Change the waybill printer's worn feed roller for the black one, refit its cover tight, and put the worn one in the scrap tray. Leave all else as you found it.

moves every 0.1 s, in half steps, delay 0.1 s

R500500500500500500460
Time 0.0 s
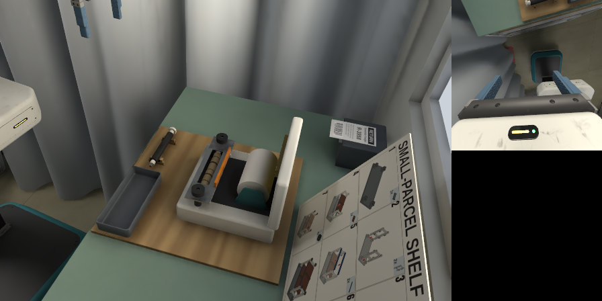C542 R430606471500600500459500409110e344521447

R513506490500510500460
R534514478500524500460
R560524462500540500460
R580534448499552499460
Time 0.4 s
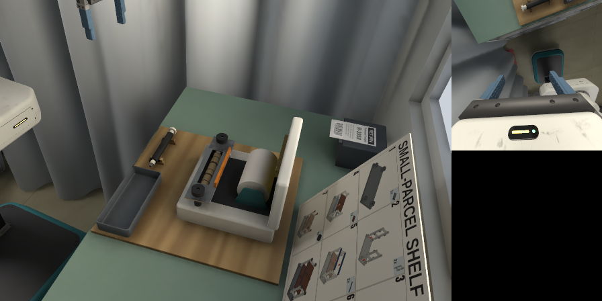C542 R433607469500600500452500412096e347521447

R590538441499558499460
R592540440500562500464
R592538440501562499500
R592538440500562497500
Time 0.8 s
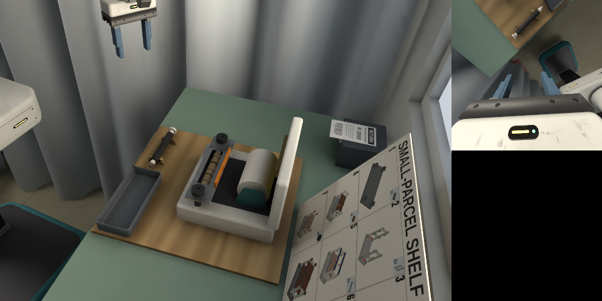C542 R453616456499600500418499443055e364525447

R592538440499562499500
R592540440499562499500
R592540440499562499500
R592538440499562499500
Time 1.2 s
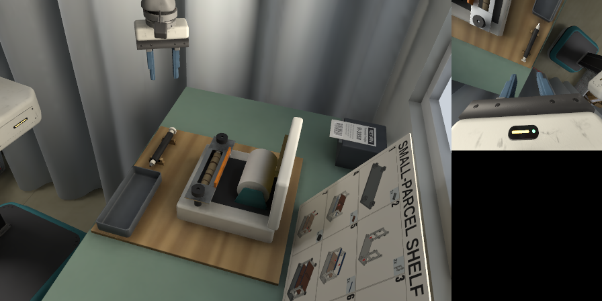C542 R470623445499600500402499478042e382534444

R592538440500562500500
R593538441501562499500
R590538441500562497500
R589538442499560499500
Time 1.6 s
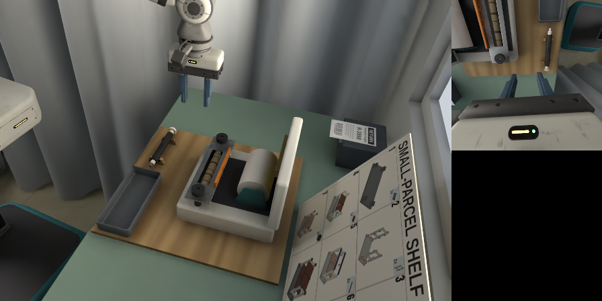C542 R491632430499600501404499528042e399547438

R576532452499550499500
R556524463499538499500
R530510479500522497500
R510504493
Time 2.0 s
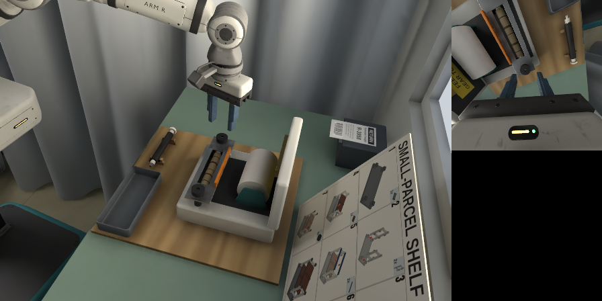C542 R505638421499600500419499558042e413564433

hold
R500498500
hold
hold
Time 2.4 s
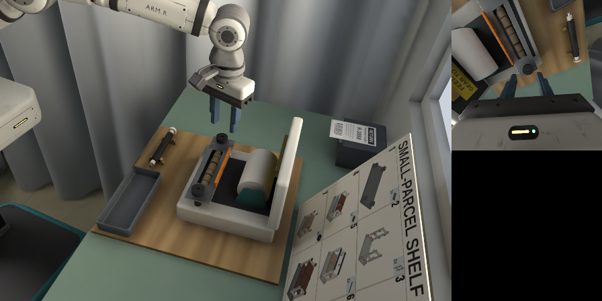C542 R506638421500600500420500559042e414566432

R497510500
R494526500
R494538500499500501500
R497540500
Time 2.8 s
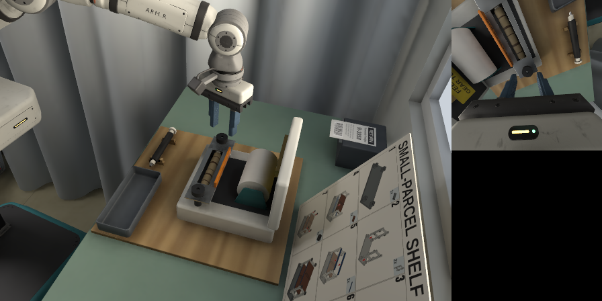C542 R505642420500600500419500559042e414566432

R499534501
R499524501
R499514501
R500510500
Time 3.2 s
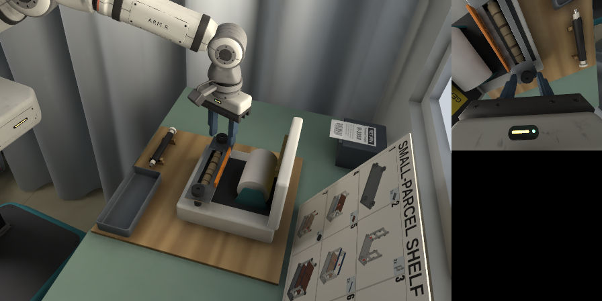C542 R505648421500600500420500559042e415567432

R500506500
hold
R499500499
R499500499500500500475
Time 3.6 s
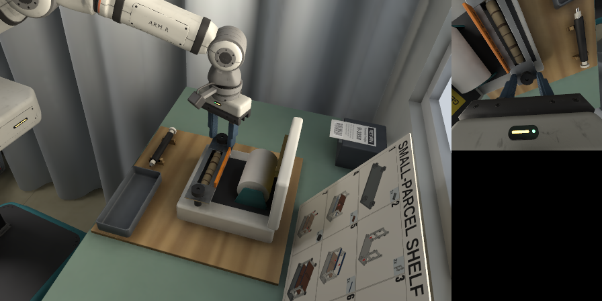C542 R505649421500600500419500559042e415568432

hold
hold
hold
hold
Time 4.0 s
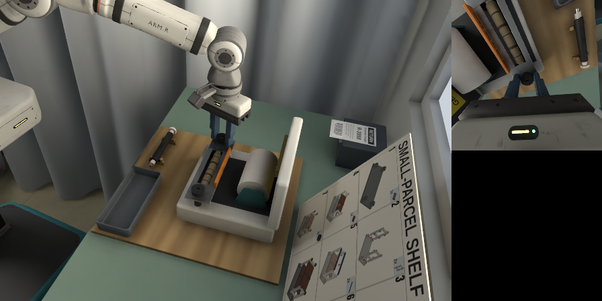C542 R505649420500600500420500559026e415568432

hold
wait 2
R500498500500454500500
R500498500500408500500
R500498500500384500500
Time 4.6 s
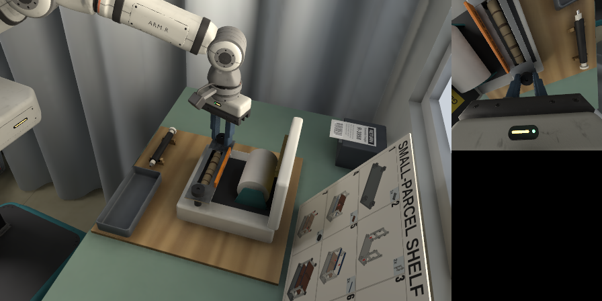C542 R505649420500600500414500550025e415568432

R500498500500384500500
R500498500500384500500
R500498500500384500500
R500498500500382500500
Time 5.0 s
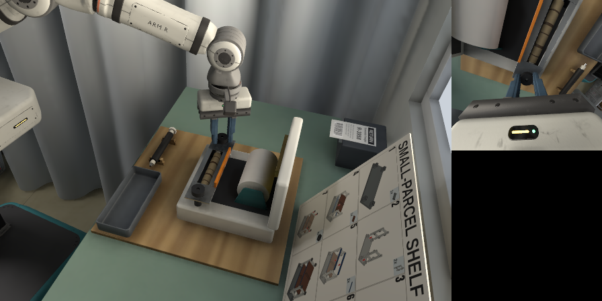C542 R505649420500600500404500471025e415567432

R500498500500382500500
R500498500499384501500
R500498500499384501500
R500498500499384501500
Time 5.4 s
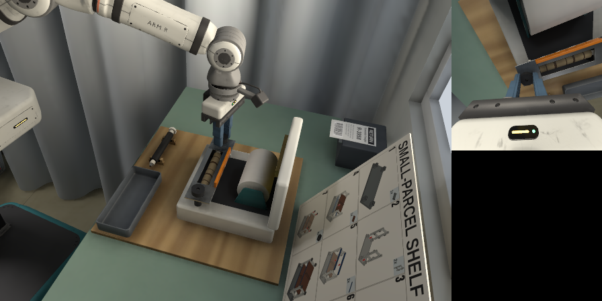C542 R505649421500600500458500409025e415567432

R499498499499384501500
R499498499500382500500
R499498499500382500500
R499498499497384500500
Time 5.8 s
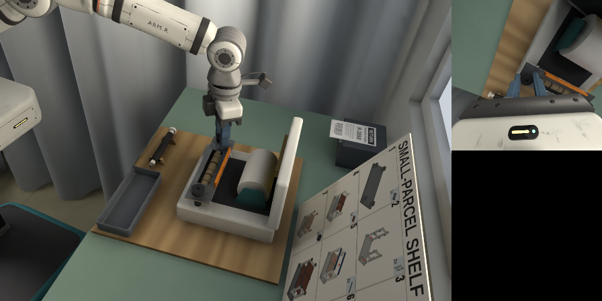C542 R505649421500600501539501408025e415567432

R499498499497384500500
R499498499499384499500
R499498499500384500500
R499498499499382499500
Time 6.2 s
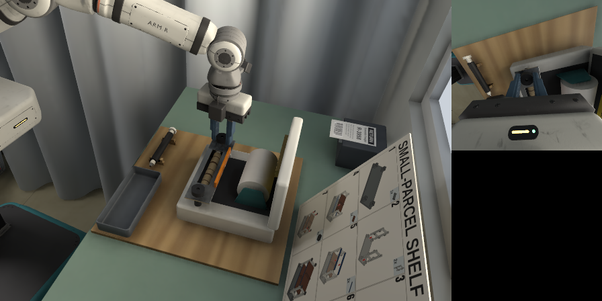C542 R505649421500600501594500467025e415567432

R500498497499382499500
R500498497499384499500
R500498497499384499500
R501498499499384499500
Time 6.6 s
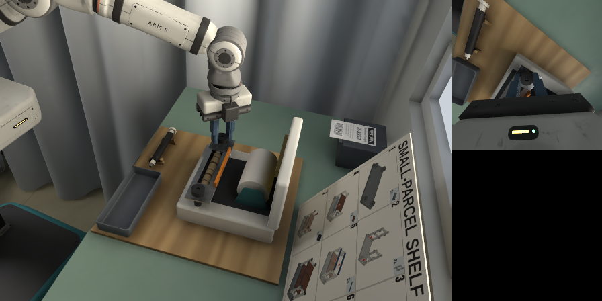C542 R505649421500600501588500548025e415567432

R501498499499390499500
R501498499499430499500
R501498499497472500500
hold
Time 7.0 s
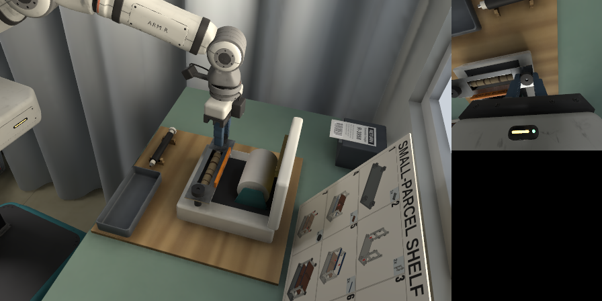C542 R505649421500600501536499593025e415567432

hold
R501498499499504499511
R501498499499516499500
R501498499499554499500
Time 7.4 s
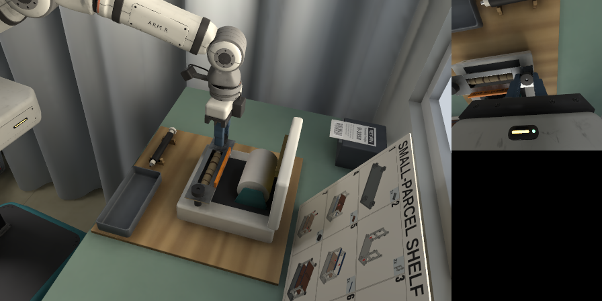C542 R505649421500600501534499594025e415567432

R500500500500592500500
R499500501500612500500
R500500500500614500500
R500500500500614500500
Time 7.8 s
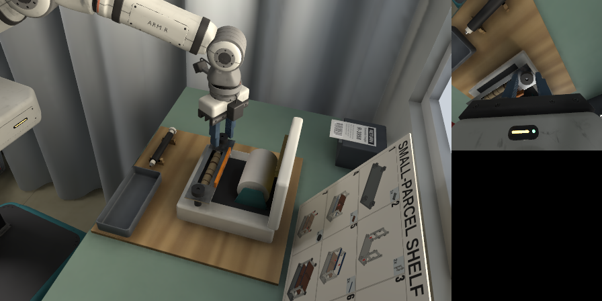C542 R505649421500600501578500562036e415567432

R500500500500616500500
R500500500500616500500
R500500500500616500500
R500500500500616500500
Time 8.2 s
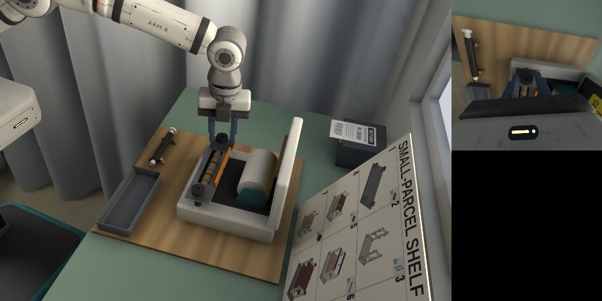C542 R505649420500600500600500495036e415567432

R499500501500616500500
R499498501501616499500
R500498500501616499500
R500498500500616500500
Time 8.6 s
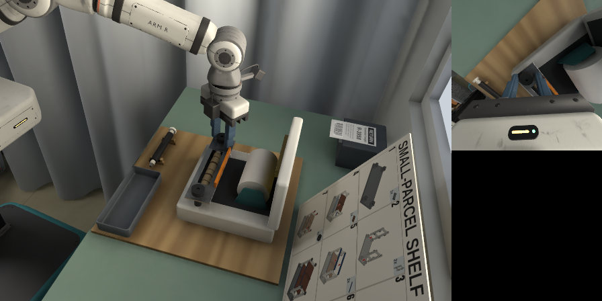C542 R505649421500600500556500417036e415567432

R500500500500614500500
R500500500500614500500
R499500499501616499500
R500500500501616499500
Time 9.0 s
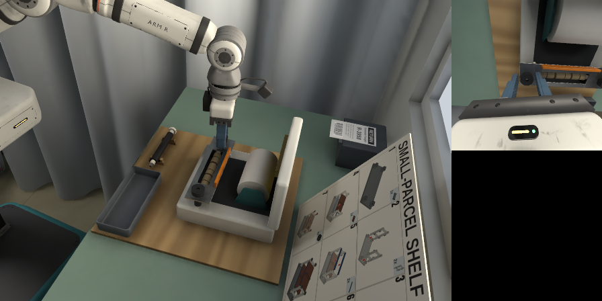C542 R505649421500600500487500401036e415567432

R499498501500616500500
R500498500500616500500
R500500500500616500500
R500500500501616499500
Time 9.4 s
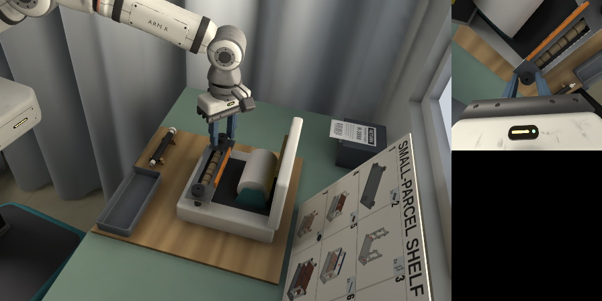C542 R505649421500600500412500452036e415567432

R499500501501614499500
R500498500500614500500
R500500500500616500500
R500500500500616500500
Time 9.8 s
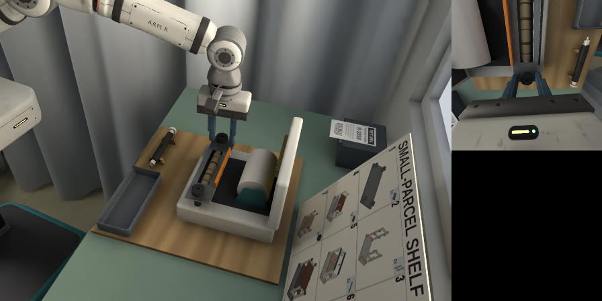C542 R505649421500600500405500531036e415568432

R499498501501616499500
R500498500500616500500
R500500500500608500480
R500502500500572500500
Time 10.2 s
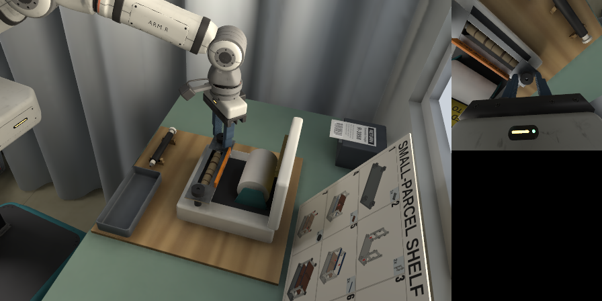C542 R505649421500600500459500591036e415568432

R499498499499532499500
hold
R500498500500500500500
hold
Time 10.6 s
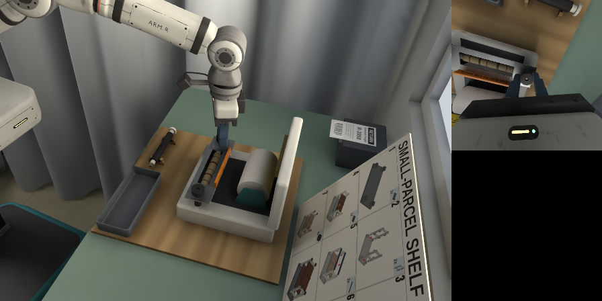C542 R505649421500600500491500600027e415568432

hold
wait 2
R500498500500454500500
R500498500500406500500
R500496500500384500500
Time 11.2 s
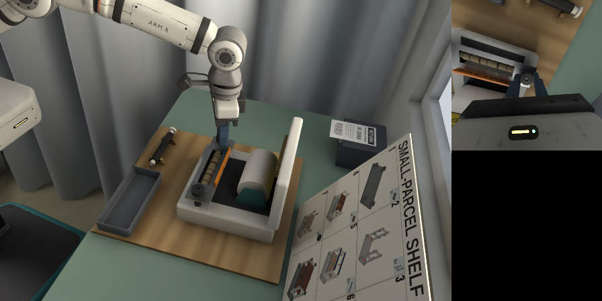C542 R505649421500600500480500598027e415568432

R500496500500384500500
R500496500500384500500
R501498499500384500500
R501498499499384501500
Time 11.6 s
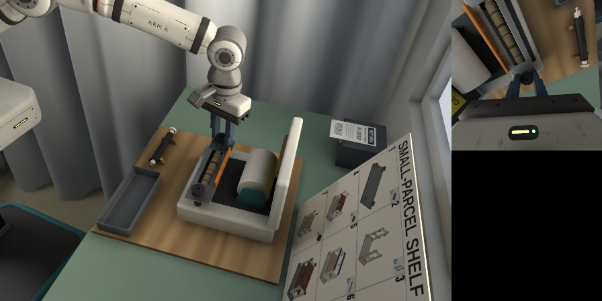C542 R505649421500600500414500551027e415567432

R501498499499382501500
R501498499500382500500
R501498499500384500500
R501498499500384500500
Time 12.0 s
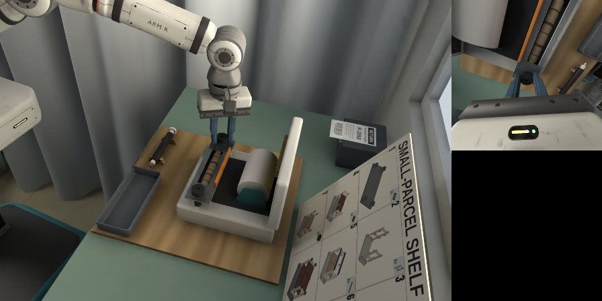C542 R505649421500600500404500471027e415567432

R501498499499384501500
R501498499499382501500
R501498499499382501500
R501498499499384499500
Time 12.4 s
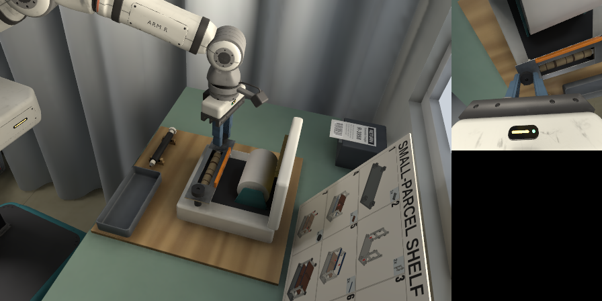C542 R505649421500600500458500409027e415567432

R501498499499384499500
R501498499499384499500
R501498499497384500500
R501498499497382500500
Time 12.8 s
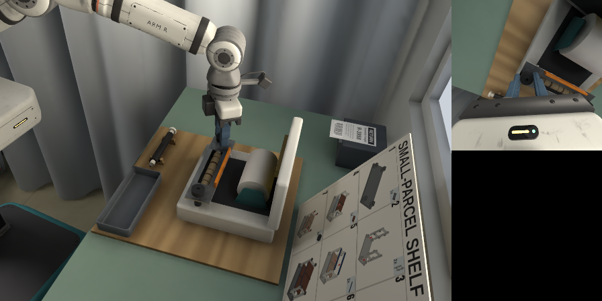C542 R505649421500600501538501408027e415567432

R503498500499382499500
R501498501499384499500
R501498501499384499500
R500498500499382499500
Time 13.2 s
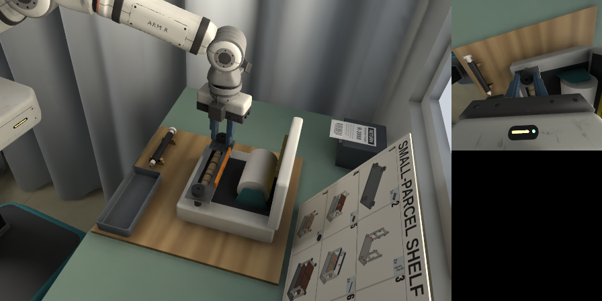C542 R505649421500600501594500467027e415567432

R500498500499382499500
R500498500499384499500
R500498500500384500500
R500498500500384500500
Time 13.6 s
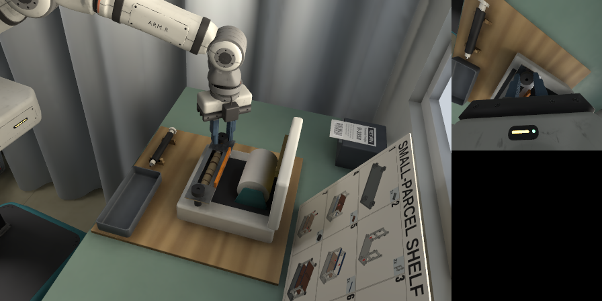C542 R505649421500600501588500548027e415567432

R500498500500390500500
R500498500500430500500
R500498500500472500500
hold
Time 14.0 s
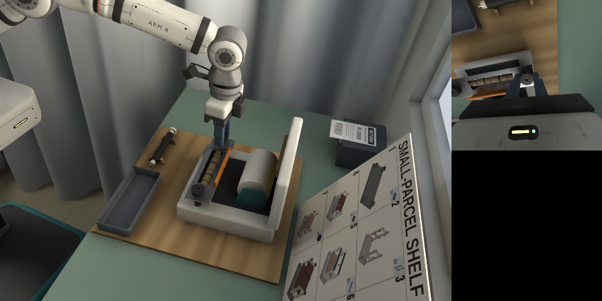C542 R505649421500600500536500593027e415568432

hold
R500498500500504500510
R500498500500514500500
R500498500500552500500
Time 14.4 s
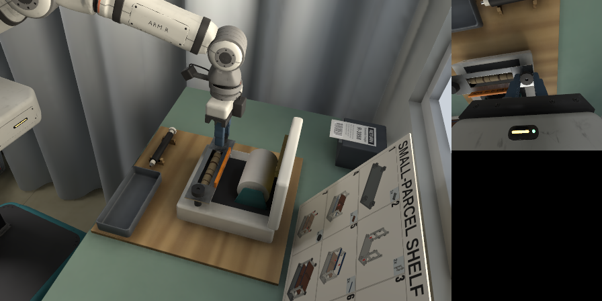C542 R505649421500600500534500594027e415568432

R500500500500592500500
R500500500500612500500
R500500500500614500500
R499500501500614500500
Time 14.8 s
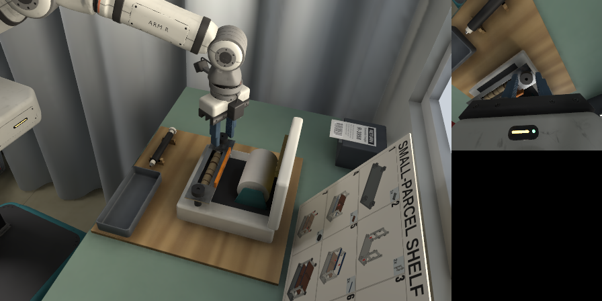C542 R505649421500600500578500562037e415568432

R497500500500616500500
R500500500500616500500
R500500500500616500500
R500500500500616500500
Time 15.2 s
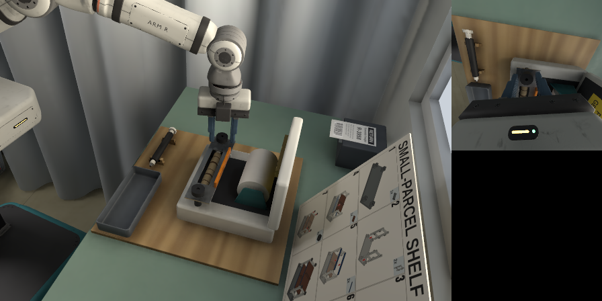C542 R505649421500600500599500485037e415567432

R500498500500616500500
R500498500500616500500
R500500500500616500500
R499500501500614500500
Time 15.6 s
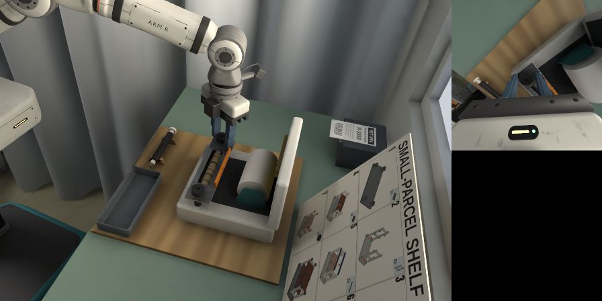C542 R505649421500600500556500417037e415568432

R497500500501614499500
R499500499501616499500
R499500499500616500500
R500500500500616500500
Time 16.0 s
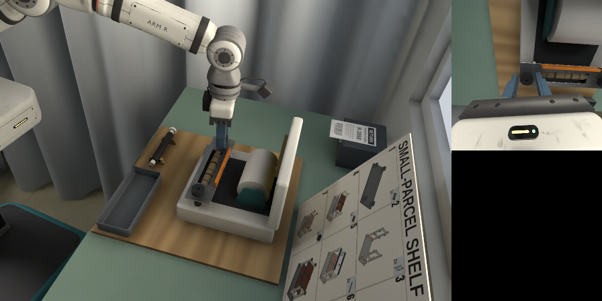C542 R505649420501600500477500403037e415567432

R501498501500616500500
R500498500500616500500
R500500500500616500500
R499500501501614499500
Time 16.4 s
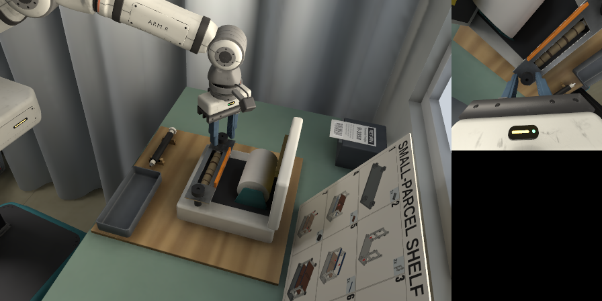C542 R505649420500600500412500452037e415568432

R499498501501614499500
R499498499500616500500
R500500500500616500500
R500500500500616500500
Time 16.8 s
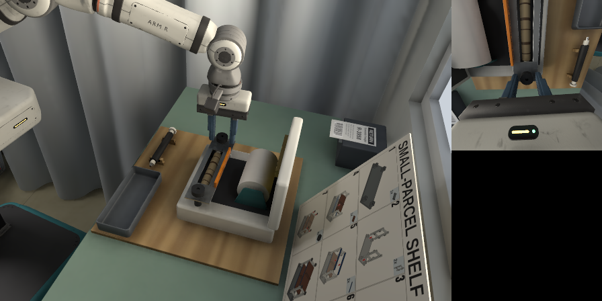C542 R505649421500600500405500531037e415568432

R500498500500616500500
R500500500500616500500
R500500500499608499480
R500500500499572499500
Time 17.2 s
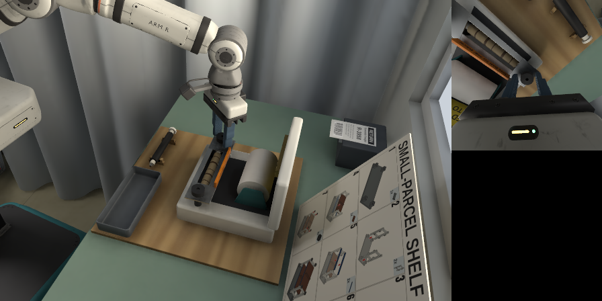C542 R505649421499600500459500591037e415568432

R500498500500530500500
hold
R500500500500500500500
hold
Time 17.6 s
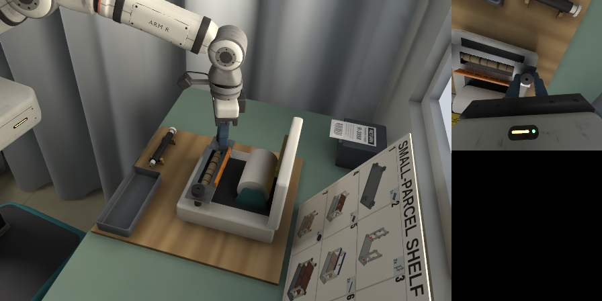C542 R505649421499600500490500600027e415568432

hold
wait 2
R500498500500454500500
R500498500500408500500
R499498499500386500500
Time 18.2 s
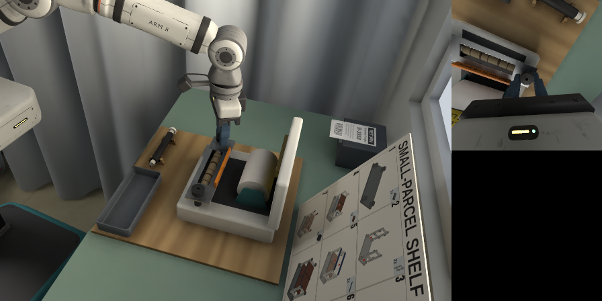C542 R505649421499600500470500595026e415568432

R499498499500384500500
R499498499500382500500
R500498497500382500500
R500498497500384500500
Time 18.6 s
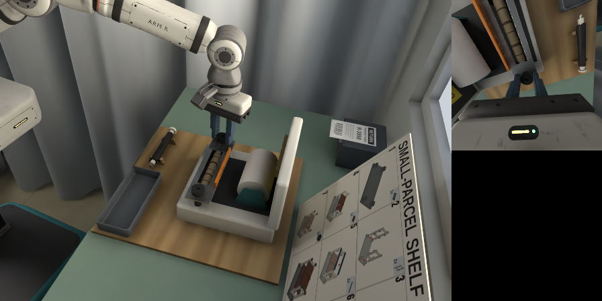C542 R505649421500600500414500551026e415567432

R500498497499384501500
R501498499499384501500
R501498499499384501500
R501498499499384501500
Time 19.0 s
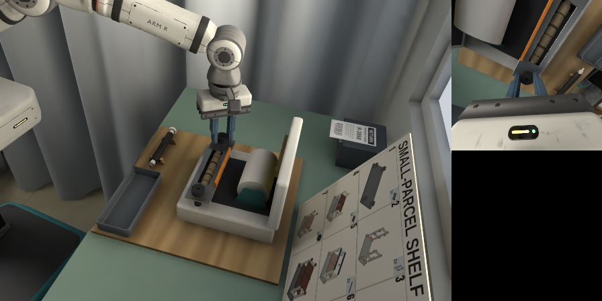C542 R505649421500600500408500461026e415567432

R501498499499382501500
R501498499500382500500
R501498499499384499500
R501498499499384499500
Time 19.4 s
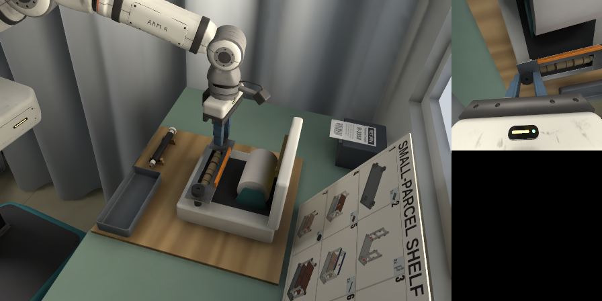C542 R505649421500600500467500406026e415567432

R501498499500384500500
R503498500500382500500
R503498500499382499500
R503498500499384499500
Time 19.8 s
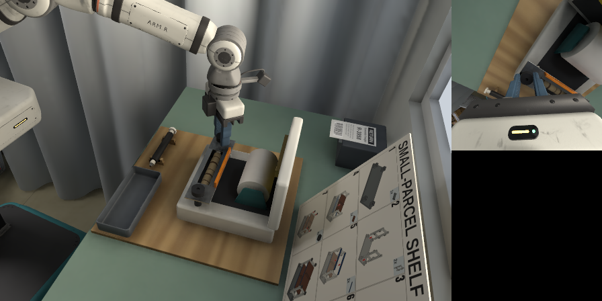C542 R505649421500600501548501412026e415567432

R503498500499384499500
R501498501499384499500
R501500501500382500500
R501500501500382500500
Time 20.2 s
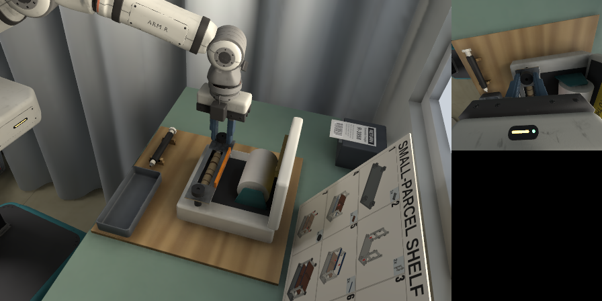C542 R505649420500600500597500476026e415567432

R501500501500384500500
R500500500500384500500
R500500500500384500500
R500500500500382500500
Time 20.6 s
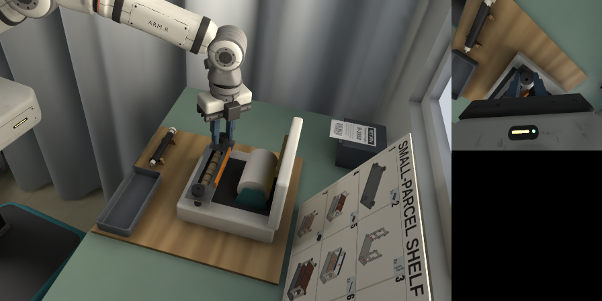C542 R505648420500600501583500556026e415568432

R500500500500390500500
R500500500500430500500
R500500500500472500500
hold
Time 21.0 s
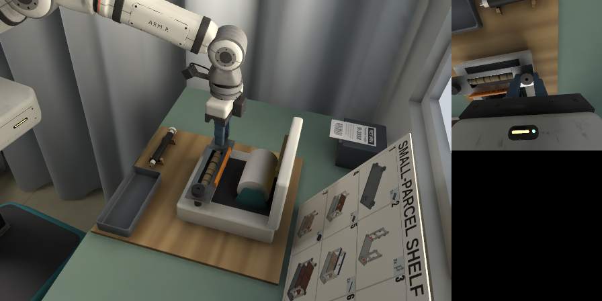C542 R505648421499600500534500594026e415568432

hold
R500500500499504499510
R500500500499516499500
R500500500500552500500
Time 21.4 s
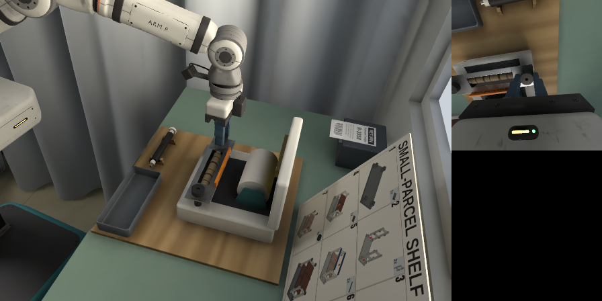C542 R505648421500600500535500594027e415568432

R500500500500590500500
R499500499500610500500
R499498501500616500500
R500498500500616500500
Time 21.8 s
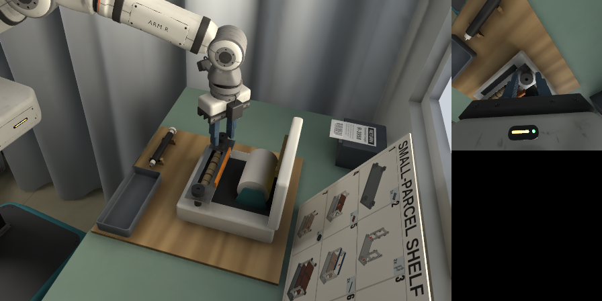C542 R505649420500600500584500554036e415568432

R500500500500616500500
R500500500501616499500
R500498500501616499500
R500498500500616500500
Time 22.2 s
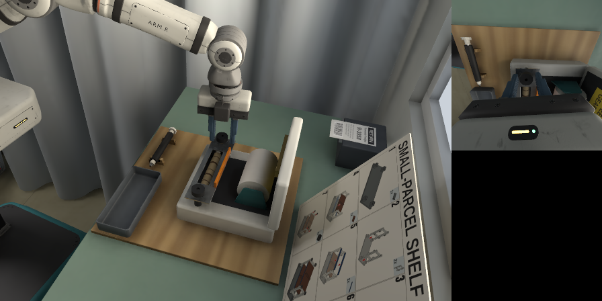C542 R505648421500600501597500475036e415567432

R500500500500616500500
R499500501500614500500
R497500500500614500500
R499500499500616500500
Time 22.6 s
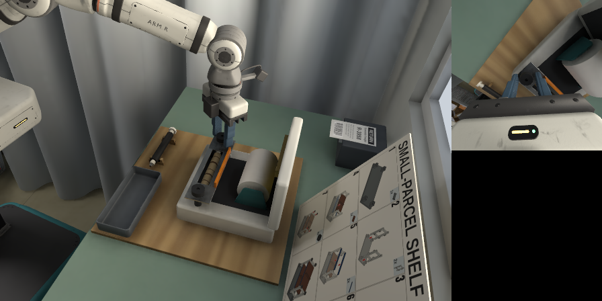C542 R505648421500600500547500412036e415567432

R500500500500616500500
R500498500501616499500
R500498500501616499500
R500500500500616500500
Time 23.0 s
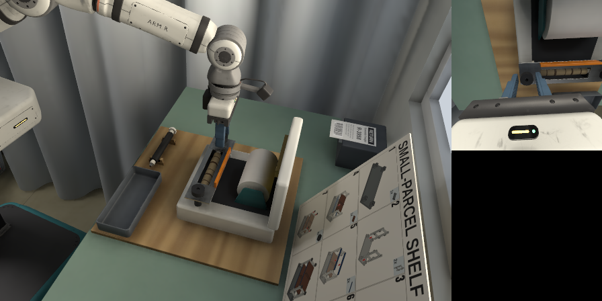C542 R505648421500600500477500403036e415567432

R500500500500616500500
R499500501500614500500
R497498500501614499500
R500500500501616499500
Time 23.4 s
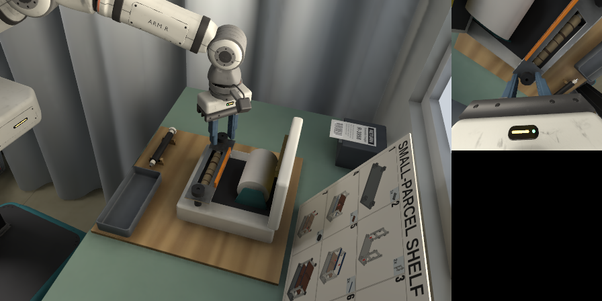C542 R505648421500600500408500461036e415567432

R500500500500616500500
R500500500500616500500
R500500500500616500500
R500498500500616500500
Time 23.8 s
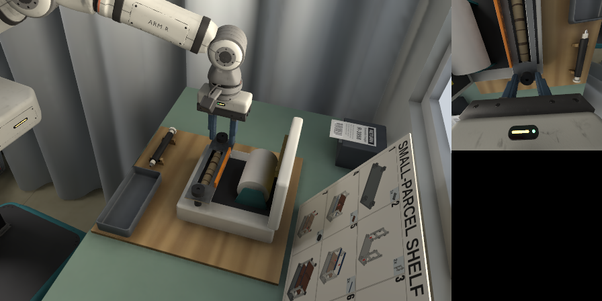C542 R505649421500600500409500541036e415567432

R500498500500616500500
R500498500499614499500
R500500500500608497480
R499500501501572499500
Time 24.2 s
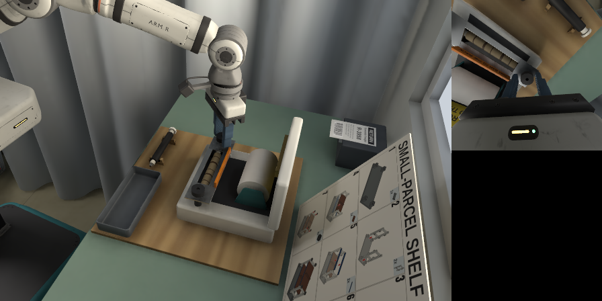C542 R505648420500600500468500595036e415568432

R500500500500532500500
hold
hold
hold
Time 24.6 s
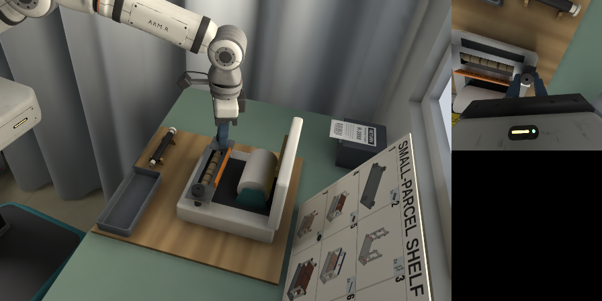C542 R505649421500600500491500600026e415568432

hold
R499498499500454500500
R499498499500406500500
R499498499499384501500
R499498499499384501500
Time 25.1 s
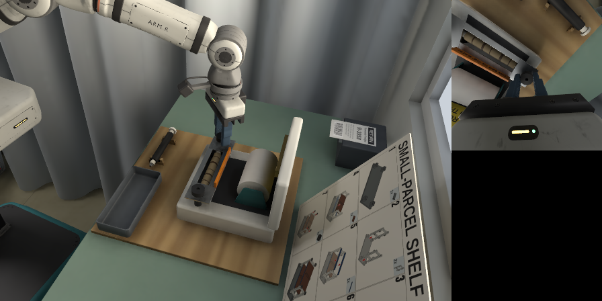C542 R505648421500600500461500592026e415567432

R499498499500384500500
R500498497500384500500
R500498497499382499500
R500498497499382499500
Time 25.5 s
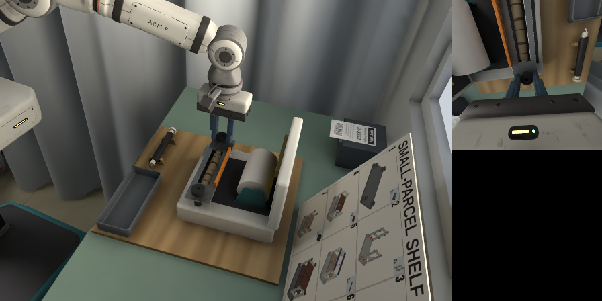C542 R505648421500600500403500523026e415567432

R500498497499384501500
R501498499497384500500
R501498499499382499500
R501498499500382500500
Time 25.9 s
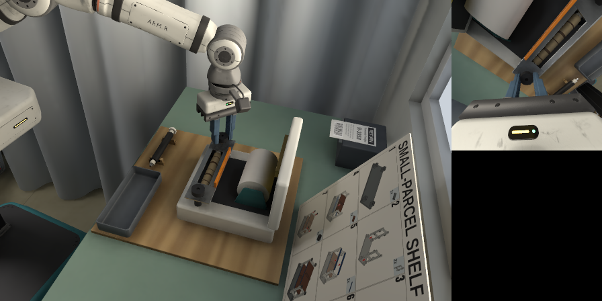C542 R505648421500600500418500443026e415567432

R501498499500384500500
R501498499500384500500
R501498499499384499500
R501498499499382499500
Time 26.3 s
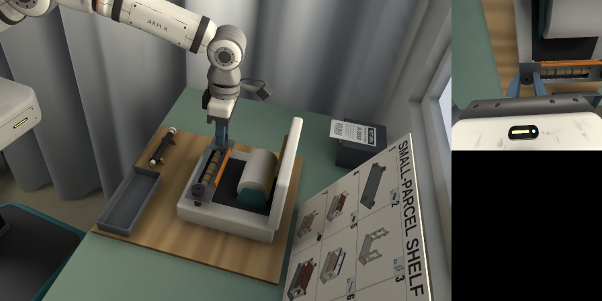C542 R505648421500600500487500401026e415567432

R501498499500382500500
R501498499500384500500
R501498499499384499500
R503498500499384499500
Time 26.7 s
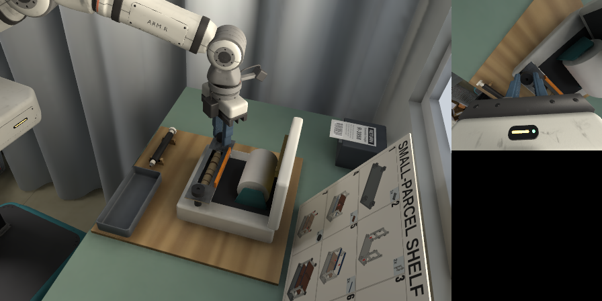C542 R505648421500600501565500424026e415567432

R501498501500384500500
R500498500499382499500
R500498500499382499500
R500498500499384501500
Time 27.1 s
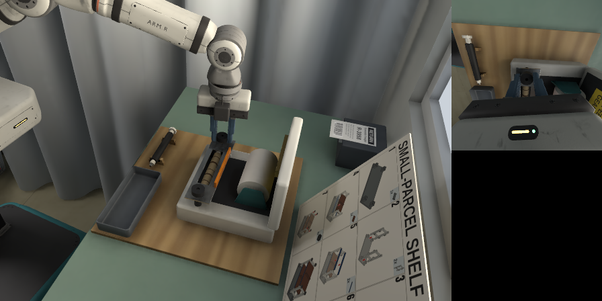C542 R505648420500600501600500498026e415567432

R500498500500384500500
R500498500500382500500
R500500500500382500500
R500500500500390500500
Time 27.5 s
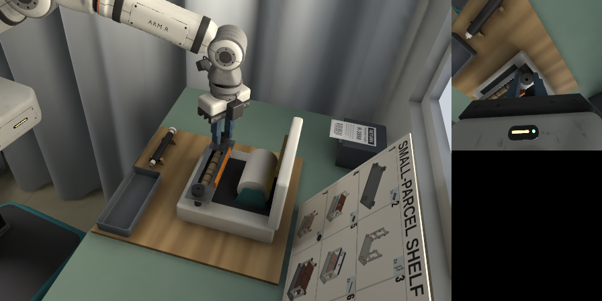C542 R505648421500600500569500573026e415568432

R500500500500430500500
hold
R500500500500496500500
hold
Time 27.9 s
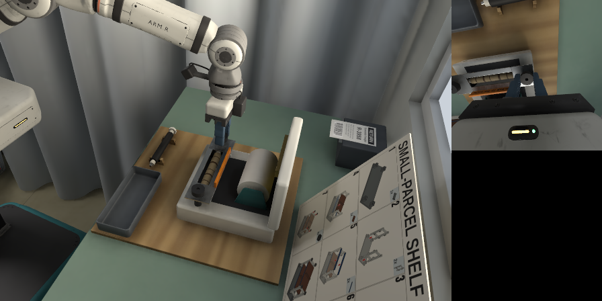C542 R505648421500600500534500594026e415568432

hold
R500500500500504500510
R500500500500514500500
R500500500500550500500
R500498500500588500500
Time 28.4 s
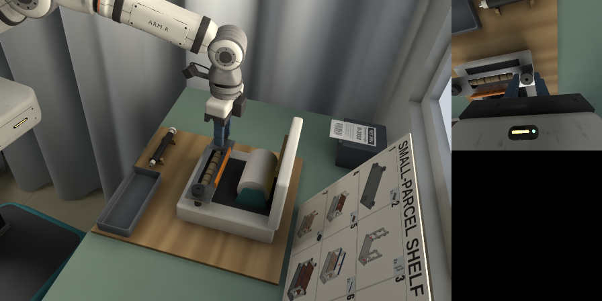C542 R505648421500600501537500593031e415568432

R500498500499608499500
R500498500499612499500
R499500501500614500500
R499500501500614500500
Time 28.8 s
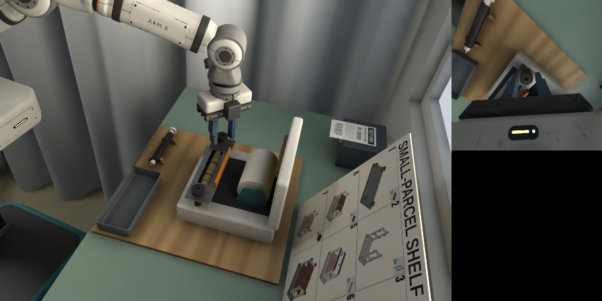C542 R505648421500600500593500538036e415567432

R499500499500614500500
R500500500501612499500
R500500500501612499500
R500500500500612500500
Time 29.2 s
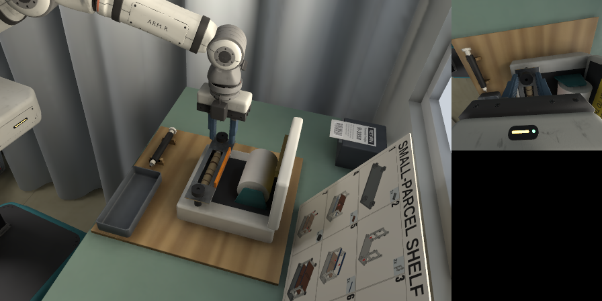C542 R505648421500600500591500459036e415567432

R500498500500614500500
R500500500500614500500
R499500499501612499500
R499500501501612499500
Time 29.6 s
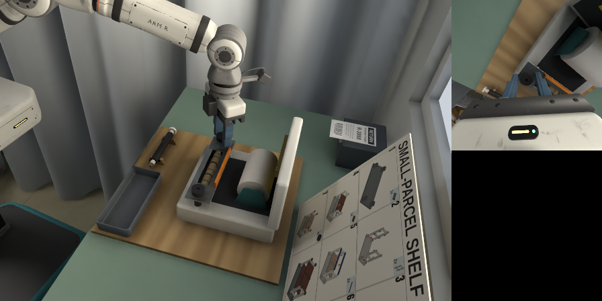C542 R505648420500600500533500406036e415567432

R499498501500612500500
R500498500500612500500
R500500500500614500500
R499500499501614499500
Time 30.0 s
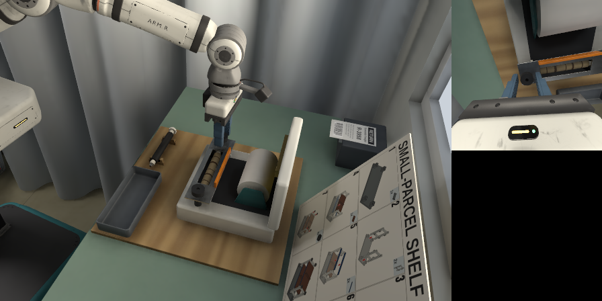C542 R505648421500600500455500411036e415567432

R500500500501612499500
R500498500500612500500
R500498500500614500500
R500500500500614500500
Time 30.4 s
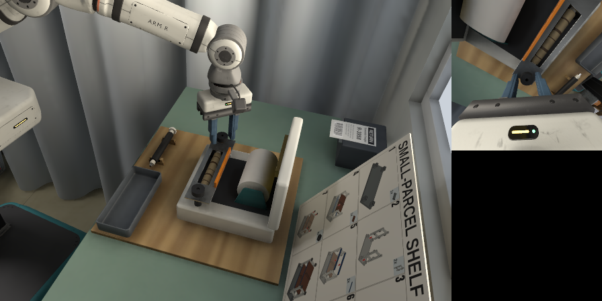C542 R505648420500600499404500471036e415567432

R499500499501612499500
R500500500501612499500
R499498501500612500500
R499500501500606500481
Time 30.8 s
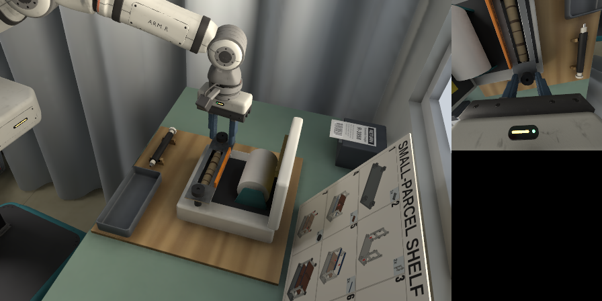C542 R505648420500600500413500549036e415567432

R500500500500570500500
R500498500500530500500
R500498500500508500500
hold
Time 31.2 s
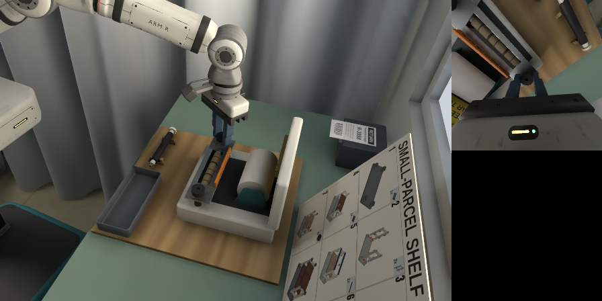C542 R505648421499600500441500581026e415568432

hold
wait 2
R500498500499456499500
R500498500499414499500
R500498500500394500500
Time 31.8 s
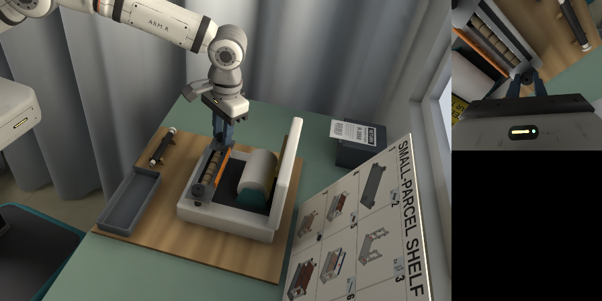C542 R505648421499600500433500574026e415567432

R500498500500394500500
R500498500500394500500
R500498500500394500500
R500498500500394500500
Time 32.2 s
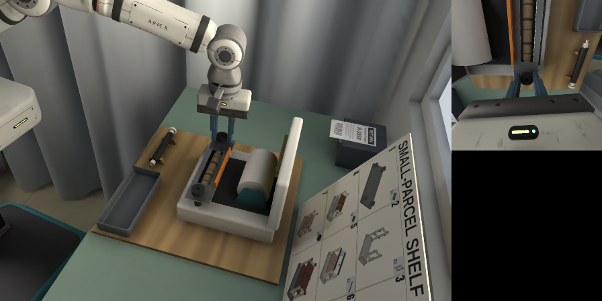C542 R505648421500600500400500508026e415567432

R500498500500394500500
R500498500500394500500
R500498500500394500500
R500498500500394500500
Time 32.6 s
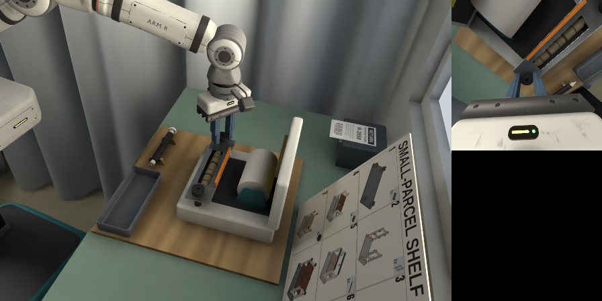C542 R505648421500600500422500437026e415567432

R500498500499394501500
R500498500499394501500
R500498500500392500500
R500498500499392499500
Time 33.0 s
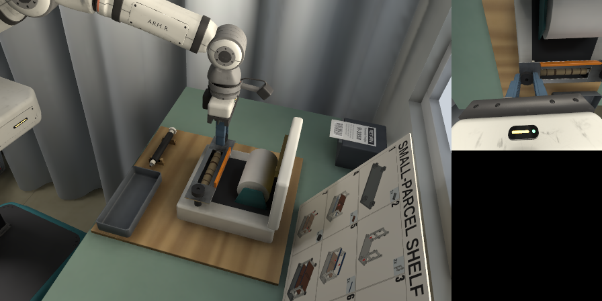C542 R505648421500600500487500401026e415567432

R500498500499394499500
R500500500500394500500
R500500500500394500500
R500500500499394501500
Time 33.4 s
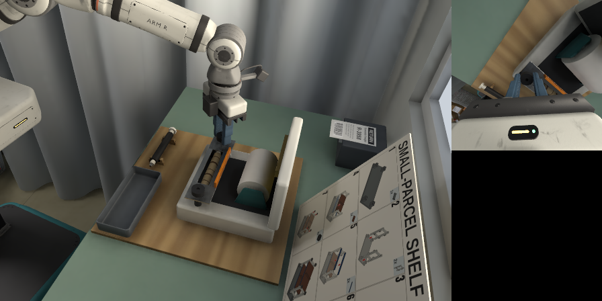C542 R505648421501600500551500414025e415567432

R500498500500400500500
R500496500500436500500
R500494500
R500494500500496500500
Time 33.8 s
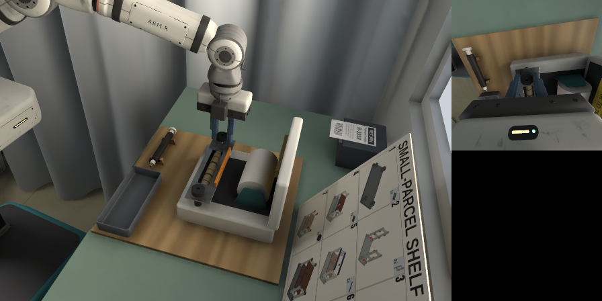C542 R505648421500600501596500471025e415567432

hold
hold
R500488500
R497476500499504499500
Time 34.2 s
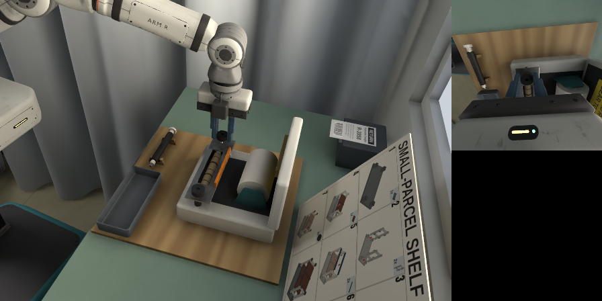C542 R505647421500600501596500473025e415567432

R486466503499518499500
R469466505500536500500
R446480510500562500500
R432498513500582500500
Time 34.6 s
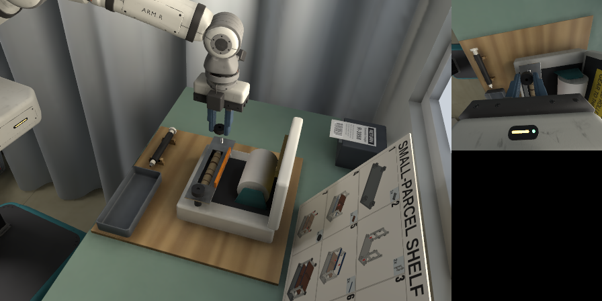C542 R503642421500600500594500465025e412562433

R433514514500592500500
R442526512501594501500
R459542509501594501500
R473552504500594500500
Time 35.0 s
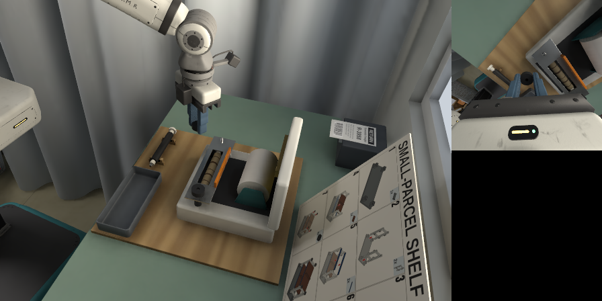C542 R489644424500600500552500415025e403551434

R486566503500594500500
R496574501501588499500
R500574500501562499500
R500566500500534500500
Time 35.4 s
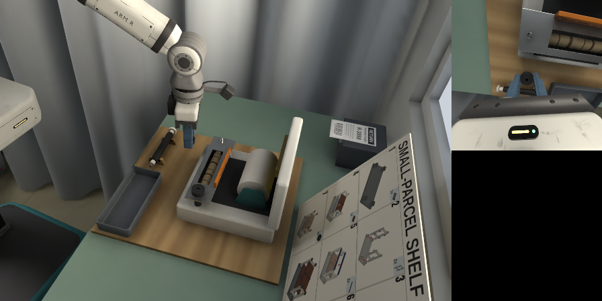C542 R485657424500600500489500401025e404553434

R500548500500514500500
R500532500
R500518500
R500512500500500500516
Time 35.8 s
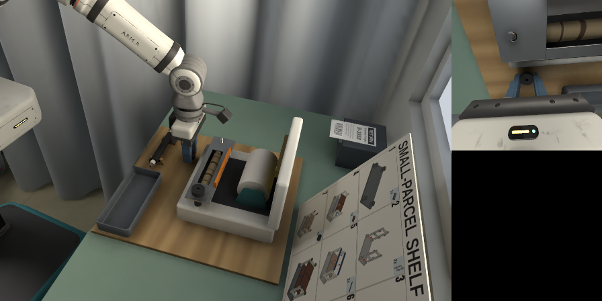C542 R485668424500600500473500404025e408557434

hold
hold
hold
hold
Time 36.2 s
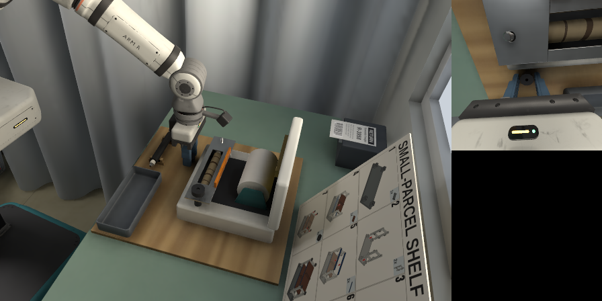C542 R485669424500600500473500404036e409558434

hold
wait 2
R499476501
R499450499500502500500
R499426484500520500500
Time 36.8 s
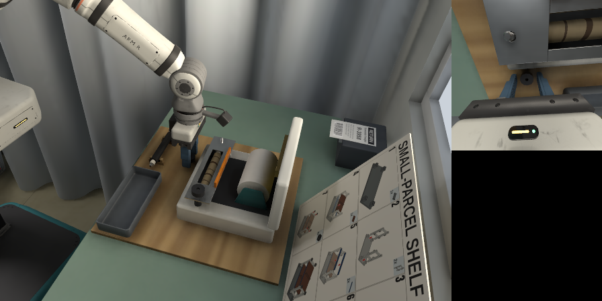C542 R485668424500600500473500404041e408557434

R499418467500542500500
R502428448500566500500
R503444436500582500500
R506460431500588500500
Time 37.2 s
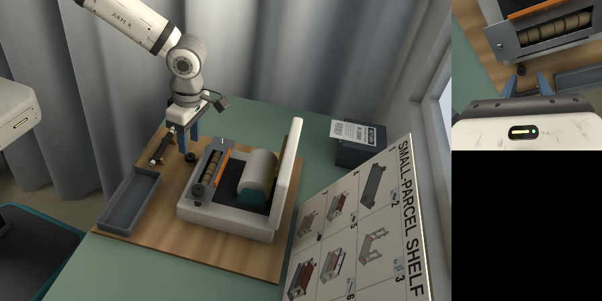C542 R485652418500600500448500415041e403552431

R508466428500590500500
R510470427500592500500
R511476425500592500500
R516482424500590500500
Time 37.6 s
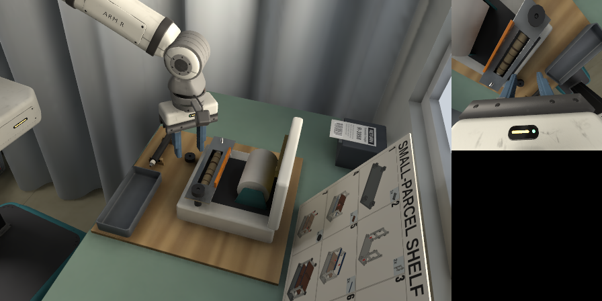C542 R487645406500600500410500456041e402553425

R518488424500590500500
R520494425500588500500
R521496430499582499500
R518498444499564499500
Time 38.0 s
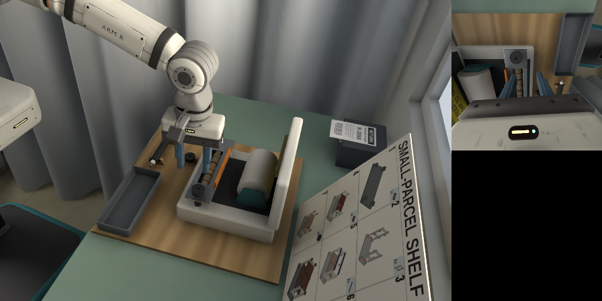C542 R490642388499600500404499527041e406559417

R512500463499544499500
R505500482500522500500
hold
hold
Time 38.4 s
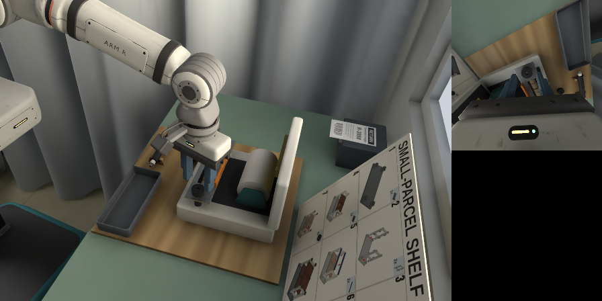C542 R493642379500600500418500558041e408564412

hold
R500516500
R499530501
R499534501
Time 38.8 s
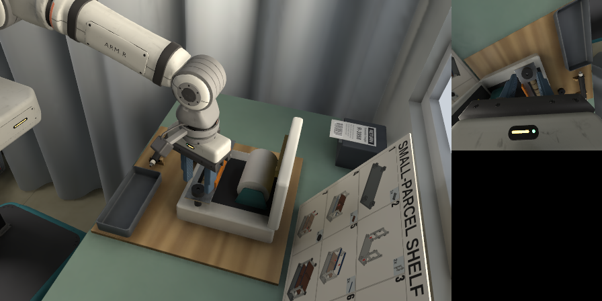C542 R493644379500600500418500558041e408565412

R499524501
R500516500
R500510500
hold
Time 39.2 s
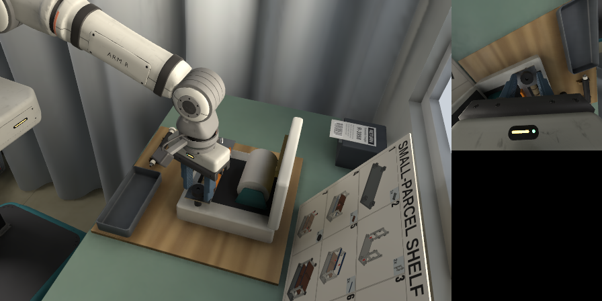C542 R493649379500600500418500558041e409566412

hold
R500500500500500500475
R500500500
hold
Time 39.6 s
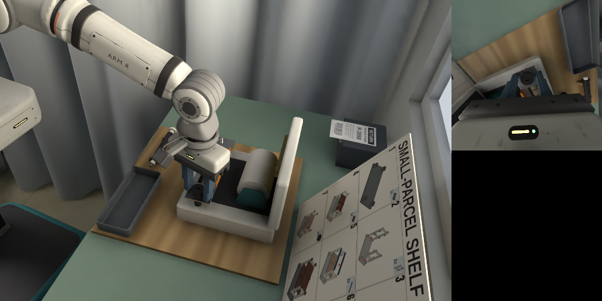C542 R493649379500600500418500558034e409566412

hold
hold
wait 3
R500498500499456499500
R500498500499412499500
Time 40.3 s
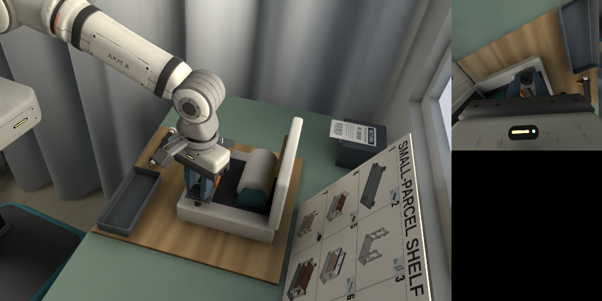C542 R493649379499600500418500558025e409566412

R500496500500392500500
R500496500500390500500
R500498500500390500500
R500498500500390500500
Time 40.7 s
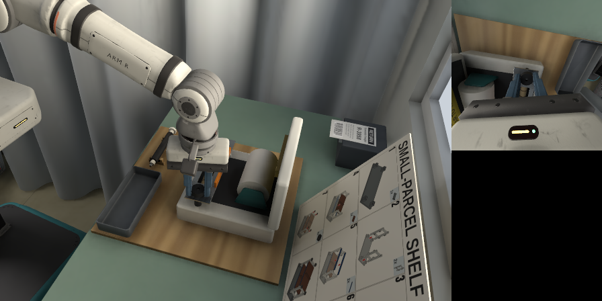C542 R493649379500600500400500493025e409566412

R500498500500390500500
R500498500500390500500
R500498500500390500500
R500498500500390500500
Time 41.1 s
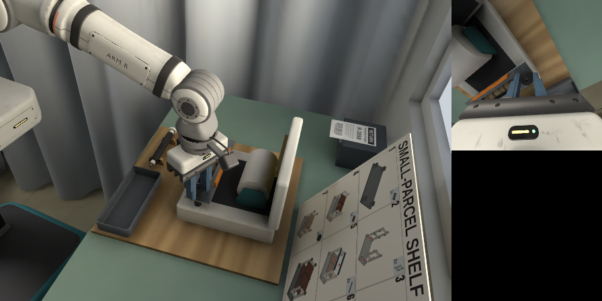C542 R493649379500600500428500431025e409566412

R500498500499390501500
R500498500499390501500
R500498500500388500500
R500498500500388500500
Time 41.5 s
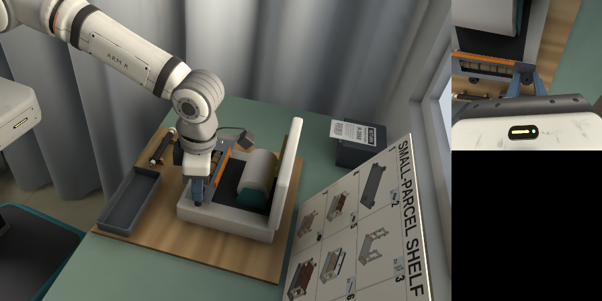C542 R493649379500600500507500400025e409566412

R500498500500390500500
R500498500500390500500
R500498500499390501500
R500498500499390501500
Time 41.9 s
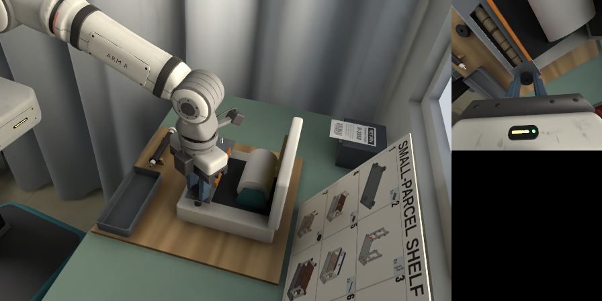C542 R493649379500600501576500435025e409566412

R500498500500390500500
R500498500500390500500
R500498500500390500500
R500498500499388501500
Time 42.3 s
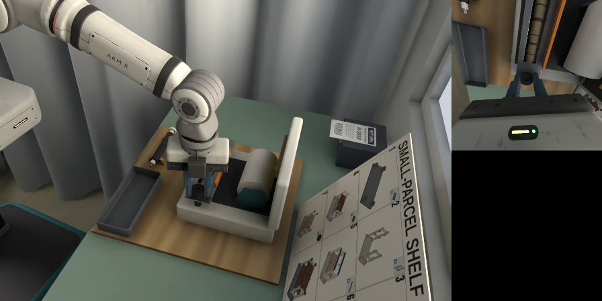C542 R493649379500600500600500499025e409566412

R500498500499388501500
R500498500500396500500
R500498500499434501500
hold
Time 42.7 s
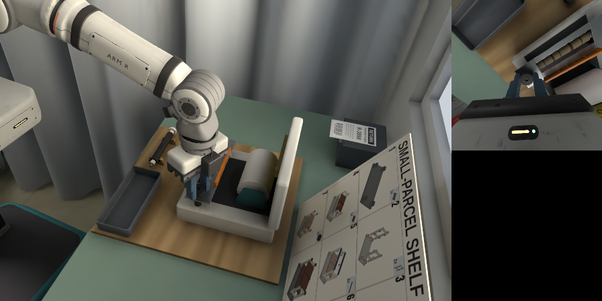C542 R493649379500600501565500576025e409566412

R500498500499496499500
hold
hold
hold
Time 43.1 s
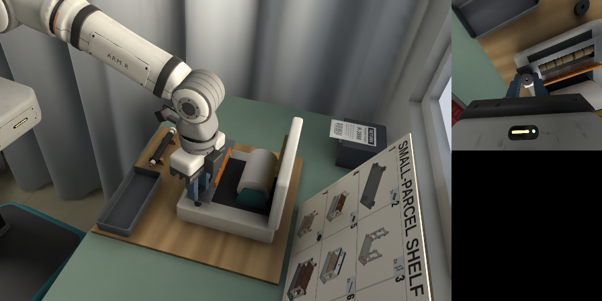C542 R493649379500600501556499583025e409566412

hold
hold
R500496500
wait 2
R500496500499504501511
R500496500499514501500
R500496500499552499500
R499500501500590500500
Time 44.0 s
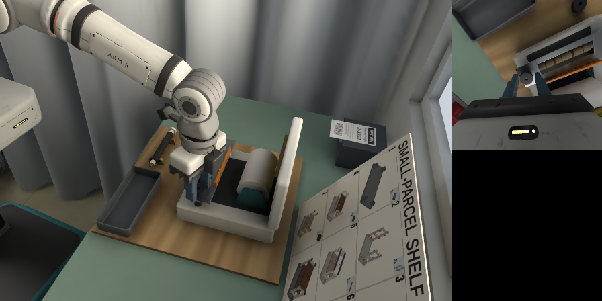C542 R493649379500600500562500578036e409566412

R499500501500610500500
R499502501500616500500
R499500501500616500500
R500498500500616500500
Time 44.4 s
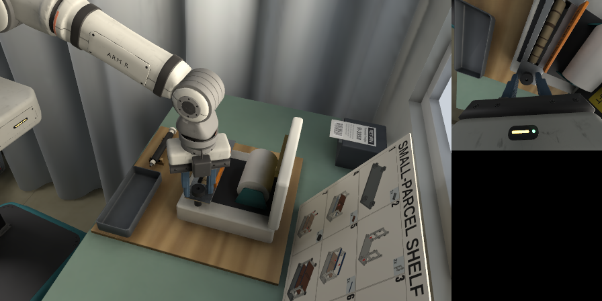C542 R493649380500600500599500511036e409566412

R500500500500616500500
R500500500500616500500
R500500500500616500500
R500500500500614500500
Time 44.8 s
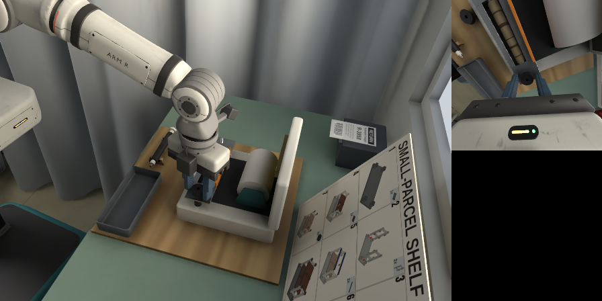C542 R493649379500600500582500443036e409566412

R500500500500614500500
R497498500500616500500
R497498500501616499500
R500500500501616499500
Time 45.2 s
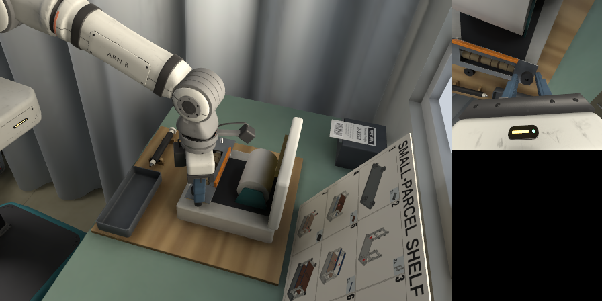C542 R493649379500600500514500401036e409566412

R500500500500616500500
R500500500500616500500
R500498500500616500500
R500498500500616500500
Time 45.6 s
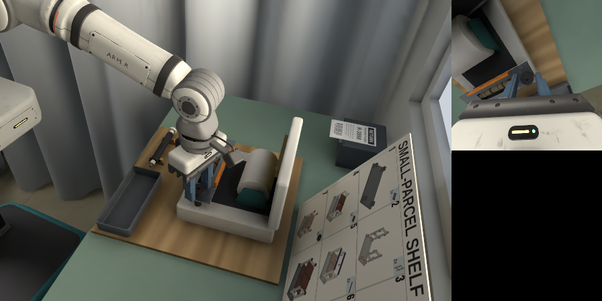C542 R493649379500600500428500430036e409566412

R500500500500614500500
R500500500500614500500
R499500501499616499500
R500500500499616499500
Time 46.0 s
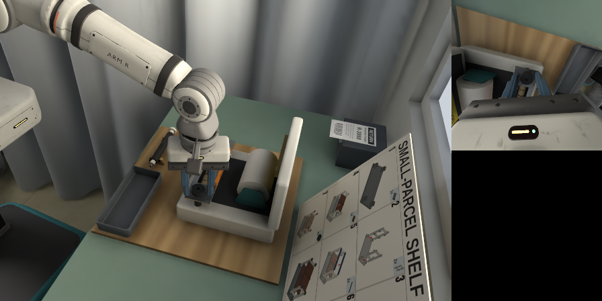C542 R493649379500600500400500505036e409566412

R500498500501616499500
R500498500501616499500
R499500499500616500500
R499500501500614500500
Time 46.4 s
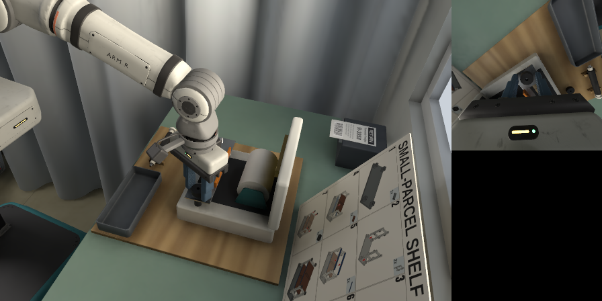C542 R493649379500600500437500577036e409566412

R500500500500614500500
R500498500500608500480
R500498500500572500500
R499500501500532500500
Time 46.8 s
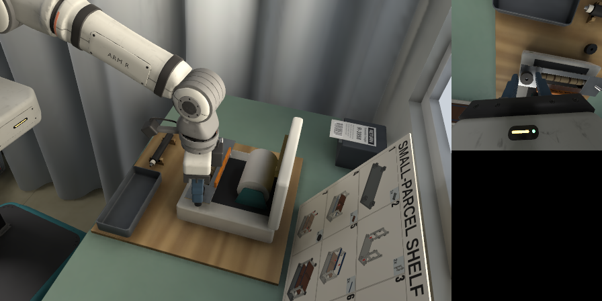C542 R493649379500600500501500600036e409566412

hold
hold
hold
hold
R499500501500454500500
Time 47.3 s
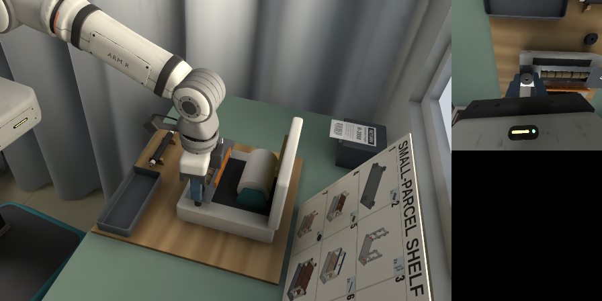C542 R493649379500600500516500599026e409566412

R499498501500406500500
R499498501500384500500
R499498501500384500500
R499498501500384500500
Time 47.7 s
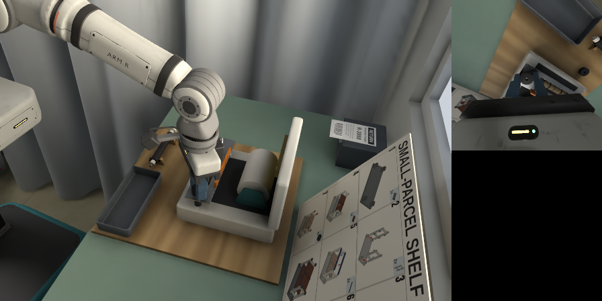C542 R493649379500600500455500589026e409566412

R500498500500382500500
R500498500500382500500
R500498500500384500500
R500498500500384500500
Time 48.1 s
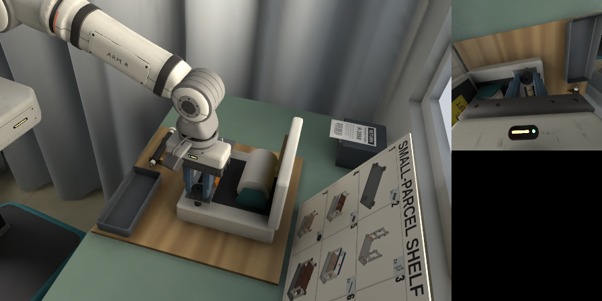C542 R493649379500600500403500526026e409566412

R500498500500384500500
R500498500500382500500
R500498500500382500500
R500498500500384500500
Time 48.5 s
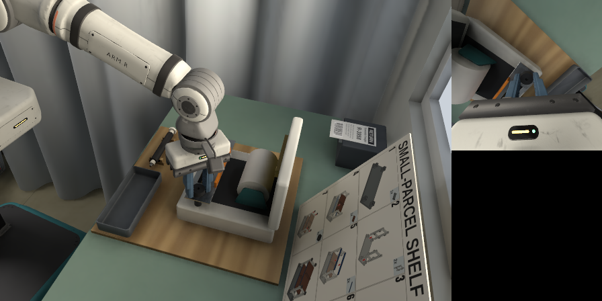C542 R493649379500600500411500455026e409566412

R500498500500384500500
R500498500499384499500
R500500500499382499500
R500500500499382501500
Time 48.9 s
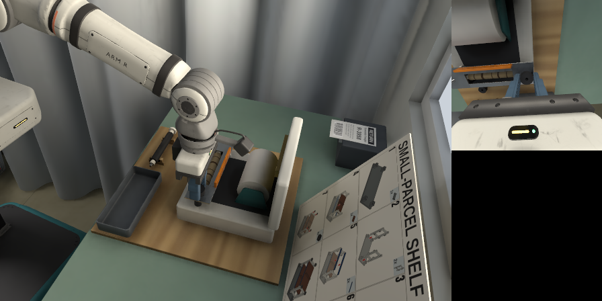C542 R493649379500600500483500401026e409566412

R500500500499384501500
R500500500499384501500
R501500501500384500500
R501500501500382500500
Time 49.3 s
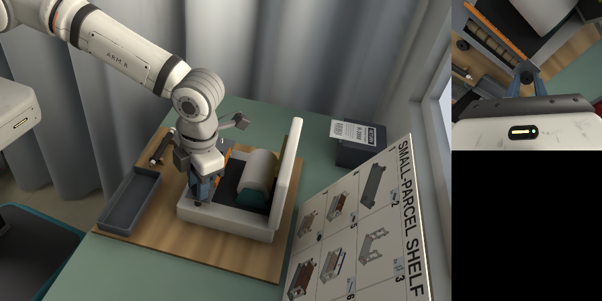C542 R493648379500600500562501421026e409566412

R501500501500382500500
R500500503500384500500
R499500501500384500500
R499500501500384500500
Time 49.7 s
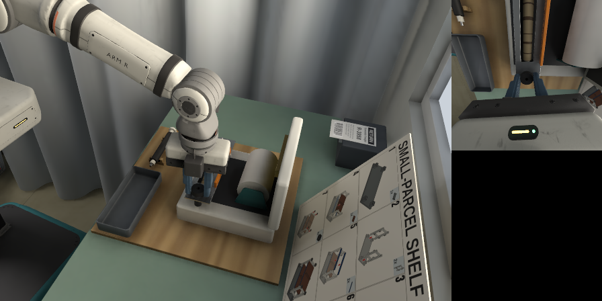C542 R493648379500600500600500493026e409566412

R499500501500382500500
R499500501499382501500
R499500501499390501500
R499500501500430500500
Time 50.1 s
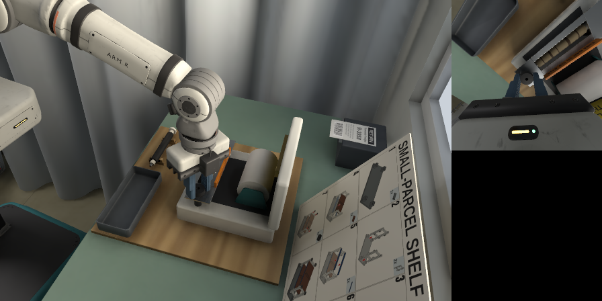C542 R493648379500600500572500569026e409566412

R499500501500472500500
hold
hold
R499500501500506500510
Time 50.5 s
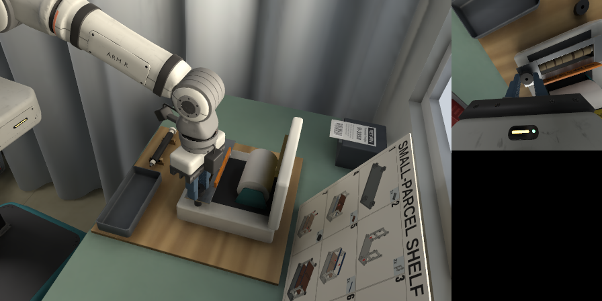C542 R493648379500600500555500583026e409566412

R499500501500516500500
R499500501500552500500
R500498500500590500500
R500498500500612500500
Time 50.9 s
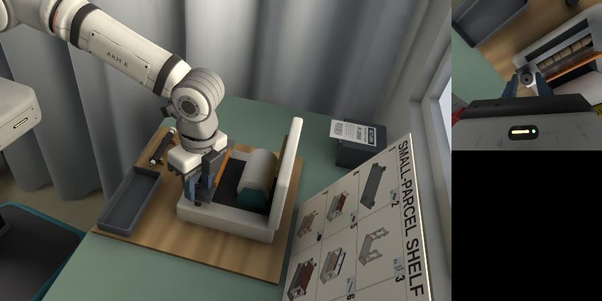C542 R493649379500600500568500573036e409566412

R500500500500616500500
R500500500500616500500
R500500500500616500500
R500500500500616500500
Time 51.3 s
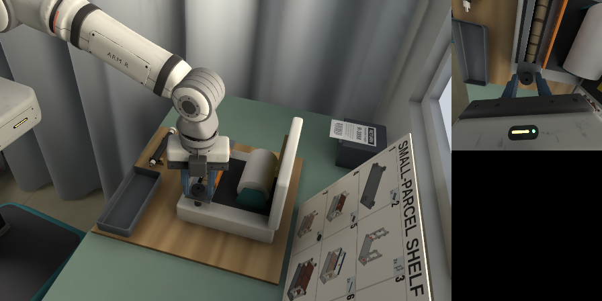C542 R493648379500600500600500491036e409566412

R499500501500616500500
R499498501500614500500
R500498500500614500500
R499498499500616500500
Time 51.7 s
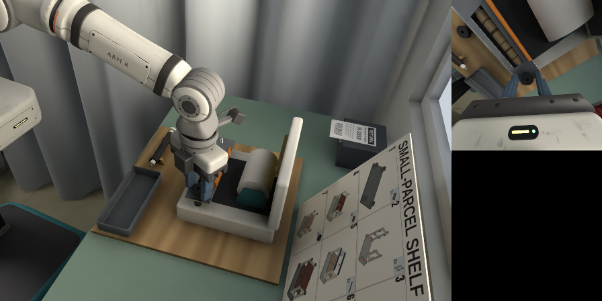C542 R493648380500600500561500421036e409566412

R499500499500616500500
R500500500499616499500
R500500500500616497500
R500500500501616499500
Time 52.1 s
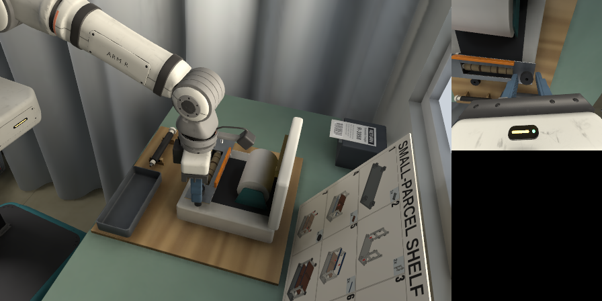C542 R493648379500600500493500400036e409566412

R500498500501616499500
R500500500500616500500
R499500501500614500500
R500500500500614500500
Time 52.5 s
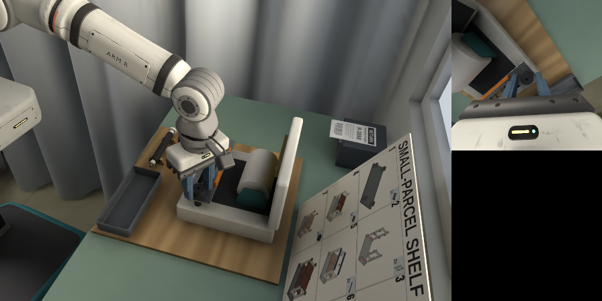C542 R493649379500600500416500447036e409565412

R500498500500616500500
R500498500500616500500
R499500501501616499500
R499500501500616497500
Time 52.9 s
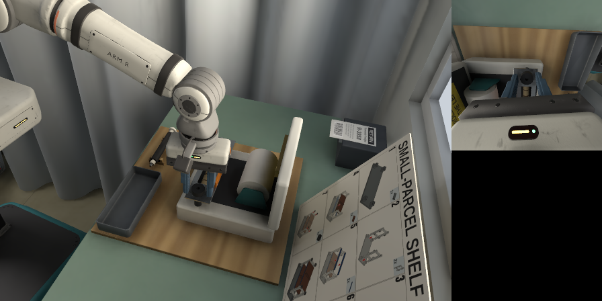C542 R493648379500600500403500526036e409566412

R500500500500616500500
R500498500500614500500
R500500500500614500500
R499498499500616500500
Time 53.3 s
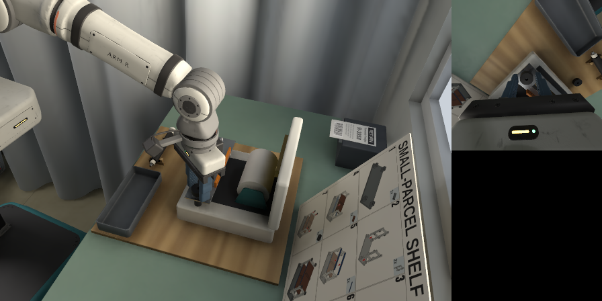C542 R493649379500600500453500588036e409566412

R500498500500610500480
R500500500500572500500
R499500501499530499500
hold
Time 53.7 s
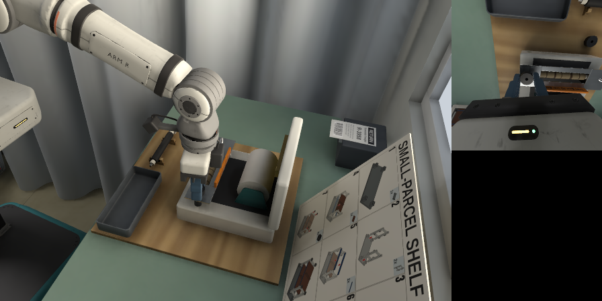C542 R493648379499600500514500599027e409566412

R499500501500500500500
hold
R499500501500500500500
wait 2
R499498501500454500500
R499498501500406500500
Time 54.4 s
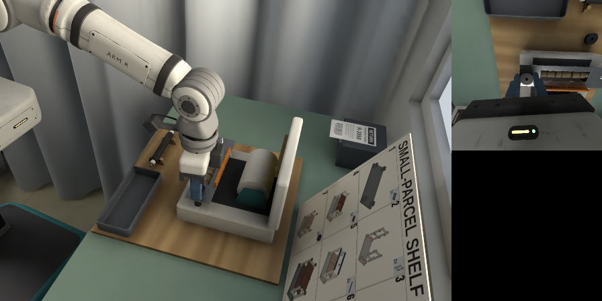C542 R493648379500600500516500599026e409566412

R499498501499384501500
R499498501499382501500
R499498501499382501500
R499498501500382500500
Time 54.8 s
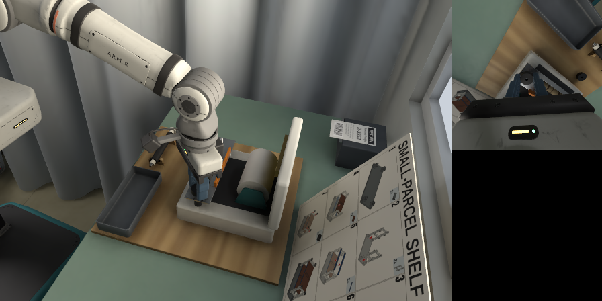C542 R493648379500600500446500584026e409566412

R500498500500382500500
R500498500500384500500
R500498500499384501500
R500498500499384501500
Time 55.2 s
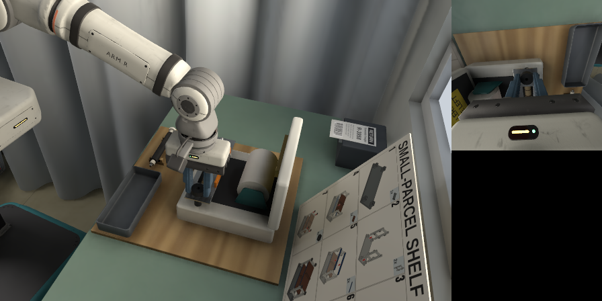C542 R493648379500600500401500516026e409565412

R500498500499382501500
R500498500499382501500
R500498500499384501500
R500498500499384501500
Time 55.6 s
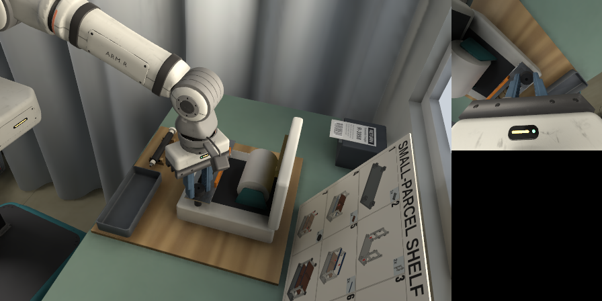C542 R493648379501600500416501446026e409565412

R500498500499384501500
R500498500499382501500
R500498500499382501500
R500498500499384501500
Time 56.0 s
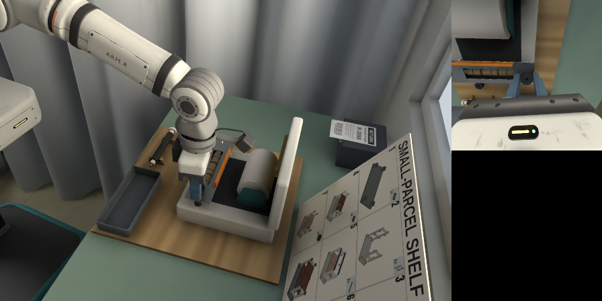C542 R493648379500600501494501400026e409566412

R500498500499384499500
R500498500499384499500
R500498500500382500500
R499498501500382500500
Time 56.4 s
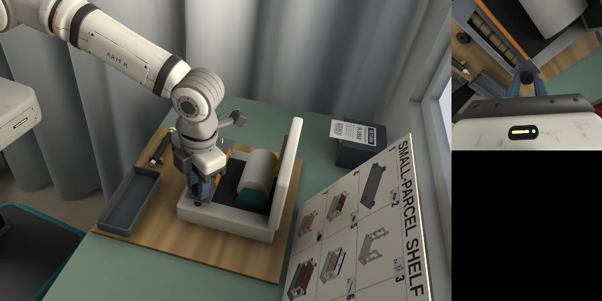C542 R493648379500600501570501428026e409566412

R499500501499384499500
R499500501500384500500
R499500501500384500500
R499500501500382500500
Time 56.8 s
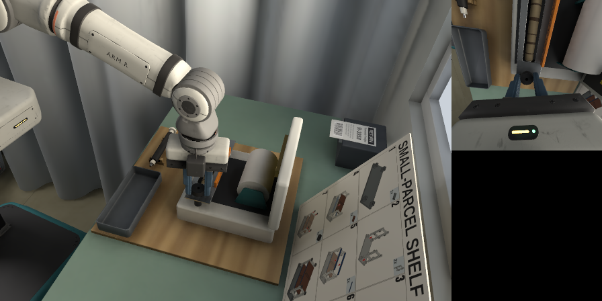C542 R493648379500600500600500504026e409566412

R499500501500382500500
R499500501500390500500
R499500501500430500500
hold
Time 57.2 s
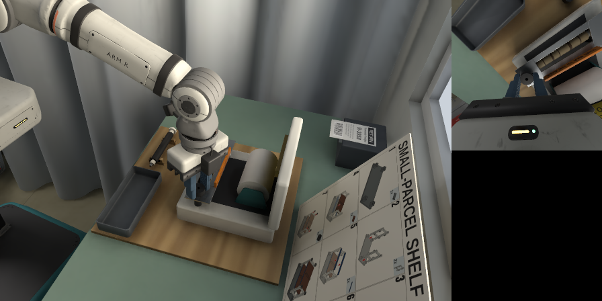C542 R493648379500600500565500576026e409566412

R499500501500496500500
hold
R499500501500500500510
R499500501500504500500
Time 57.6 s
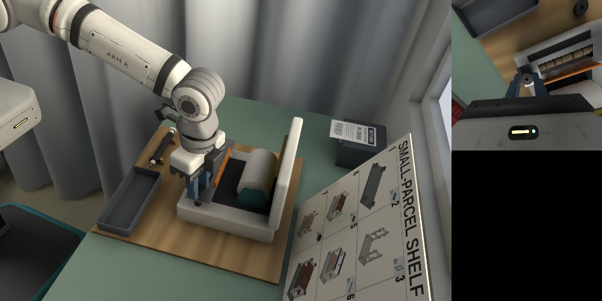C542 R493648379500600501556500583026e409566412

R499500501499516501500
R499500501499554501500
R500498500499592499500
R500498500499610499500
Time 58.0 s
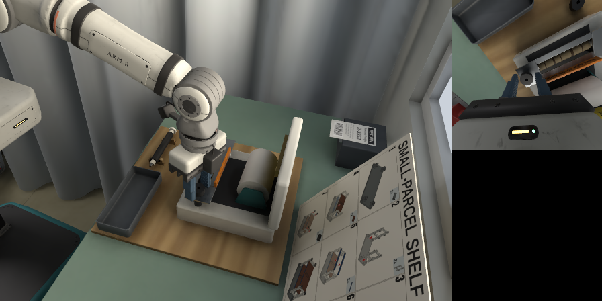C542 R493648380499600500568500573036e409566412

R500498500500614500500
R500500500501616499500
R499500499501616499500
R499498499500616500500
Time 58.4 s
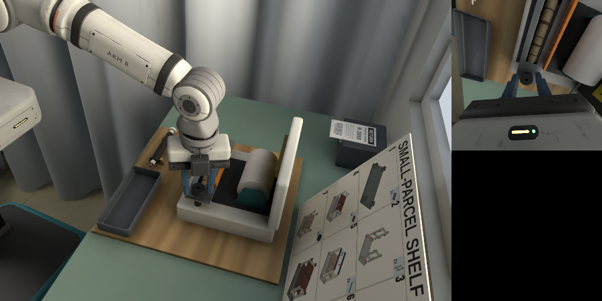C542 R493648380500600500599500512036e409566412

R500500500500616500500
R501502501500616500500
R499500501500616500500
R500498500500616500500
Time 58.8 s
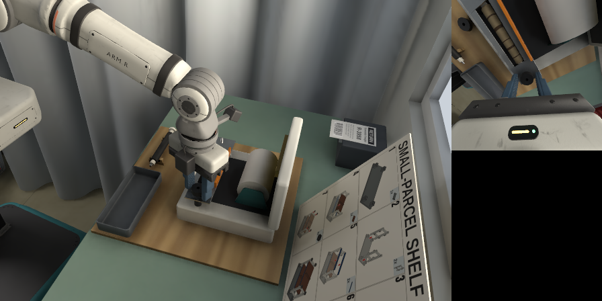C542 R493648379500600500568500427036e409566412

R500498500500614500500
R500500500501614499500
R499500501501616499500
R499500499500616500500
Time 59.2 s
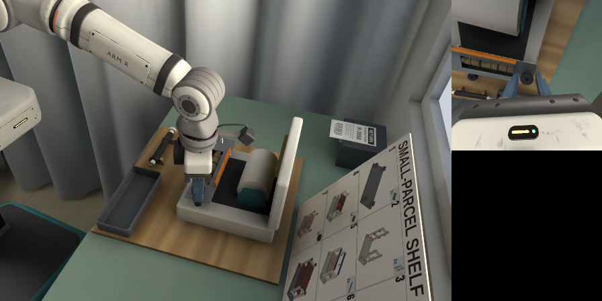C542 R493648379500600500493500400036e409566412

R500498500500616500500
R500500500500616500500
R500498500500616500500
R500500500500616500500
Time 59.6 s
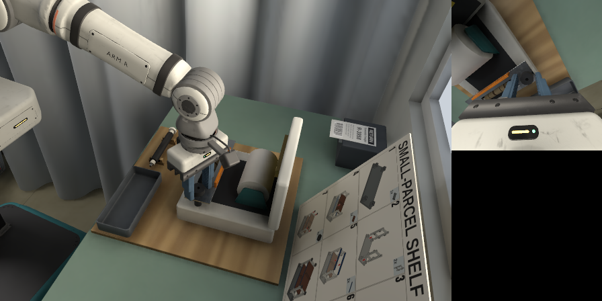C542 R493648379500600500422500438036e409566412

R500500500500614500500
R499500501499614499500
R499498501499616499500
R499498501501616499500
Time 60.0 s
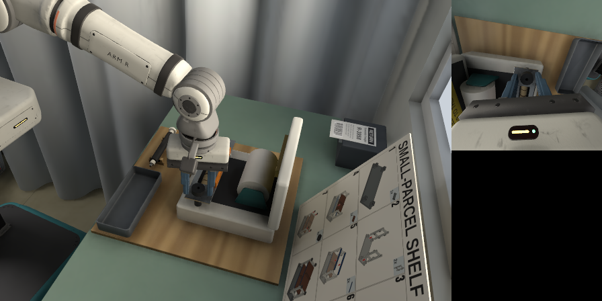C542 R493648379500600500401500515036e409566412

R500500500501616499500
R500500497500616500500
R500500500500616500500
R500498500500616500500
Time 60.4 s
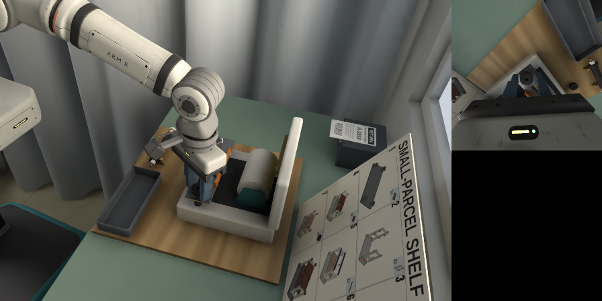C542 R493648379500600500445500583036e409566412

R499498501499608499480
R500500500499570499500
R499500501500530500500
hold
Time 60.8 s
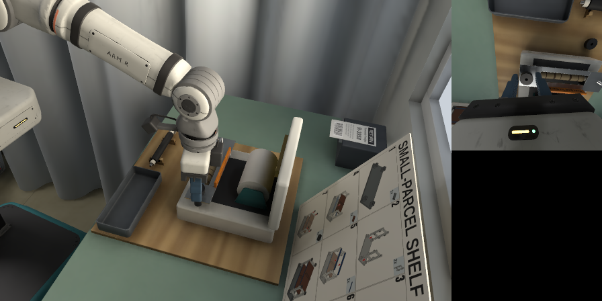C542 R493648380500600500512500599035e409565412

hold
R500500500500500500500
hold
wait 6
R500500500500454500500
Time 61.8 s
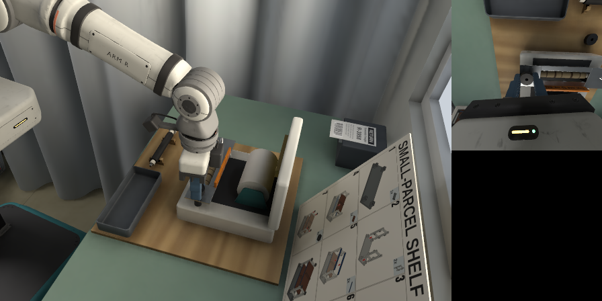C542 R493648379500600500516500599026e409566412

R500500500500408500500
R500500500500384500500
R500500500500384500500
R500500500500384500500
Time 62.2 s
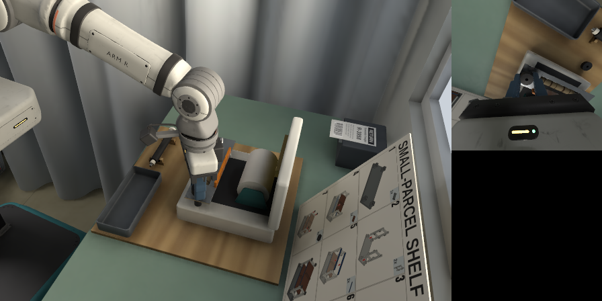C542 R493648379500600500464500593026e409566412

R500500500500384500500
R500500500499382501500
R500500500499382501500
R499500501500384500500
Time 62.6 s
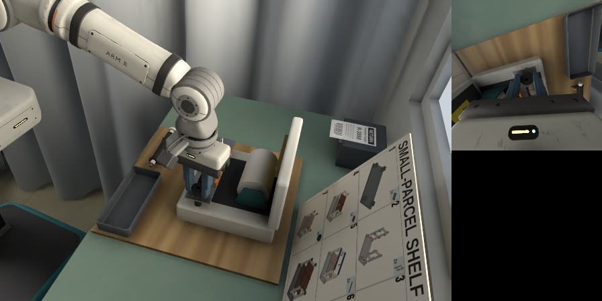C542 R493648379500600500411500546026e409565412

R499500501500384500500
R499500501499384501500
R499500501499382501500
R499500501500382503500
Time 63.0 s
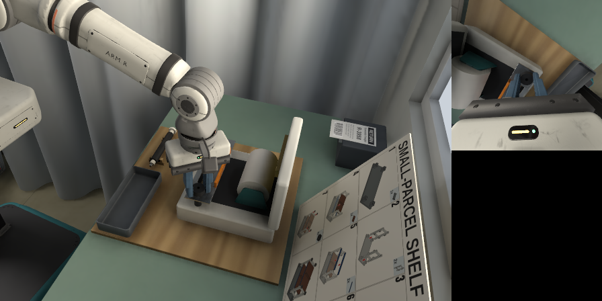C542 R493648379501600500410500455026e409565412

R499500501500384503500
R499500501499384501500
R499500501500382500500
R499500501499382501500
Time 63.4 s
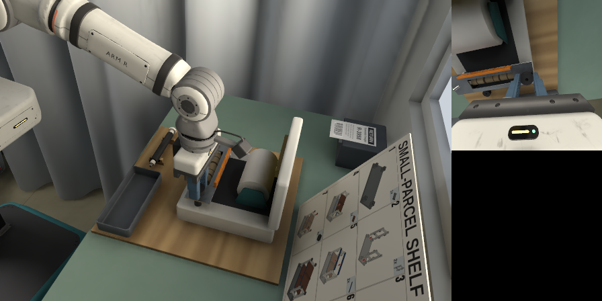C542 R493648379501600500473500404026e409565412

R499500501499384501500
R499500501499384501500
R500500500499384501500
R500500500499384501500
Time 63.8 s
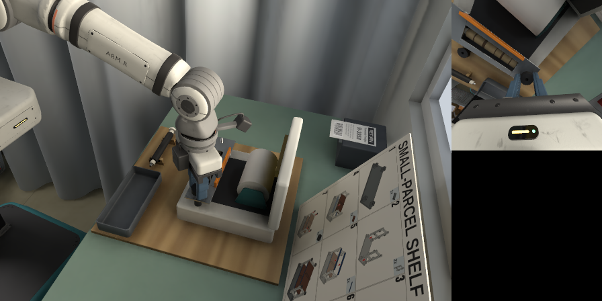C542 R493648379500600500553500415026e409565412

R500500500500382500500
R499500501500382500500
R499500501499384501500
R499500501499384501500
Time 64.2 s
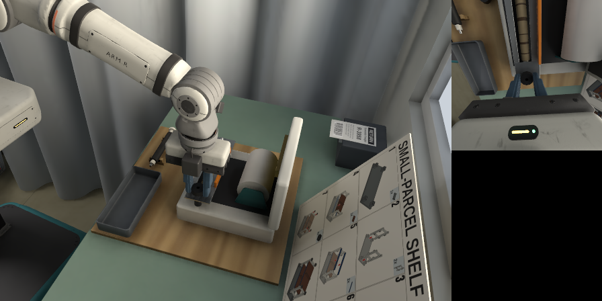C542 R493648379500600500599500483025e409565412

R499500501500384500500
R500500500500382500500
R500500500499390501500
R500500500499430501500
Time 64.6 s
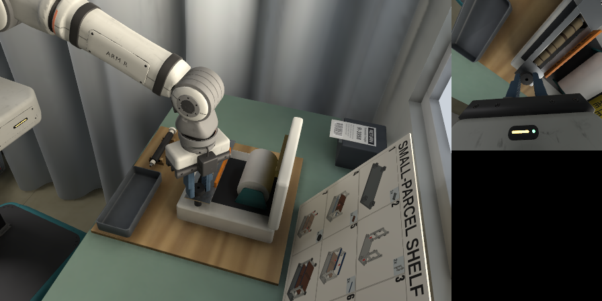C542 R493648379500600500579500562025e409565412

R500500500500472500500
hold
hold
R499500501499504501511
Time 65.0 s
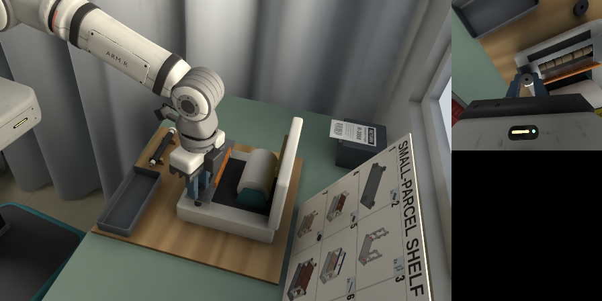C542 R493648379500600500556500583025e409566412

R499500501500516500500
R499500501500552500500
R500500500500588500500
R500500500500608500500
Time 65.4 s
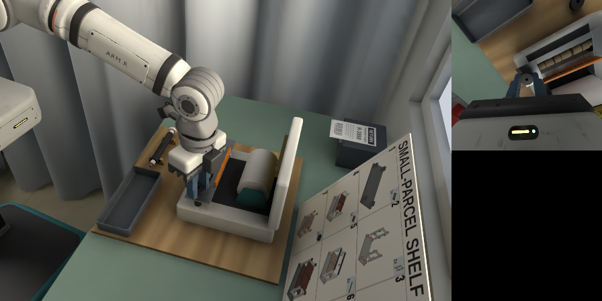C542 R493648379500600500568500573025e409565412

R500500500500614500500
R499500501500614500500
R499500501500614500500
R499498499501614499500
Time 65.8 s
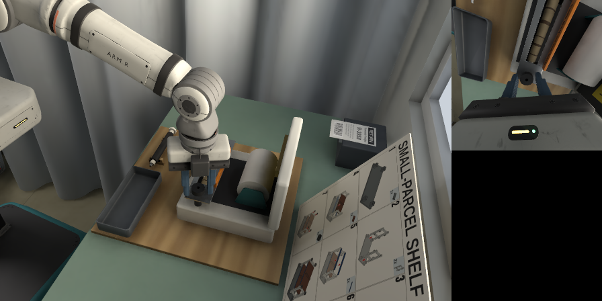C542 R493648379500600500600500503036e409566412

R500498500501612499500
R500498500500612500500
R500500500500614500500
R500500500500614500500
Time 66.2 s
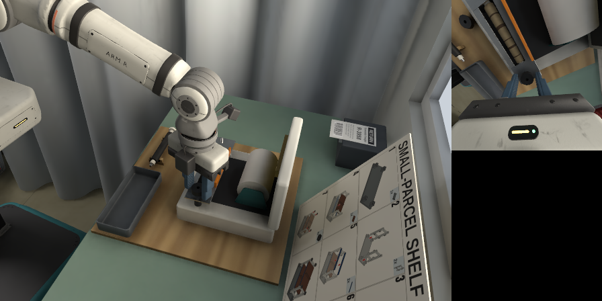C542 R493648379500600500571500430036e409565412

R499500499500614500500
R500500500500614500500
R500500500500612500500
R500498500501612499500
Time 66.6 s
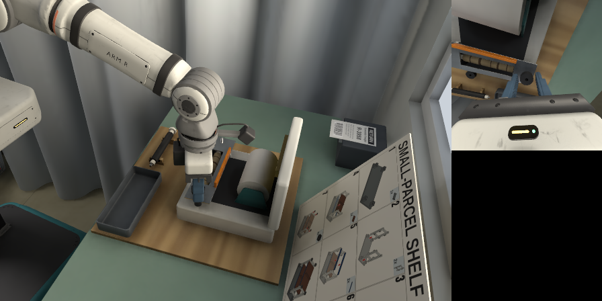C542 R493648379500600500497500400036e409566412

R499498501501614499500
R499500501500614500500
R500500500500614500500
R500500500500612500500
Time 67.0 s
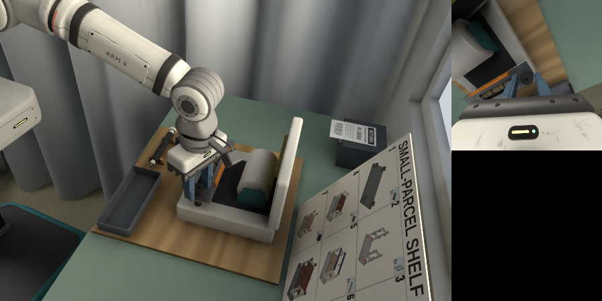C542 R493648379500600500426500433036e409566412

R499498499500612500500
R500498500500614500500
R500500500499614499500
R499500501499614499500
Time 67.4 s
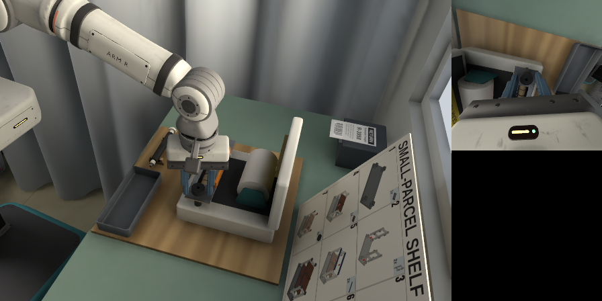C542 R493648379500600500400500497036e409566412

R499500501501614499500
R500498500501612499500
R501500499500606500480
R500500500500570500500
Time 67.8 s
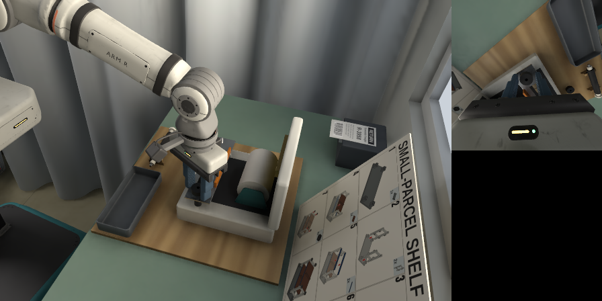C542 R493648379500600500437500578036e409566412

R499500501500530500500
hold
hold
R500498500500500500500
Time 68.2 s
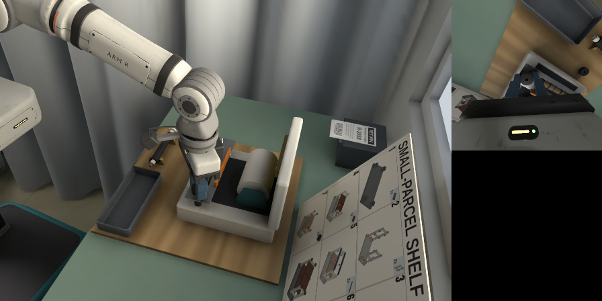C542 R493648379500600500464500593027e409566412

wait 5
R499496501
hold
hold
R499496501500456500500
R499496501500410500500
R499494501500388500500
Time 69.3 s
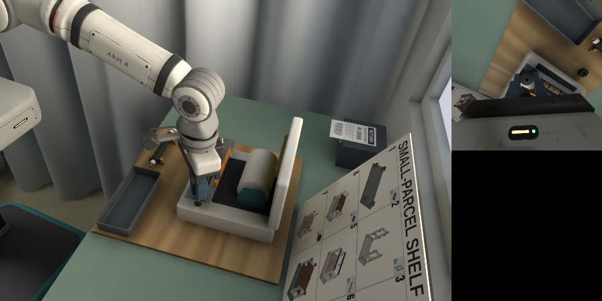C542 R493648379500600500455500589027e409566412

R500494500500386500500
R500496500500386500500
R500496500500386500500
R500496500500386500500
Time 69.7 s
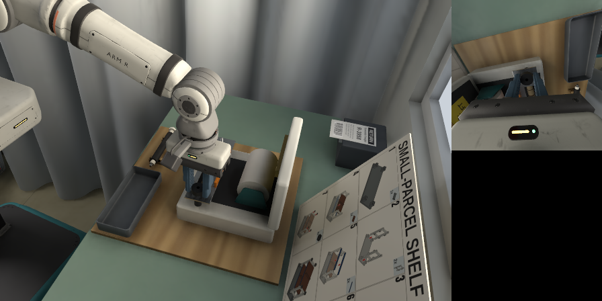C542 R493648379500600500404500529027e409566412

R500496500500386500500
R500496500500386500500
R500496500499386499500
R500496500499386499500
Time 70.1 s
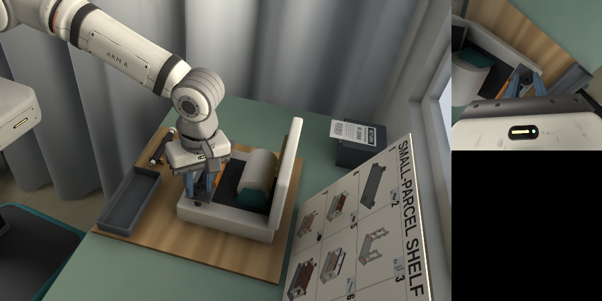C542 R493648379500600500413500450027e409566412

R500496500499386501500
R500496500499386501500
R500496500500386500500
R500496500500386500500
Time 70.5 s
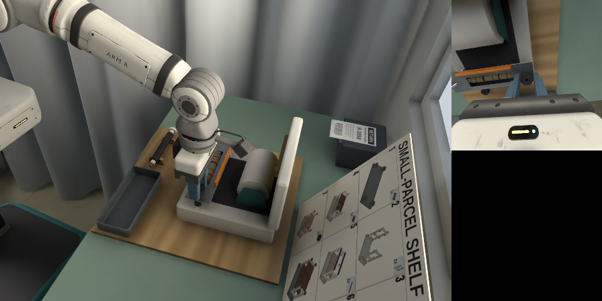C542 R493648379500600500477500403027e409566412

R500496500499386499500
R500496500499386499500
R500496500500386500500
R499498501499386501500
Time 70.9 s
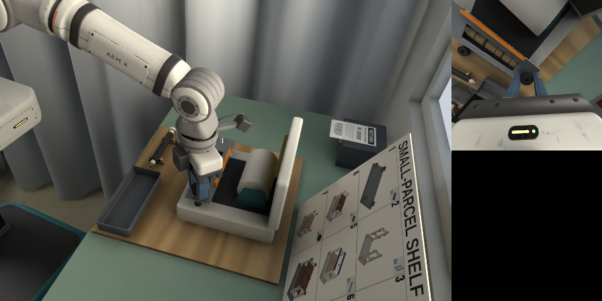C542 R493648379500600501555500416027e409565412

R499502501499394501500
R499496501500432500500
R499492501
R500494500500496500500
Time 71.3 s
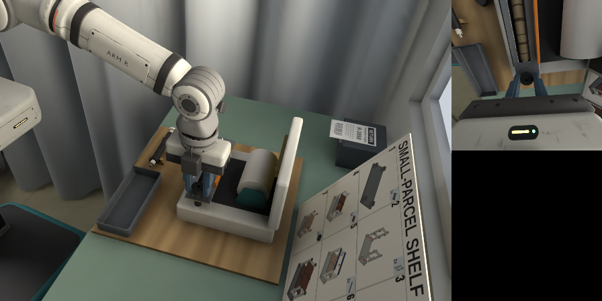C542 R493648379500600500596500471027e409565412

hold
hold
hold
R497488500
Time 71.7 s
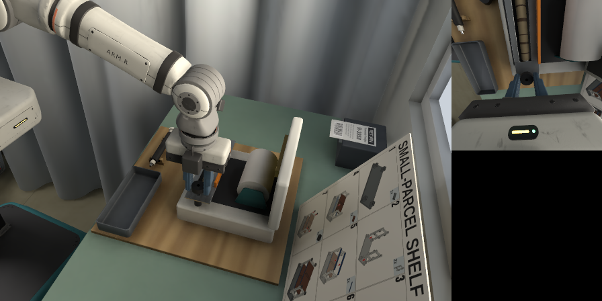C542 R493647379500600500596500473027e409565412

R496476501500502500500
R486466505500518500500
R471468511500536500500
R450480517500562500500
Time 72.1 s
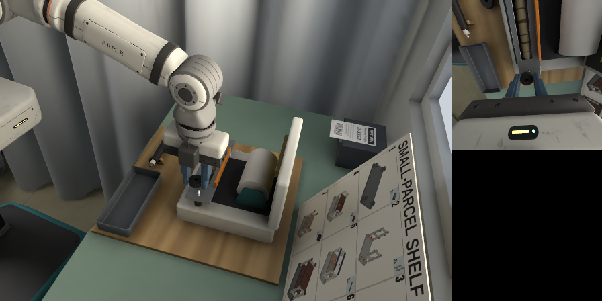C542 R491642380500600500594500465027e407563413

R436498523500582500500
R436514523500592500500
R446526519500594500500
R460540513500594500500
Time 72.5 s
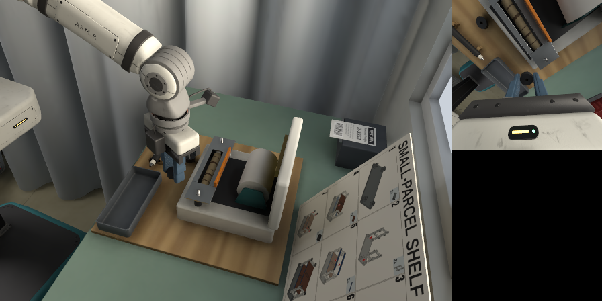C542 R480642384500600500565500424027e399551416

R474554508501594499500
R487566504501594499500
R496574501500590500500
R500574500500564500500
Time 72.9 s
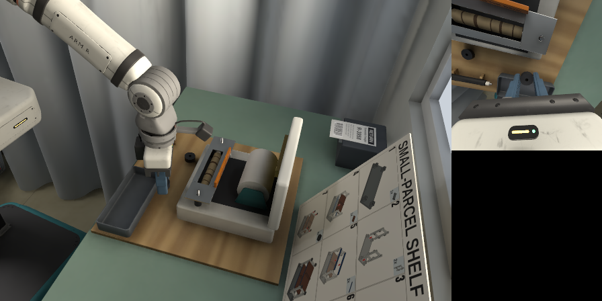C542 R474654386500600500495500400027e397550416

R501566501500534500500
R500548500
R500532500500504500500
R500518500
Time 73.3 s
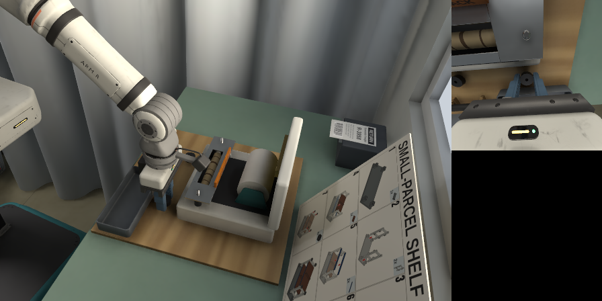C542 R474667386500600500473500404027e402556415

R500510500500500500515
R500504500
R500502500
hold
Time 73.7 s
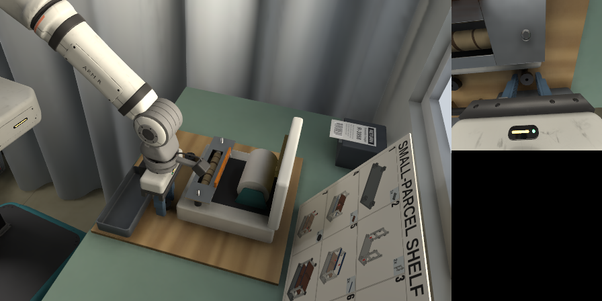C542 R474669386500600500472500404041e403557414

hold
hold
R499476501500492500500
R499450501500482500482
R500420500500472500500
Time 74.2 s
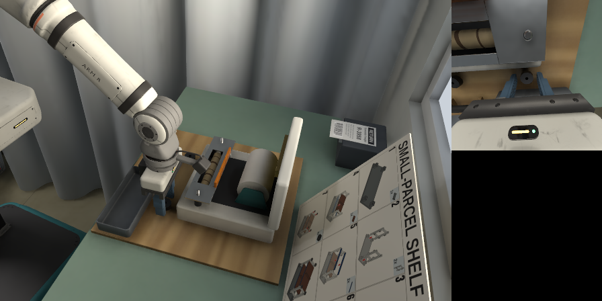C542 R474666386500600500476500403042e403556415

R503406500500462500500
R517404506500444500500
R534416515500428500500
R555444522500418500500
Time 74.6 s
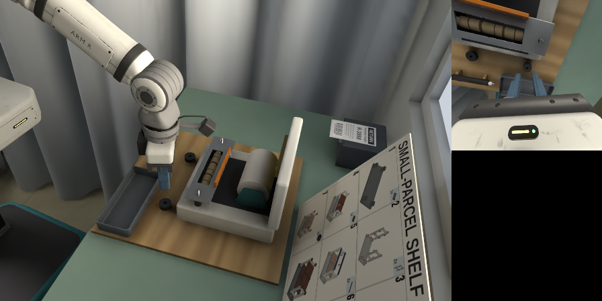C542 R477648387500600500509500400024e397550417

R567472527501414501500
R574490528500412503500
R577498531500410500500
R576500530500412500500
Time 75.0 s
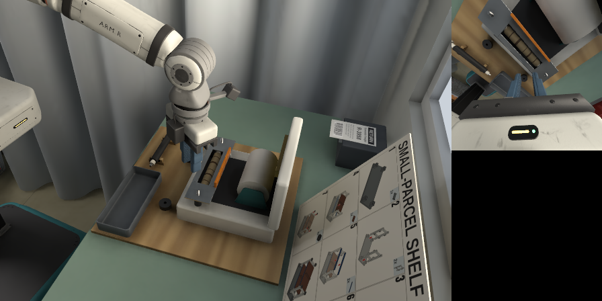C542 R491642392499600500565501424024e404556419

R572500528500420500500
R555500522499438499500
R536500515500456497500
R517498506501478499500
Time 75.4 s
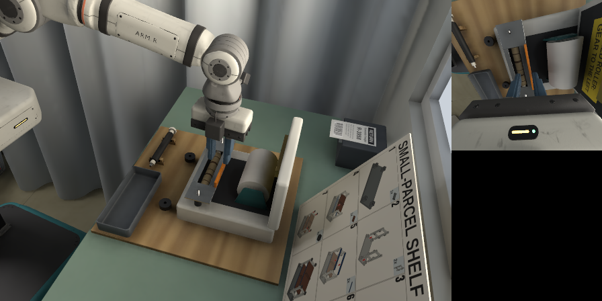C542 R503642397499600500593501463024e414569421

hold
R501500501500500500500
hold
R500502500
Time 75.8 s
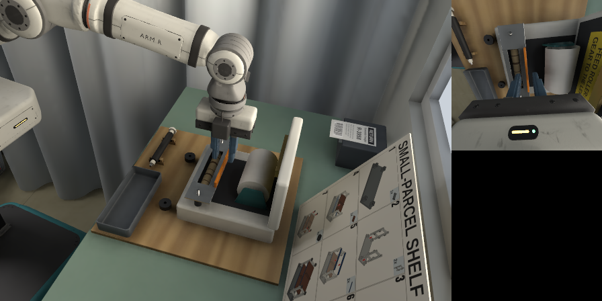C542 R505642398500600500596501473024e416572421

R500516500
R500528500
R499530501
R500524500
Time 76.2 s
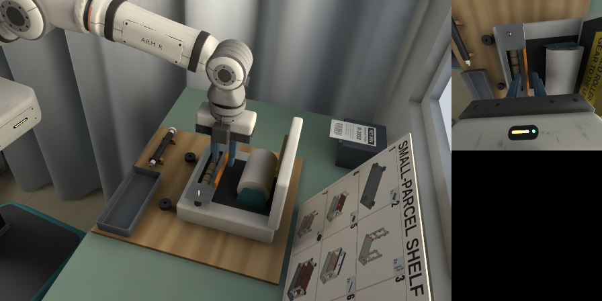C542 R505646398500600500596501472024e416573421

R500516500
R500510500
R500504500
hold
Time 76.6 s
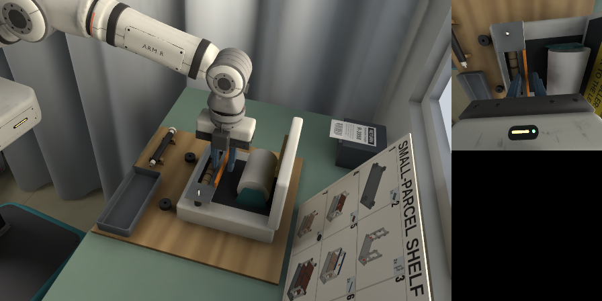C542 R505649398500600500596501472024e417574421

R500500500499500499476
hold
R499498501
hold
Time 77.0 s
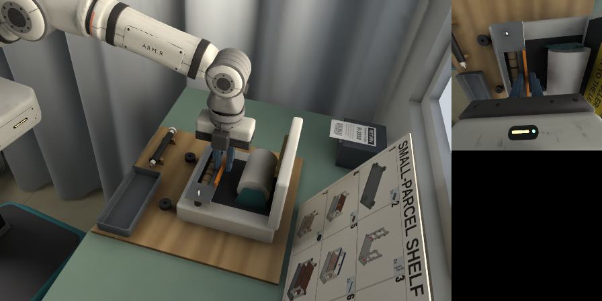C542 R506649398500600500596500472015e417574421

hold
hold
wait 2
R500488500
R500476500
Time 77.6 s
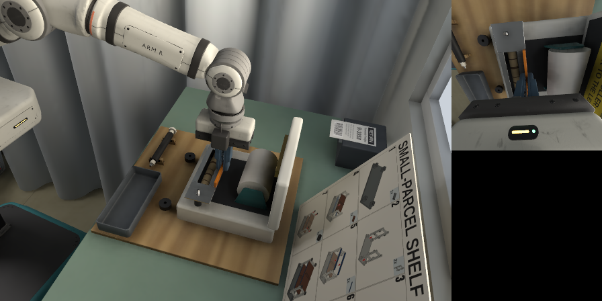C542 R505649398500600500596500472004e416573421

R497456497500504500500
R490444490500512500500
R472456466500542500500
R454478441500572500500
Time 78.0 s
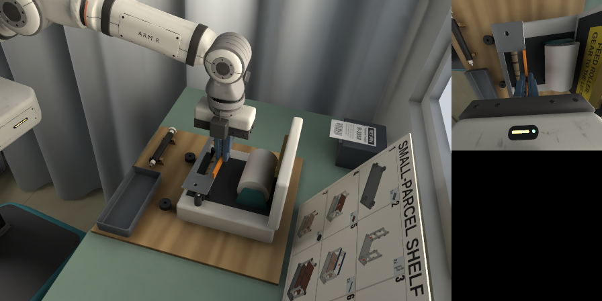C542 R504640397500600500594500466004e415571421

R446494427501588501500
R449498424500592500500
R456502423500592500500
R463504421500592500500
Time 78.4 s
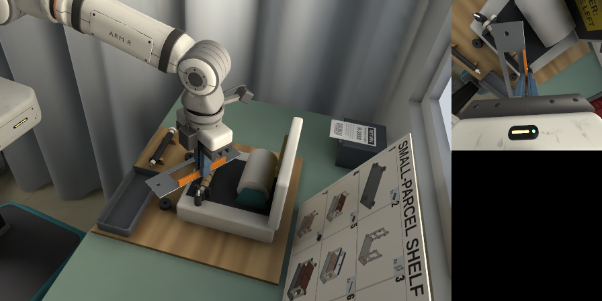C542 R494639382500600500556500417004e409564415

R473504417500592500500
R482510418500588500500
R490530423500578500500
R496558438500562500500
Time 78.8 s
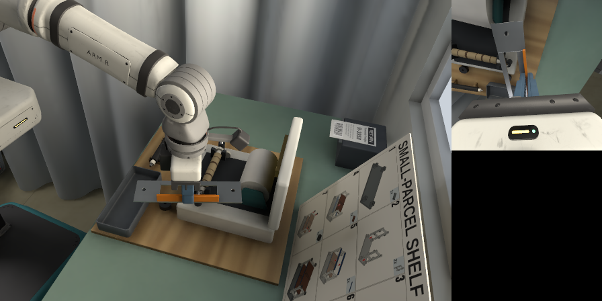C542 R489641365500600500495500400004e406565407

R499584465500536500500
R502594487499514499500
R500586500
R500568503
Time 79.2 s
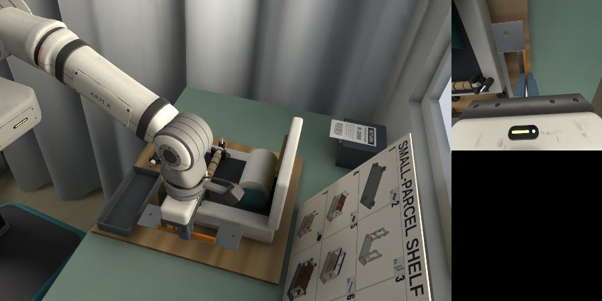C542 R488658358500600500472500404004e409573401

R499546501
R499530501
R500516500
R500508500500500500520
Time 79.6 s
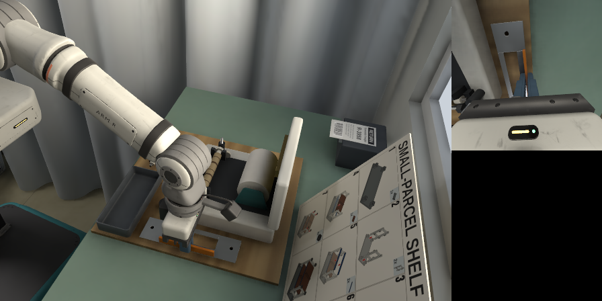C542 R488667359500600500473500404004e410577400

R500504500
hold
hold
hold
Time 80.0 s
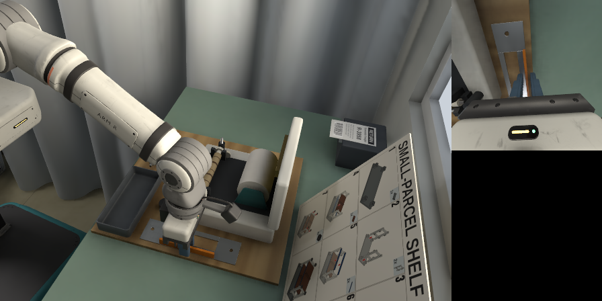C542 R488668359500600500473500404019e411578400

hold
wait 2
R500476500
R500448500500494500512
R499416501500470500500
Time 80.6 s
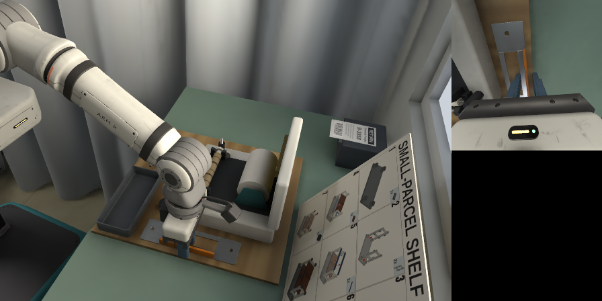C542 R488667359500600500473500404024e411577400

R499402504500442500500
R504406521500422500500
R510422543500414500500
R517452570500412503500
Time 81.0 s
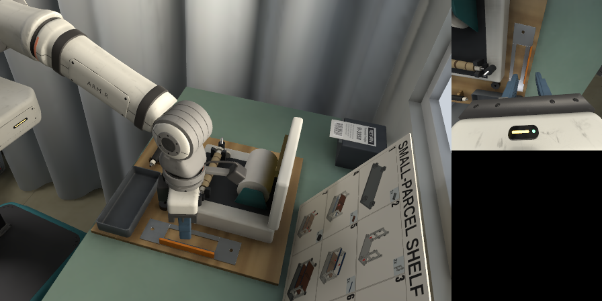C542 R489649360501600500508500400036e408570402

R521480591500414503500
R525500604500416500500
R526504605500420500500
R525504604500422500500
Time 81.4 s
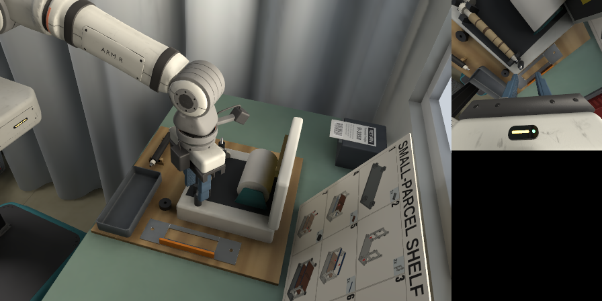C542 R492643375500600500559500419036e408565412

R525508598500428500500
R518504577500444500500
R510502551500462500500
R505500526500480500500
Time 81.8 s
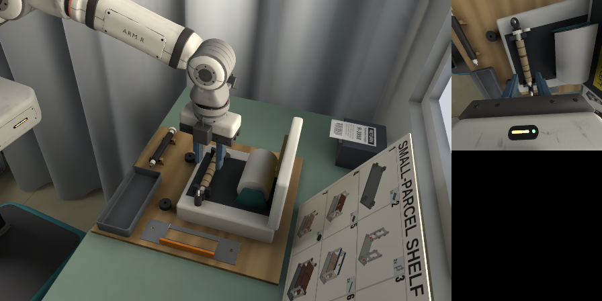C542 R498644397500600499593500464036e411564421

hold
hold
hold
hold
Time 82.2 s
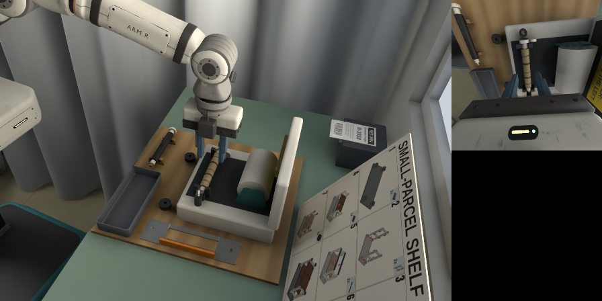C542 R499644400500600499596500473036e411564423

R500518500
R500534500
R500542500
R500538500
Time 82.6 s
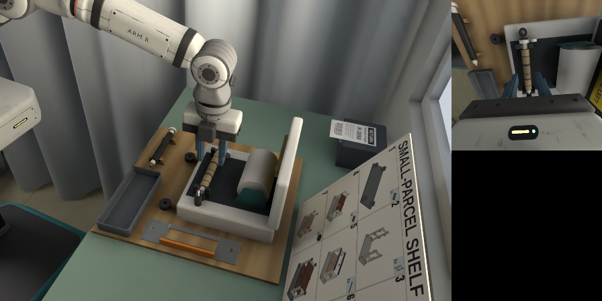C542 R499646400500600499596500472036e411565422

R500530500
R500520500
R500512500501500499500
R499508501
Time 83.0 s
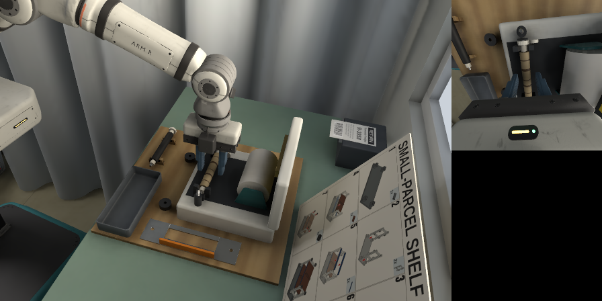C542 R499654400500600500596500472036e413567422

R499504499
hold
R500500500500500500474
hold
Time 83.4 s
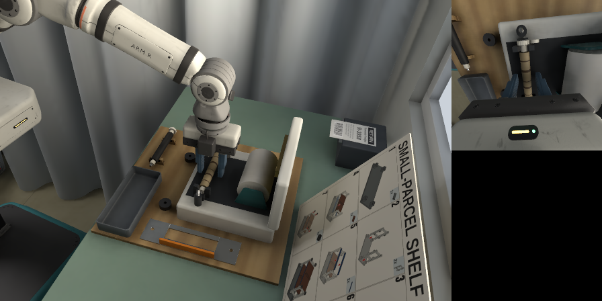C542 R499655400500600500596500472036e413567422

hold
hold
hold
hold
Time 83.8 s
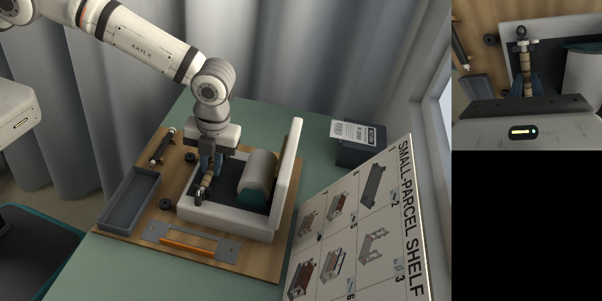C542 R499655400500600500596500472017e413567422

hold
R500498500500500500493
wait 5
R500490500
R500478500
R497460500
R493448498
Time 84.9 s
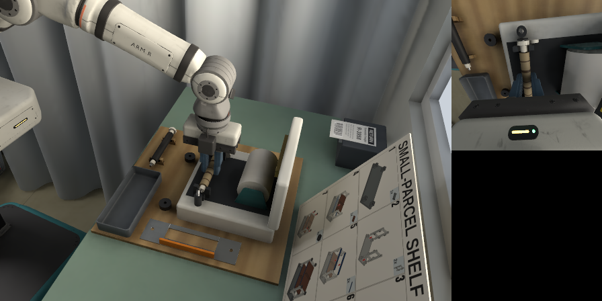C542 R499654400500600500596500472017e413566422

R468448489
R438460482
R414478474
R404496473
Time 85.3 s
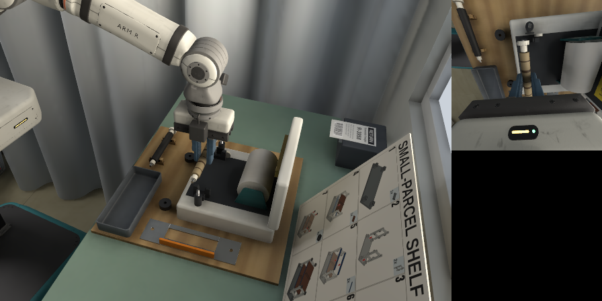C542 R493644398501600500596500472017e406558422

R403508471
R402510470
R402512470
R407522473
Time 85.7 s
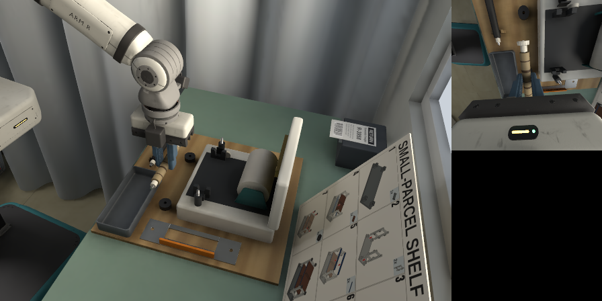C542 R473644392501600500596499472017e393545420

R425544477
R448562483
R473560492
R490544498
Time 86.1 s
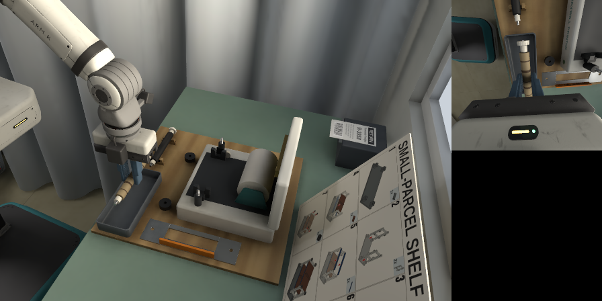C542 R457653388501600500596500472017e386540418

R497522500
hold
hold
hold
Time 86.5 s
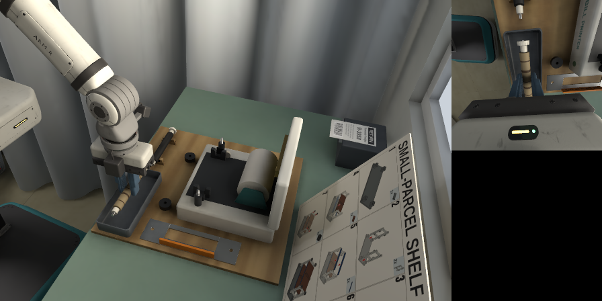C542 R455659387500600500596500472017e388542417

R501514501
R500530503
R500536503
R500532503
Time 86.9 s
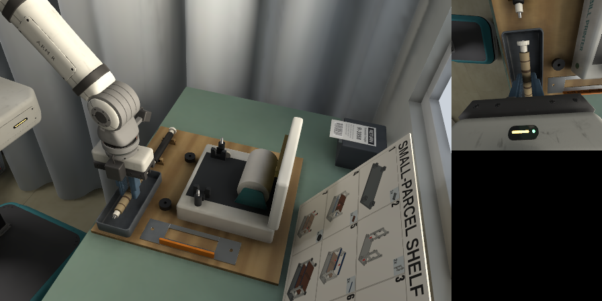C542 R456663388500600500596500472017e390543417

R500524503
R499518501
R499512501
R499508501500500500516
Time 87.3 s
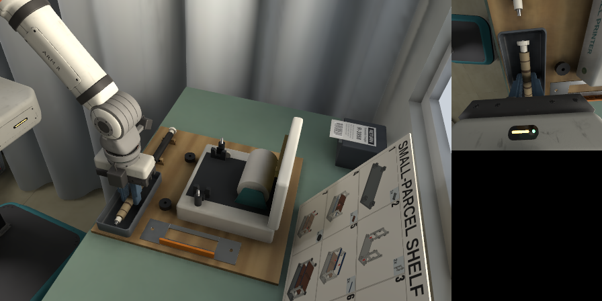C542 R456668388500600500596500472017e392546416

hold
hold
hold
hold
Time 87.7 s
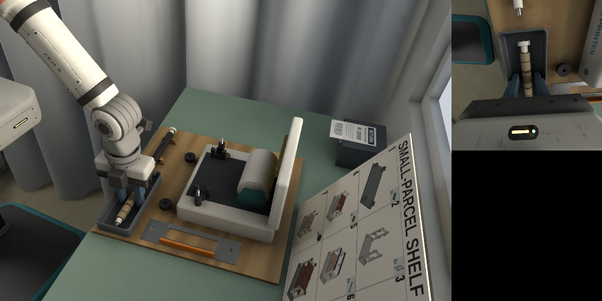C542 R456668388500600500596500472033e393546416

hold
R500476500
R501454504500500500503
R507442527
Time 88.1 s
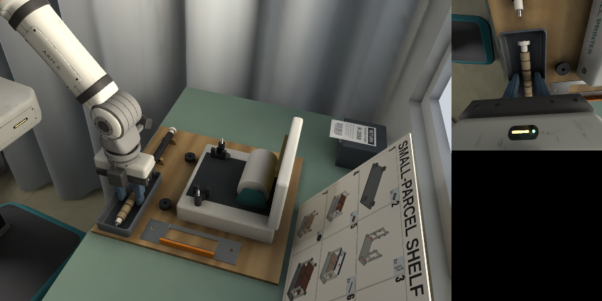C542 R456665388500600500596500472033e392545416

R514448555
R524470583
R528492598
R528504604
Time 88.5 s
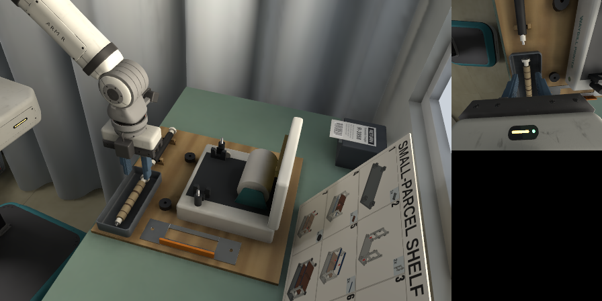C542 R459657401500600500596500472036e389541423

R528504604
R528504601
R526504594
R521504574
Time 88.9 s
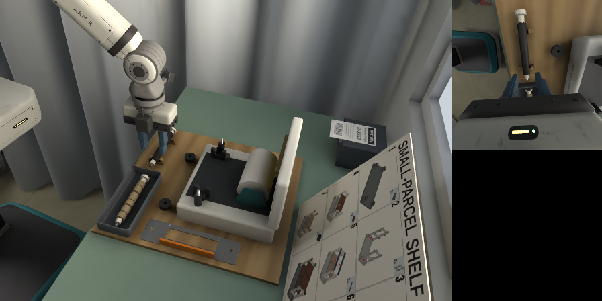C542 R464658420500600500596500472036e392541432

R512502550
R505500526
hold
hold
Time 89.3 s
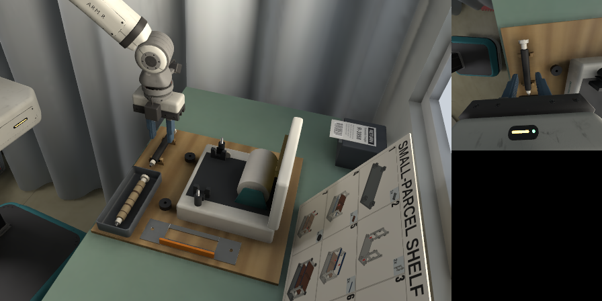C542 R468658431500600500596500472036e394543437

hold
hold
R499518499
R499536499
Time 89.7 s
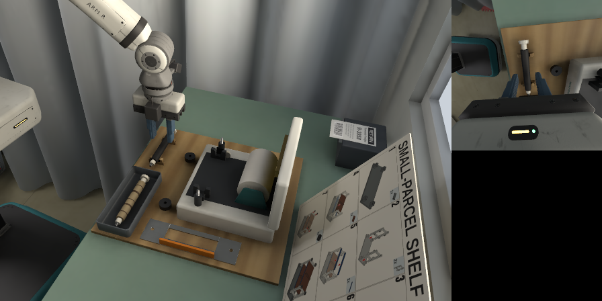C542 R468658431500600500596500472036e394543437

R500540500
R500530500
R499518501
R499512499
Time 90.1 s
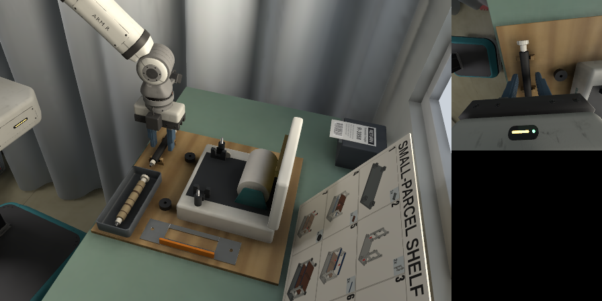C542 R468665431500600500596500472036e397545437

R500506500
hold
R500500500500500500474
hold
hold
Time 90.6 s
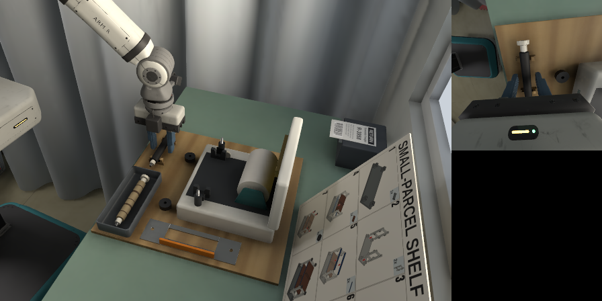C542 R468667431500600500596500472036e398546437

hold
hold
hold
hold
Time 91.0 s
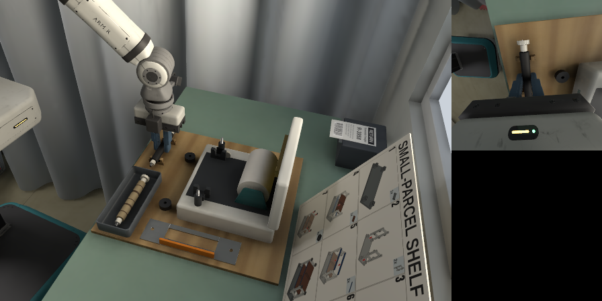C542 R467667431500600500596500472017e398546437

R499498501500500500493
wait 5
R500484500
R500464500
R500436500
R501416496
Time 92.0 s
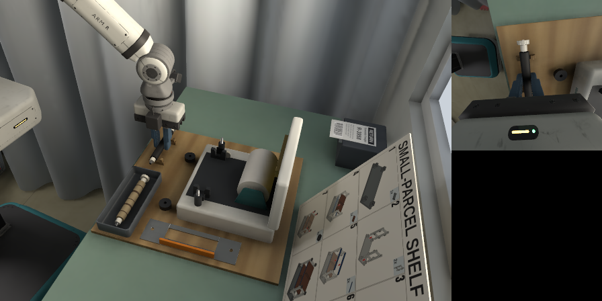C542 R468664431500600500596500472017e396545437

R513408485
R530414471
R552444450
R569474433
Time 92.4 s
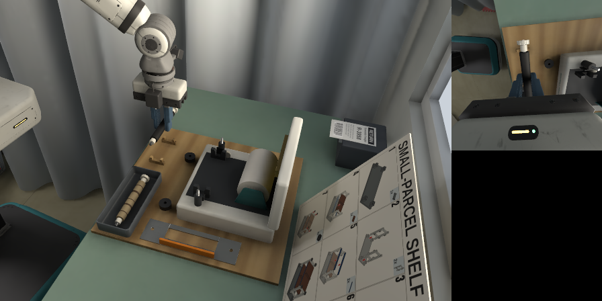C542 R470646428500600500596500472017e391540436

R578492425
R579496424
R576496424
R574500426
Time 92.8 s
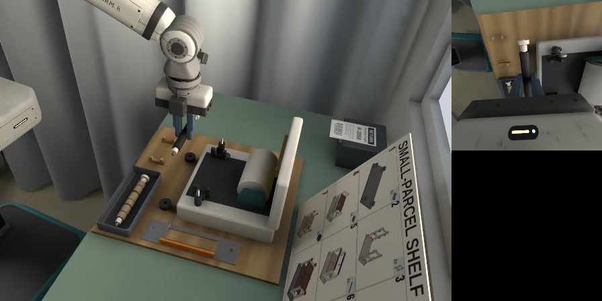C542 R485642413500600500596501472017e400549430

R561520442
R543540458
R522542479
R507532493
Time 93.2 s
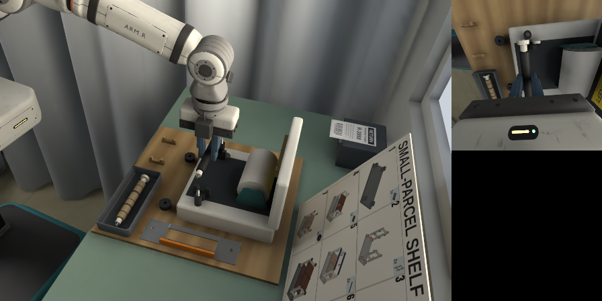C542 R498646401500600500596501472017e411563423

R499516501
R499504501
hold
hold
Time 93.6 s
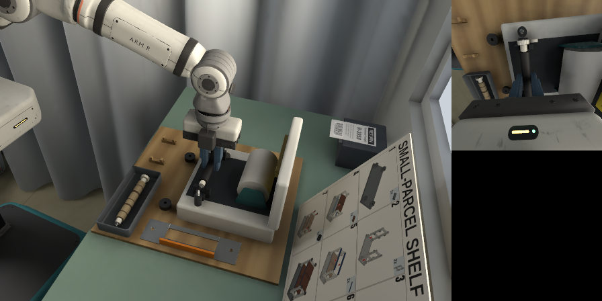C542 R499651400500600500596500472017e412566422

hold
R500500500
R500502500
R499506499
R499508499
R500510500
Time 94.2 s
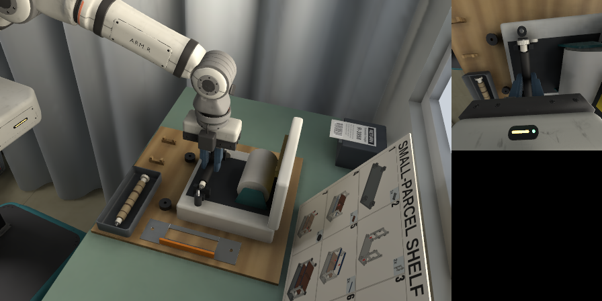C542 R499651400500600500596500472017e412566422

R500510500
R500508500
R500508500
R500508500
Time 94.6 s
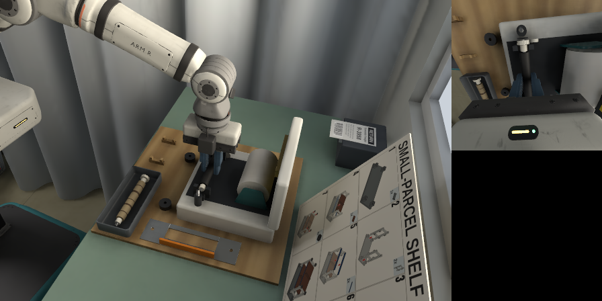C542 R499654400500600500596500472017e413567422

R499510501
hold
hold
R500498500
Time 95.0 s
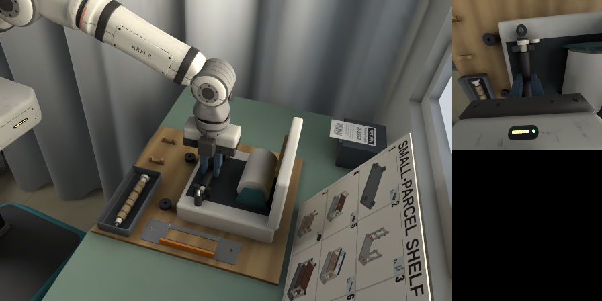C542 R499655400500600500596500472017e413567422

hold
R500500500500500500519
hold
hold
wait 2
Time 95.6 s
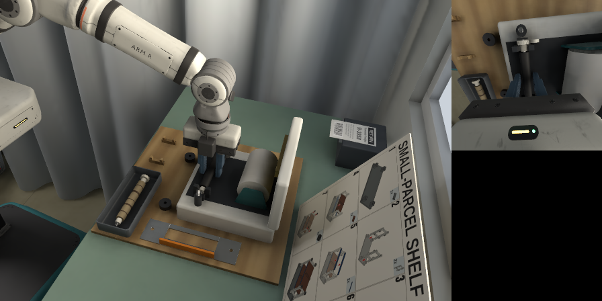C542 R499655400500600500596500472030e413567422

hold
R500494500
R500474500
R497452497500504500488
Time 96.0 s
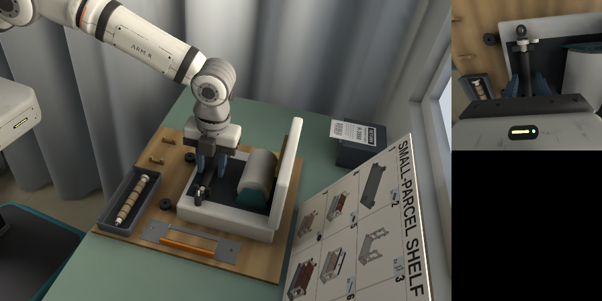C542 R499655400500600500596500472036e413567422

R495434480500522500500
R488432459500544500500
R484456435500568500500
R480484422500584500500
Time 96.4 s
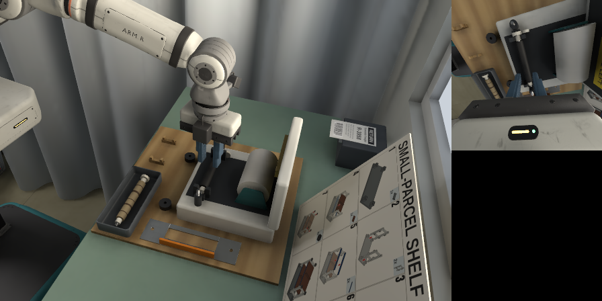C542 R497642394500600500588500453024e410564420

R479500415500592500500
R479502415500594500500
R478502416500594500500
R480506416500592500500
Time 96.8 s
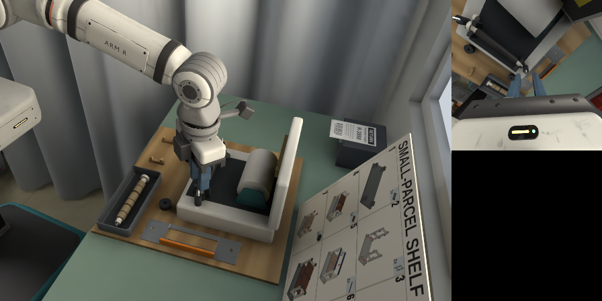C542 R493641377500600500541500409024e408565412

R479518418500590500500
R480536422500584500500
R487566446500560500500
R495584474500530500500
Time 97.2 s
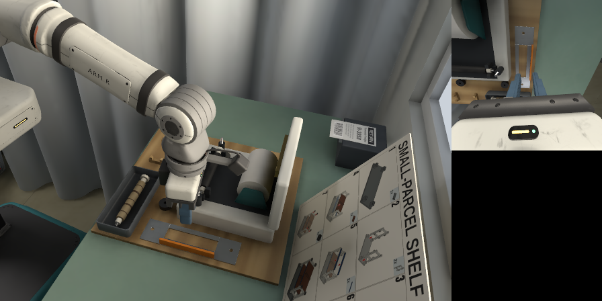C542 R489647360500600500480500402024e408570403

R497578494500510500500
R499552499
R500526500
hold
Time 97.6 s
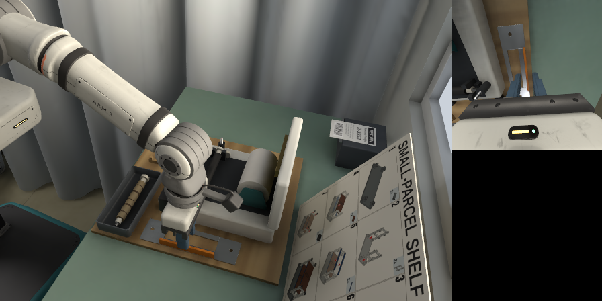C542 R488661358500600501472501404024e409575400

hold
hold
R499514501
R499528501
R501532501
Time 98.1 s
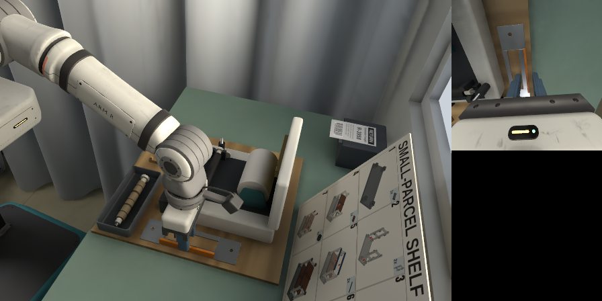C542 R488662359500600500472500404024e410576400

R501522501
R499514501
R499510501
hold
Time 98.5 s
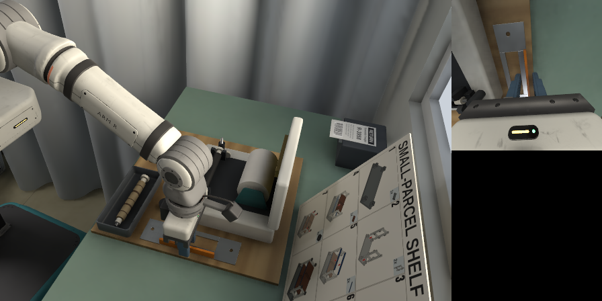C542 R489667359500600501472500404024e411578400

hold
R500498500499498499476
hold
R500500500500500500500
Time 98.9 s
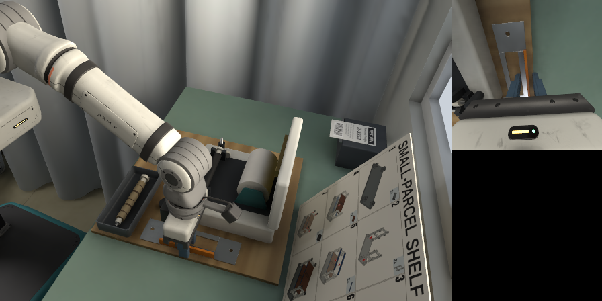C542 R489668359500600500473500404024e411578400

hold
hold
hold
hold
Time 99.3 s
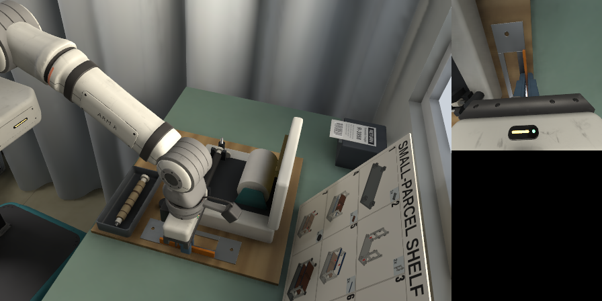C542 R489668359500600500473500404004e411578400

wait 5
R497480500
R497454500
R500422500
R501404501500498500500
R500398508500492500500
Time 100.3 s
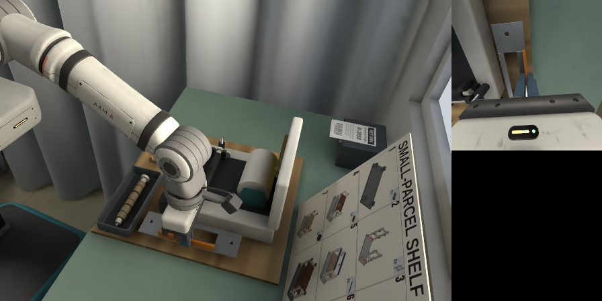C542 R488660359500600500473500404004e409574401

R500402520500482500500
R502430545500456500500
R506464569499430501500
R513488582499414501500
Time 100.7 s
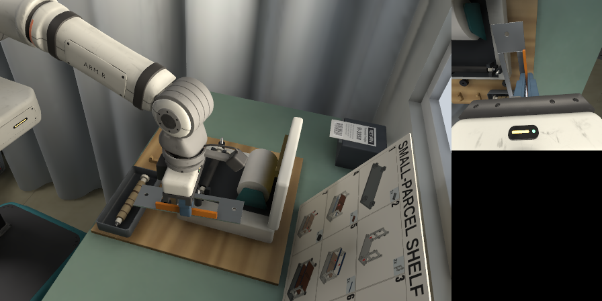C542 R489641363501600500488500401004e406567405

R520492581501412501500
R530496577501412501500
R537498576500414500500
R544500574500414500500
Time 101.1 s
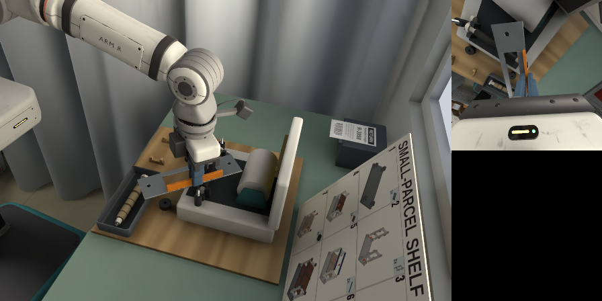C542 R493639380500600500549500413004e408563413

R547500569500414500500
R546508559500422500500
R540514550501436499500
R522520532501462499500
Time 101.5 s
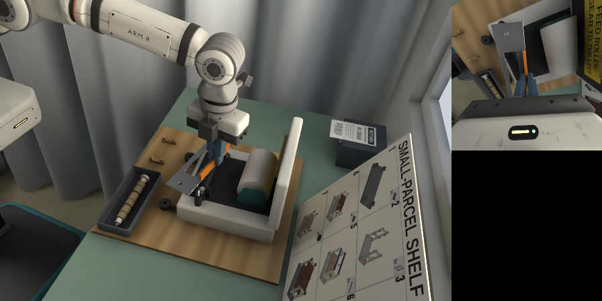C542 R502640394500600500590500456004e413569419

R510522513500484500500
R501514501500496500500
hold
hold
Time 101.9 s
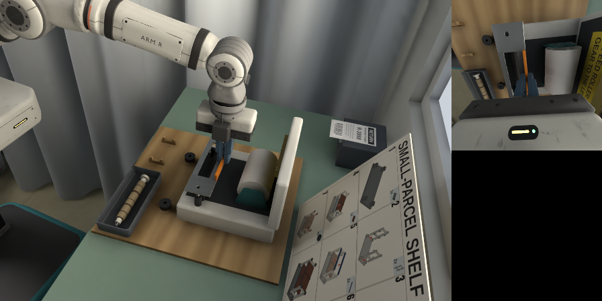C542 R506644398500600500596500472004e416573421

hold
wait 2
R499500501
R499502501
R499506501
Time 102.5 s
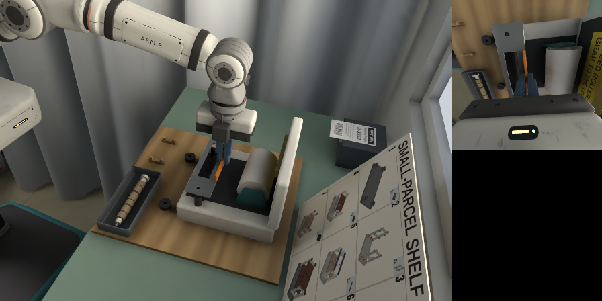C542 R506644398500600500596500472004e416573421

R500508500
R500510500
R500508500
R500508500
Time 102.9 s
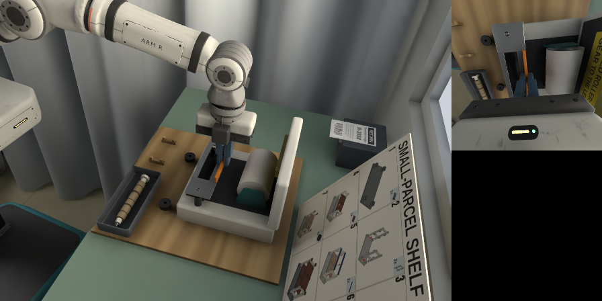C542 R506646398500600500596500472004e416573421

R500508500
R499510501
R499508501
R500508500
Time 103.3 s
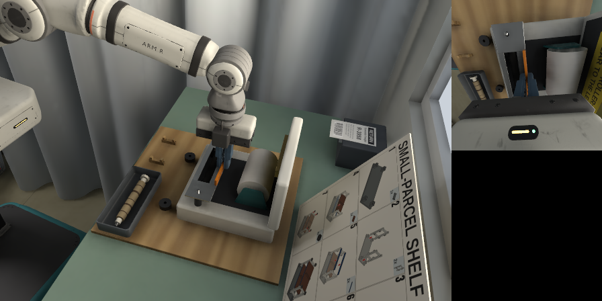C542 R506648398500600500596500472004e417574421

R500508500
hold
R500498500
hold
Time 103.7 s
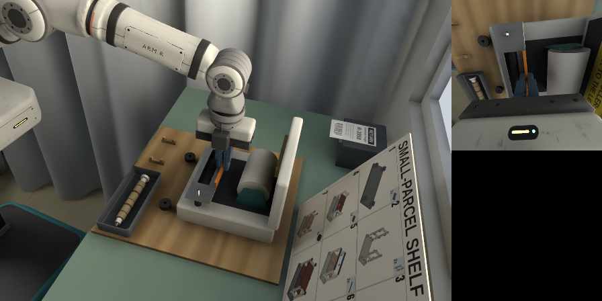C542 R506649398500600501596500472004e417574421

hold
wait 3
R500500500500500500520
hold
hold
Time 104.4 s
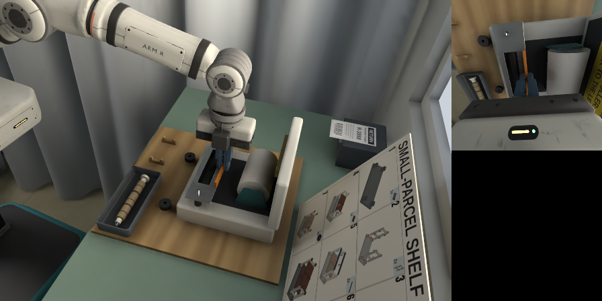C542 R506649398500600500596500472004e417574421

hold
R497498500
R497482500
R499462501500502500518
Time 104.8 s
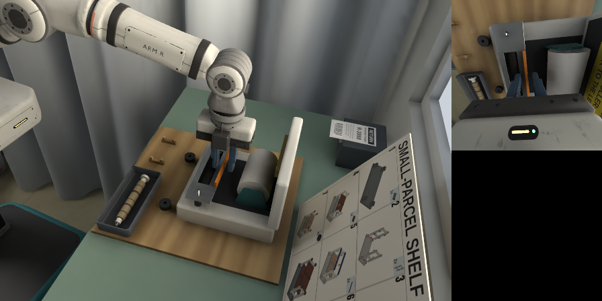C542 R506649398500600500596500472024e417574421

R487456515500526500500
R472468535500558500500
R462482547500580500500
R459494550500586500500
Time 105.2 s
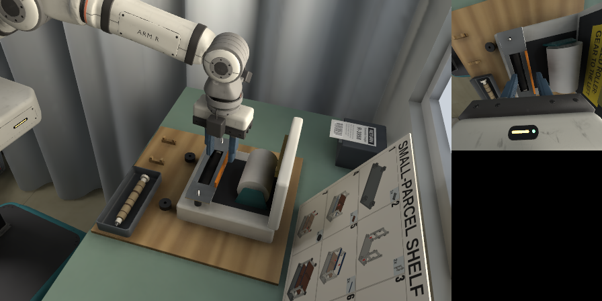C542 R503642401500600500589500454042e414568423

R461502549500586500500
R459504550500588500500
R459504550500588500500
R459508550501588501500
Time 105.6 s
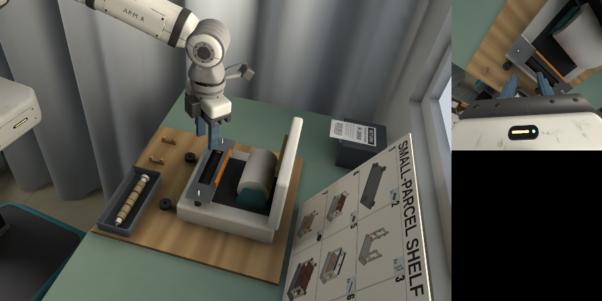C542 R495642412500600500546500411042e407557429

R462524550503586500500
R464544546501582499500
R474566533500558500500
R486580517500530500500
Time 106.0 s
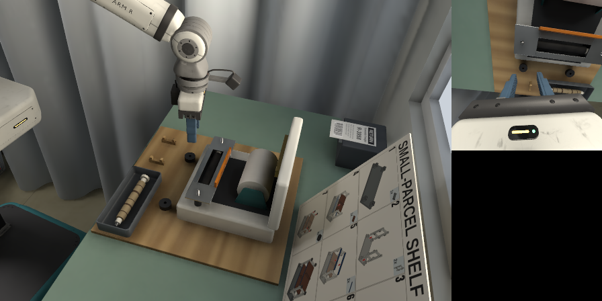C542 R487647422501600500486500401042e402550433

R497576506501510501500
R499554501
R500526500500500500500
hold
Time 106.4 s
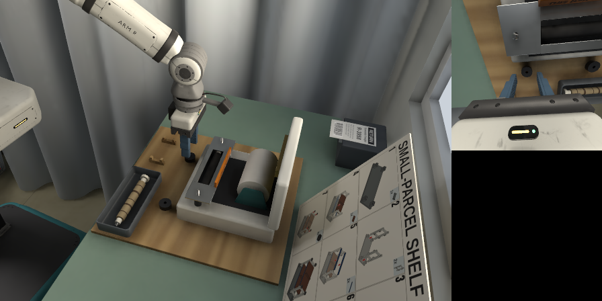C542 R485661424500600500473500404042e406554434

R500502500
hold
hold
R500510500
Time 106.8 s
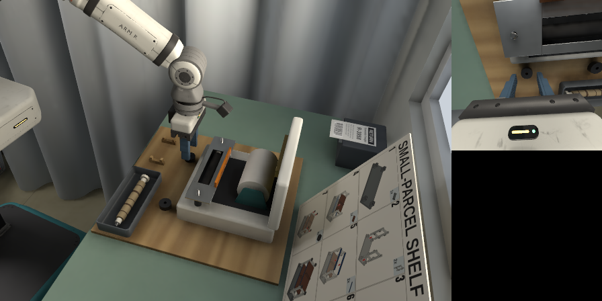C542 R485663424500600500472500404042e406555434

R501524499
R501530499
R501524499
R500516500
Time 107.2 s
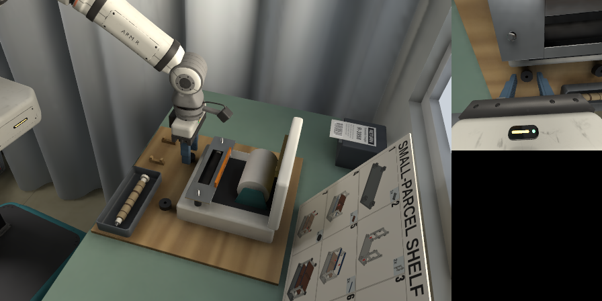C542 R486667424500600500473500404042e408557434

R500510500
R500506500
hold
hold
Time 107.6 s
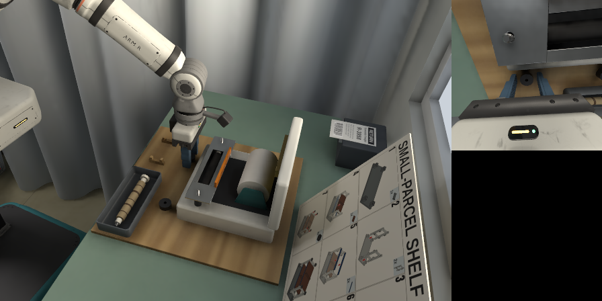C542 R486669424500600500473500404042e409558433

R500498500500500500474
hold
hold
hold
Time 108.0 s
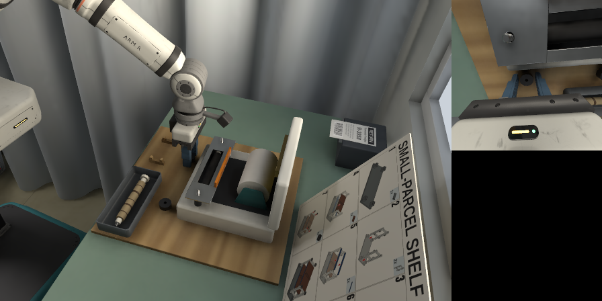C542 R486669424500600500473500404030e409558433

hold
hold
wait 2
R500476500
R500450500500494500500
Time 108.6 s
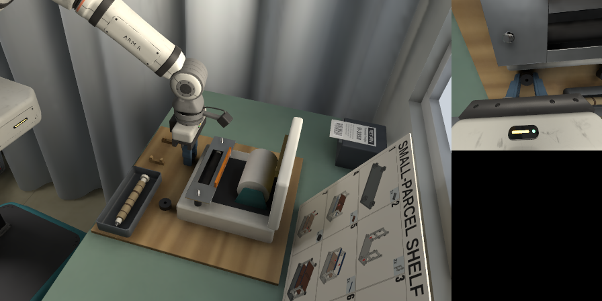C542 R486669424500600500473500404025e409558433

R499426501500468500500
R499418501500438500500
R503416500500418500500
R506424497500410500500
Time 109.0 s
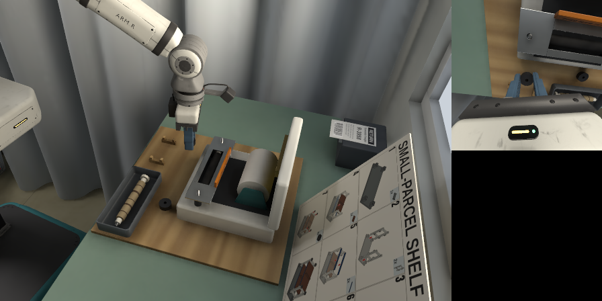C542 R486654424500600500502500400025e404553434

R518440496499408501500
R533454494499408501500
R553472491500408500500
R564484489500410500500
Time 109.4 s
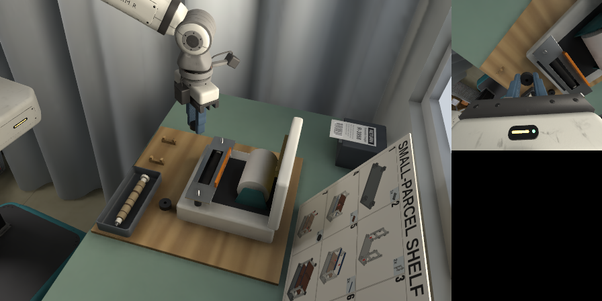C542 R491642423500600500563500422025e403551434

R567498489500416500500
R561508488500428500500
R540518492500454500500
R517522495499478499500
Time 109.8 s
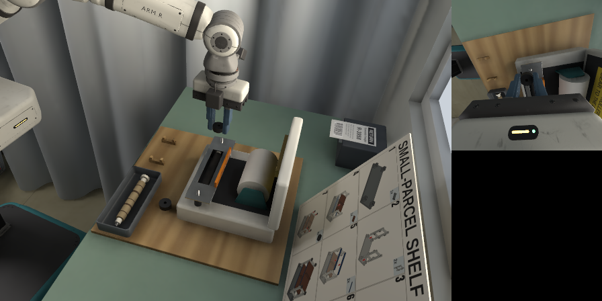C542 R504642421499600500595501467025e412563432

R503514500
R500504500
R500500500
hold
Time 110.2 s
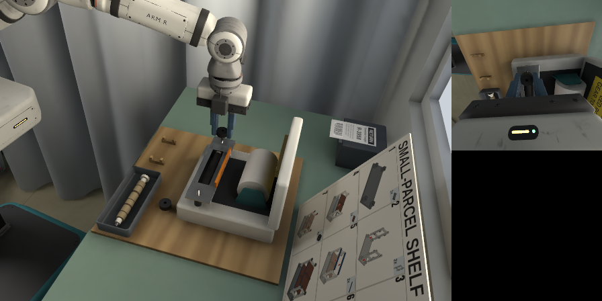C542 R505645421500600500596500472025e414566432

hold
R500500500
R500502500
R500506500
R500510500
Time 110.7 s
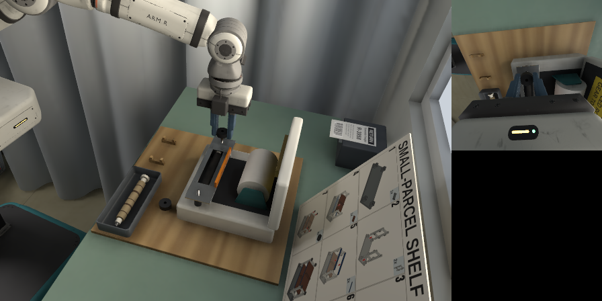C542 R505645421500600500596500472025e414566432

R500512500
R500510500
R500512500
R500510500
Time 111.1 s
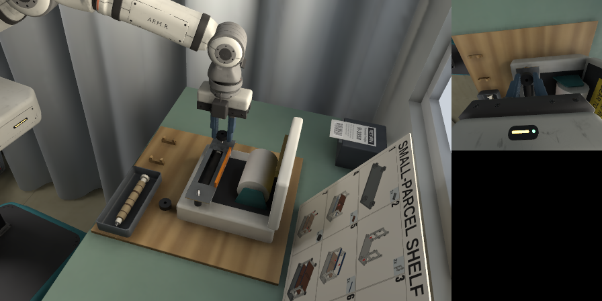C542 R505647421500600500596500472025e415567432

hold
hold
hold
R500500500500544500500
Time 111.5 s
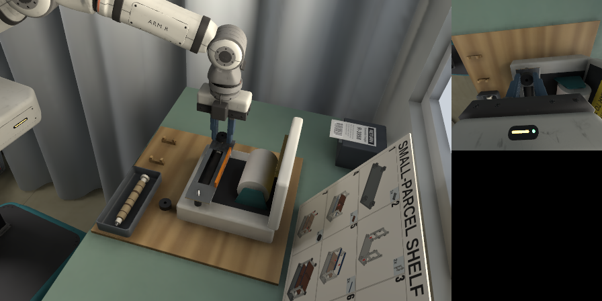C542 R505648421500600500596500472025e415567432

R500500500500588500500
R500500500500608500500
R500498500500608500500
R500498500501610499500
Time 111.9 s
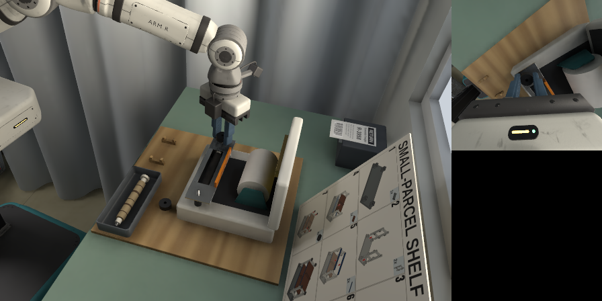C542 R505648421500600500565500424025e415567432

R500500500501610499500
R500500500500610500500
R500500500500610500500
R500500500501610499500
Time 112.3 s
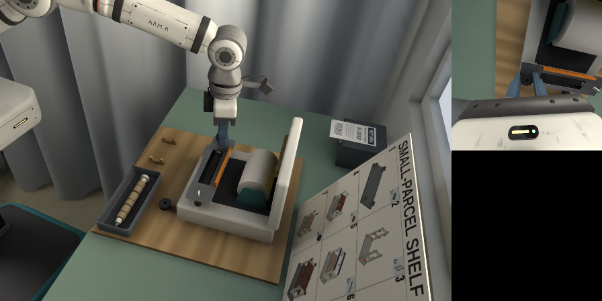C542 R505648421500600500491500400025e415568432

R499498501501610499500
R499498501500610500500
R499500501500610500500
R499498501501610499500
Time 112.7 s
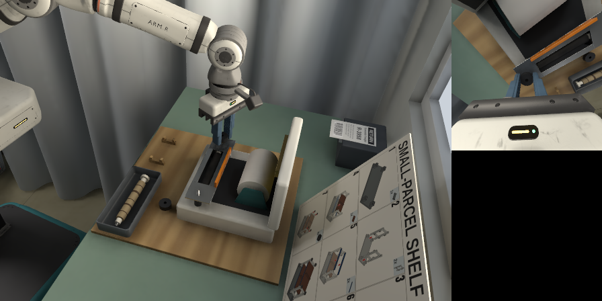C542 R505648420500600500423500436025e415567432

R499498501501610499500
R499498501501610499500
R500498503501610499500
R501500501501612499500
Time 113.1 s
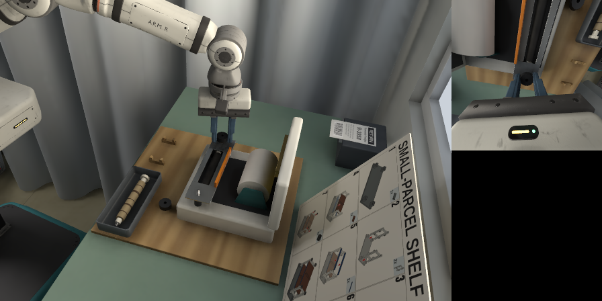C542 R505648420500600500400500509025e415567432

R501500501501612499500
R501498501500610497500
R501498501500610497500
R501498501500610497500
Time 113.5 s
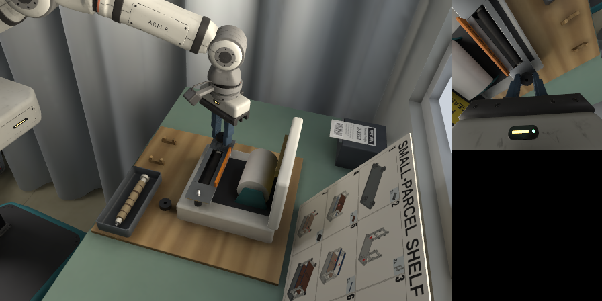C542 R505649420499600500436499577025e415568432

R501498501499602499500
R501498501499566499500
R501498501499526499500
hold
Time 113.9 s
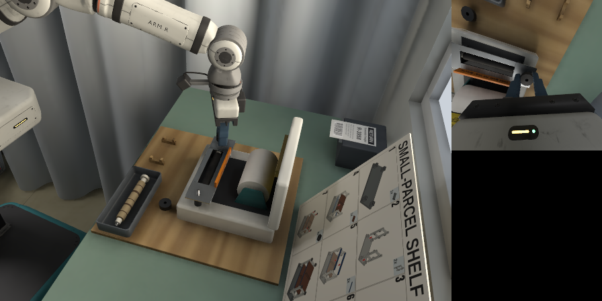C542 R505649421499600500490500599025e415568432

R501498501499500499500
hold
R501498501499500499511
R501498501499496499500
R501498501499484499500
R500500500499446499500
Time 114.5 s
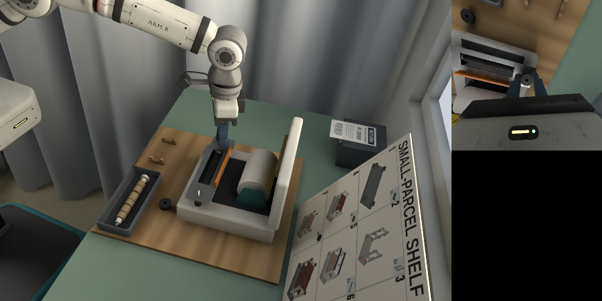C542 R505649421499600500490500600026e415568432

R500500497500408500500
R500500497500390500500
R500500500500386500500
R499500501500384500500
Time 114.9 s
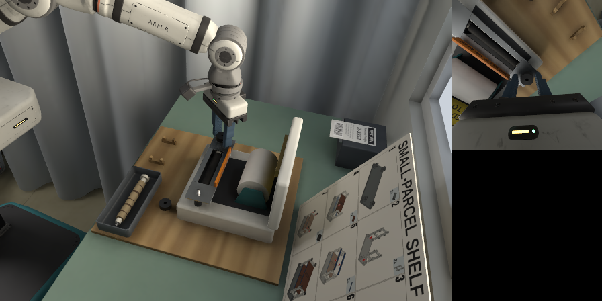C542 R505649420500600500440500580036e415568432

R500498500500384500500
R500500500500384500500
R500500500500384500500
R500500500500384500500
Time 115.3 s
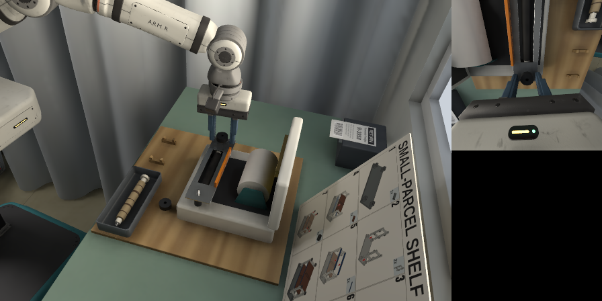C542 R505648421500600500402500520036e415567432

R500498500499384501500
R499498499499386501500
R499500501500386500500
R500500500500384500500
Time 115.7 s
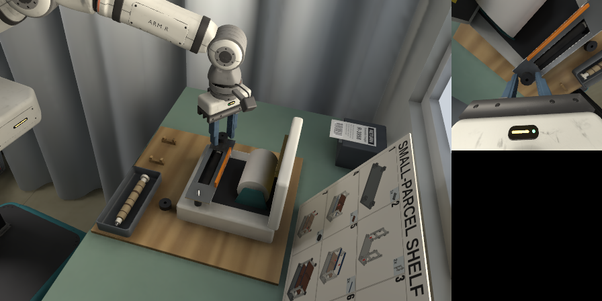C542 R505648421500600500426500433036e415567432

R500500500500384500500
R500500500500384500500
R499500501500384500500
R500498500499384501500
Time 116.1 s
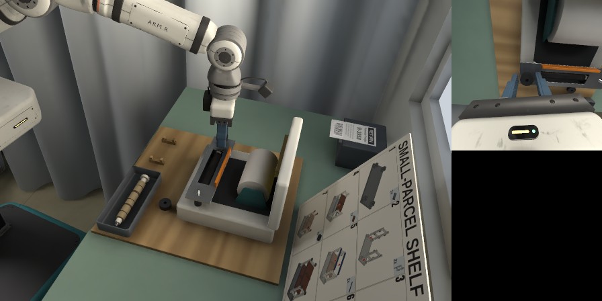C542 R505649421500600500499500400036e415567432

R500498500499384501500
R500500500500384500500
R497500500500386500500
R499498499500386500500
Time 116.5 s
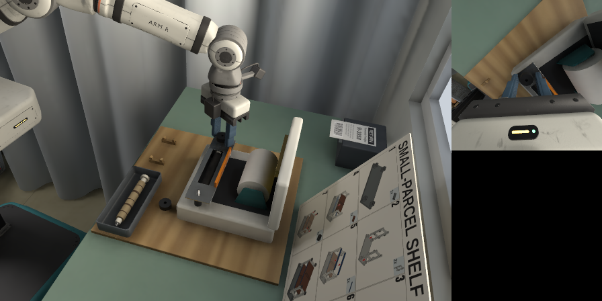C542 R505649421500600500573500432036e415568432

R500498500500384500500
R500500500500384500500
R500500500500384500500
R500500500499384499500
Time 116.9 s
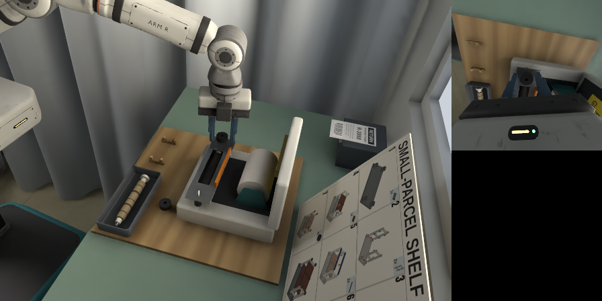C542 R505649421500600500600500507036e415568432

R500500500499384499500
R499498501500384500500
R499498501499392501480
R500500500500430500500
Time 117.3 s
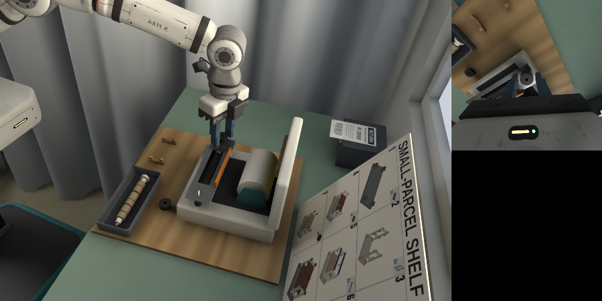C542 R505648421500600500562500579036e415567432

R500500500500470500500
R499500499500492500500
R500500500
hold
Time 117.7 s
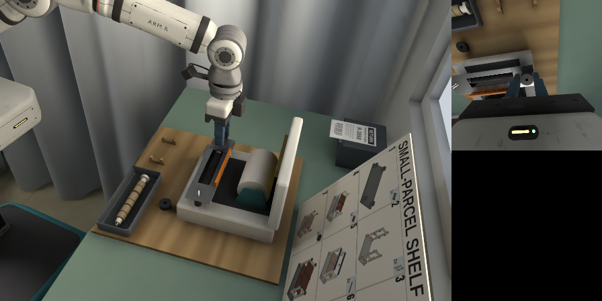C542 R505648421500600500533500594027e415567432

hold
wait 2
R500500500500548500500
R500500500500594500500
R500500500500614500500
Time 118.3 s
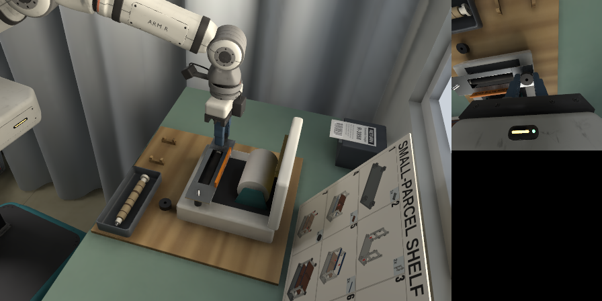C542 R505648421500600500544500590027e415567432

R500500500500616500500
R500500500500616500500
R500500500500616500500
R500500500501616499500
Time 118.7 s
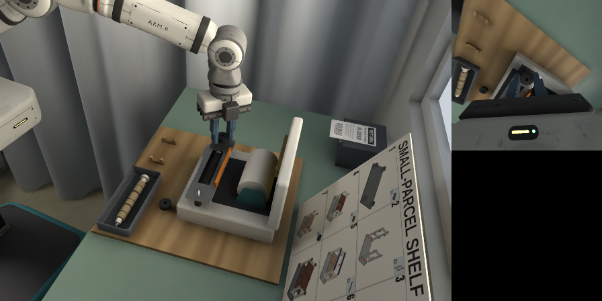C542 R505649421500600500596500529027e415568432

R500500500501618499500
R500500500500618500500
R500500500500618500500
R500500500500616497500
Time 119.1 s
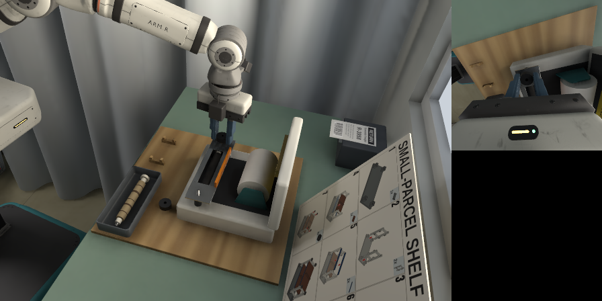C542 R505649421499600500585501448027e415568432

R500500500499616499500
R500500500500616500500
R500500500500618500500
R500500500500618500500
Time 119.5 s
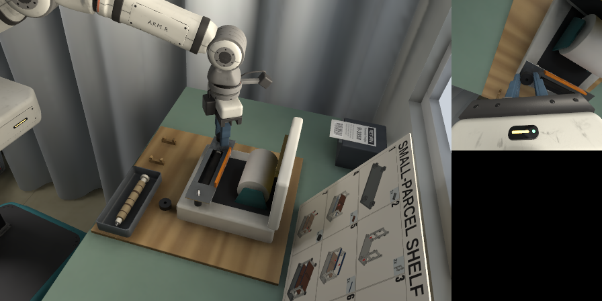C542 R505649421500600500519500402027e415567432

R500500500499616499500
R500500500499616499500
R500500500500616500500
R500500500500616500500
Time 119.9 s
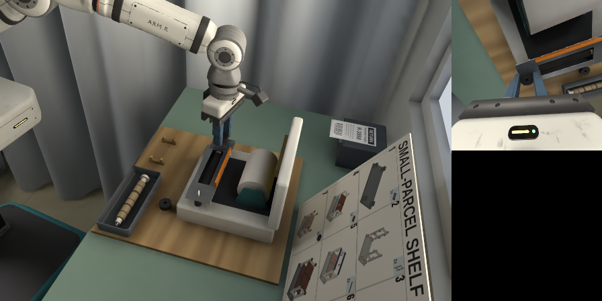C542 R505649421500600500449500414027e415567432

R500500500500618500500
R500500500500618500500
R500500500499616499500
R500500500499616499500
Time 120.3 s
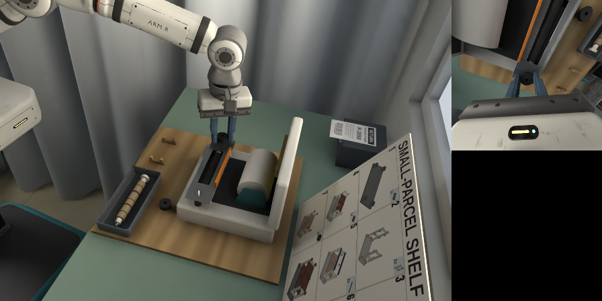C542 R505649421500600500400500491027e415568432

R500500500501618499500
R500500500500618497500
R500500500499616499500
R500500500499616499500
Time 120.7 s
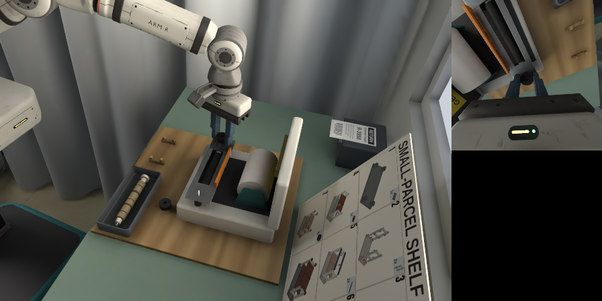C542 R505649421500600500427500568027e415568432

R500500500499610499500
R500500500499570499500
R500500500499528499500
hold
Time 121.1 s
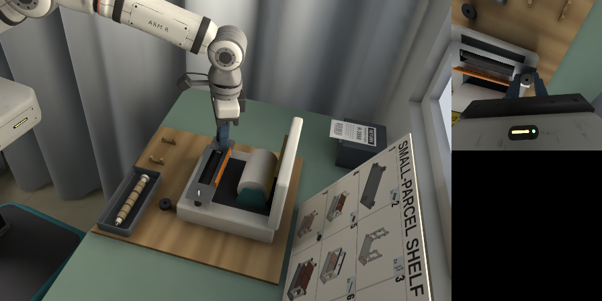C542 R505649421500600500488500599027e415568432

hold
R500500500500496500510
R500500500500484500500
R500500500499448499500
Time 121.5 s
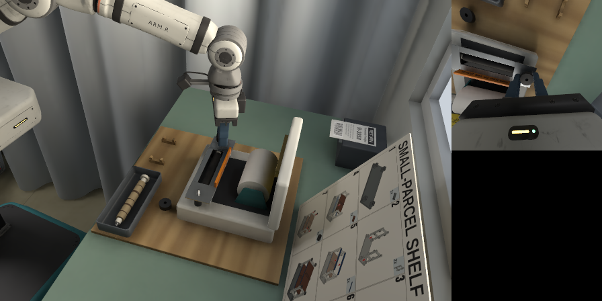C542 R505649421499600500490500599030e415568432

R500498500499410499500
R500498500500390500500
R500498500500384500500
R499500499500384500500
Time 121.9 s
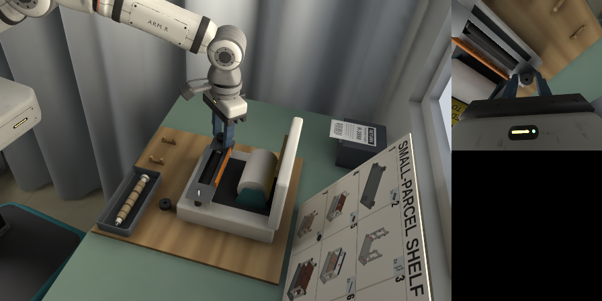C542 R505649421500600500448500586037e415568432

R499498499500384500500
R500500500499384501500
R500500500499384501500
R499500501500384500500
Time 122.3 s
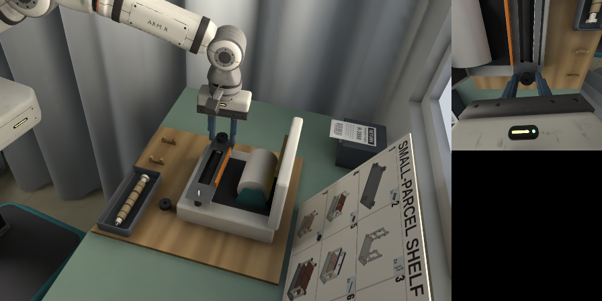C542 R505649420500600500402500520037e415567432

R500498500500386500500
R500500500500386500500
R500500500500384500500
R499500501500384500500
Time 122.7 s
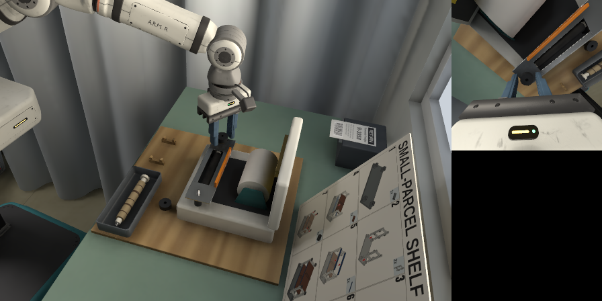C542 R505649420500600500419500442037e415567432

R499498499499384501500
R500500500499384501500
R500500500500384500500
R499500501500384500500
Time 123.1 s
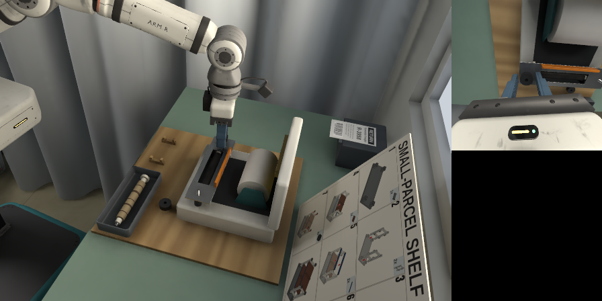C542 R505649420500600500499500400037e415567432

R499498501500386500500
R500500500499386501500
R500500500500384500500
R500500500500384500500
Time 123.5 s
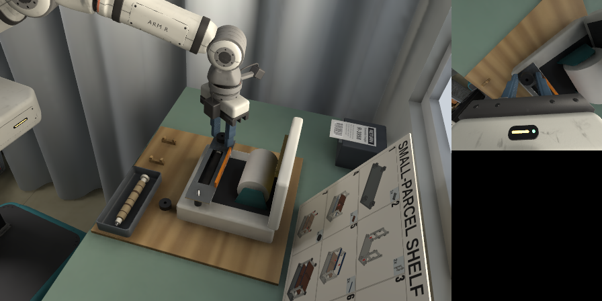C542 R505649421500600500565500424037e415568432

R500498500500384500500
R500500500500384500500
R500500500500384500500
R499498499499384499500
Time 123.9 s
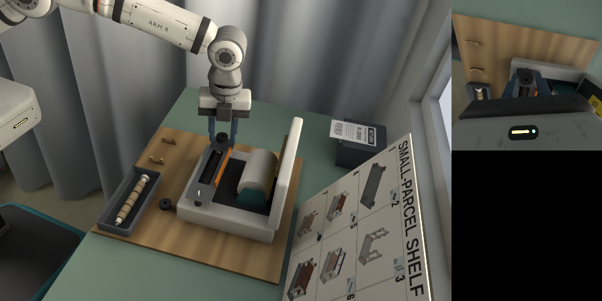C542 R505649421500600500600500507037e415568432

R499498499499384499500
R499498501500386500500
R500500500499392501480
R500500500499428501500
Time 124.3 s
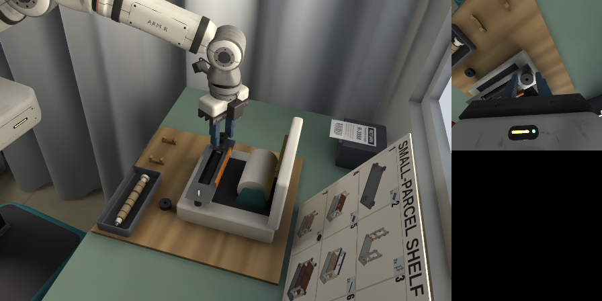C542 R505649421500600500562500578037e415567432

R500500500500468500500
hold
hold
hold
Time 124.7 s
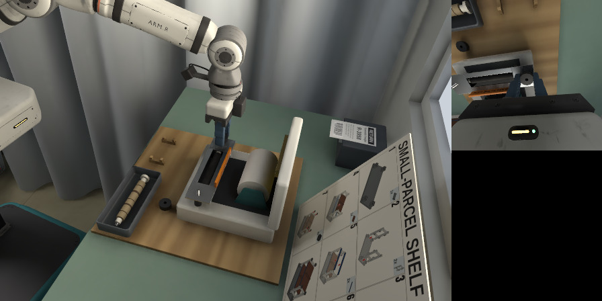C542 R505649421500600500533500594026e415568432

hold
R500500500500548500500
R500500500500594500500
R500500500501614499500
R500500500501616499500
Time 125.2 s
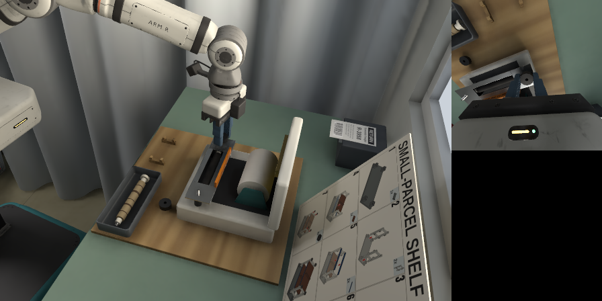C542 R505649421500600500561500579026e415568432

R500500500500616500500
R500500500500616500500
R500500500501616499500
R500500500501618499500
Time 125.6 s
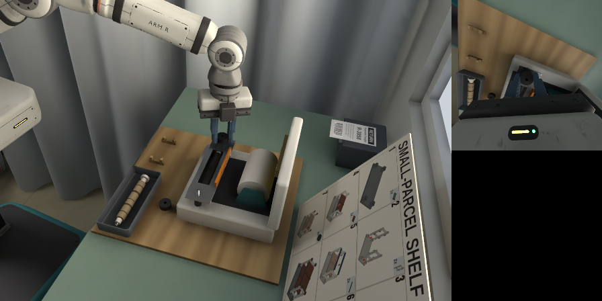C542 R505649420499600500600500509026e415568432

R500500500500618500500
R500500500500616500500
R501500501500616500500
R501500501500618500500
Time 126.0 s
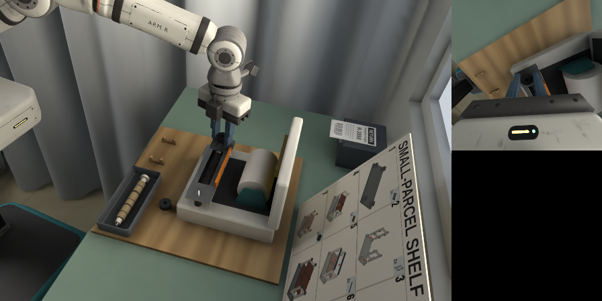C542 R505649421500600500573500432025e415567432

R501500501500618500500
R501500501499616499500
R500500500499616499500
R500500500500616500500
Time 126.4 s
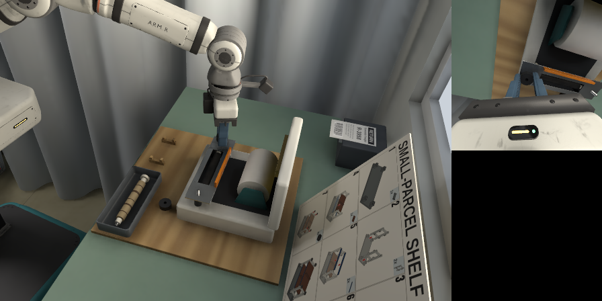C542 R505649421500600500498500400025e415567432

R500500500501618499500
R500500500501618499500
R500500500500616500500
R500500500500616500500
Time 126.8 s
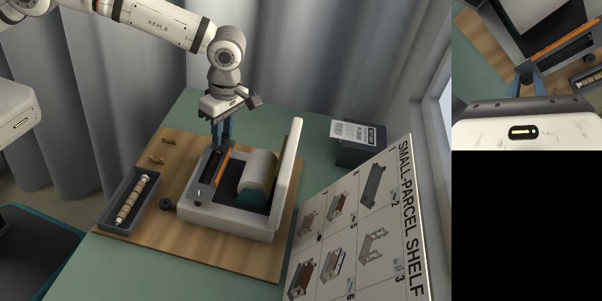C542 R505649421500600500424500434025e415567432

R500500500500616500500
R500500500501618499500
R500500500501618499500
R500500500500616500500
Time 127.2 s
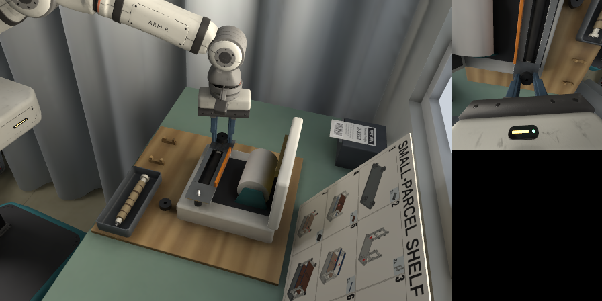C542 R505649421500600500401500512025e415568432

R500500500500616500500
R500500500500616500500
R500500500500618500500
R500500500499610499500
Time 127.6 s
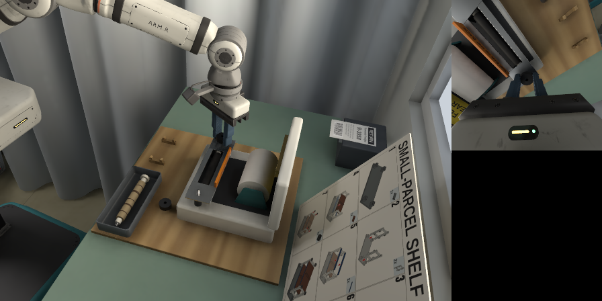C542 R505649421500600500442500581025e415568432

R500500500499570499500
R500500500500528500500
hold
hold
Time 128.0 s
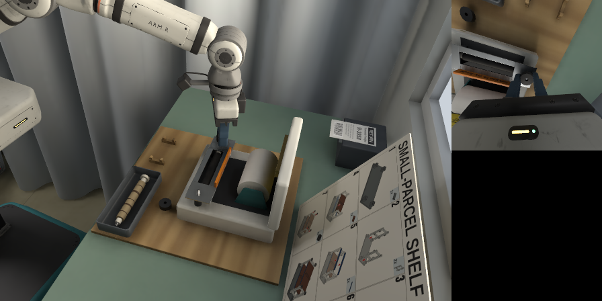C542 R505649421500600500491500600025e415568432

R500500500500496500511
R500500500500484500500
R500500500500448500500
R500498500500410500500
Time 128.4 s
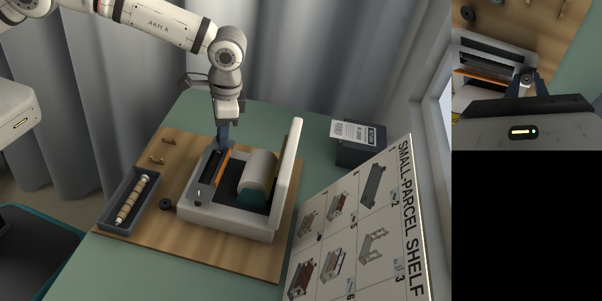C542 R505649421500600500487500599034e415568432

R500498500500388500500
R500498500500384500500
R500500500500384500500
R499500499500386500500
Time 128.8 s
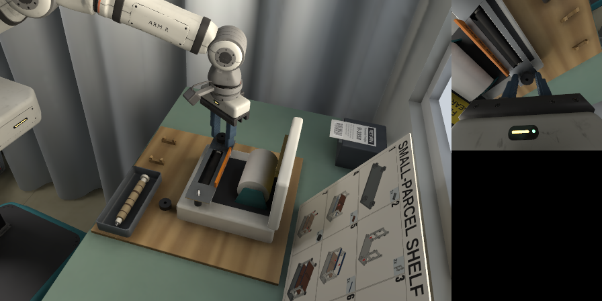C542 R505649421500600500425500566036e415568432

R497500500500386500500
R499500501500384500500
R500500500500384500500
R500498500499384501500
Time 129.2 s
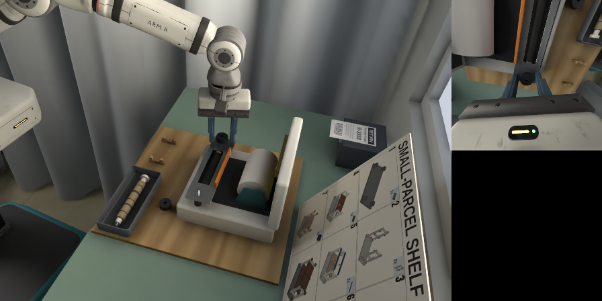C542 R505649421500600500400500500036e415567432

R500498500499384501500
R499500501500384500500
R500500500500384500500
R499500499500384500500
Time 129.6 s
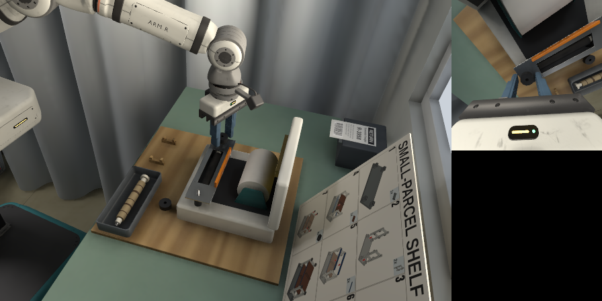C542 R505649421500600500441500419036e415567432

R500500500499384501500
R500500500499386501500
R500498500500386500500
R500498500500384500500
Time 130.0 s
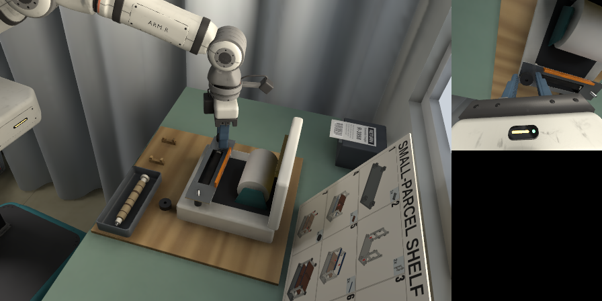C542 R505649421500600500519500402036e415568432

R500498500500384500500
R499500501500384500500
R499500501500384500500
R499500499500384500500
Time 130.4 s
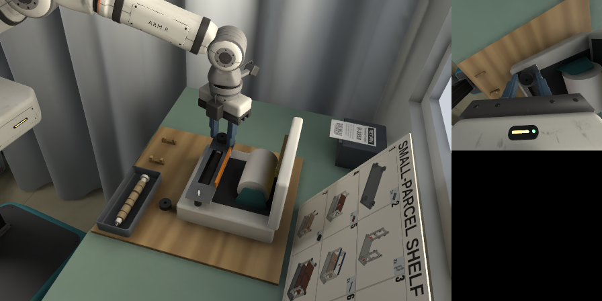C542 R505649421500600500585500448036e415568432

R500500500499384501500
R500500500499386501500
R500498500500386500500
R500498500500384500500
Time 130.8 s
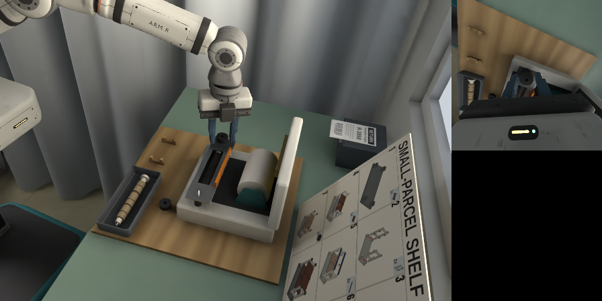C542 R505649421499600500596501528036e415568432

R500500500500384500500
R500500500500392500480
R500500500500428500500
R500498500500468500500
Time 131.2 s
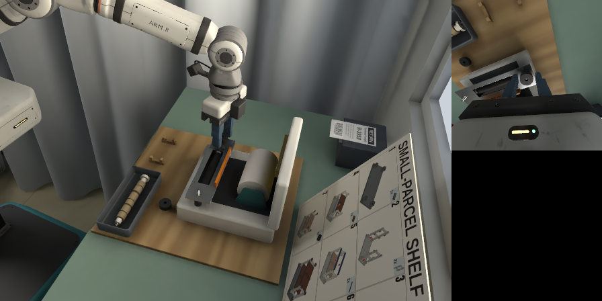C542 R505649421499600500554500584036e415568432

hold
hold
hold
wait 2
R500500500501546499500
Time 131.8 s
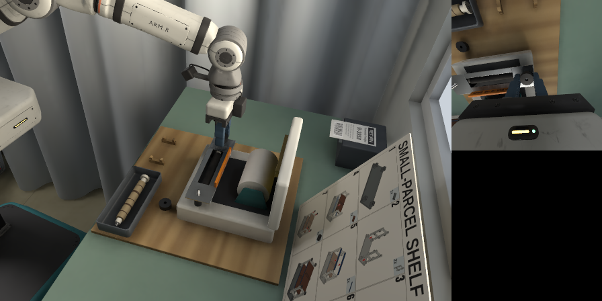C542 R505649421499600500533500594027e415568432

R499500501501594499500
R499500501501616499500
R499500501500616500500
R499500501500616500500
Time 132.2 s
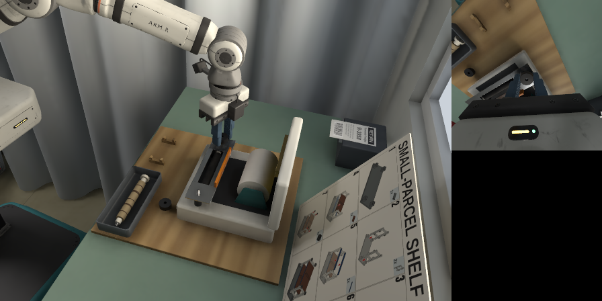C542 R505649420500600500576500565027e415568432

R499500501501616499500
R500500500501616499500
R500500500501618499500
R501500501500618497500
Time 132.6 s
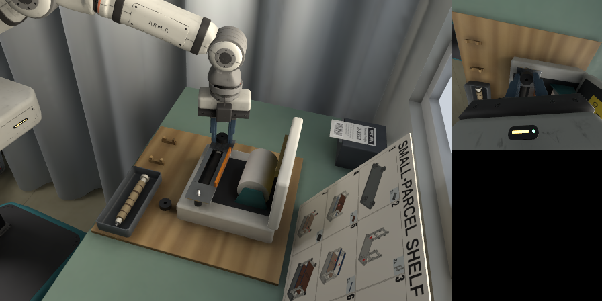C542 R505649420499600500599501488027e415568432

R501500501499616499500
R501500501499616499500
R501500501500616497500
R501500501500618497500
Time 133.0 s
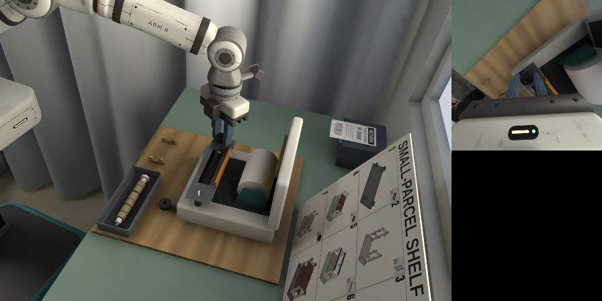C542 R505649421499600500557500418027e415568432

R501500501499618499500
R501500501500616500500
R501500499500616500500
R501500499500616500500
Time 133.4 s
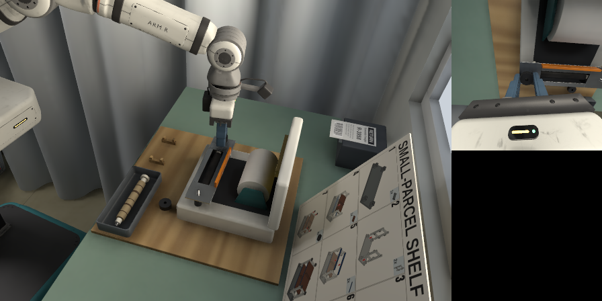C542 R505649421500600500478500403027e415568432

R501500499499618499500
R501500499499618499500
R501500499500616500500
R501500499500616500500
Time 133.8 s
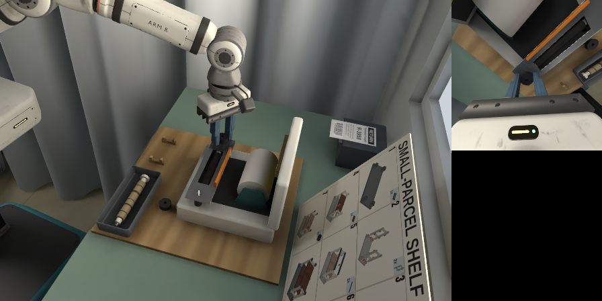C542 R505649421500600500418500443027e415568432

R501500499499616499500
R501500499499618499500
R500500497499618499500
R499500499500616497500
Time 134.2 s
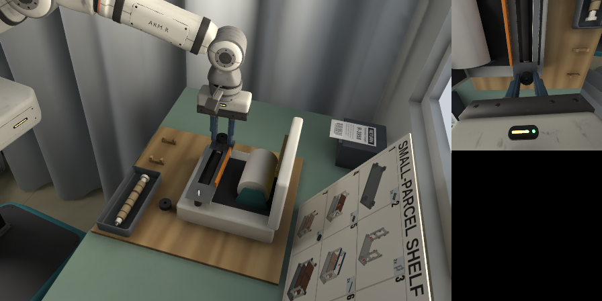C542 R505649421500600500405500532027e415568432

R499500499500616497500
R499500499499618499500
R499500499500610500500
R499500499500570500500
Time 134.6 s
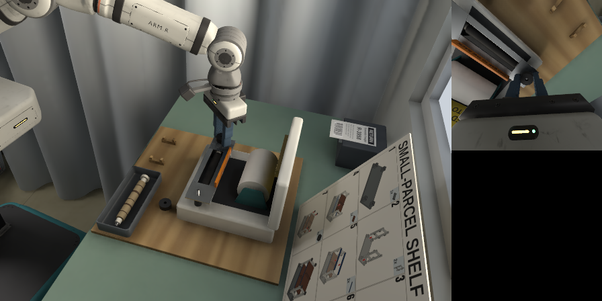C542 R505649421500600500460500592027e415568432

R499500499500528500500
hold
hold
R499500499500496500510
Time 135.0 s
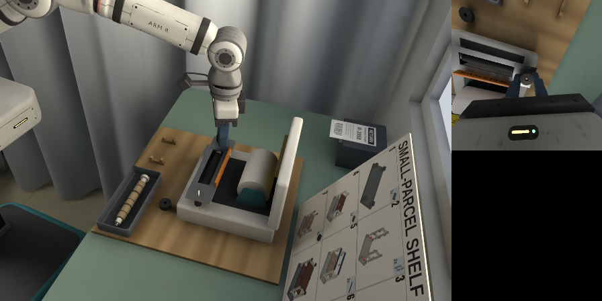C542 R505649421500600500491500600027e415568432

R499500499500484500500
R499500499500450500500
R500498500500414500500
R500498503500394500500
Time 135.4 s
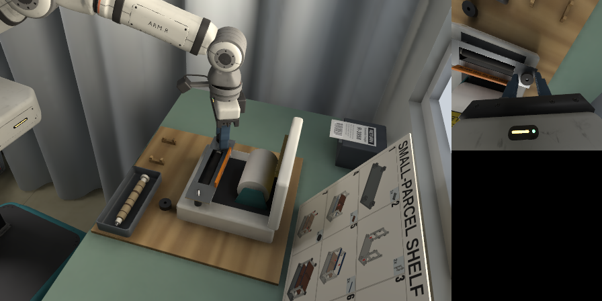C542 R505649420500600500476500597037e415568432

R499500501500390500500
R500500500500392500500
R500498500500392500500
R500500500500390500500
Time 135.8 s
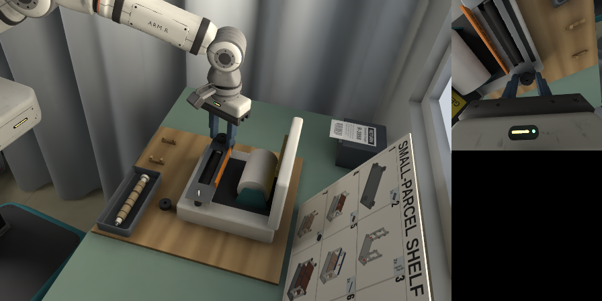C542 R505649421500600500415500553037e415568432

R500500500500390500500
R500500500500392500500
R500498500500392500500
R499498501500390500500
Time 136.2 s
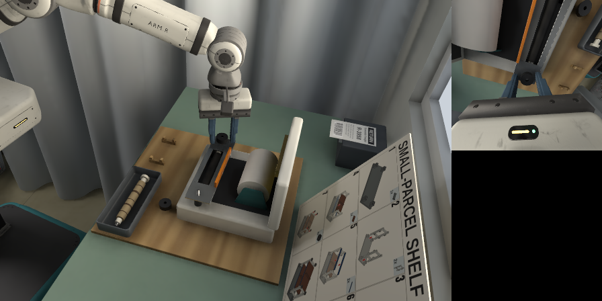C542 R505649421500600500401500488037e415568432

R499498501499390499500
R500500500497392500500
R500500500499392501500
R500500500499390501500
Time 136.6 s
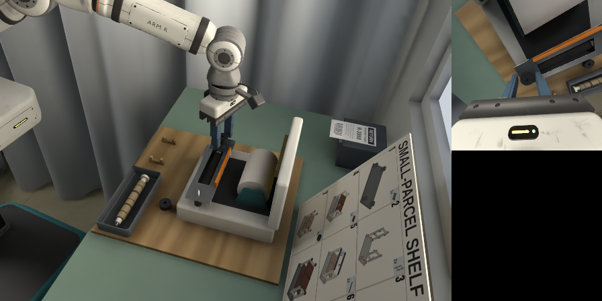C542 R505649421501600500446500416037e415567432

R499500499500390500500
R497498500500392500500
R500500500500392500500
R500500500499390501500
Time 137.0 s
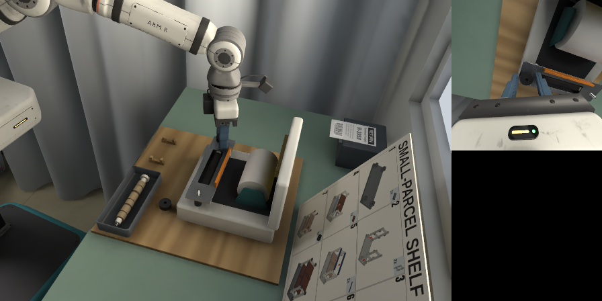C542 R505649421500600500521500402037e415567432

R500500500499390501500
R500498500500392500500
R500500500500392500500
R500500500500390500500
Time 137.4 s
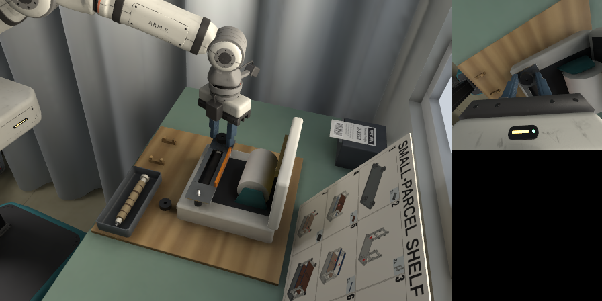C542 R505649421500600500578500438037e415568432

R499500501499390501500
R500498500500392500500
R500498500500392500500
R499500499500392500500
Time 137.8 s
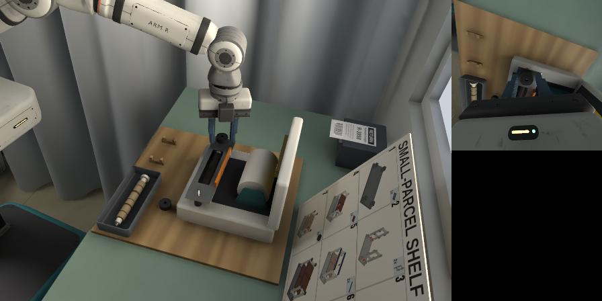C542 R505649421500600500598500520037e415568432

R499500501500398500480
R500500500500432500500
R500498500500470500500
hold
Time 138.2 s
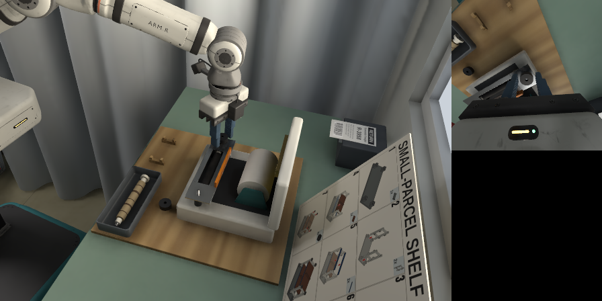C542 R505649421500600500564500577036e415568432

hold
hold
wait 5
R499498501500544500500
R499498501500588500500
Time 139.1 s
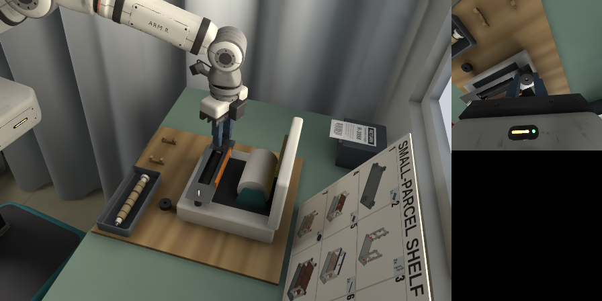C542 R505649421500600500562500578027e415568432

R499498501500608500500
R499498501500610500500
R499498501500610500500
R499498501500610500500
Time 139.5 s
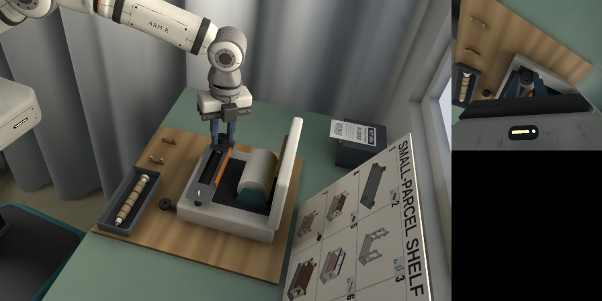C542 R505649421500600500598500521027e415568432

R499498501500610500500
R500498500499610499500
R500498500499610499500
R500498500500612500500
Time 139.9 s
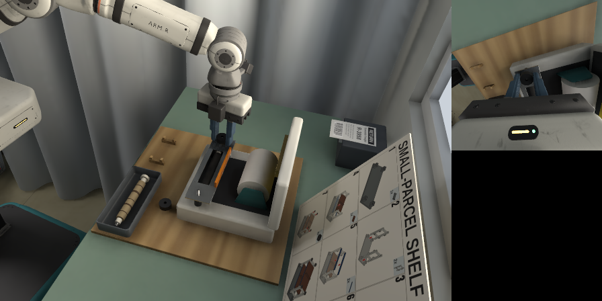C542 R505649421500600500589501454027e415568432

R500498500500612497500
R500498500500610497500
R500498500500610500500
R500498500500610500500
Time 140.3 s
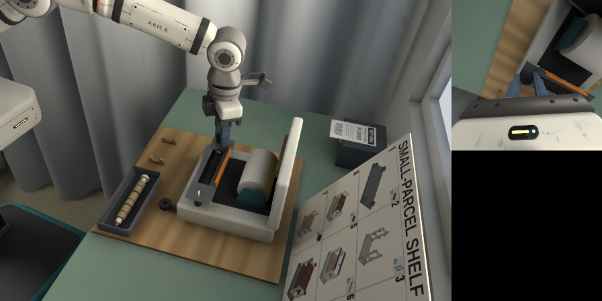C542 R505649421500600500520500402027e415567432

R500498500500610500500
R500498500499608499500
R500498500499588499500
R500498500500568500500
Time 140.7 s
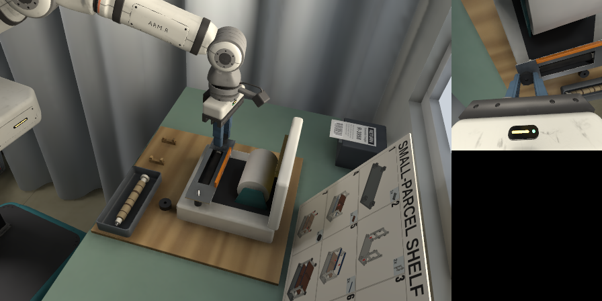C542 R505649421500600500445500416027e415568432

R500498500500556500500
R500498500500554500500
R500498500499554499500
R500498500500552500500
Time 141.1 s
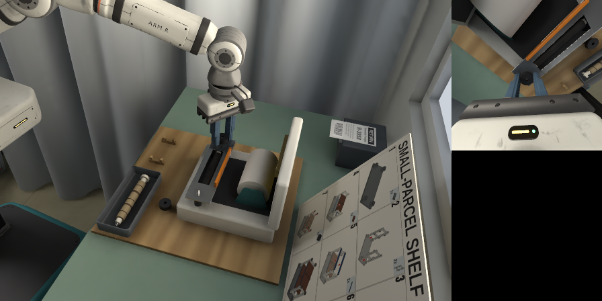C542 R505649421500600500415500448027e415568432

R499498501501540499500
R500498500501526499500
R500498500500520500500
R500498500500520500500
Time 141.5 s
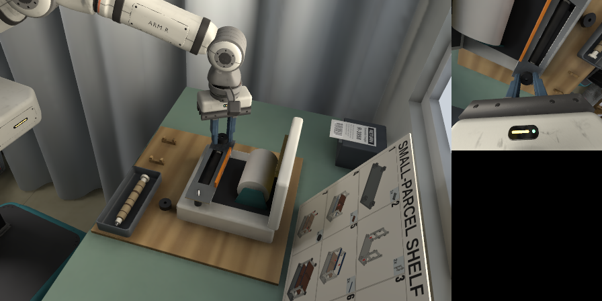C542 R505649421500600500403500474025e415567432

R500498500500520500500
R500500500500500500500
hold
hold
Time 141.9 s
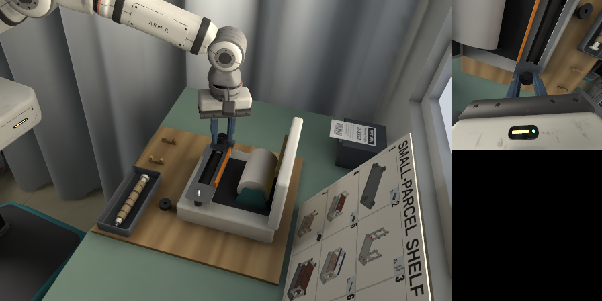C542 R505649421500600500401500484025e415568432

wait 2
R500500500500498500517
R500496500
R500474500
R494452494500492500500
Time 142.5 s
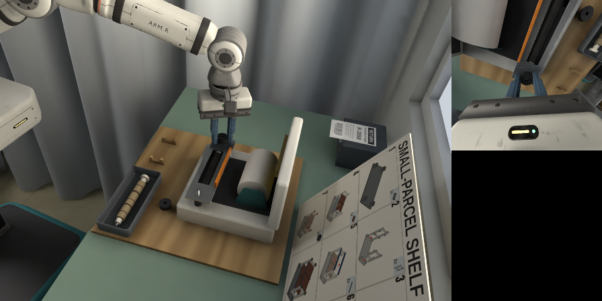C542 R505649421500600500402500481025e415568432

R470454468500468500500
R446472438500444500500
R429490418500430500500
R427500415500424500500
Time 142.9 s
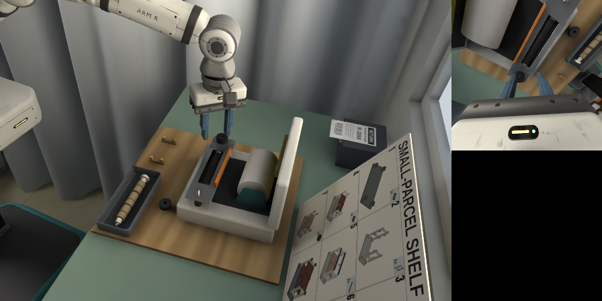C542 R499641414500600500408500461042e410561429

R427504415500422500500
R427508415500422500500
R431520419499426501500
R438540429499434501500
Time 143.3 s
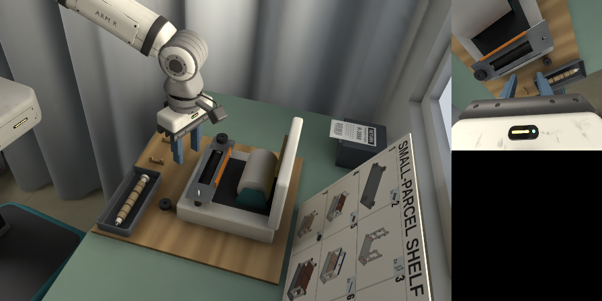C542 R484642397501600500442501418042e400551422

R459570451499454501500
R479588476500476500500
R493580493
R499554499
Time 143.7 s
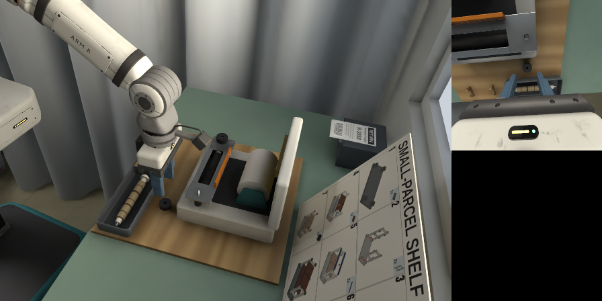C542 R475655386500600500473500404042e398551416

R499526501
hold
hold
hold
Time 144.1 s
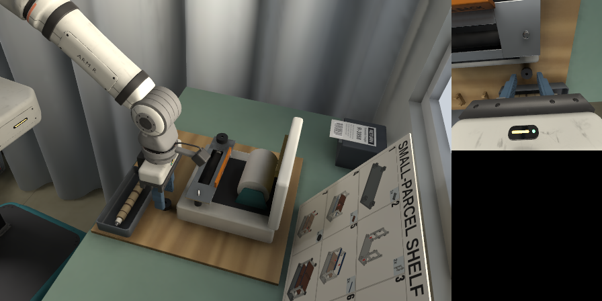C542 R474663386500600500473500404042e401554415

R500512500
R501526499499502501500
R501530499
R500524500
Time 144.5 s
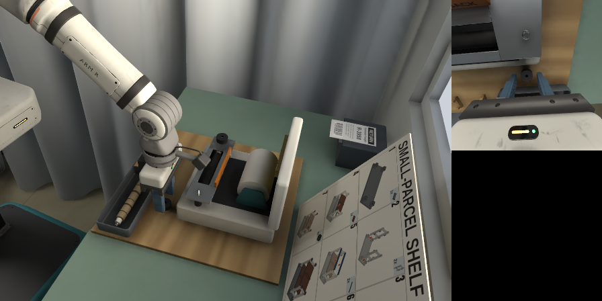C542 R474666386500600500473500404042e402555415

R500514500
R500510500
hold
hold
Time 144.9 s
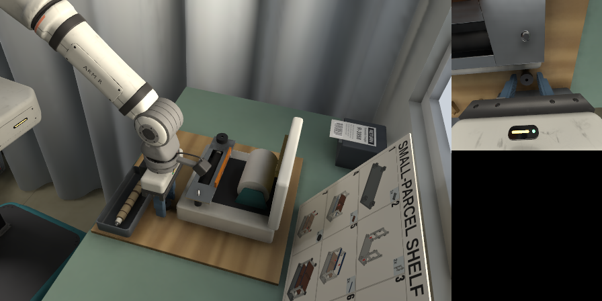C542 R475669386500600500473500404042e403557414

R499498501500500500474
hold
hold
hold
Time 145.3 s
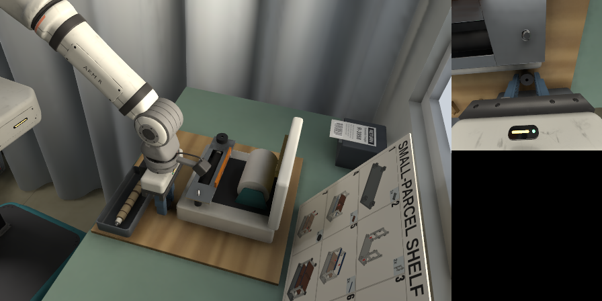C542 R475669386500600500473500404028e403557414

hold
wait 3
R500476500
R500452500500494500500
R499426499500466500500
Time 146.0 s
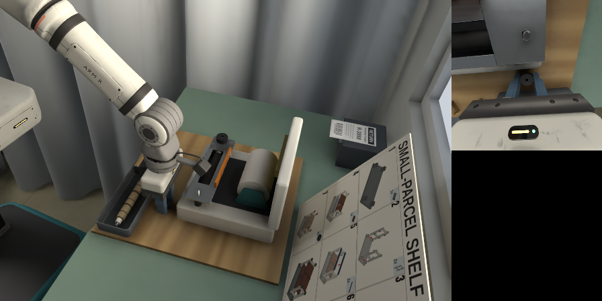C542 R475668386500600500473500404027e403556415

R500416500500436500500
R501416499500418500500
R506426497499412501500
R519438493499410501500
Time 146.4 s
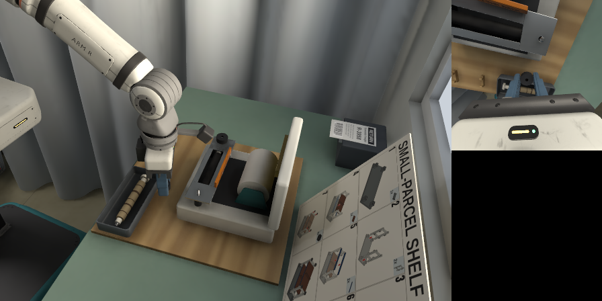C542 R475652386500600500511500401027e397550417

R531454489501408501500
R550470483501408501500
R561486477500410500500
R564498477499416499500
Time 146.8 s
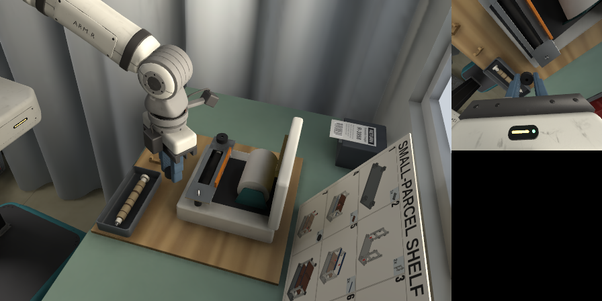C542 R481641384500600500569500428027e399552416

R557506478499428499500
R538516485500454500500
R519522493500478500500
R504516499
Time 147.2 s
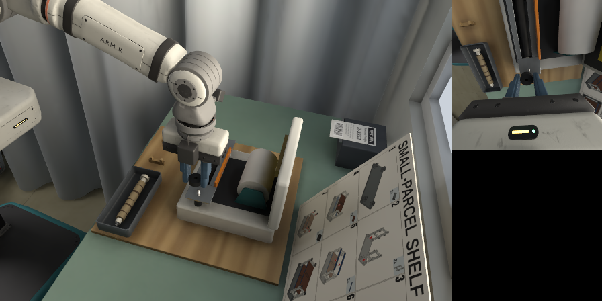C542 R492642379500600500595500469027e408563413

hold
hold
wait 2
R499502501
R499506501
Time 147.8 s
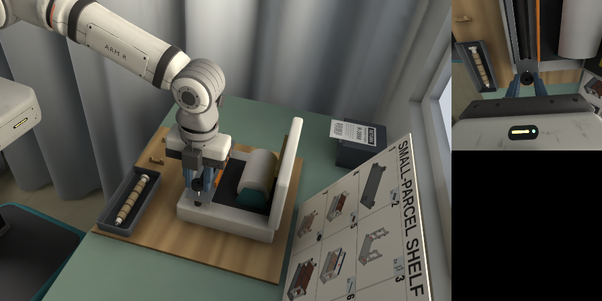C542 R493644379500600500596500472027e408565412

R500508500
R500510500
R500510500
R500512500
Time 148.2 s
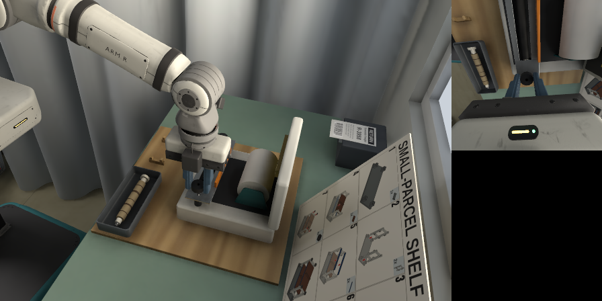C542 R493646379500600500596500472027e408565412

R500514500
R500510500
hold
hold
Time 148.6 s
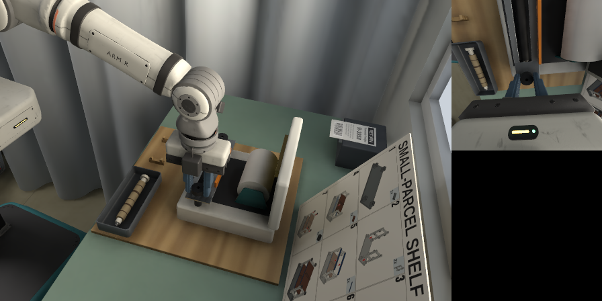C542 R493648379500600500596500472027e409566412

R500500500500546500500
R499500499500592500500
R499500499500614500500
R499500499500616500500
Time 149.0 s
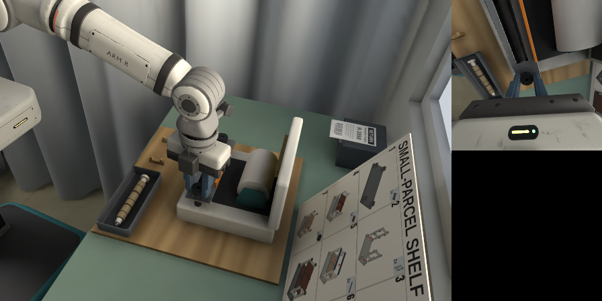C542 R493648379500600500583500444027e409566412

R499500499500616500500
R499500499499616499500
R499500499499616499500
R500500500499616499500
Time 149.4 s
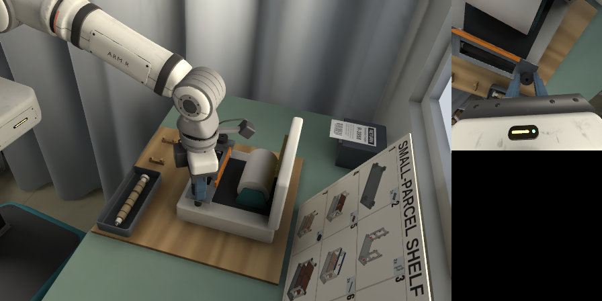C542 R493648379499600500515500401027e409566412

R500500500499616499500
R500500500499616499500
R500500500499616499500
R499500501500618500500
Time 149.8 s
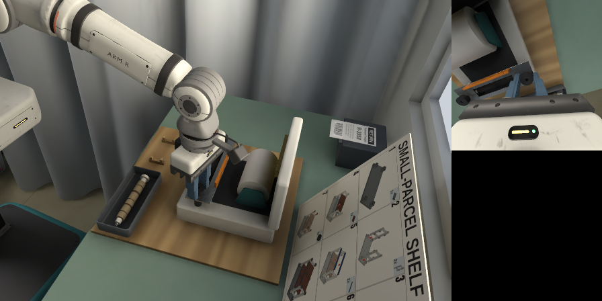C542 R493648379499600500437500422027e409566412

R499500501500618500500
R499500501499616499500
R500500500499616499500
R500500500501616499500
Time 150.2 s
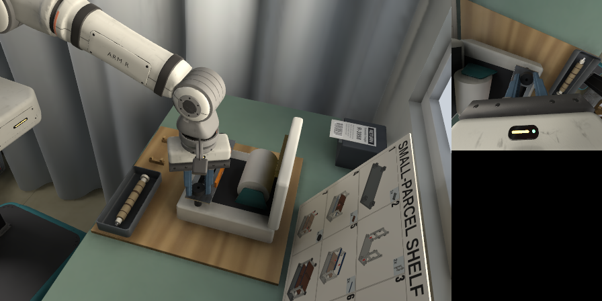C542 R493648379499600500401499484027e409566412

R500500500501616499500
R500500500500616497500
R500500500499616499500
R500500500499618499500
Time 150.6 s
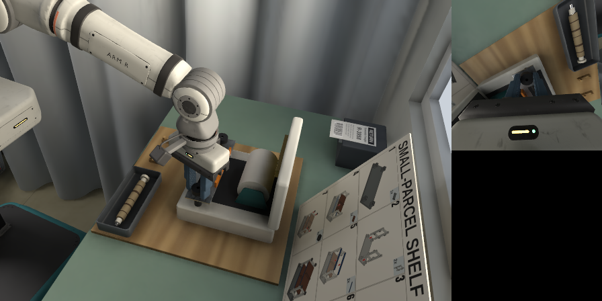C542 R493648379500600501429499570027e409566412

R500500500499618499500
R500500500499608499500
R500500500499570499500
hold
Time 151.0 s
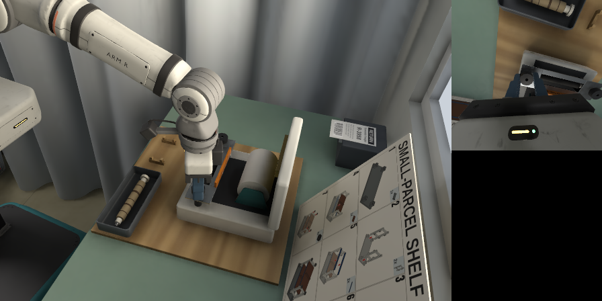C542 R493648379500600501502499600027e409566412

hold
hold
hold
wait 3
R501502499500496500510
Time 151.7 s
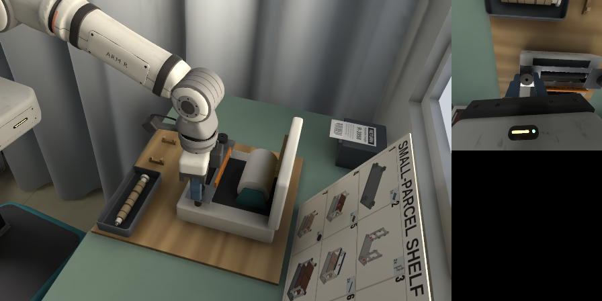C542 R493648379500600501514499599027e409566412

R501502499500486500500
R501502499497450500500
R500502500497410500500
R499498501500388500500
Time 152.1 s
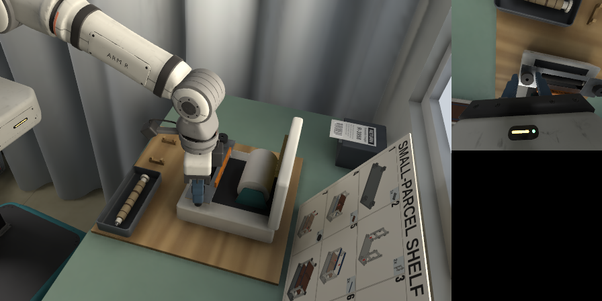C542 R493649379500600500490500600037e409566412

R500496500500384500500
R501500499500384500500
R500500500500384500500
R499500501500384500500
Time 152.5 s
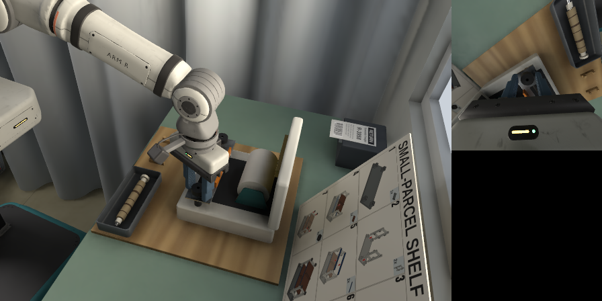C542 R493649379500600500420500560037e409566412

R497498500500386500500
R500500500499386501500
R500498500499384501500
R500500500499384501500
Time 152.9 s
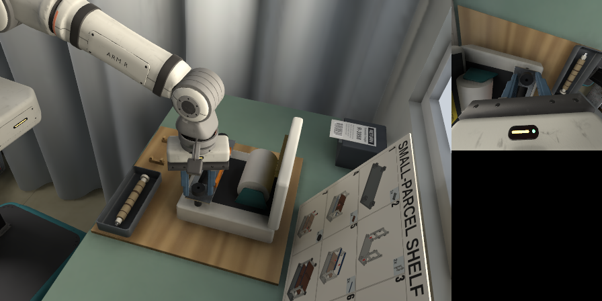C542 R493649379500600500402500482037e409566412

R500498500501384501500
R500500500501384501500
R500500500500384500500
R499500501500384500500
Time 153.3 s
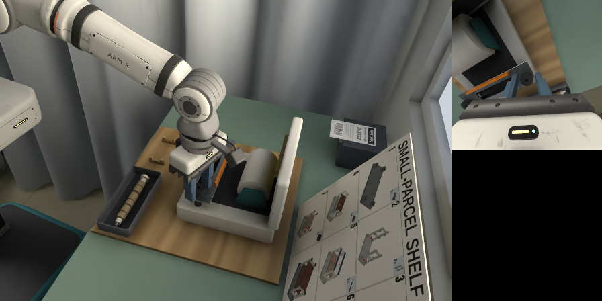C542 R493649379500600500447500415037e409566412

R499498501500384500500
R500500500499386501500
R500500500499386501500
R500500500500384500500
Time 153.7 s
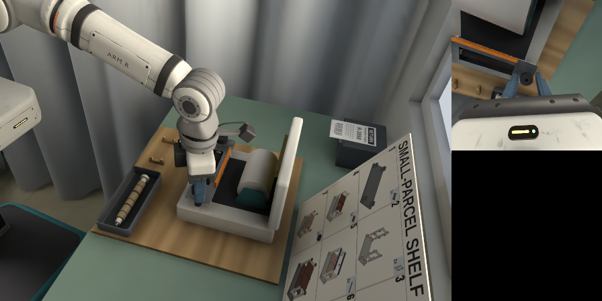C542 R493649379500600500526500403037e409566412

R500500500500384500500
R499498499500384500500
R500498500500384500500
R500498500500384500500
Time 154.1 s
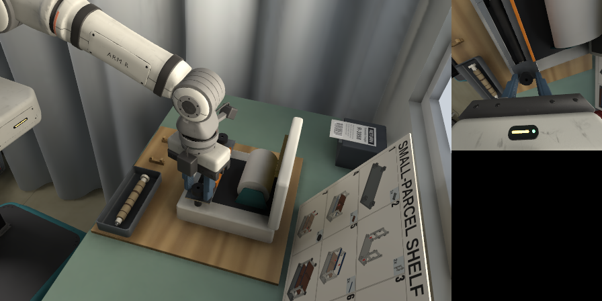C542 R493648379500600500589500454037e409566412

R500500500500384500500
R499500501500384500500
R499500501500386500500
R500500500500386500500
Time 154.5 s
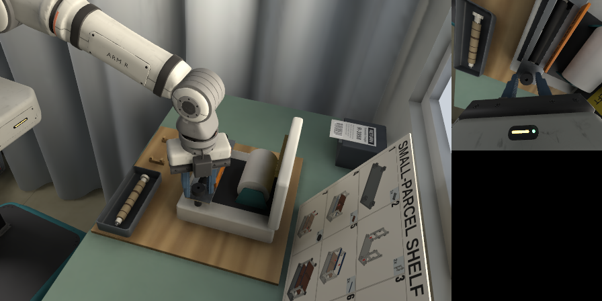C542 R493649379500600500594500535037e409566412

R500498500500392500480
R500500500500428500500
R500498500500468500500
hold
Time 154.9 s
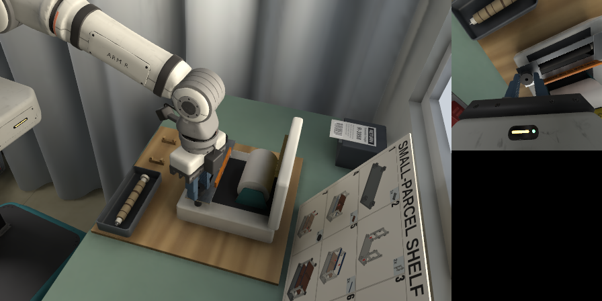C542 R493648379500600500558500582028e409566412

R500500500
hold
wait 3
R500500500499546499500
R500500500499594499500
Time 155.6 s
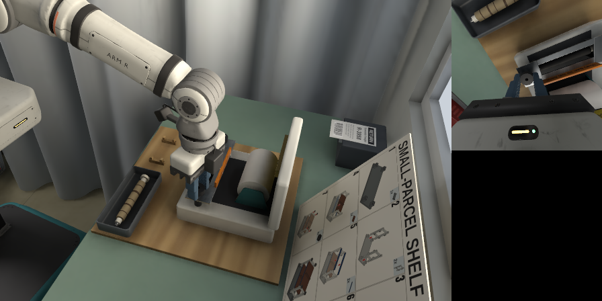C542 R493648379500600501555500584026e409566412

R500500500500616500500
R500500500500616500500
R500500500500616500500
R500500500500616500500
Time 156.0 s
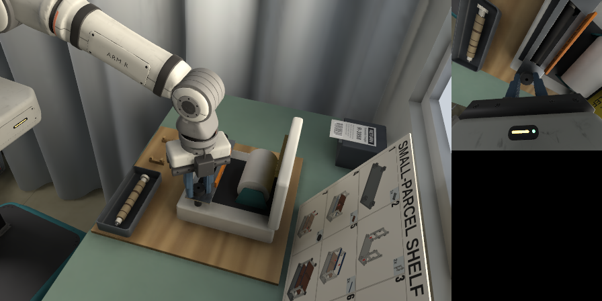C542 R493649379500600500597500525026e409566412

R500500500500616500500
R500500500499616499500
R500500500500618497500
R500500500501618499500
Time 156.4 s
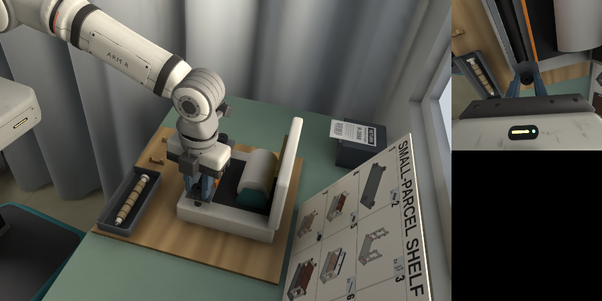C542 R493649379500600500589500455026e409566412

R500500500500616500500
R501500499500616500500
R501500499499618499500
R501500499499618499500
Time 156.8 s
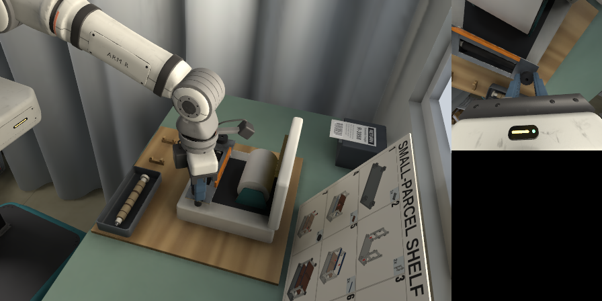C542 R493649379499600500516500401026e409566412

R501500499499616499500
R501500499499616499500
R501500499499616499500
R501500499500618500500
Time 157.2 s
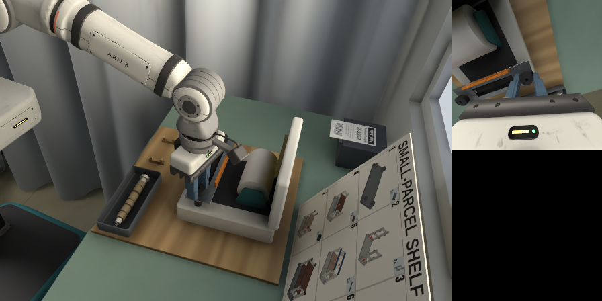C542 R493649379499600500437500422026e409566412

R501500499500618497500
R501500499499616499500
R501500499500616500500
R500500497500616497500
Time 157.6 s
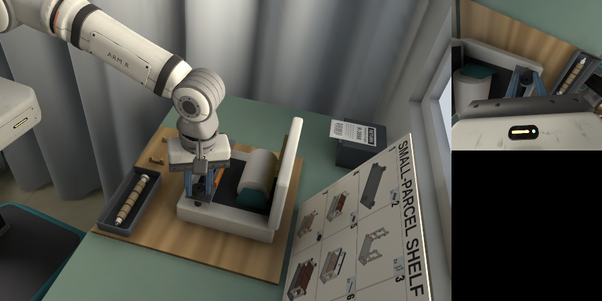C542 R493649379499600500400499494026e409566412

R500500497499618499500
R500500497500618500500
R499500499499616499500
R499500499499616499500
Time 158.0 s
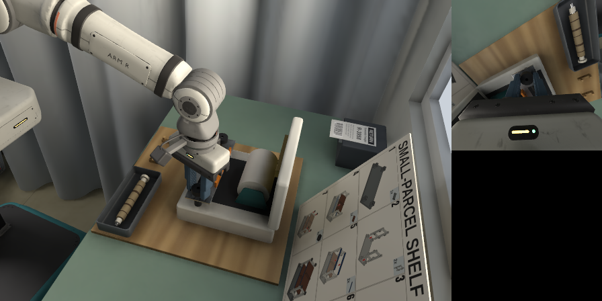C542 R493649379500600501429499570026e409566412

R499500499500618500500
R499500499500610500500
R499500499499570499500
R499500499499528499500
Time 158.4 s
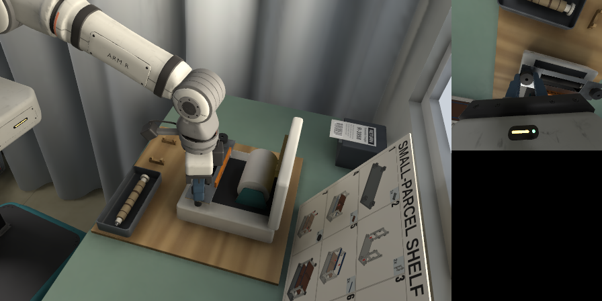C542 R493649379500600501502499600026e409566412

hold
R500500500500500500500
hold
hold
R500500500500496500510
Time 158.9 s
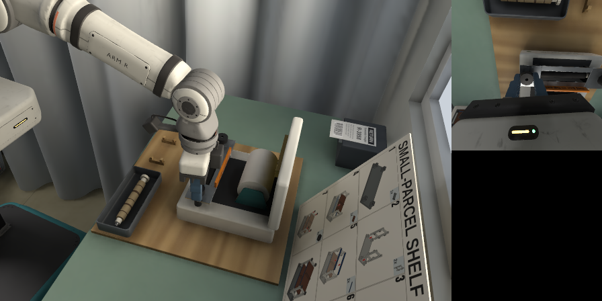C542 R493649379500600500515500599026e409566412

R500500500500484500500
R500500500500448500500
R499500499500410500500
R499498499500388500500
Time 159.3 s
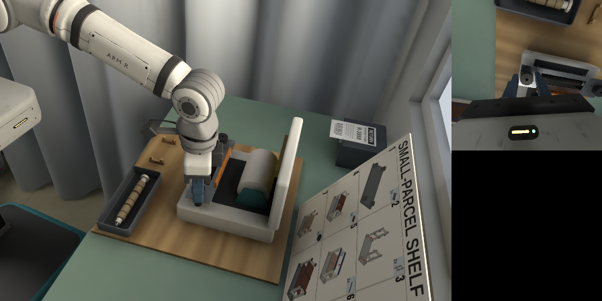C542 R493649379500600500490500600036e409566412

R500498500500384500500
R500498500499384501500
R499500501499384501500
R499500501500384500500
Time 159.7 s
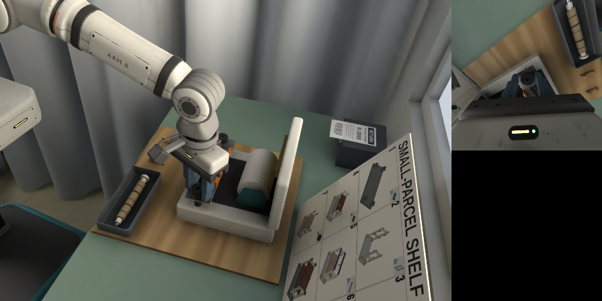C542 R493649379500600500420500560036e409566412

R499500501500386500500
R500500500500386500500
R500498500500384500500
R500498500500384500500
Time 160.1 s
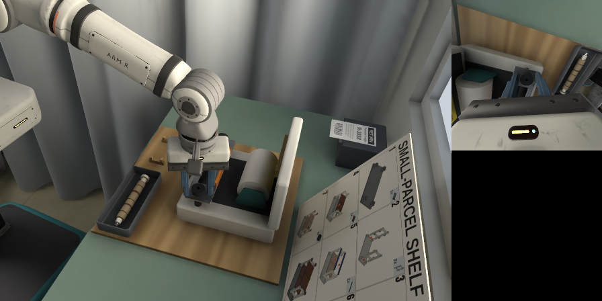C542 R493649379500600500402500482036e409566412

R500500500499384501500
R500500500499384501500
R500500500499384501500
R499498499500384500500
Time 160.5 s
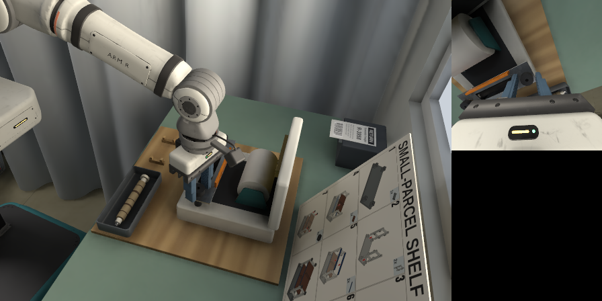C542 R493649379500600500447500415036e409566412

R500498500500384500500
R500500500500386500500
R500500500499386501500
R499500501499384501500
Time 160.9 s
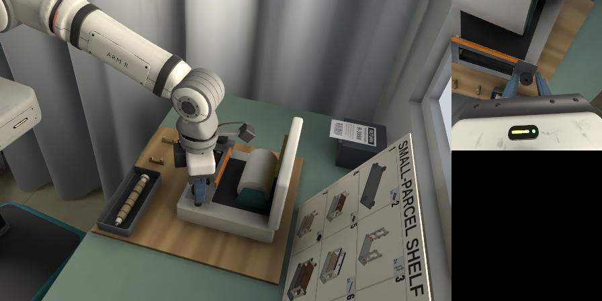C542 R493649379500600500526500403036e409566412

R499498501500384500500
R500500500500384500500
R500500500500384500500
R500500500499384501500
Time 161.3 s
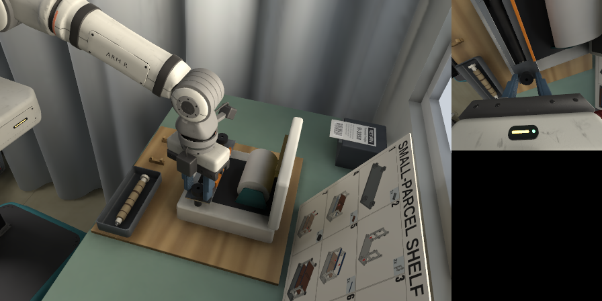C542 R493649379500600500589500454036e409566412

R500498500499386501500
R500498500500386500500
R500500500500384500500
R500500500500384500500
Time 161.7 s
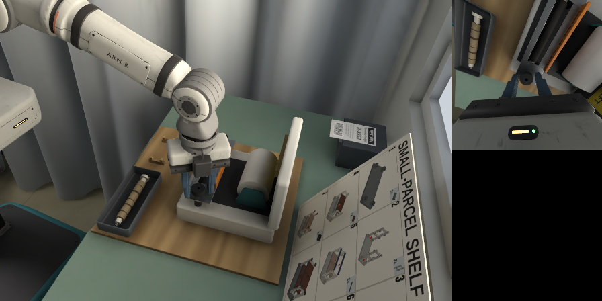C542 R493649379500600500594500534036e409566412

R500500500500392500480
R500500500500428500500
R497500500500468500500
R499498501
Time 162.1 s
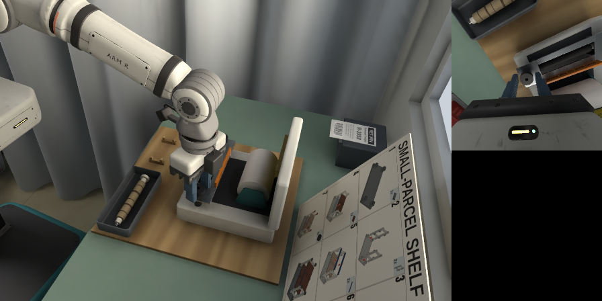C542 R493649379500600500556500583031e409566412

R500498500
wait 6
R500496500
hold
hold
R500496500500546500500
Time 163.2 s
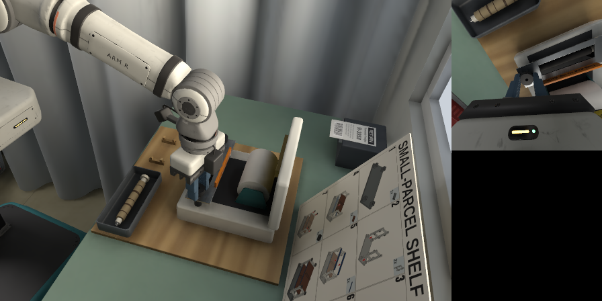C542 R493649379500600500555500583025e409566412

R500496500500592500500
R500496500500614500500
R500496500500616500500
R500496500499618499500
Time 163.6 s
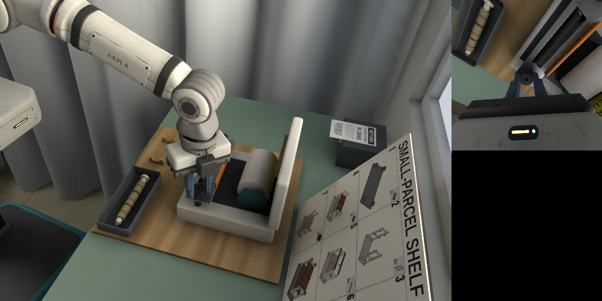C542 R493649379500600500593500536025e409566412

R500496500499618499500
R500496500500616500500
R500496500500616500500
R500496500499616499500
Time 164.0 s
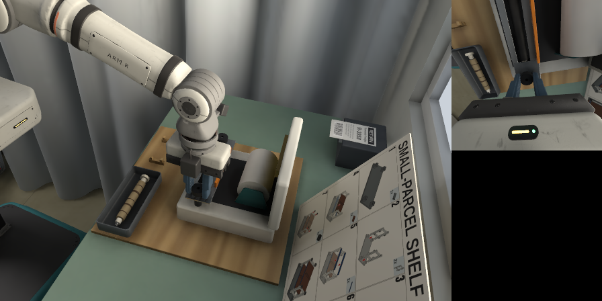C542 R493649379500600500593500464025e409566412

R500496500499618499500
R500496500499618499500
R501496499499616499500
R501496499499616499500
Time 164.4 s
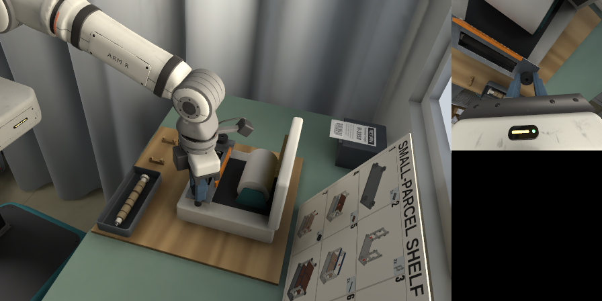C542 R493649379499600500536500407025e409566412

R501496499499616499500
R501496499499618499500
R501496499499618499500
R501496499499616499500
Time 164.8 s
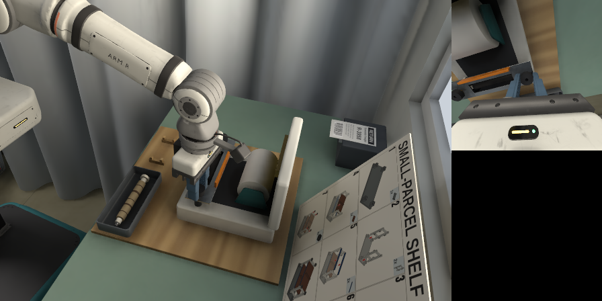C542 R493649379499600500455500411025e409566412

R501496499499616499500
R501496499499618499500
R500496497499618499500
R500496497497616500500
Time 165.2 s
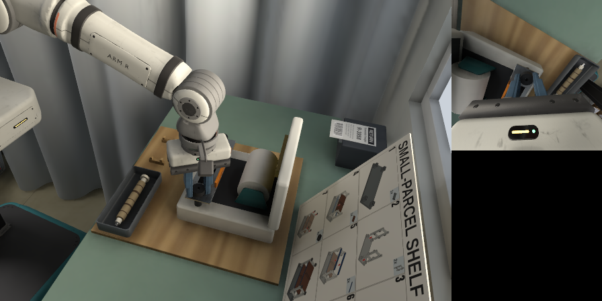C542 R493649379500600501401500484025e409566412

R500496497497616500500
R500496497497616500500
R500496497500618500500
R499496499500618500500
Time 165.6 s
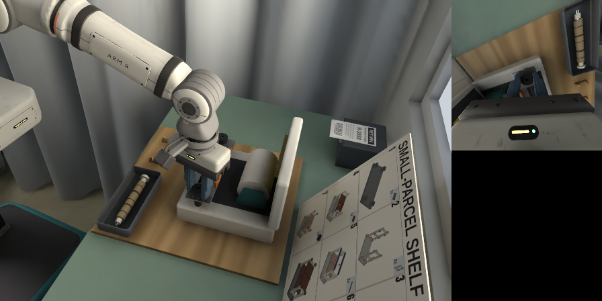C542 R493649379500600501422500562025e409566412

R499496499500616500500
R499496499500616500500
R499496499500610500500
R499496499500570500500
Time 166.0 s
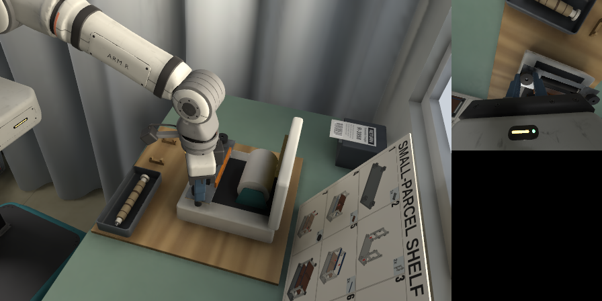C542 R493649379500600501493499600025e409566412

R499496499500528500500
hold
hold
R499496499500496500511
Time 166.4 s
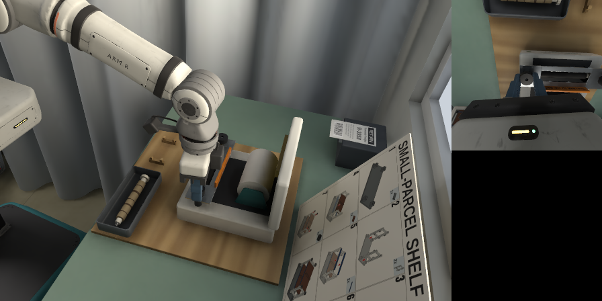C542 R493649379500600501515499599025e409566412

R499496499500484500500
R499496499500448500500
R499500501500410500500
R500502503499388501500
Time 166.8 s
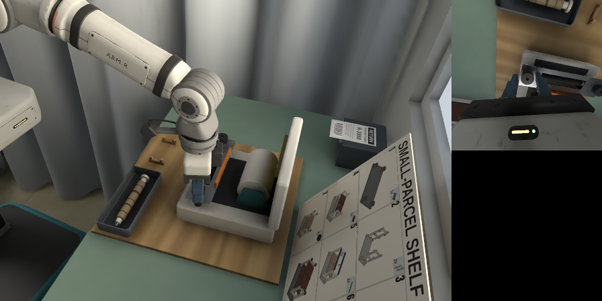C542 R493648379500600500490500600036e409566412

R499500501499384501500
R499500501500384500500
R500500500500384500500
R500500500500384500500
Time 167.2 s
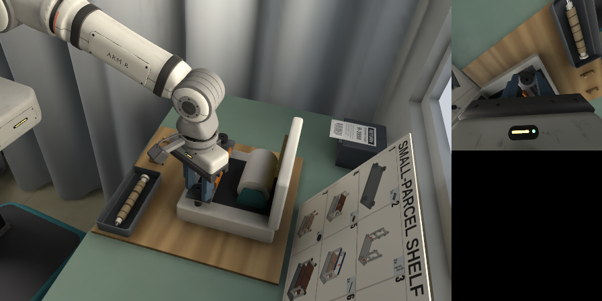C542 R493649379500600500420500560036e409566412

R500500500500384500500
R500500500500386503500
R500498500499386501500
R499500501500384500500
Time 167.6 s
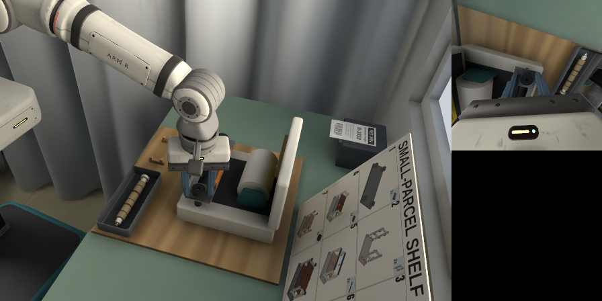C542 R493649379500600500402500482036e409566412

R497498500500384500500
R499498499500384500500
R500500500499384501500
R500500500499384501500
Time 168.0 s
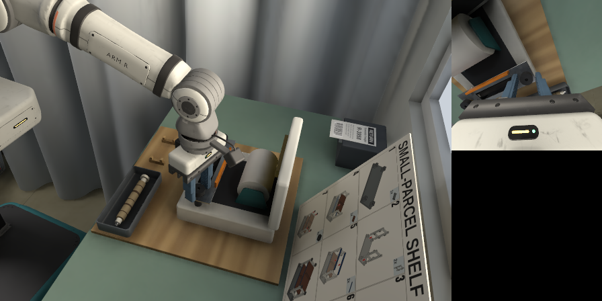C542 R493649379500600500438500421036e409566412

R500500500500384500500
R500498500500386500500
R500498500499386501500
R500498500499384501500
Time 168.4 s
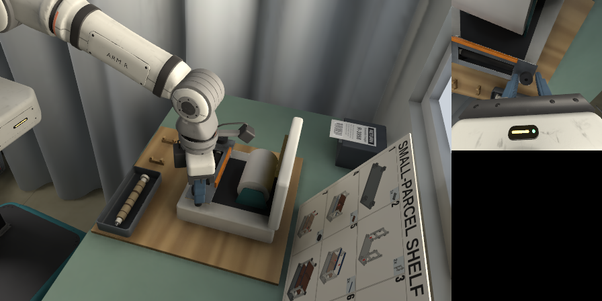C542 R493649379500600500516500401036e409566412

R500500500500384500500
R500500500500384500500
R499500501500384500500
R499500501499384501500
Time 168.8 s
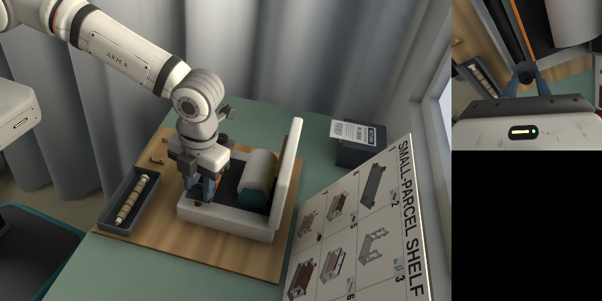C542 R493649379500600500584500445036e409566412

R500500500499384501500
R500498500500384500500
R500498500500386500500
R500498500500386500500
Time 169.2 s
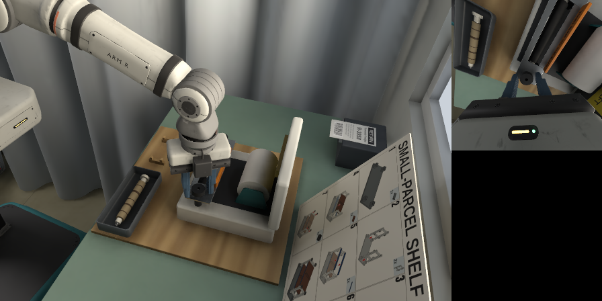C542 R493649379500600500594500535036e409566412

R500500500500392500480
R500500500500428500500
R500500500500468500500
hold
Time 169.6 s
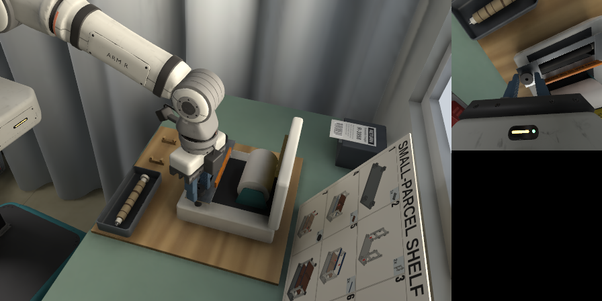C542 R493649379500600500556500583028e409566412

hold
hold
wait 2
R499500501500546500500
R499500501500594500500
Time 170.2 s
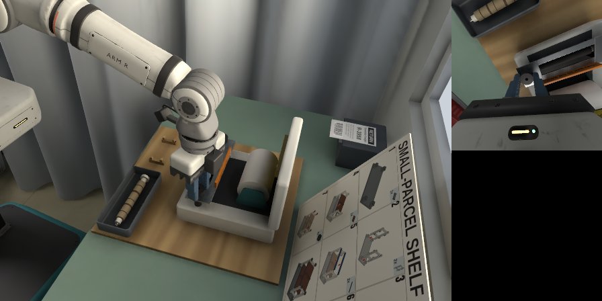C542 R493649379500600500555500584027e409566412

R499500501500616500500
R499500501500616500500
R500500500500616500500
R500500500500616500500
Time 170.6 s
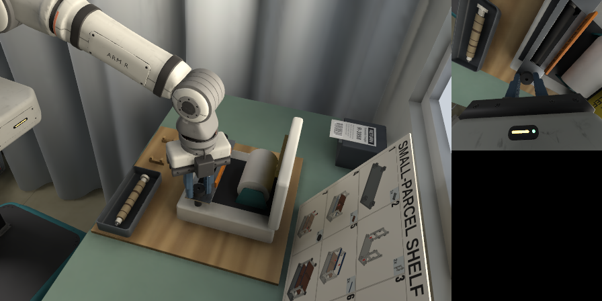C542 R493649379500600500597500525027e409566412

R500500500501616499500
R500500500501616499500
R501500501499618499500
R501500501499618499500
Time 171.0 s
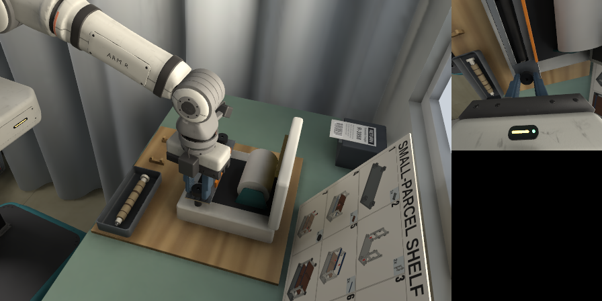C542 R493649379500600500589500455027e409566412

R501500501499616499500
R503500500500616497500
R501500499500618497500
R501500499499618499500
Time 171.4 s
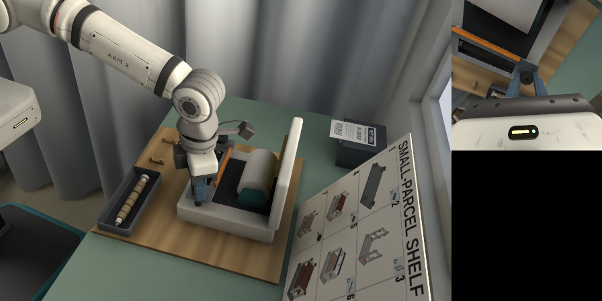C542 R493649379499600500516500401027e409566412

R501500499499616499500
R501500499499616499500
R501500499499616499500
R501500499499618499500
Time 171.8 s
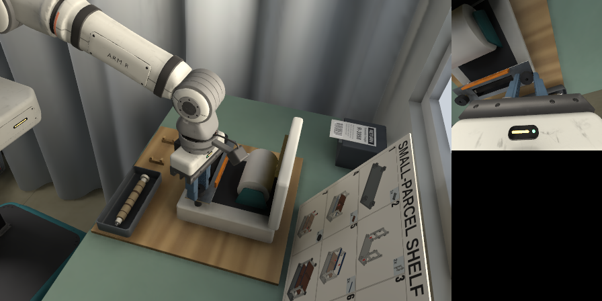C542 R493649379499600500438500422027e409566412

R501500499499618499500
R500500497499616499500
R500500497499616499500
R500500497500618500500
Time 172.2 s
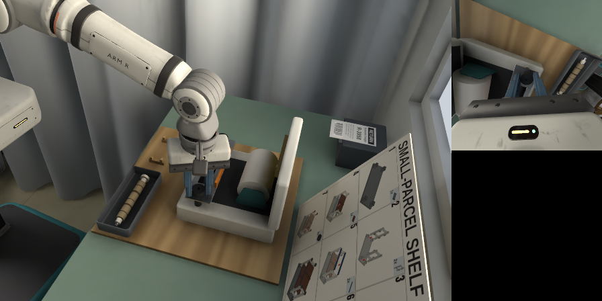C542 R493649379500600500400500494027e409566412

R500500497500618500500
R500500497499616499500
R499500499500616500500
R499500499500618500500
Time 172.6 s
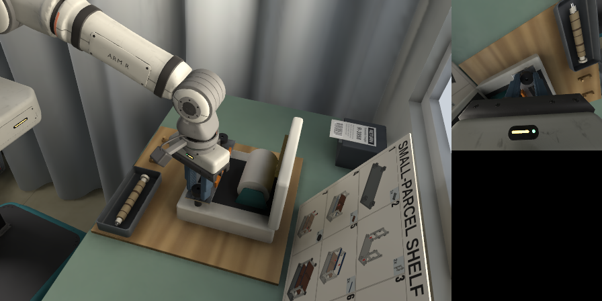C542 R493649379500600501422499562027e409566412

R499500499499618499500
R499500499499608499500
R499500499500570500500
R499498499500528500500
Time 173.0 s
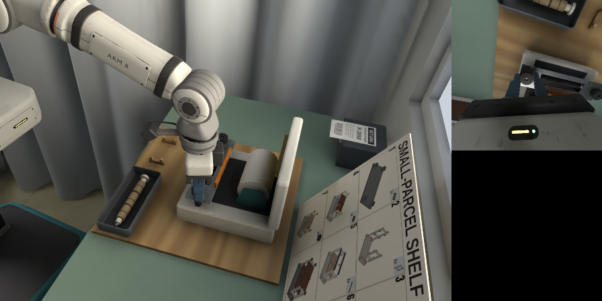C542 R493649379500600500502500600027e409566412

hold
hold
R499498499500496500510
R499498499500486500500
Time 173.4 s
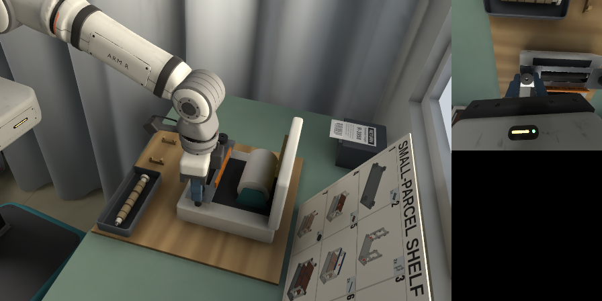C542 R493649379500600500514500599027e409566412

R499498499500450500500
R499500501500412500500
R500500503500392500500
R500500500500388500500
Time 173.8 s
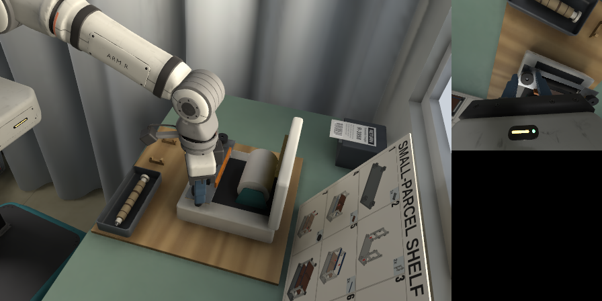C542 R493649379500600501472499596037e409566412

R500500500500388500500
R500500500500388500500
R499498501500386500500
R500498500500386500500
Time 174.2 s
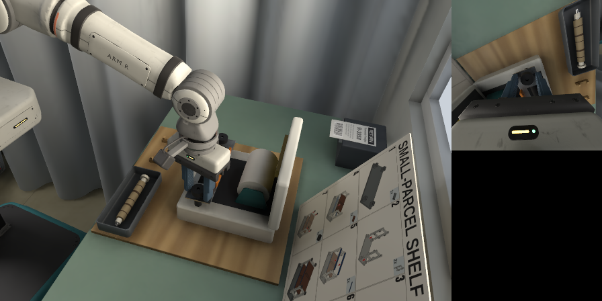C542 R493649379500600501411500546037e409566412

R500500500499388501500
R500500500499388501500
R499500501500388500500
R499498501500388500500
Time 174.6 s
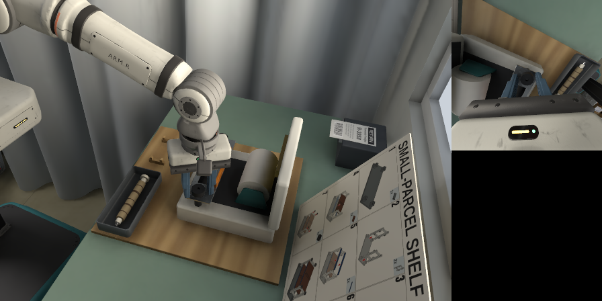C542 R493649379500600500405499468037e409566412

R499498499500388500500
R500500500500388500500
R500500500500388500500
R500500500499388501500
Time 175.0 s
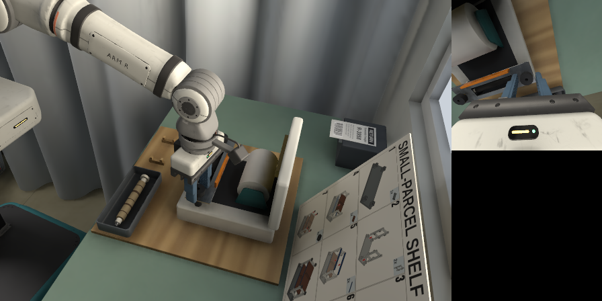C542 R493649379500600500457500409037e409566412

R500498500499388501500
R500500500500388500500
R500500500500388500500
R500500500500388500500
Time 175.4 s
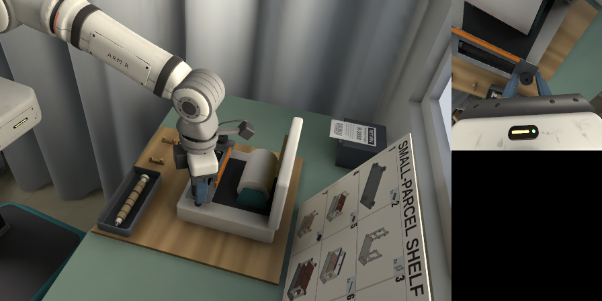C542 R493649379500600500536500407037e409566412

R500498500499388501500
R500498500500388500500
R500498500500388500500
R500500500500388500500
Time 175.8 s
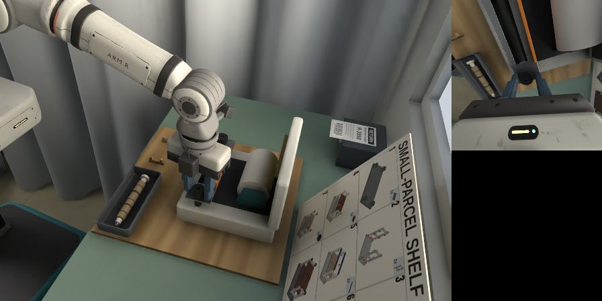C542 R493649379500600500592500461037e409566412

R499500501500388500500
R499500501500394500480
R499498499500430500500
R500500500500470500500
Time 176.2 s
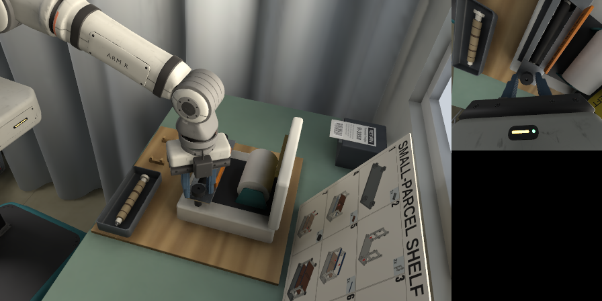C542 R493649379500600500594500535037e409566412

R500500500
hold
R500500500500500500500
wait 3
R500500500500546500500
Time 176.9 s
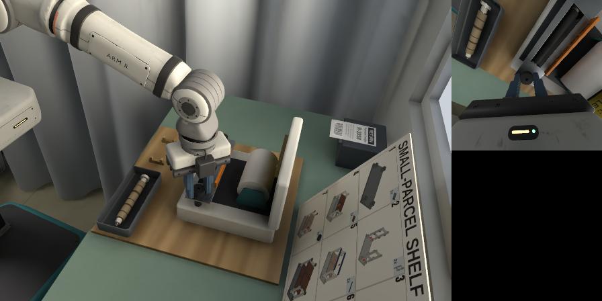C542 R493649379500600500591500541026e409566412

R500500500500592500500
R500500500500614500500
R500500500500616500500
R500500500500618500500
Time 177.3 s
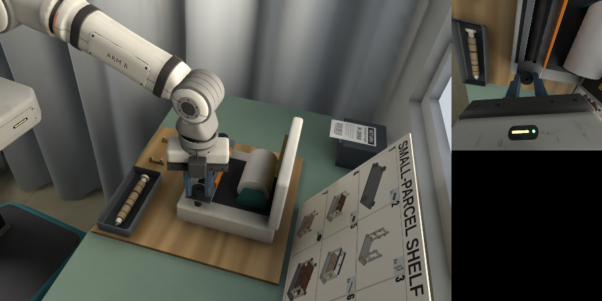C542 R493649379500600500600500490026e409566412

R500500500500618500500
R500500500500616500500
R500500500500616500500
R500500500500616500500
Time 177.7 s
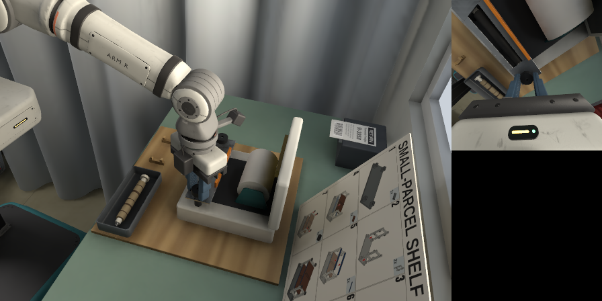C542 R493649379500600500567500426026e409566412

R501500499500618500500
R501500499500618500500
R501500499499616499500
R501500499499616499500
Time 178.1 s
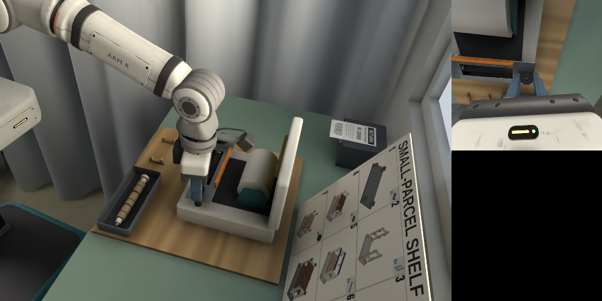C542 R493649379499600500480500402026e409566412

R501500499499612499500
R501500499499592499500
R501500499499570499500
R501500499500556500500
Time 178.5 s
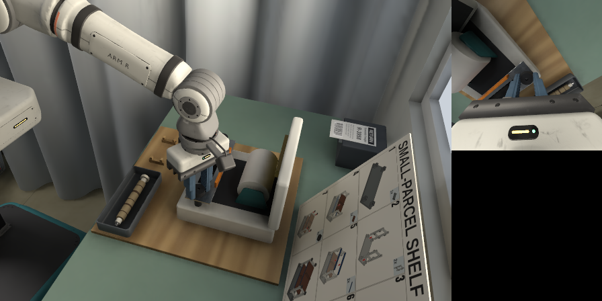C542 R493649379499600500418500443026e409566412

R500500500500554500500
R500500500500554500500
R500500500500554500500
R500500500501554499500
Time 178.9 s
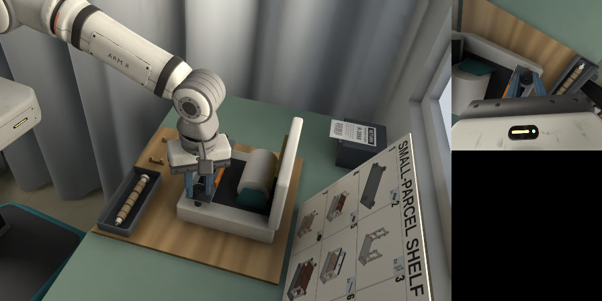C542 R493649379499600500403499475025e409566412

R500500500501552499500
R500500500500540500500
R500500500500492500500
hold
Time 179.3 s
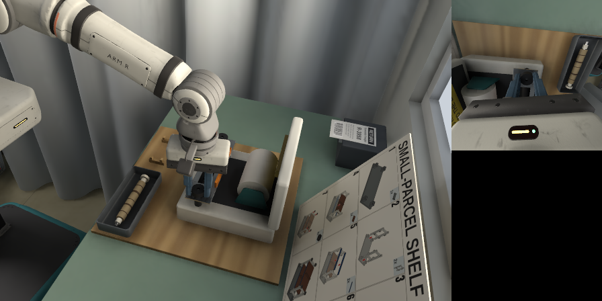C542 R493649379500600500401499513025e409566412

hold
hold
hold
R500500500500498500524
R500496500
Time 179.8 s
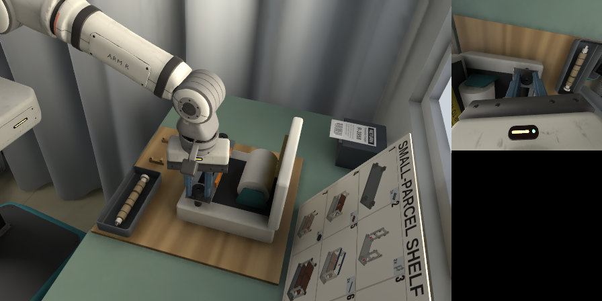C542 R493649379500600500400500504025e409566412

R500474500
R497446503499496499500
R483418511499484499500
R466408522500470500500
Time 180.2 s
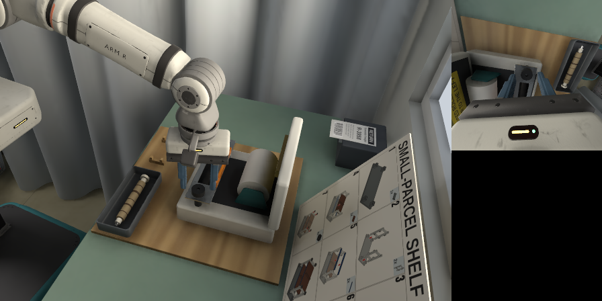C542 R493642379500600500400500502049e408564412

R446414536500450500500
R428430547500434500500
R418440554500426500500
R421446551500428503500
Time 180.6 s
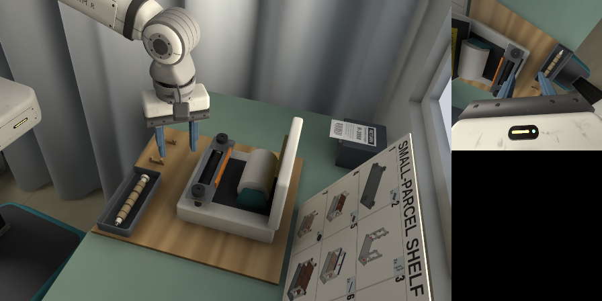C542 R481625387501600500407501464049e397549418

R437458538500442503500
R458472526501460501500
R480488514501480501500
hold
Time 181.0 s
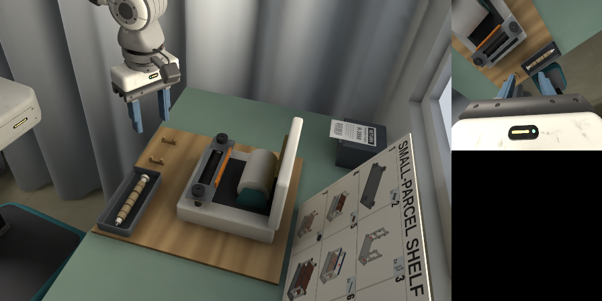C542 R469618395500600500426500432049e384537424

R500500500
hold
hold
hold
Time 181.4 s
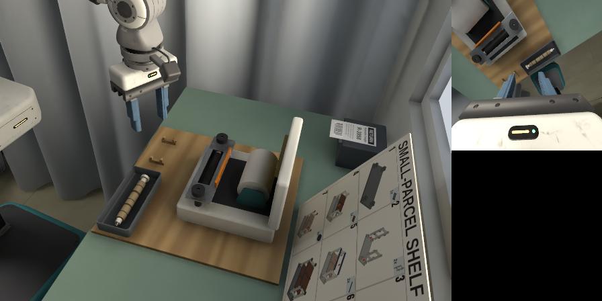C542 R469618395500600500427500432049e383537425

hold
hold
hold
hold
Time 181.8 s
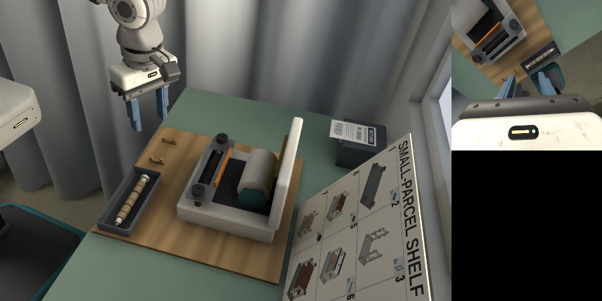C542 R469618395500600500427500432049e383537425

hold
hold
hold
hold
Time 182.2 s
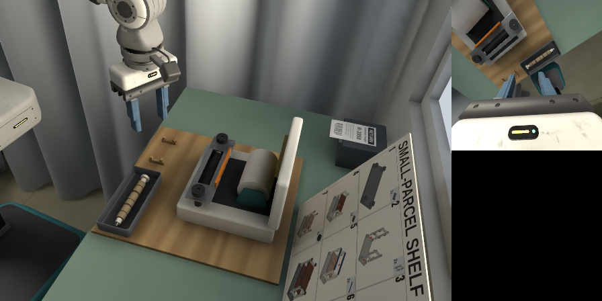C542 R469618395500600500427500432049e383537425

done
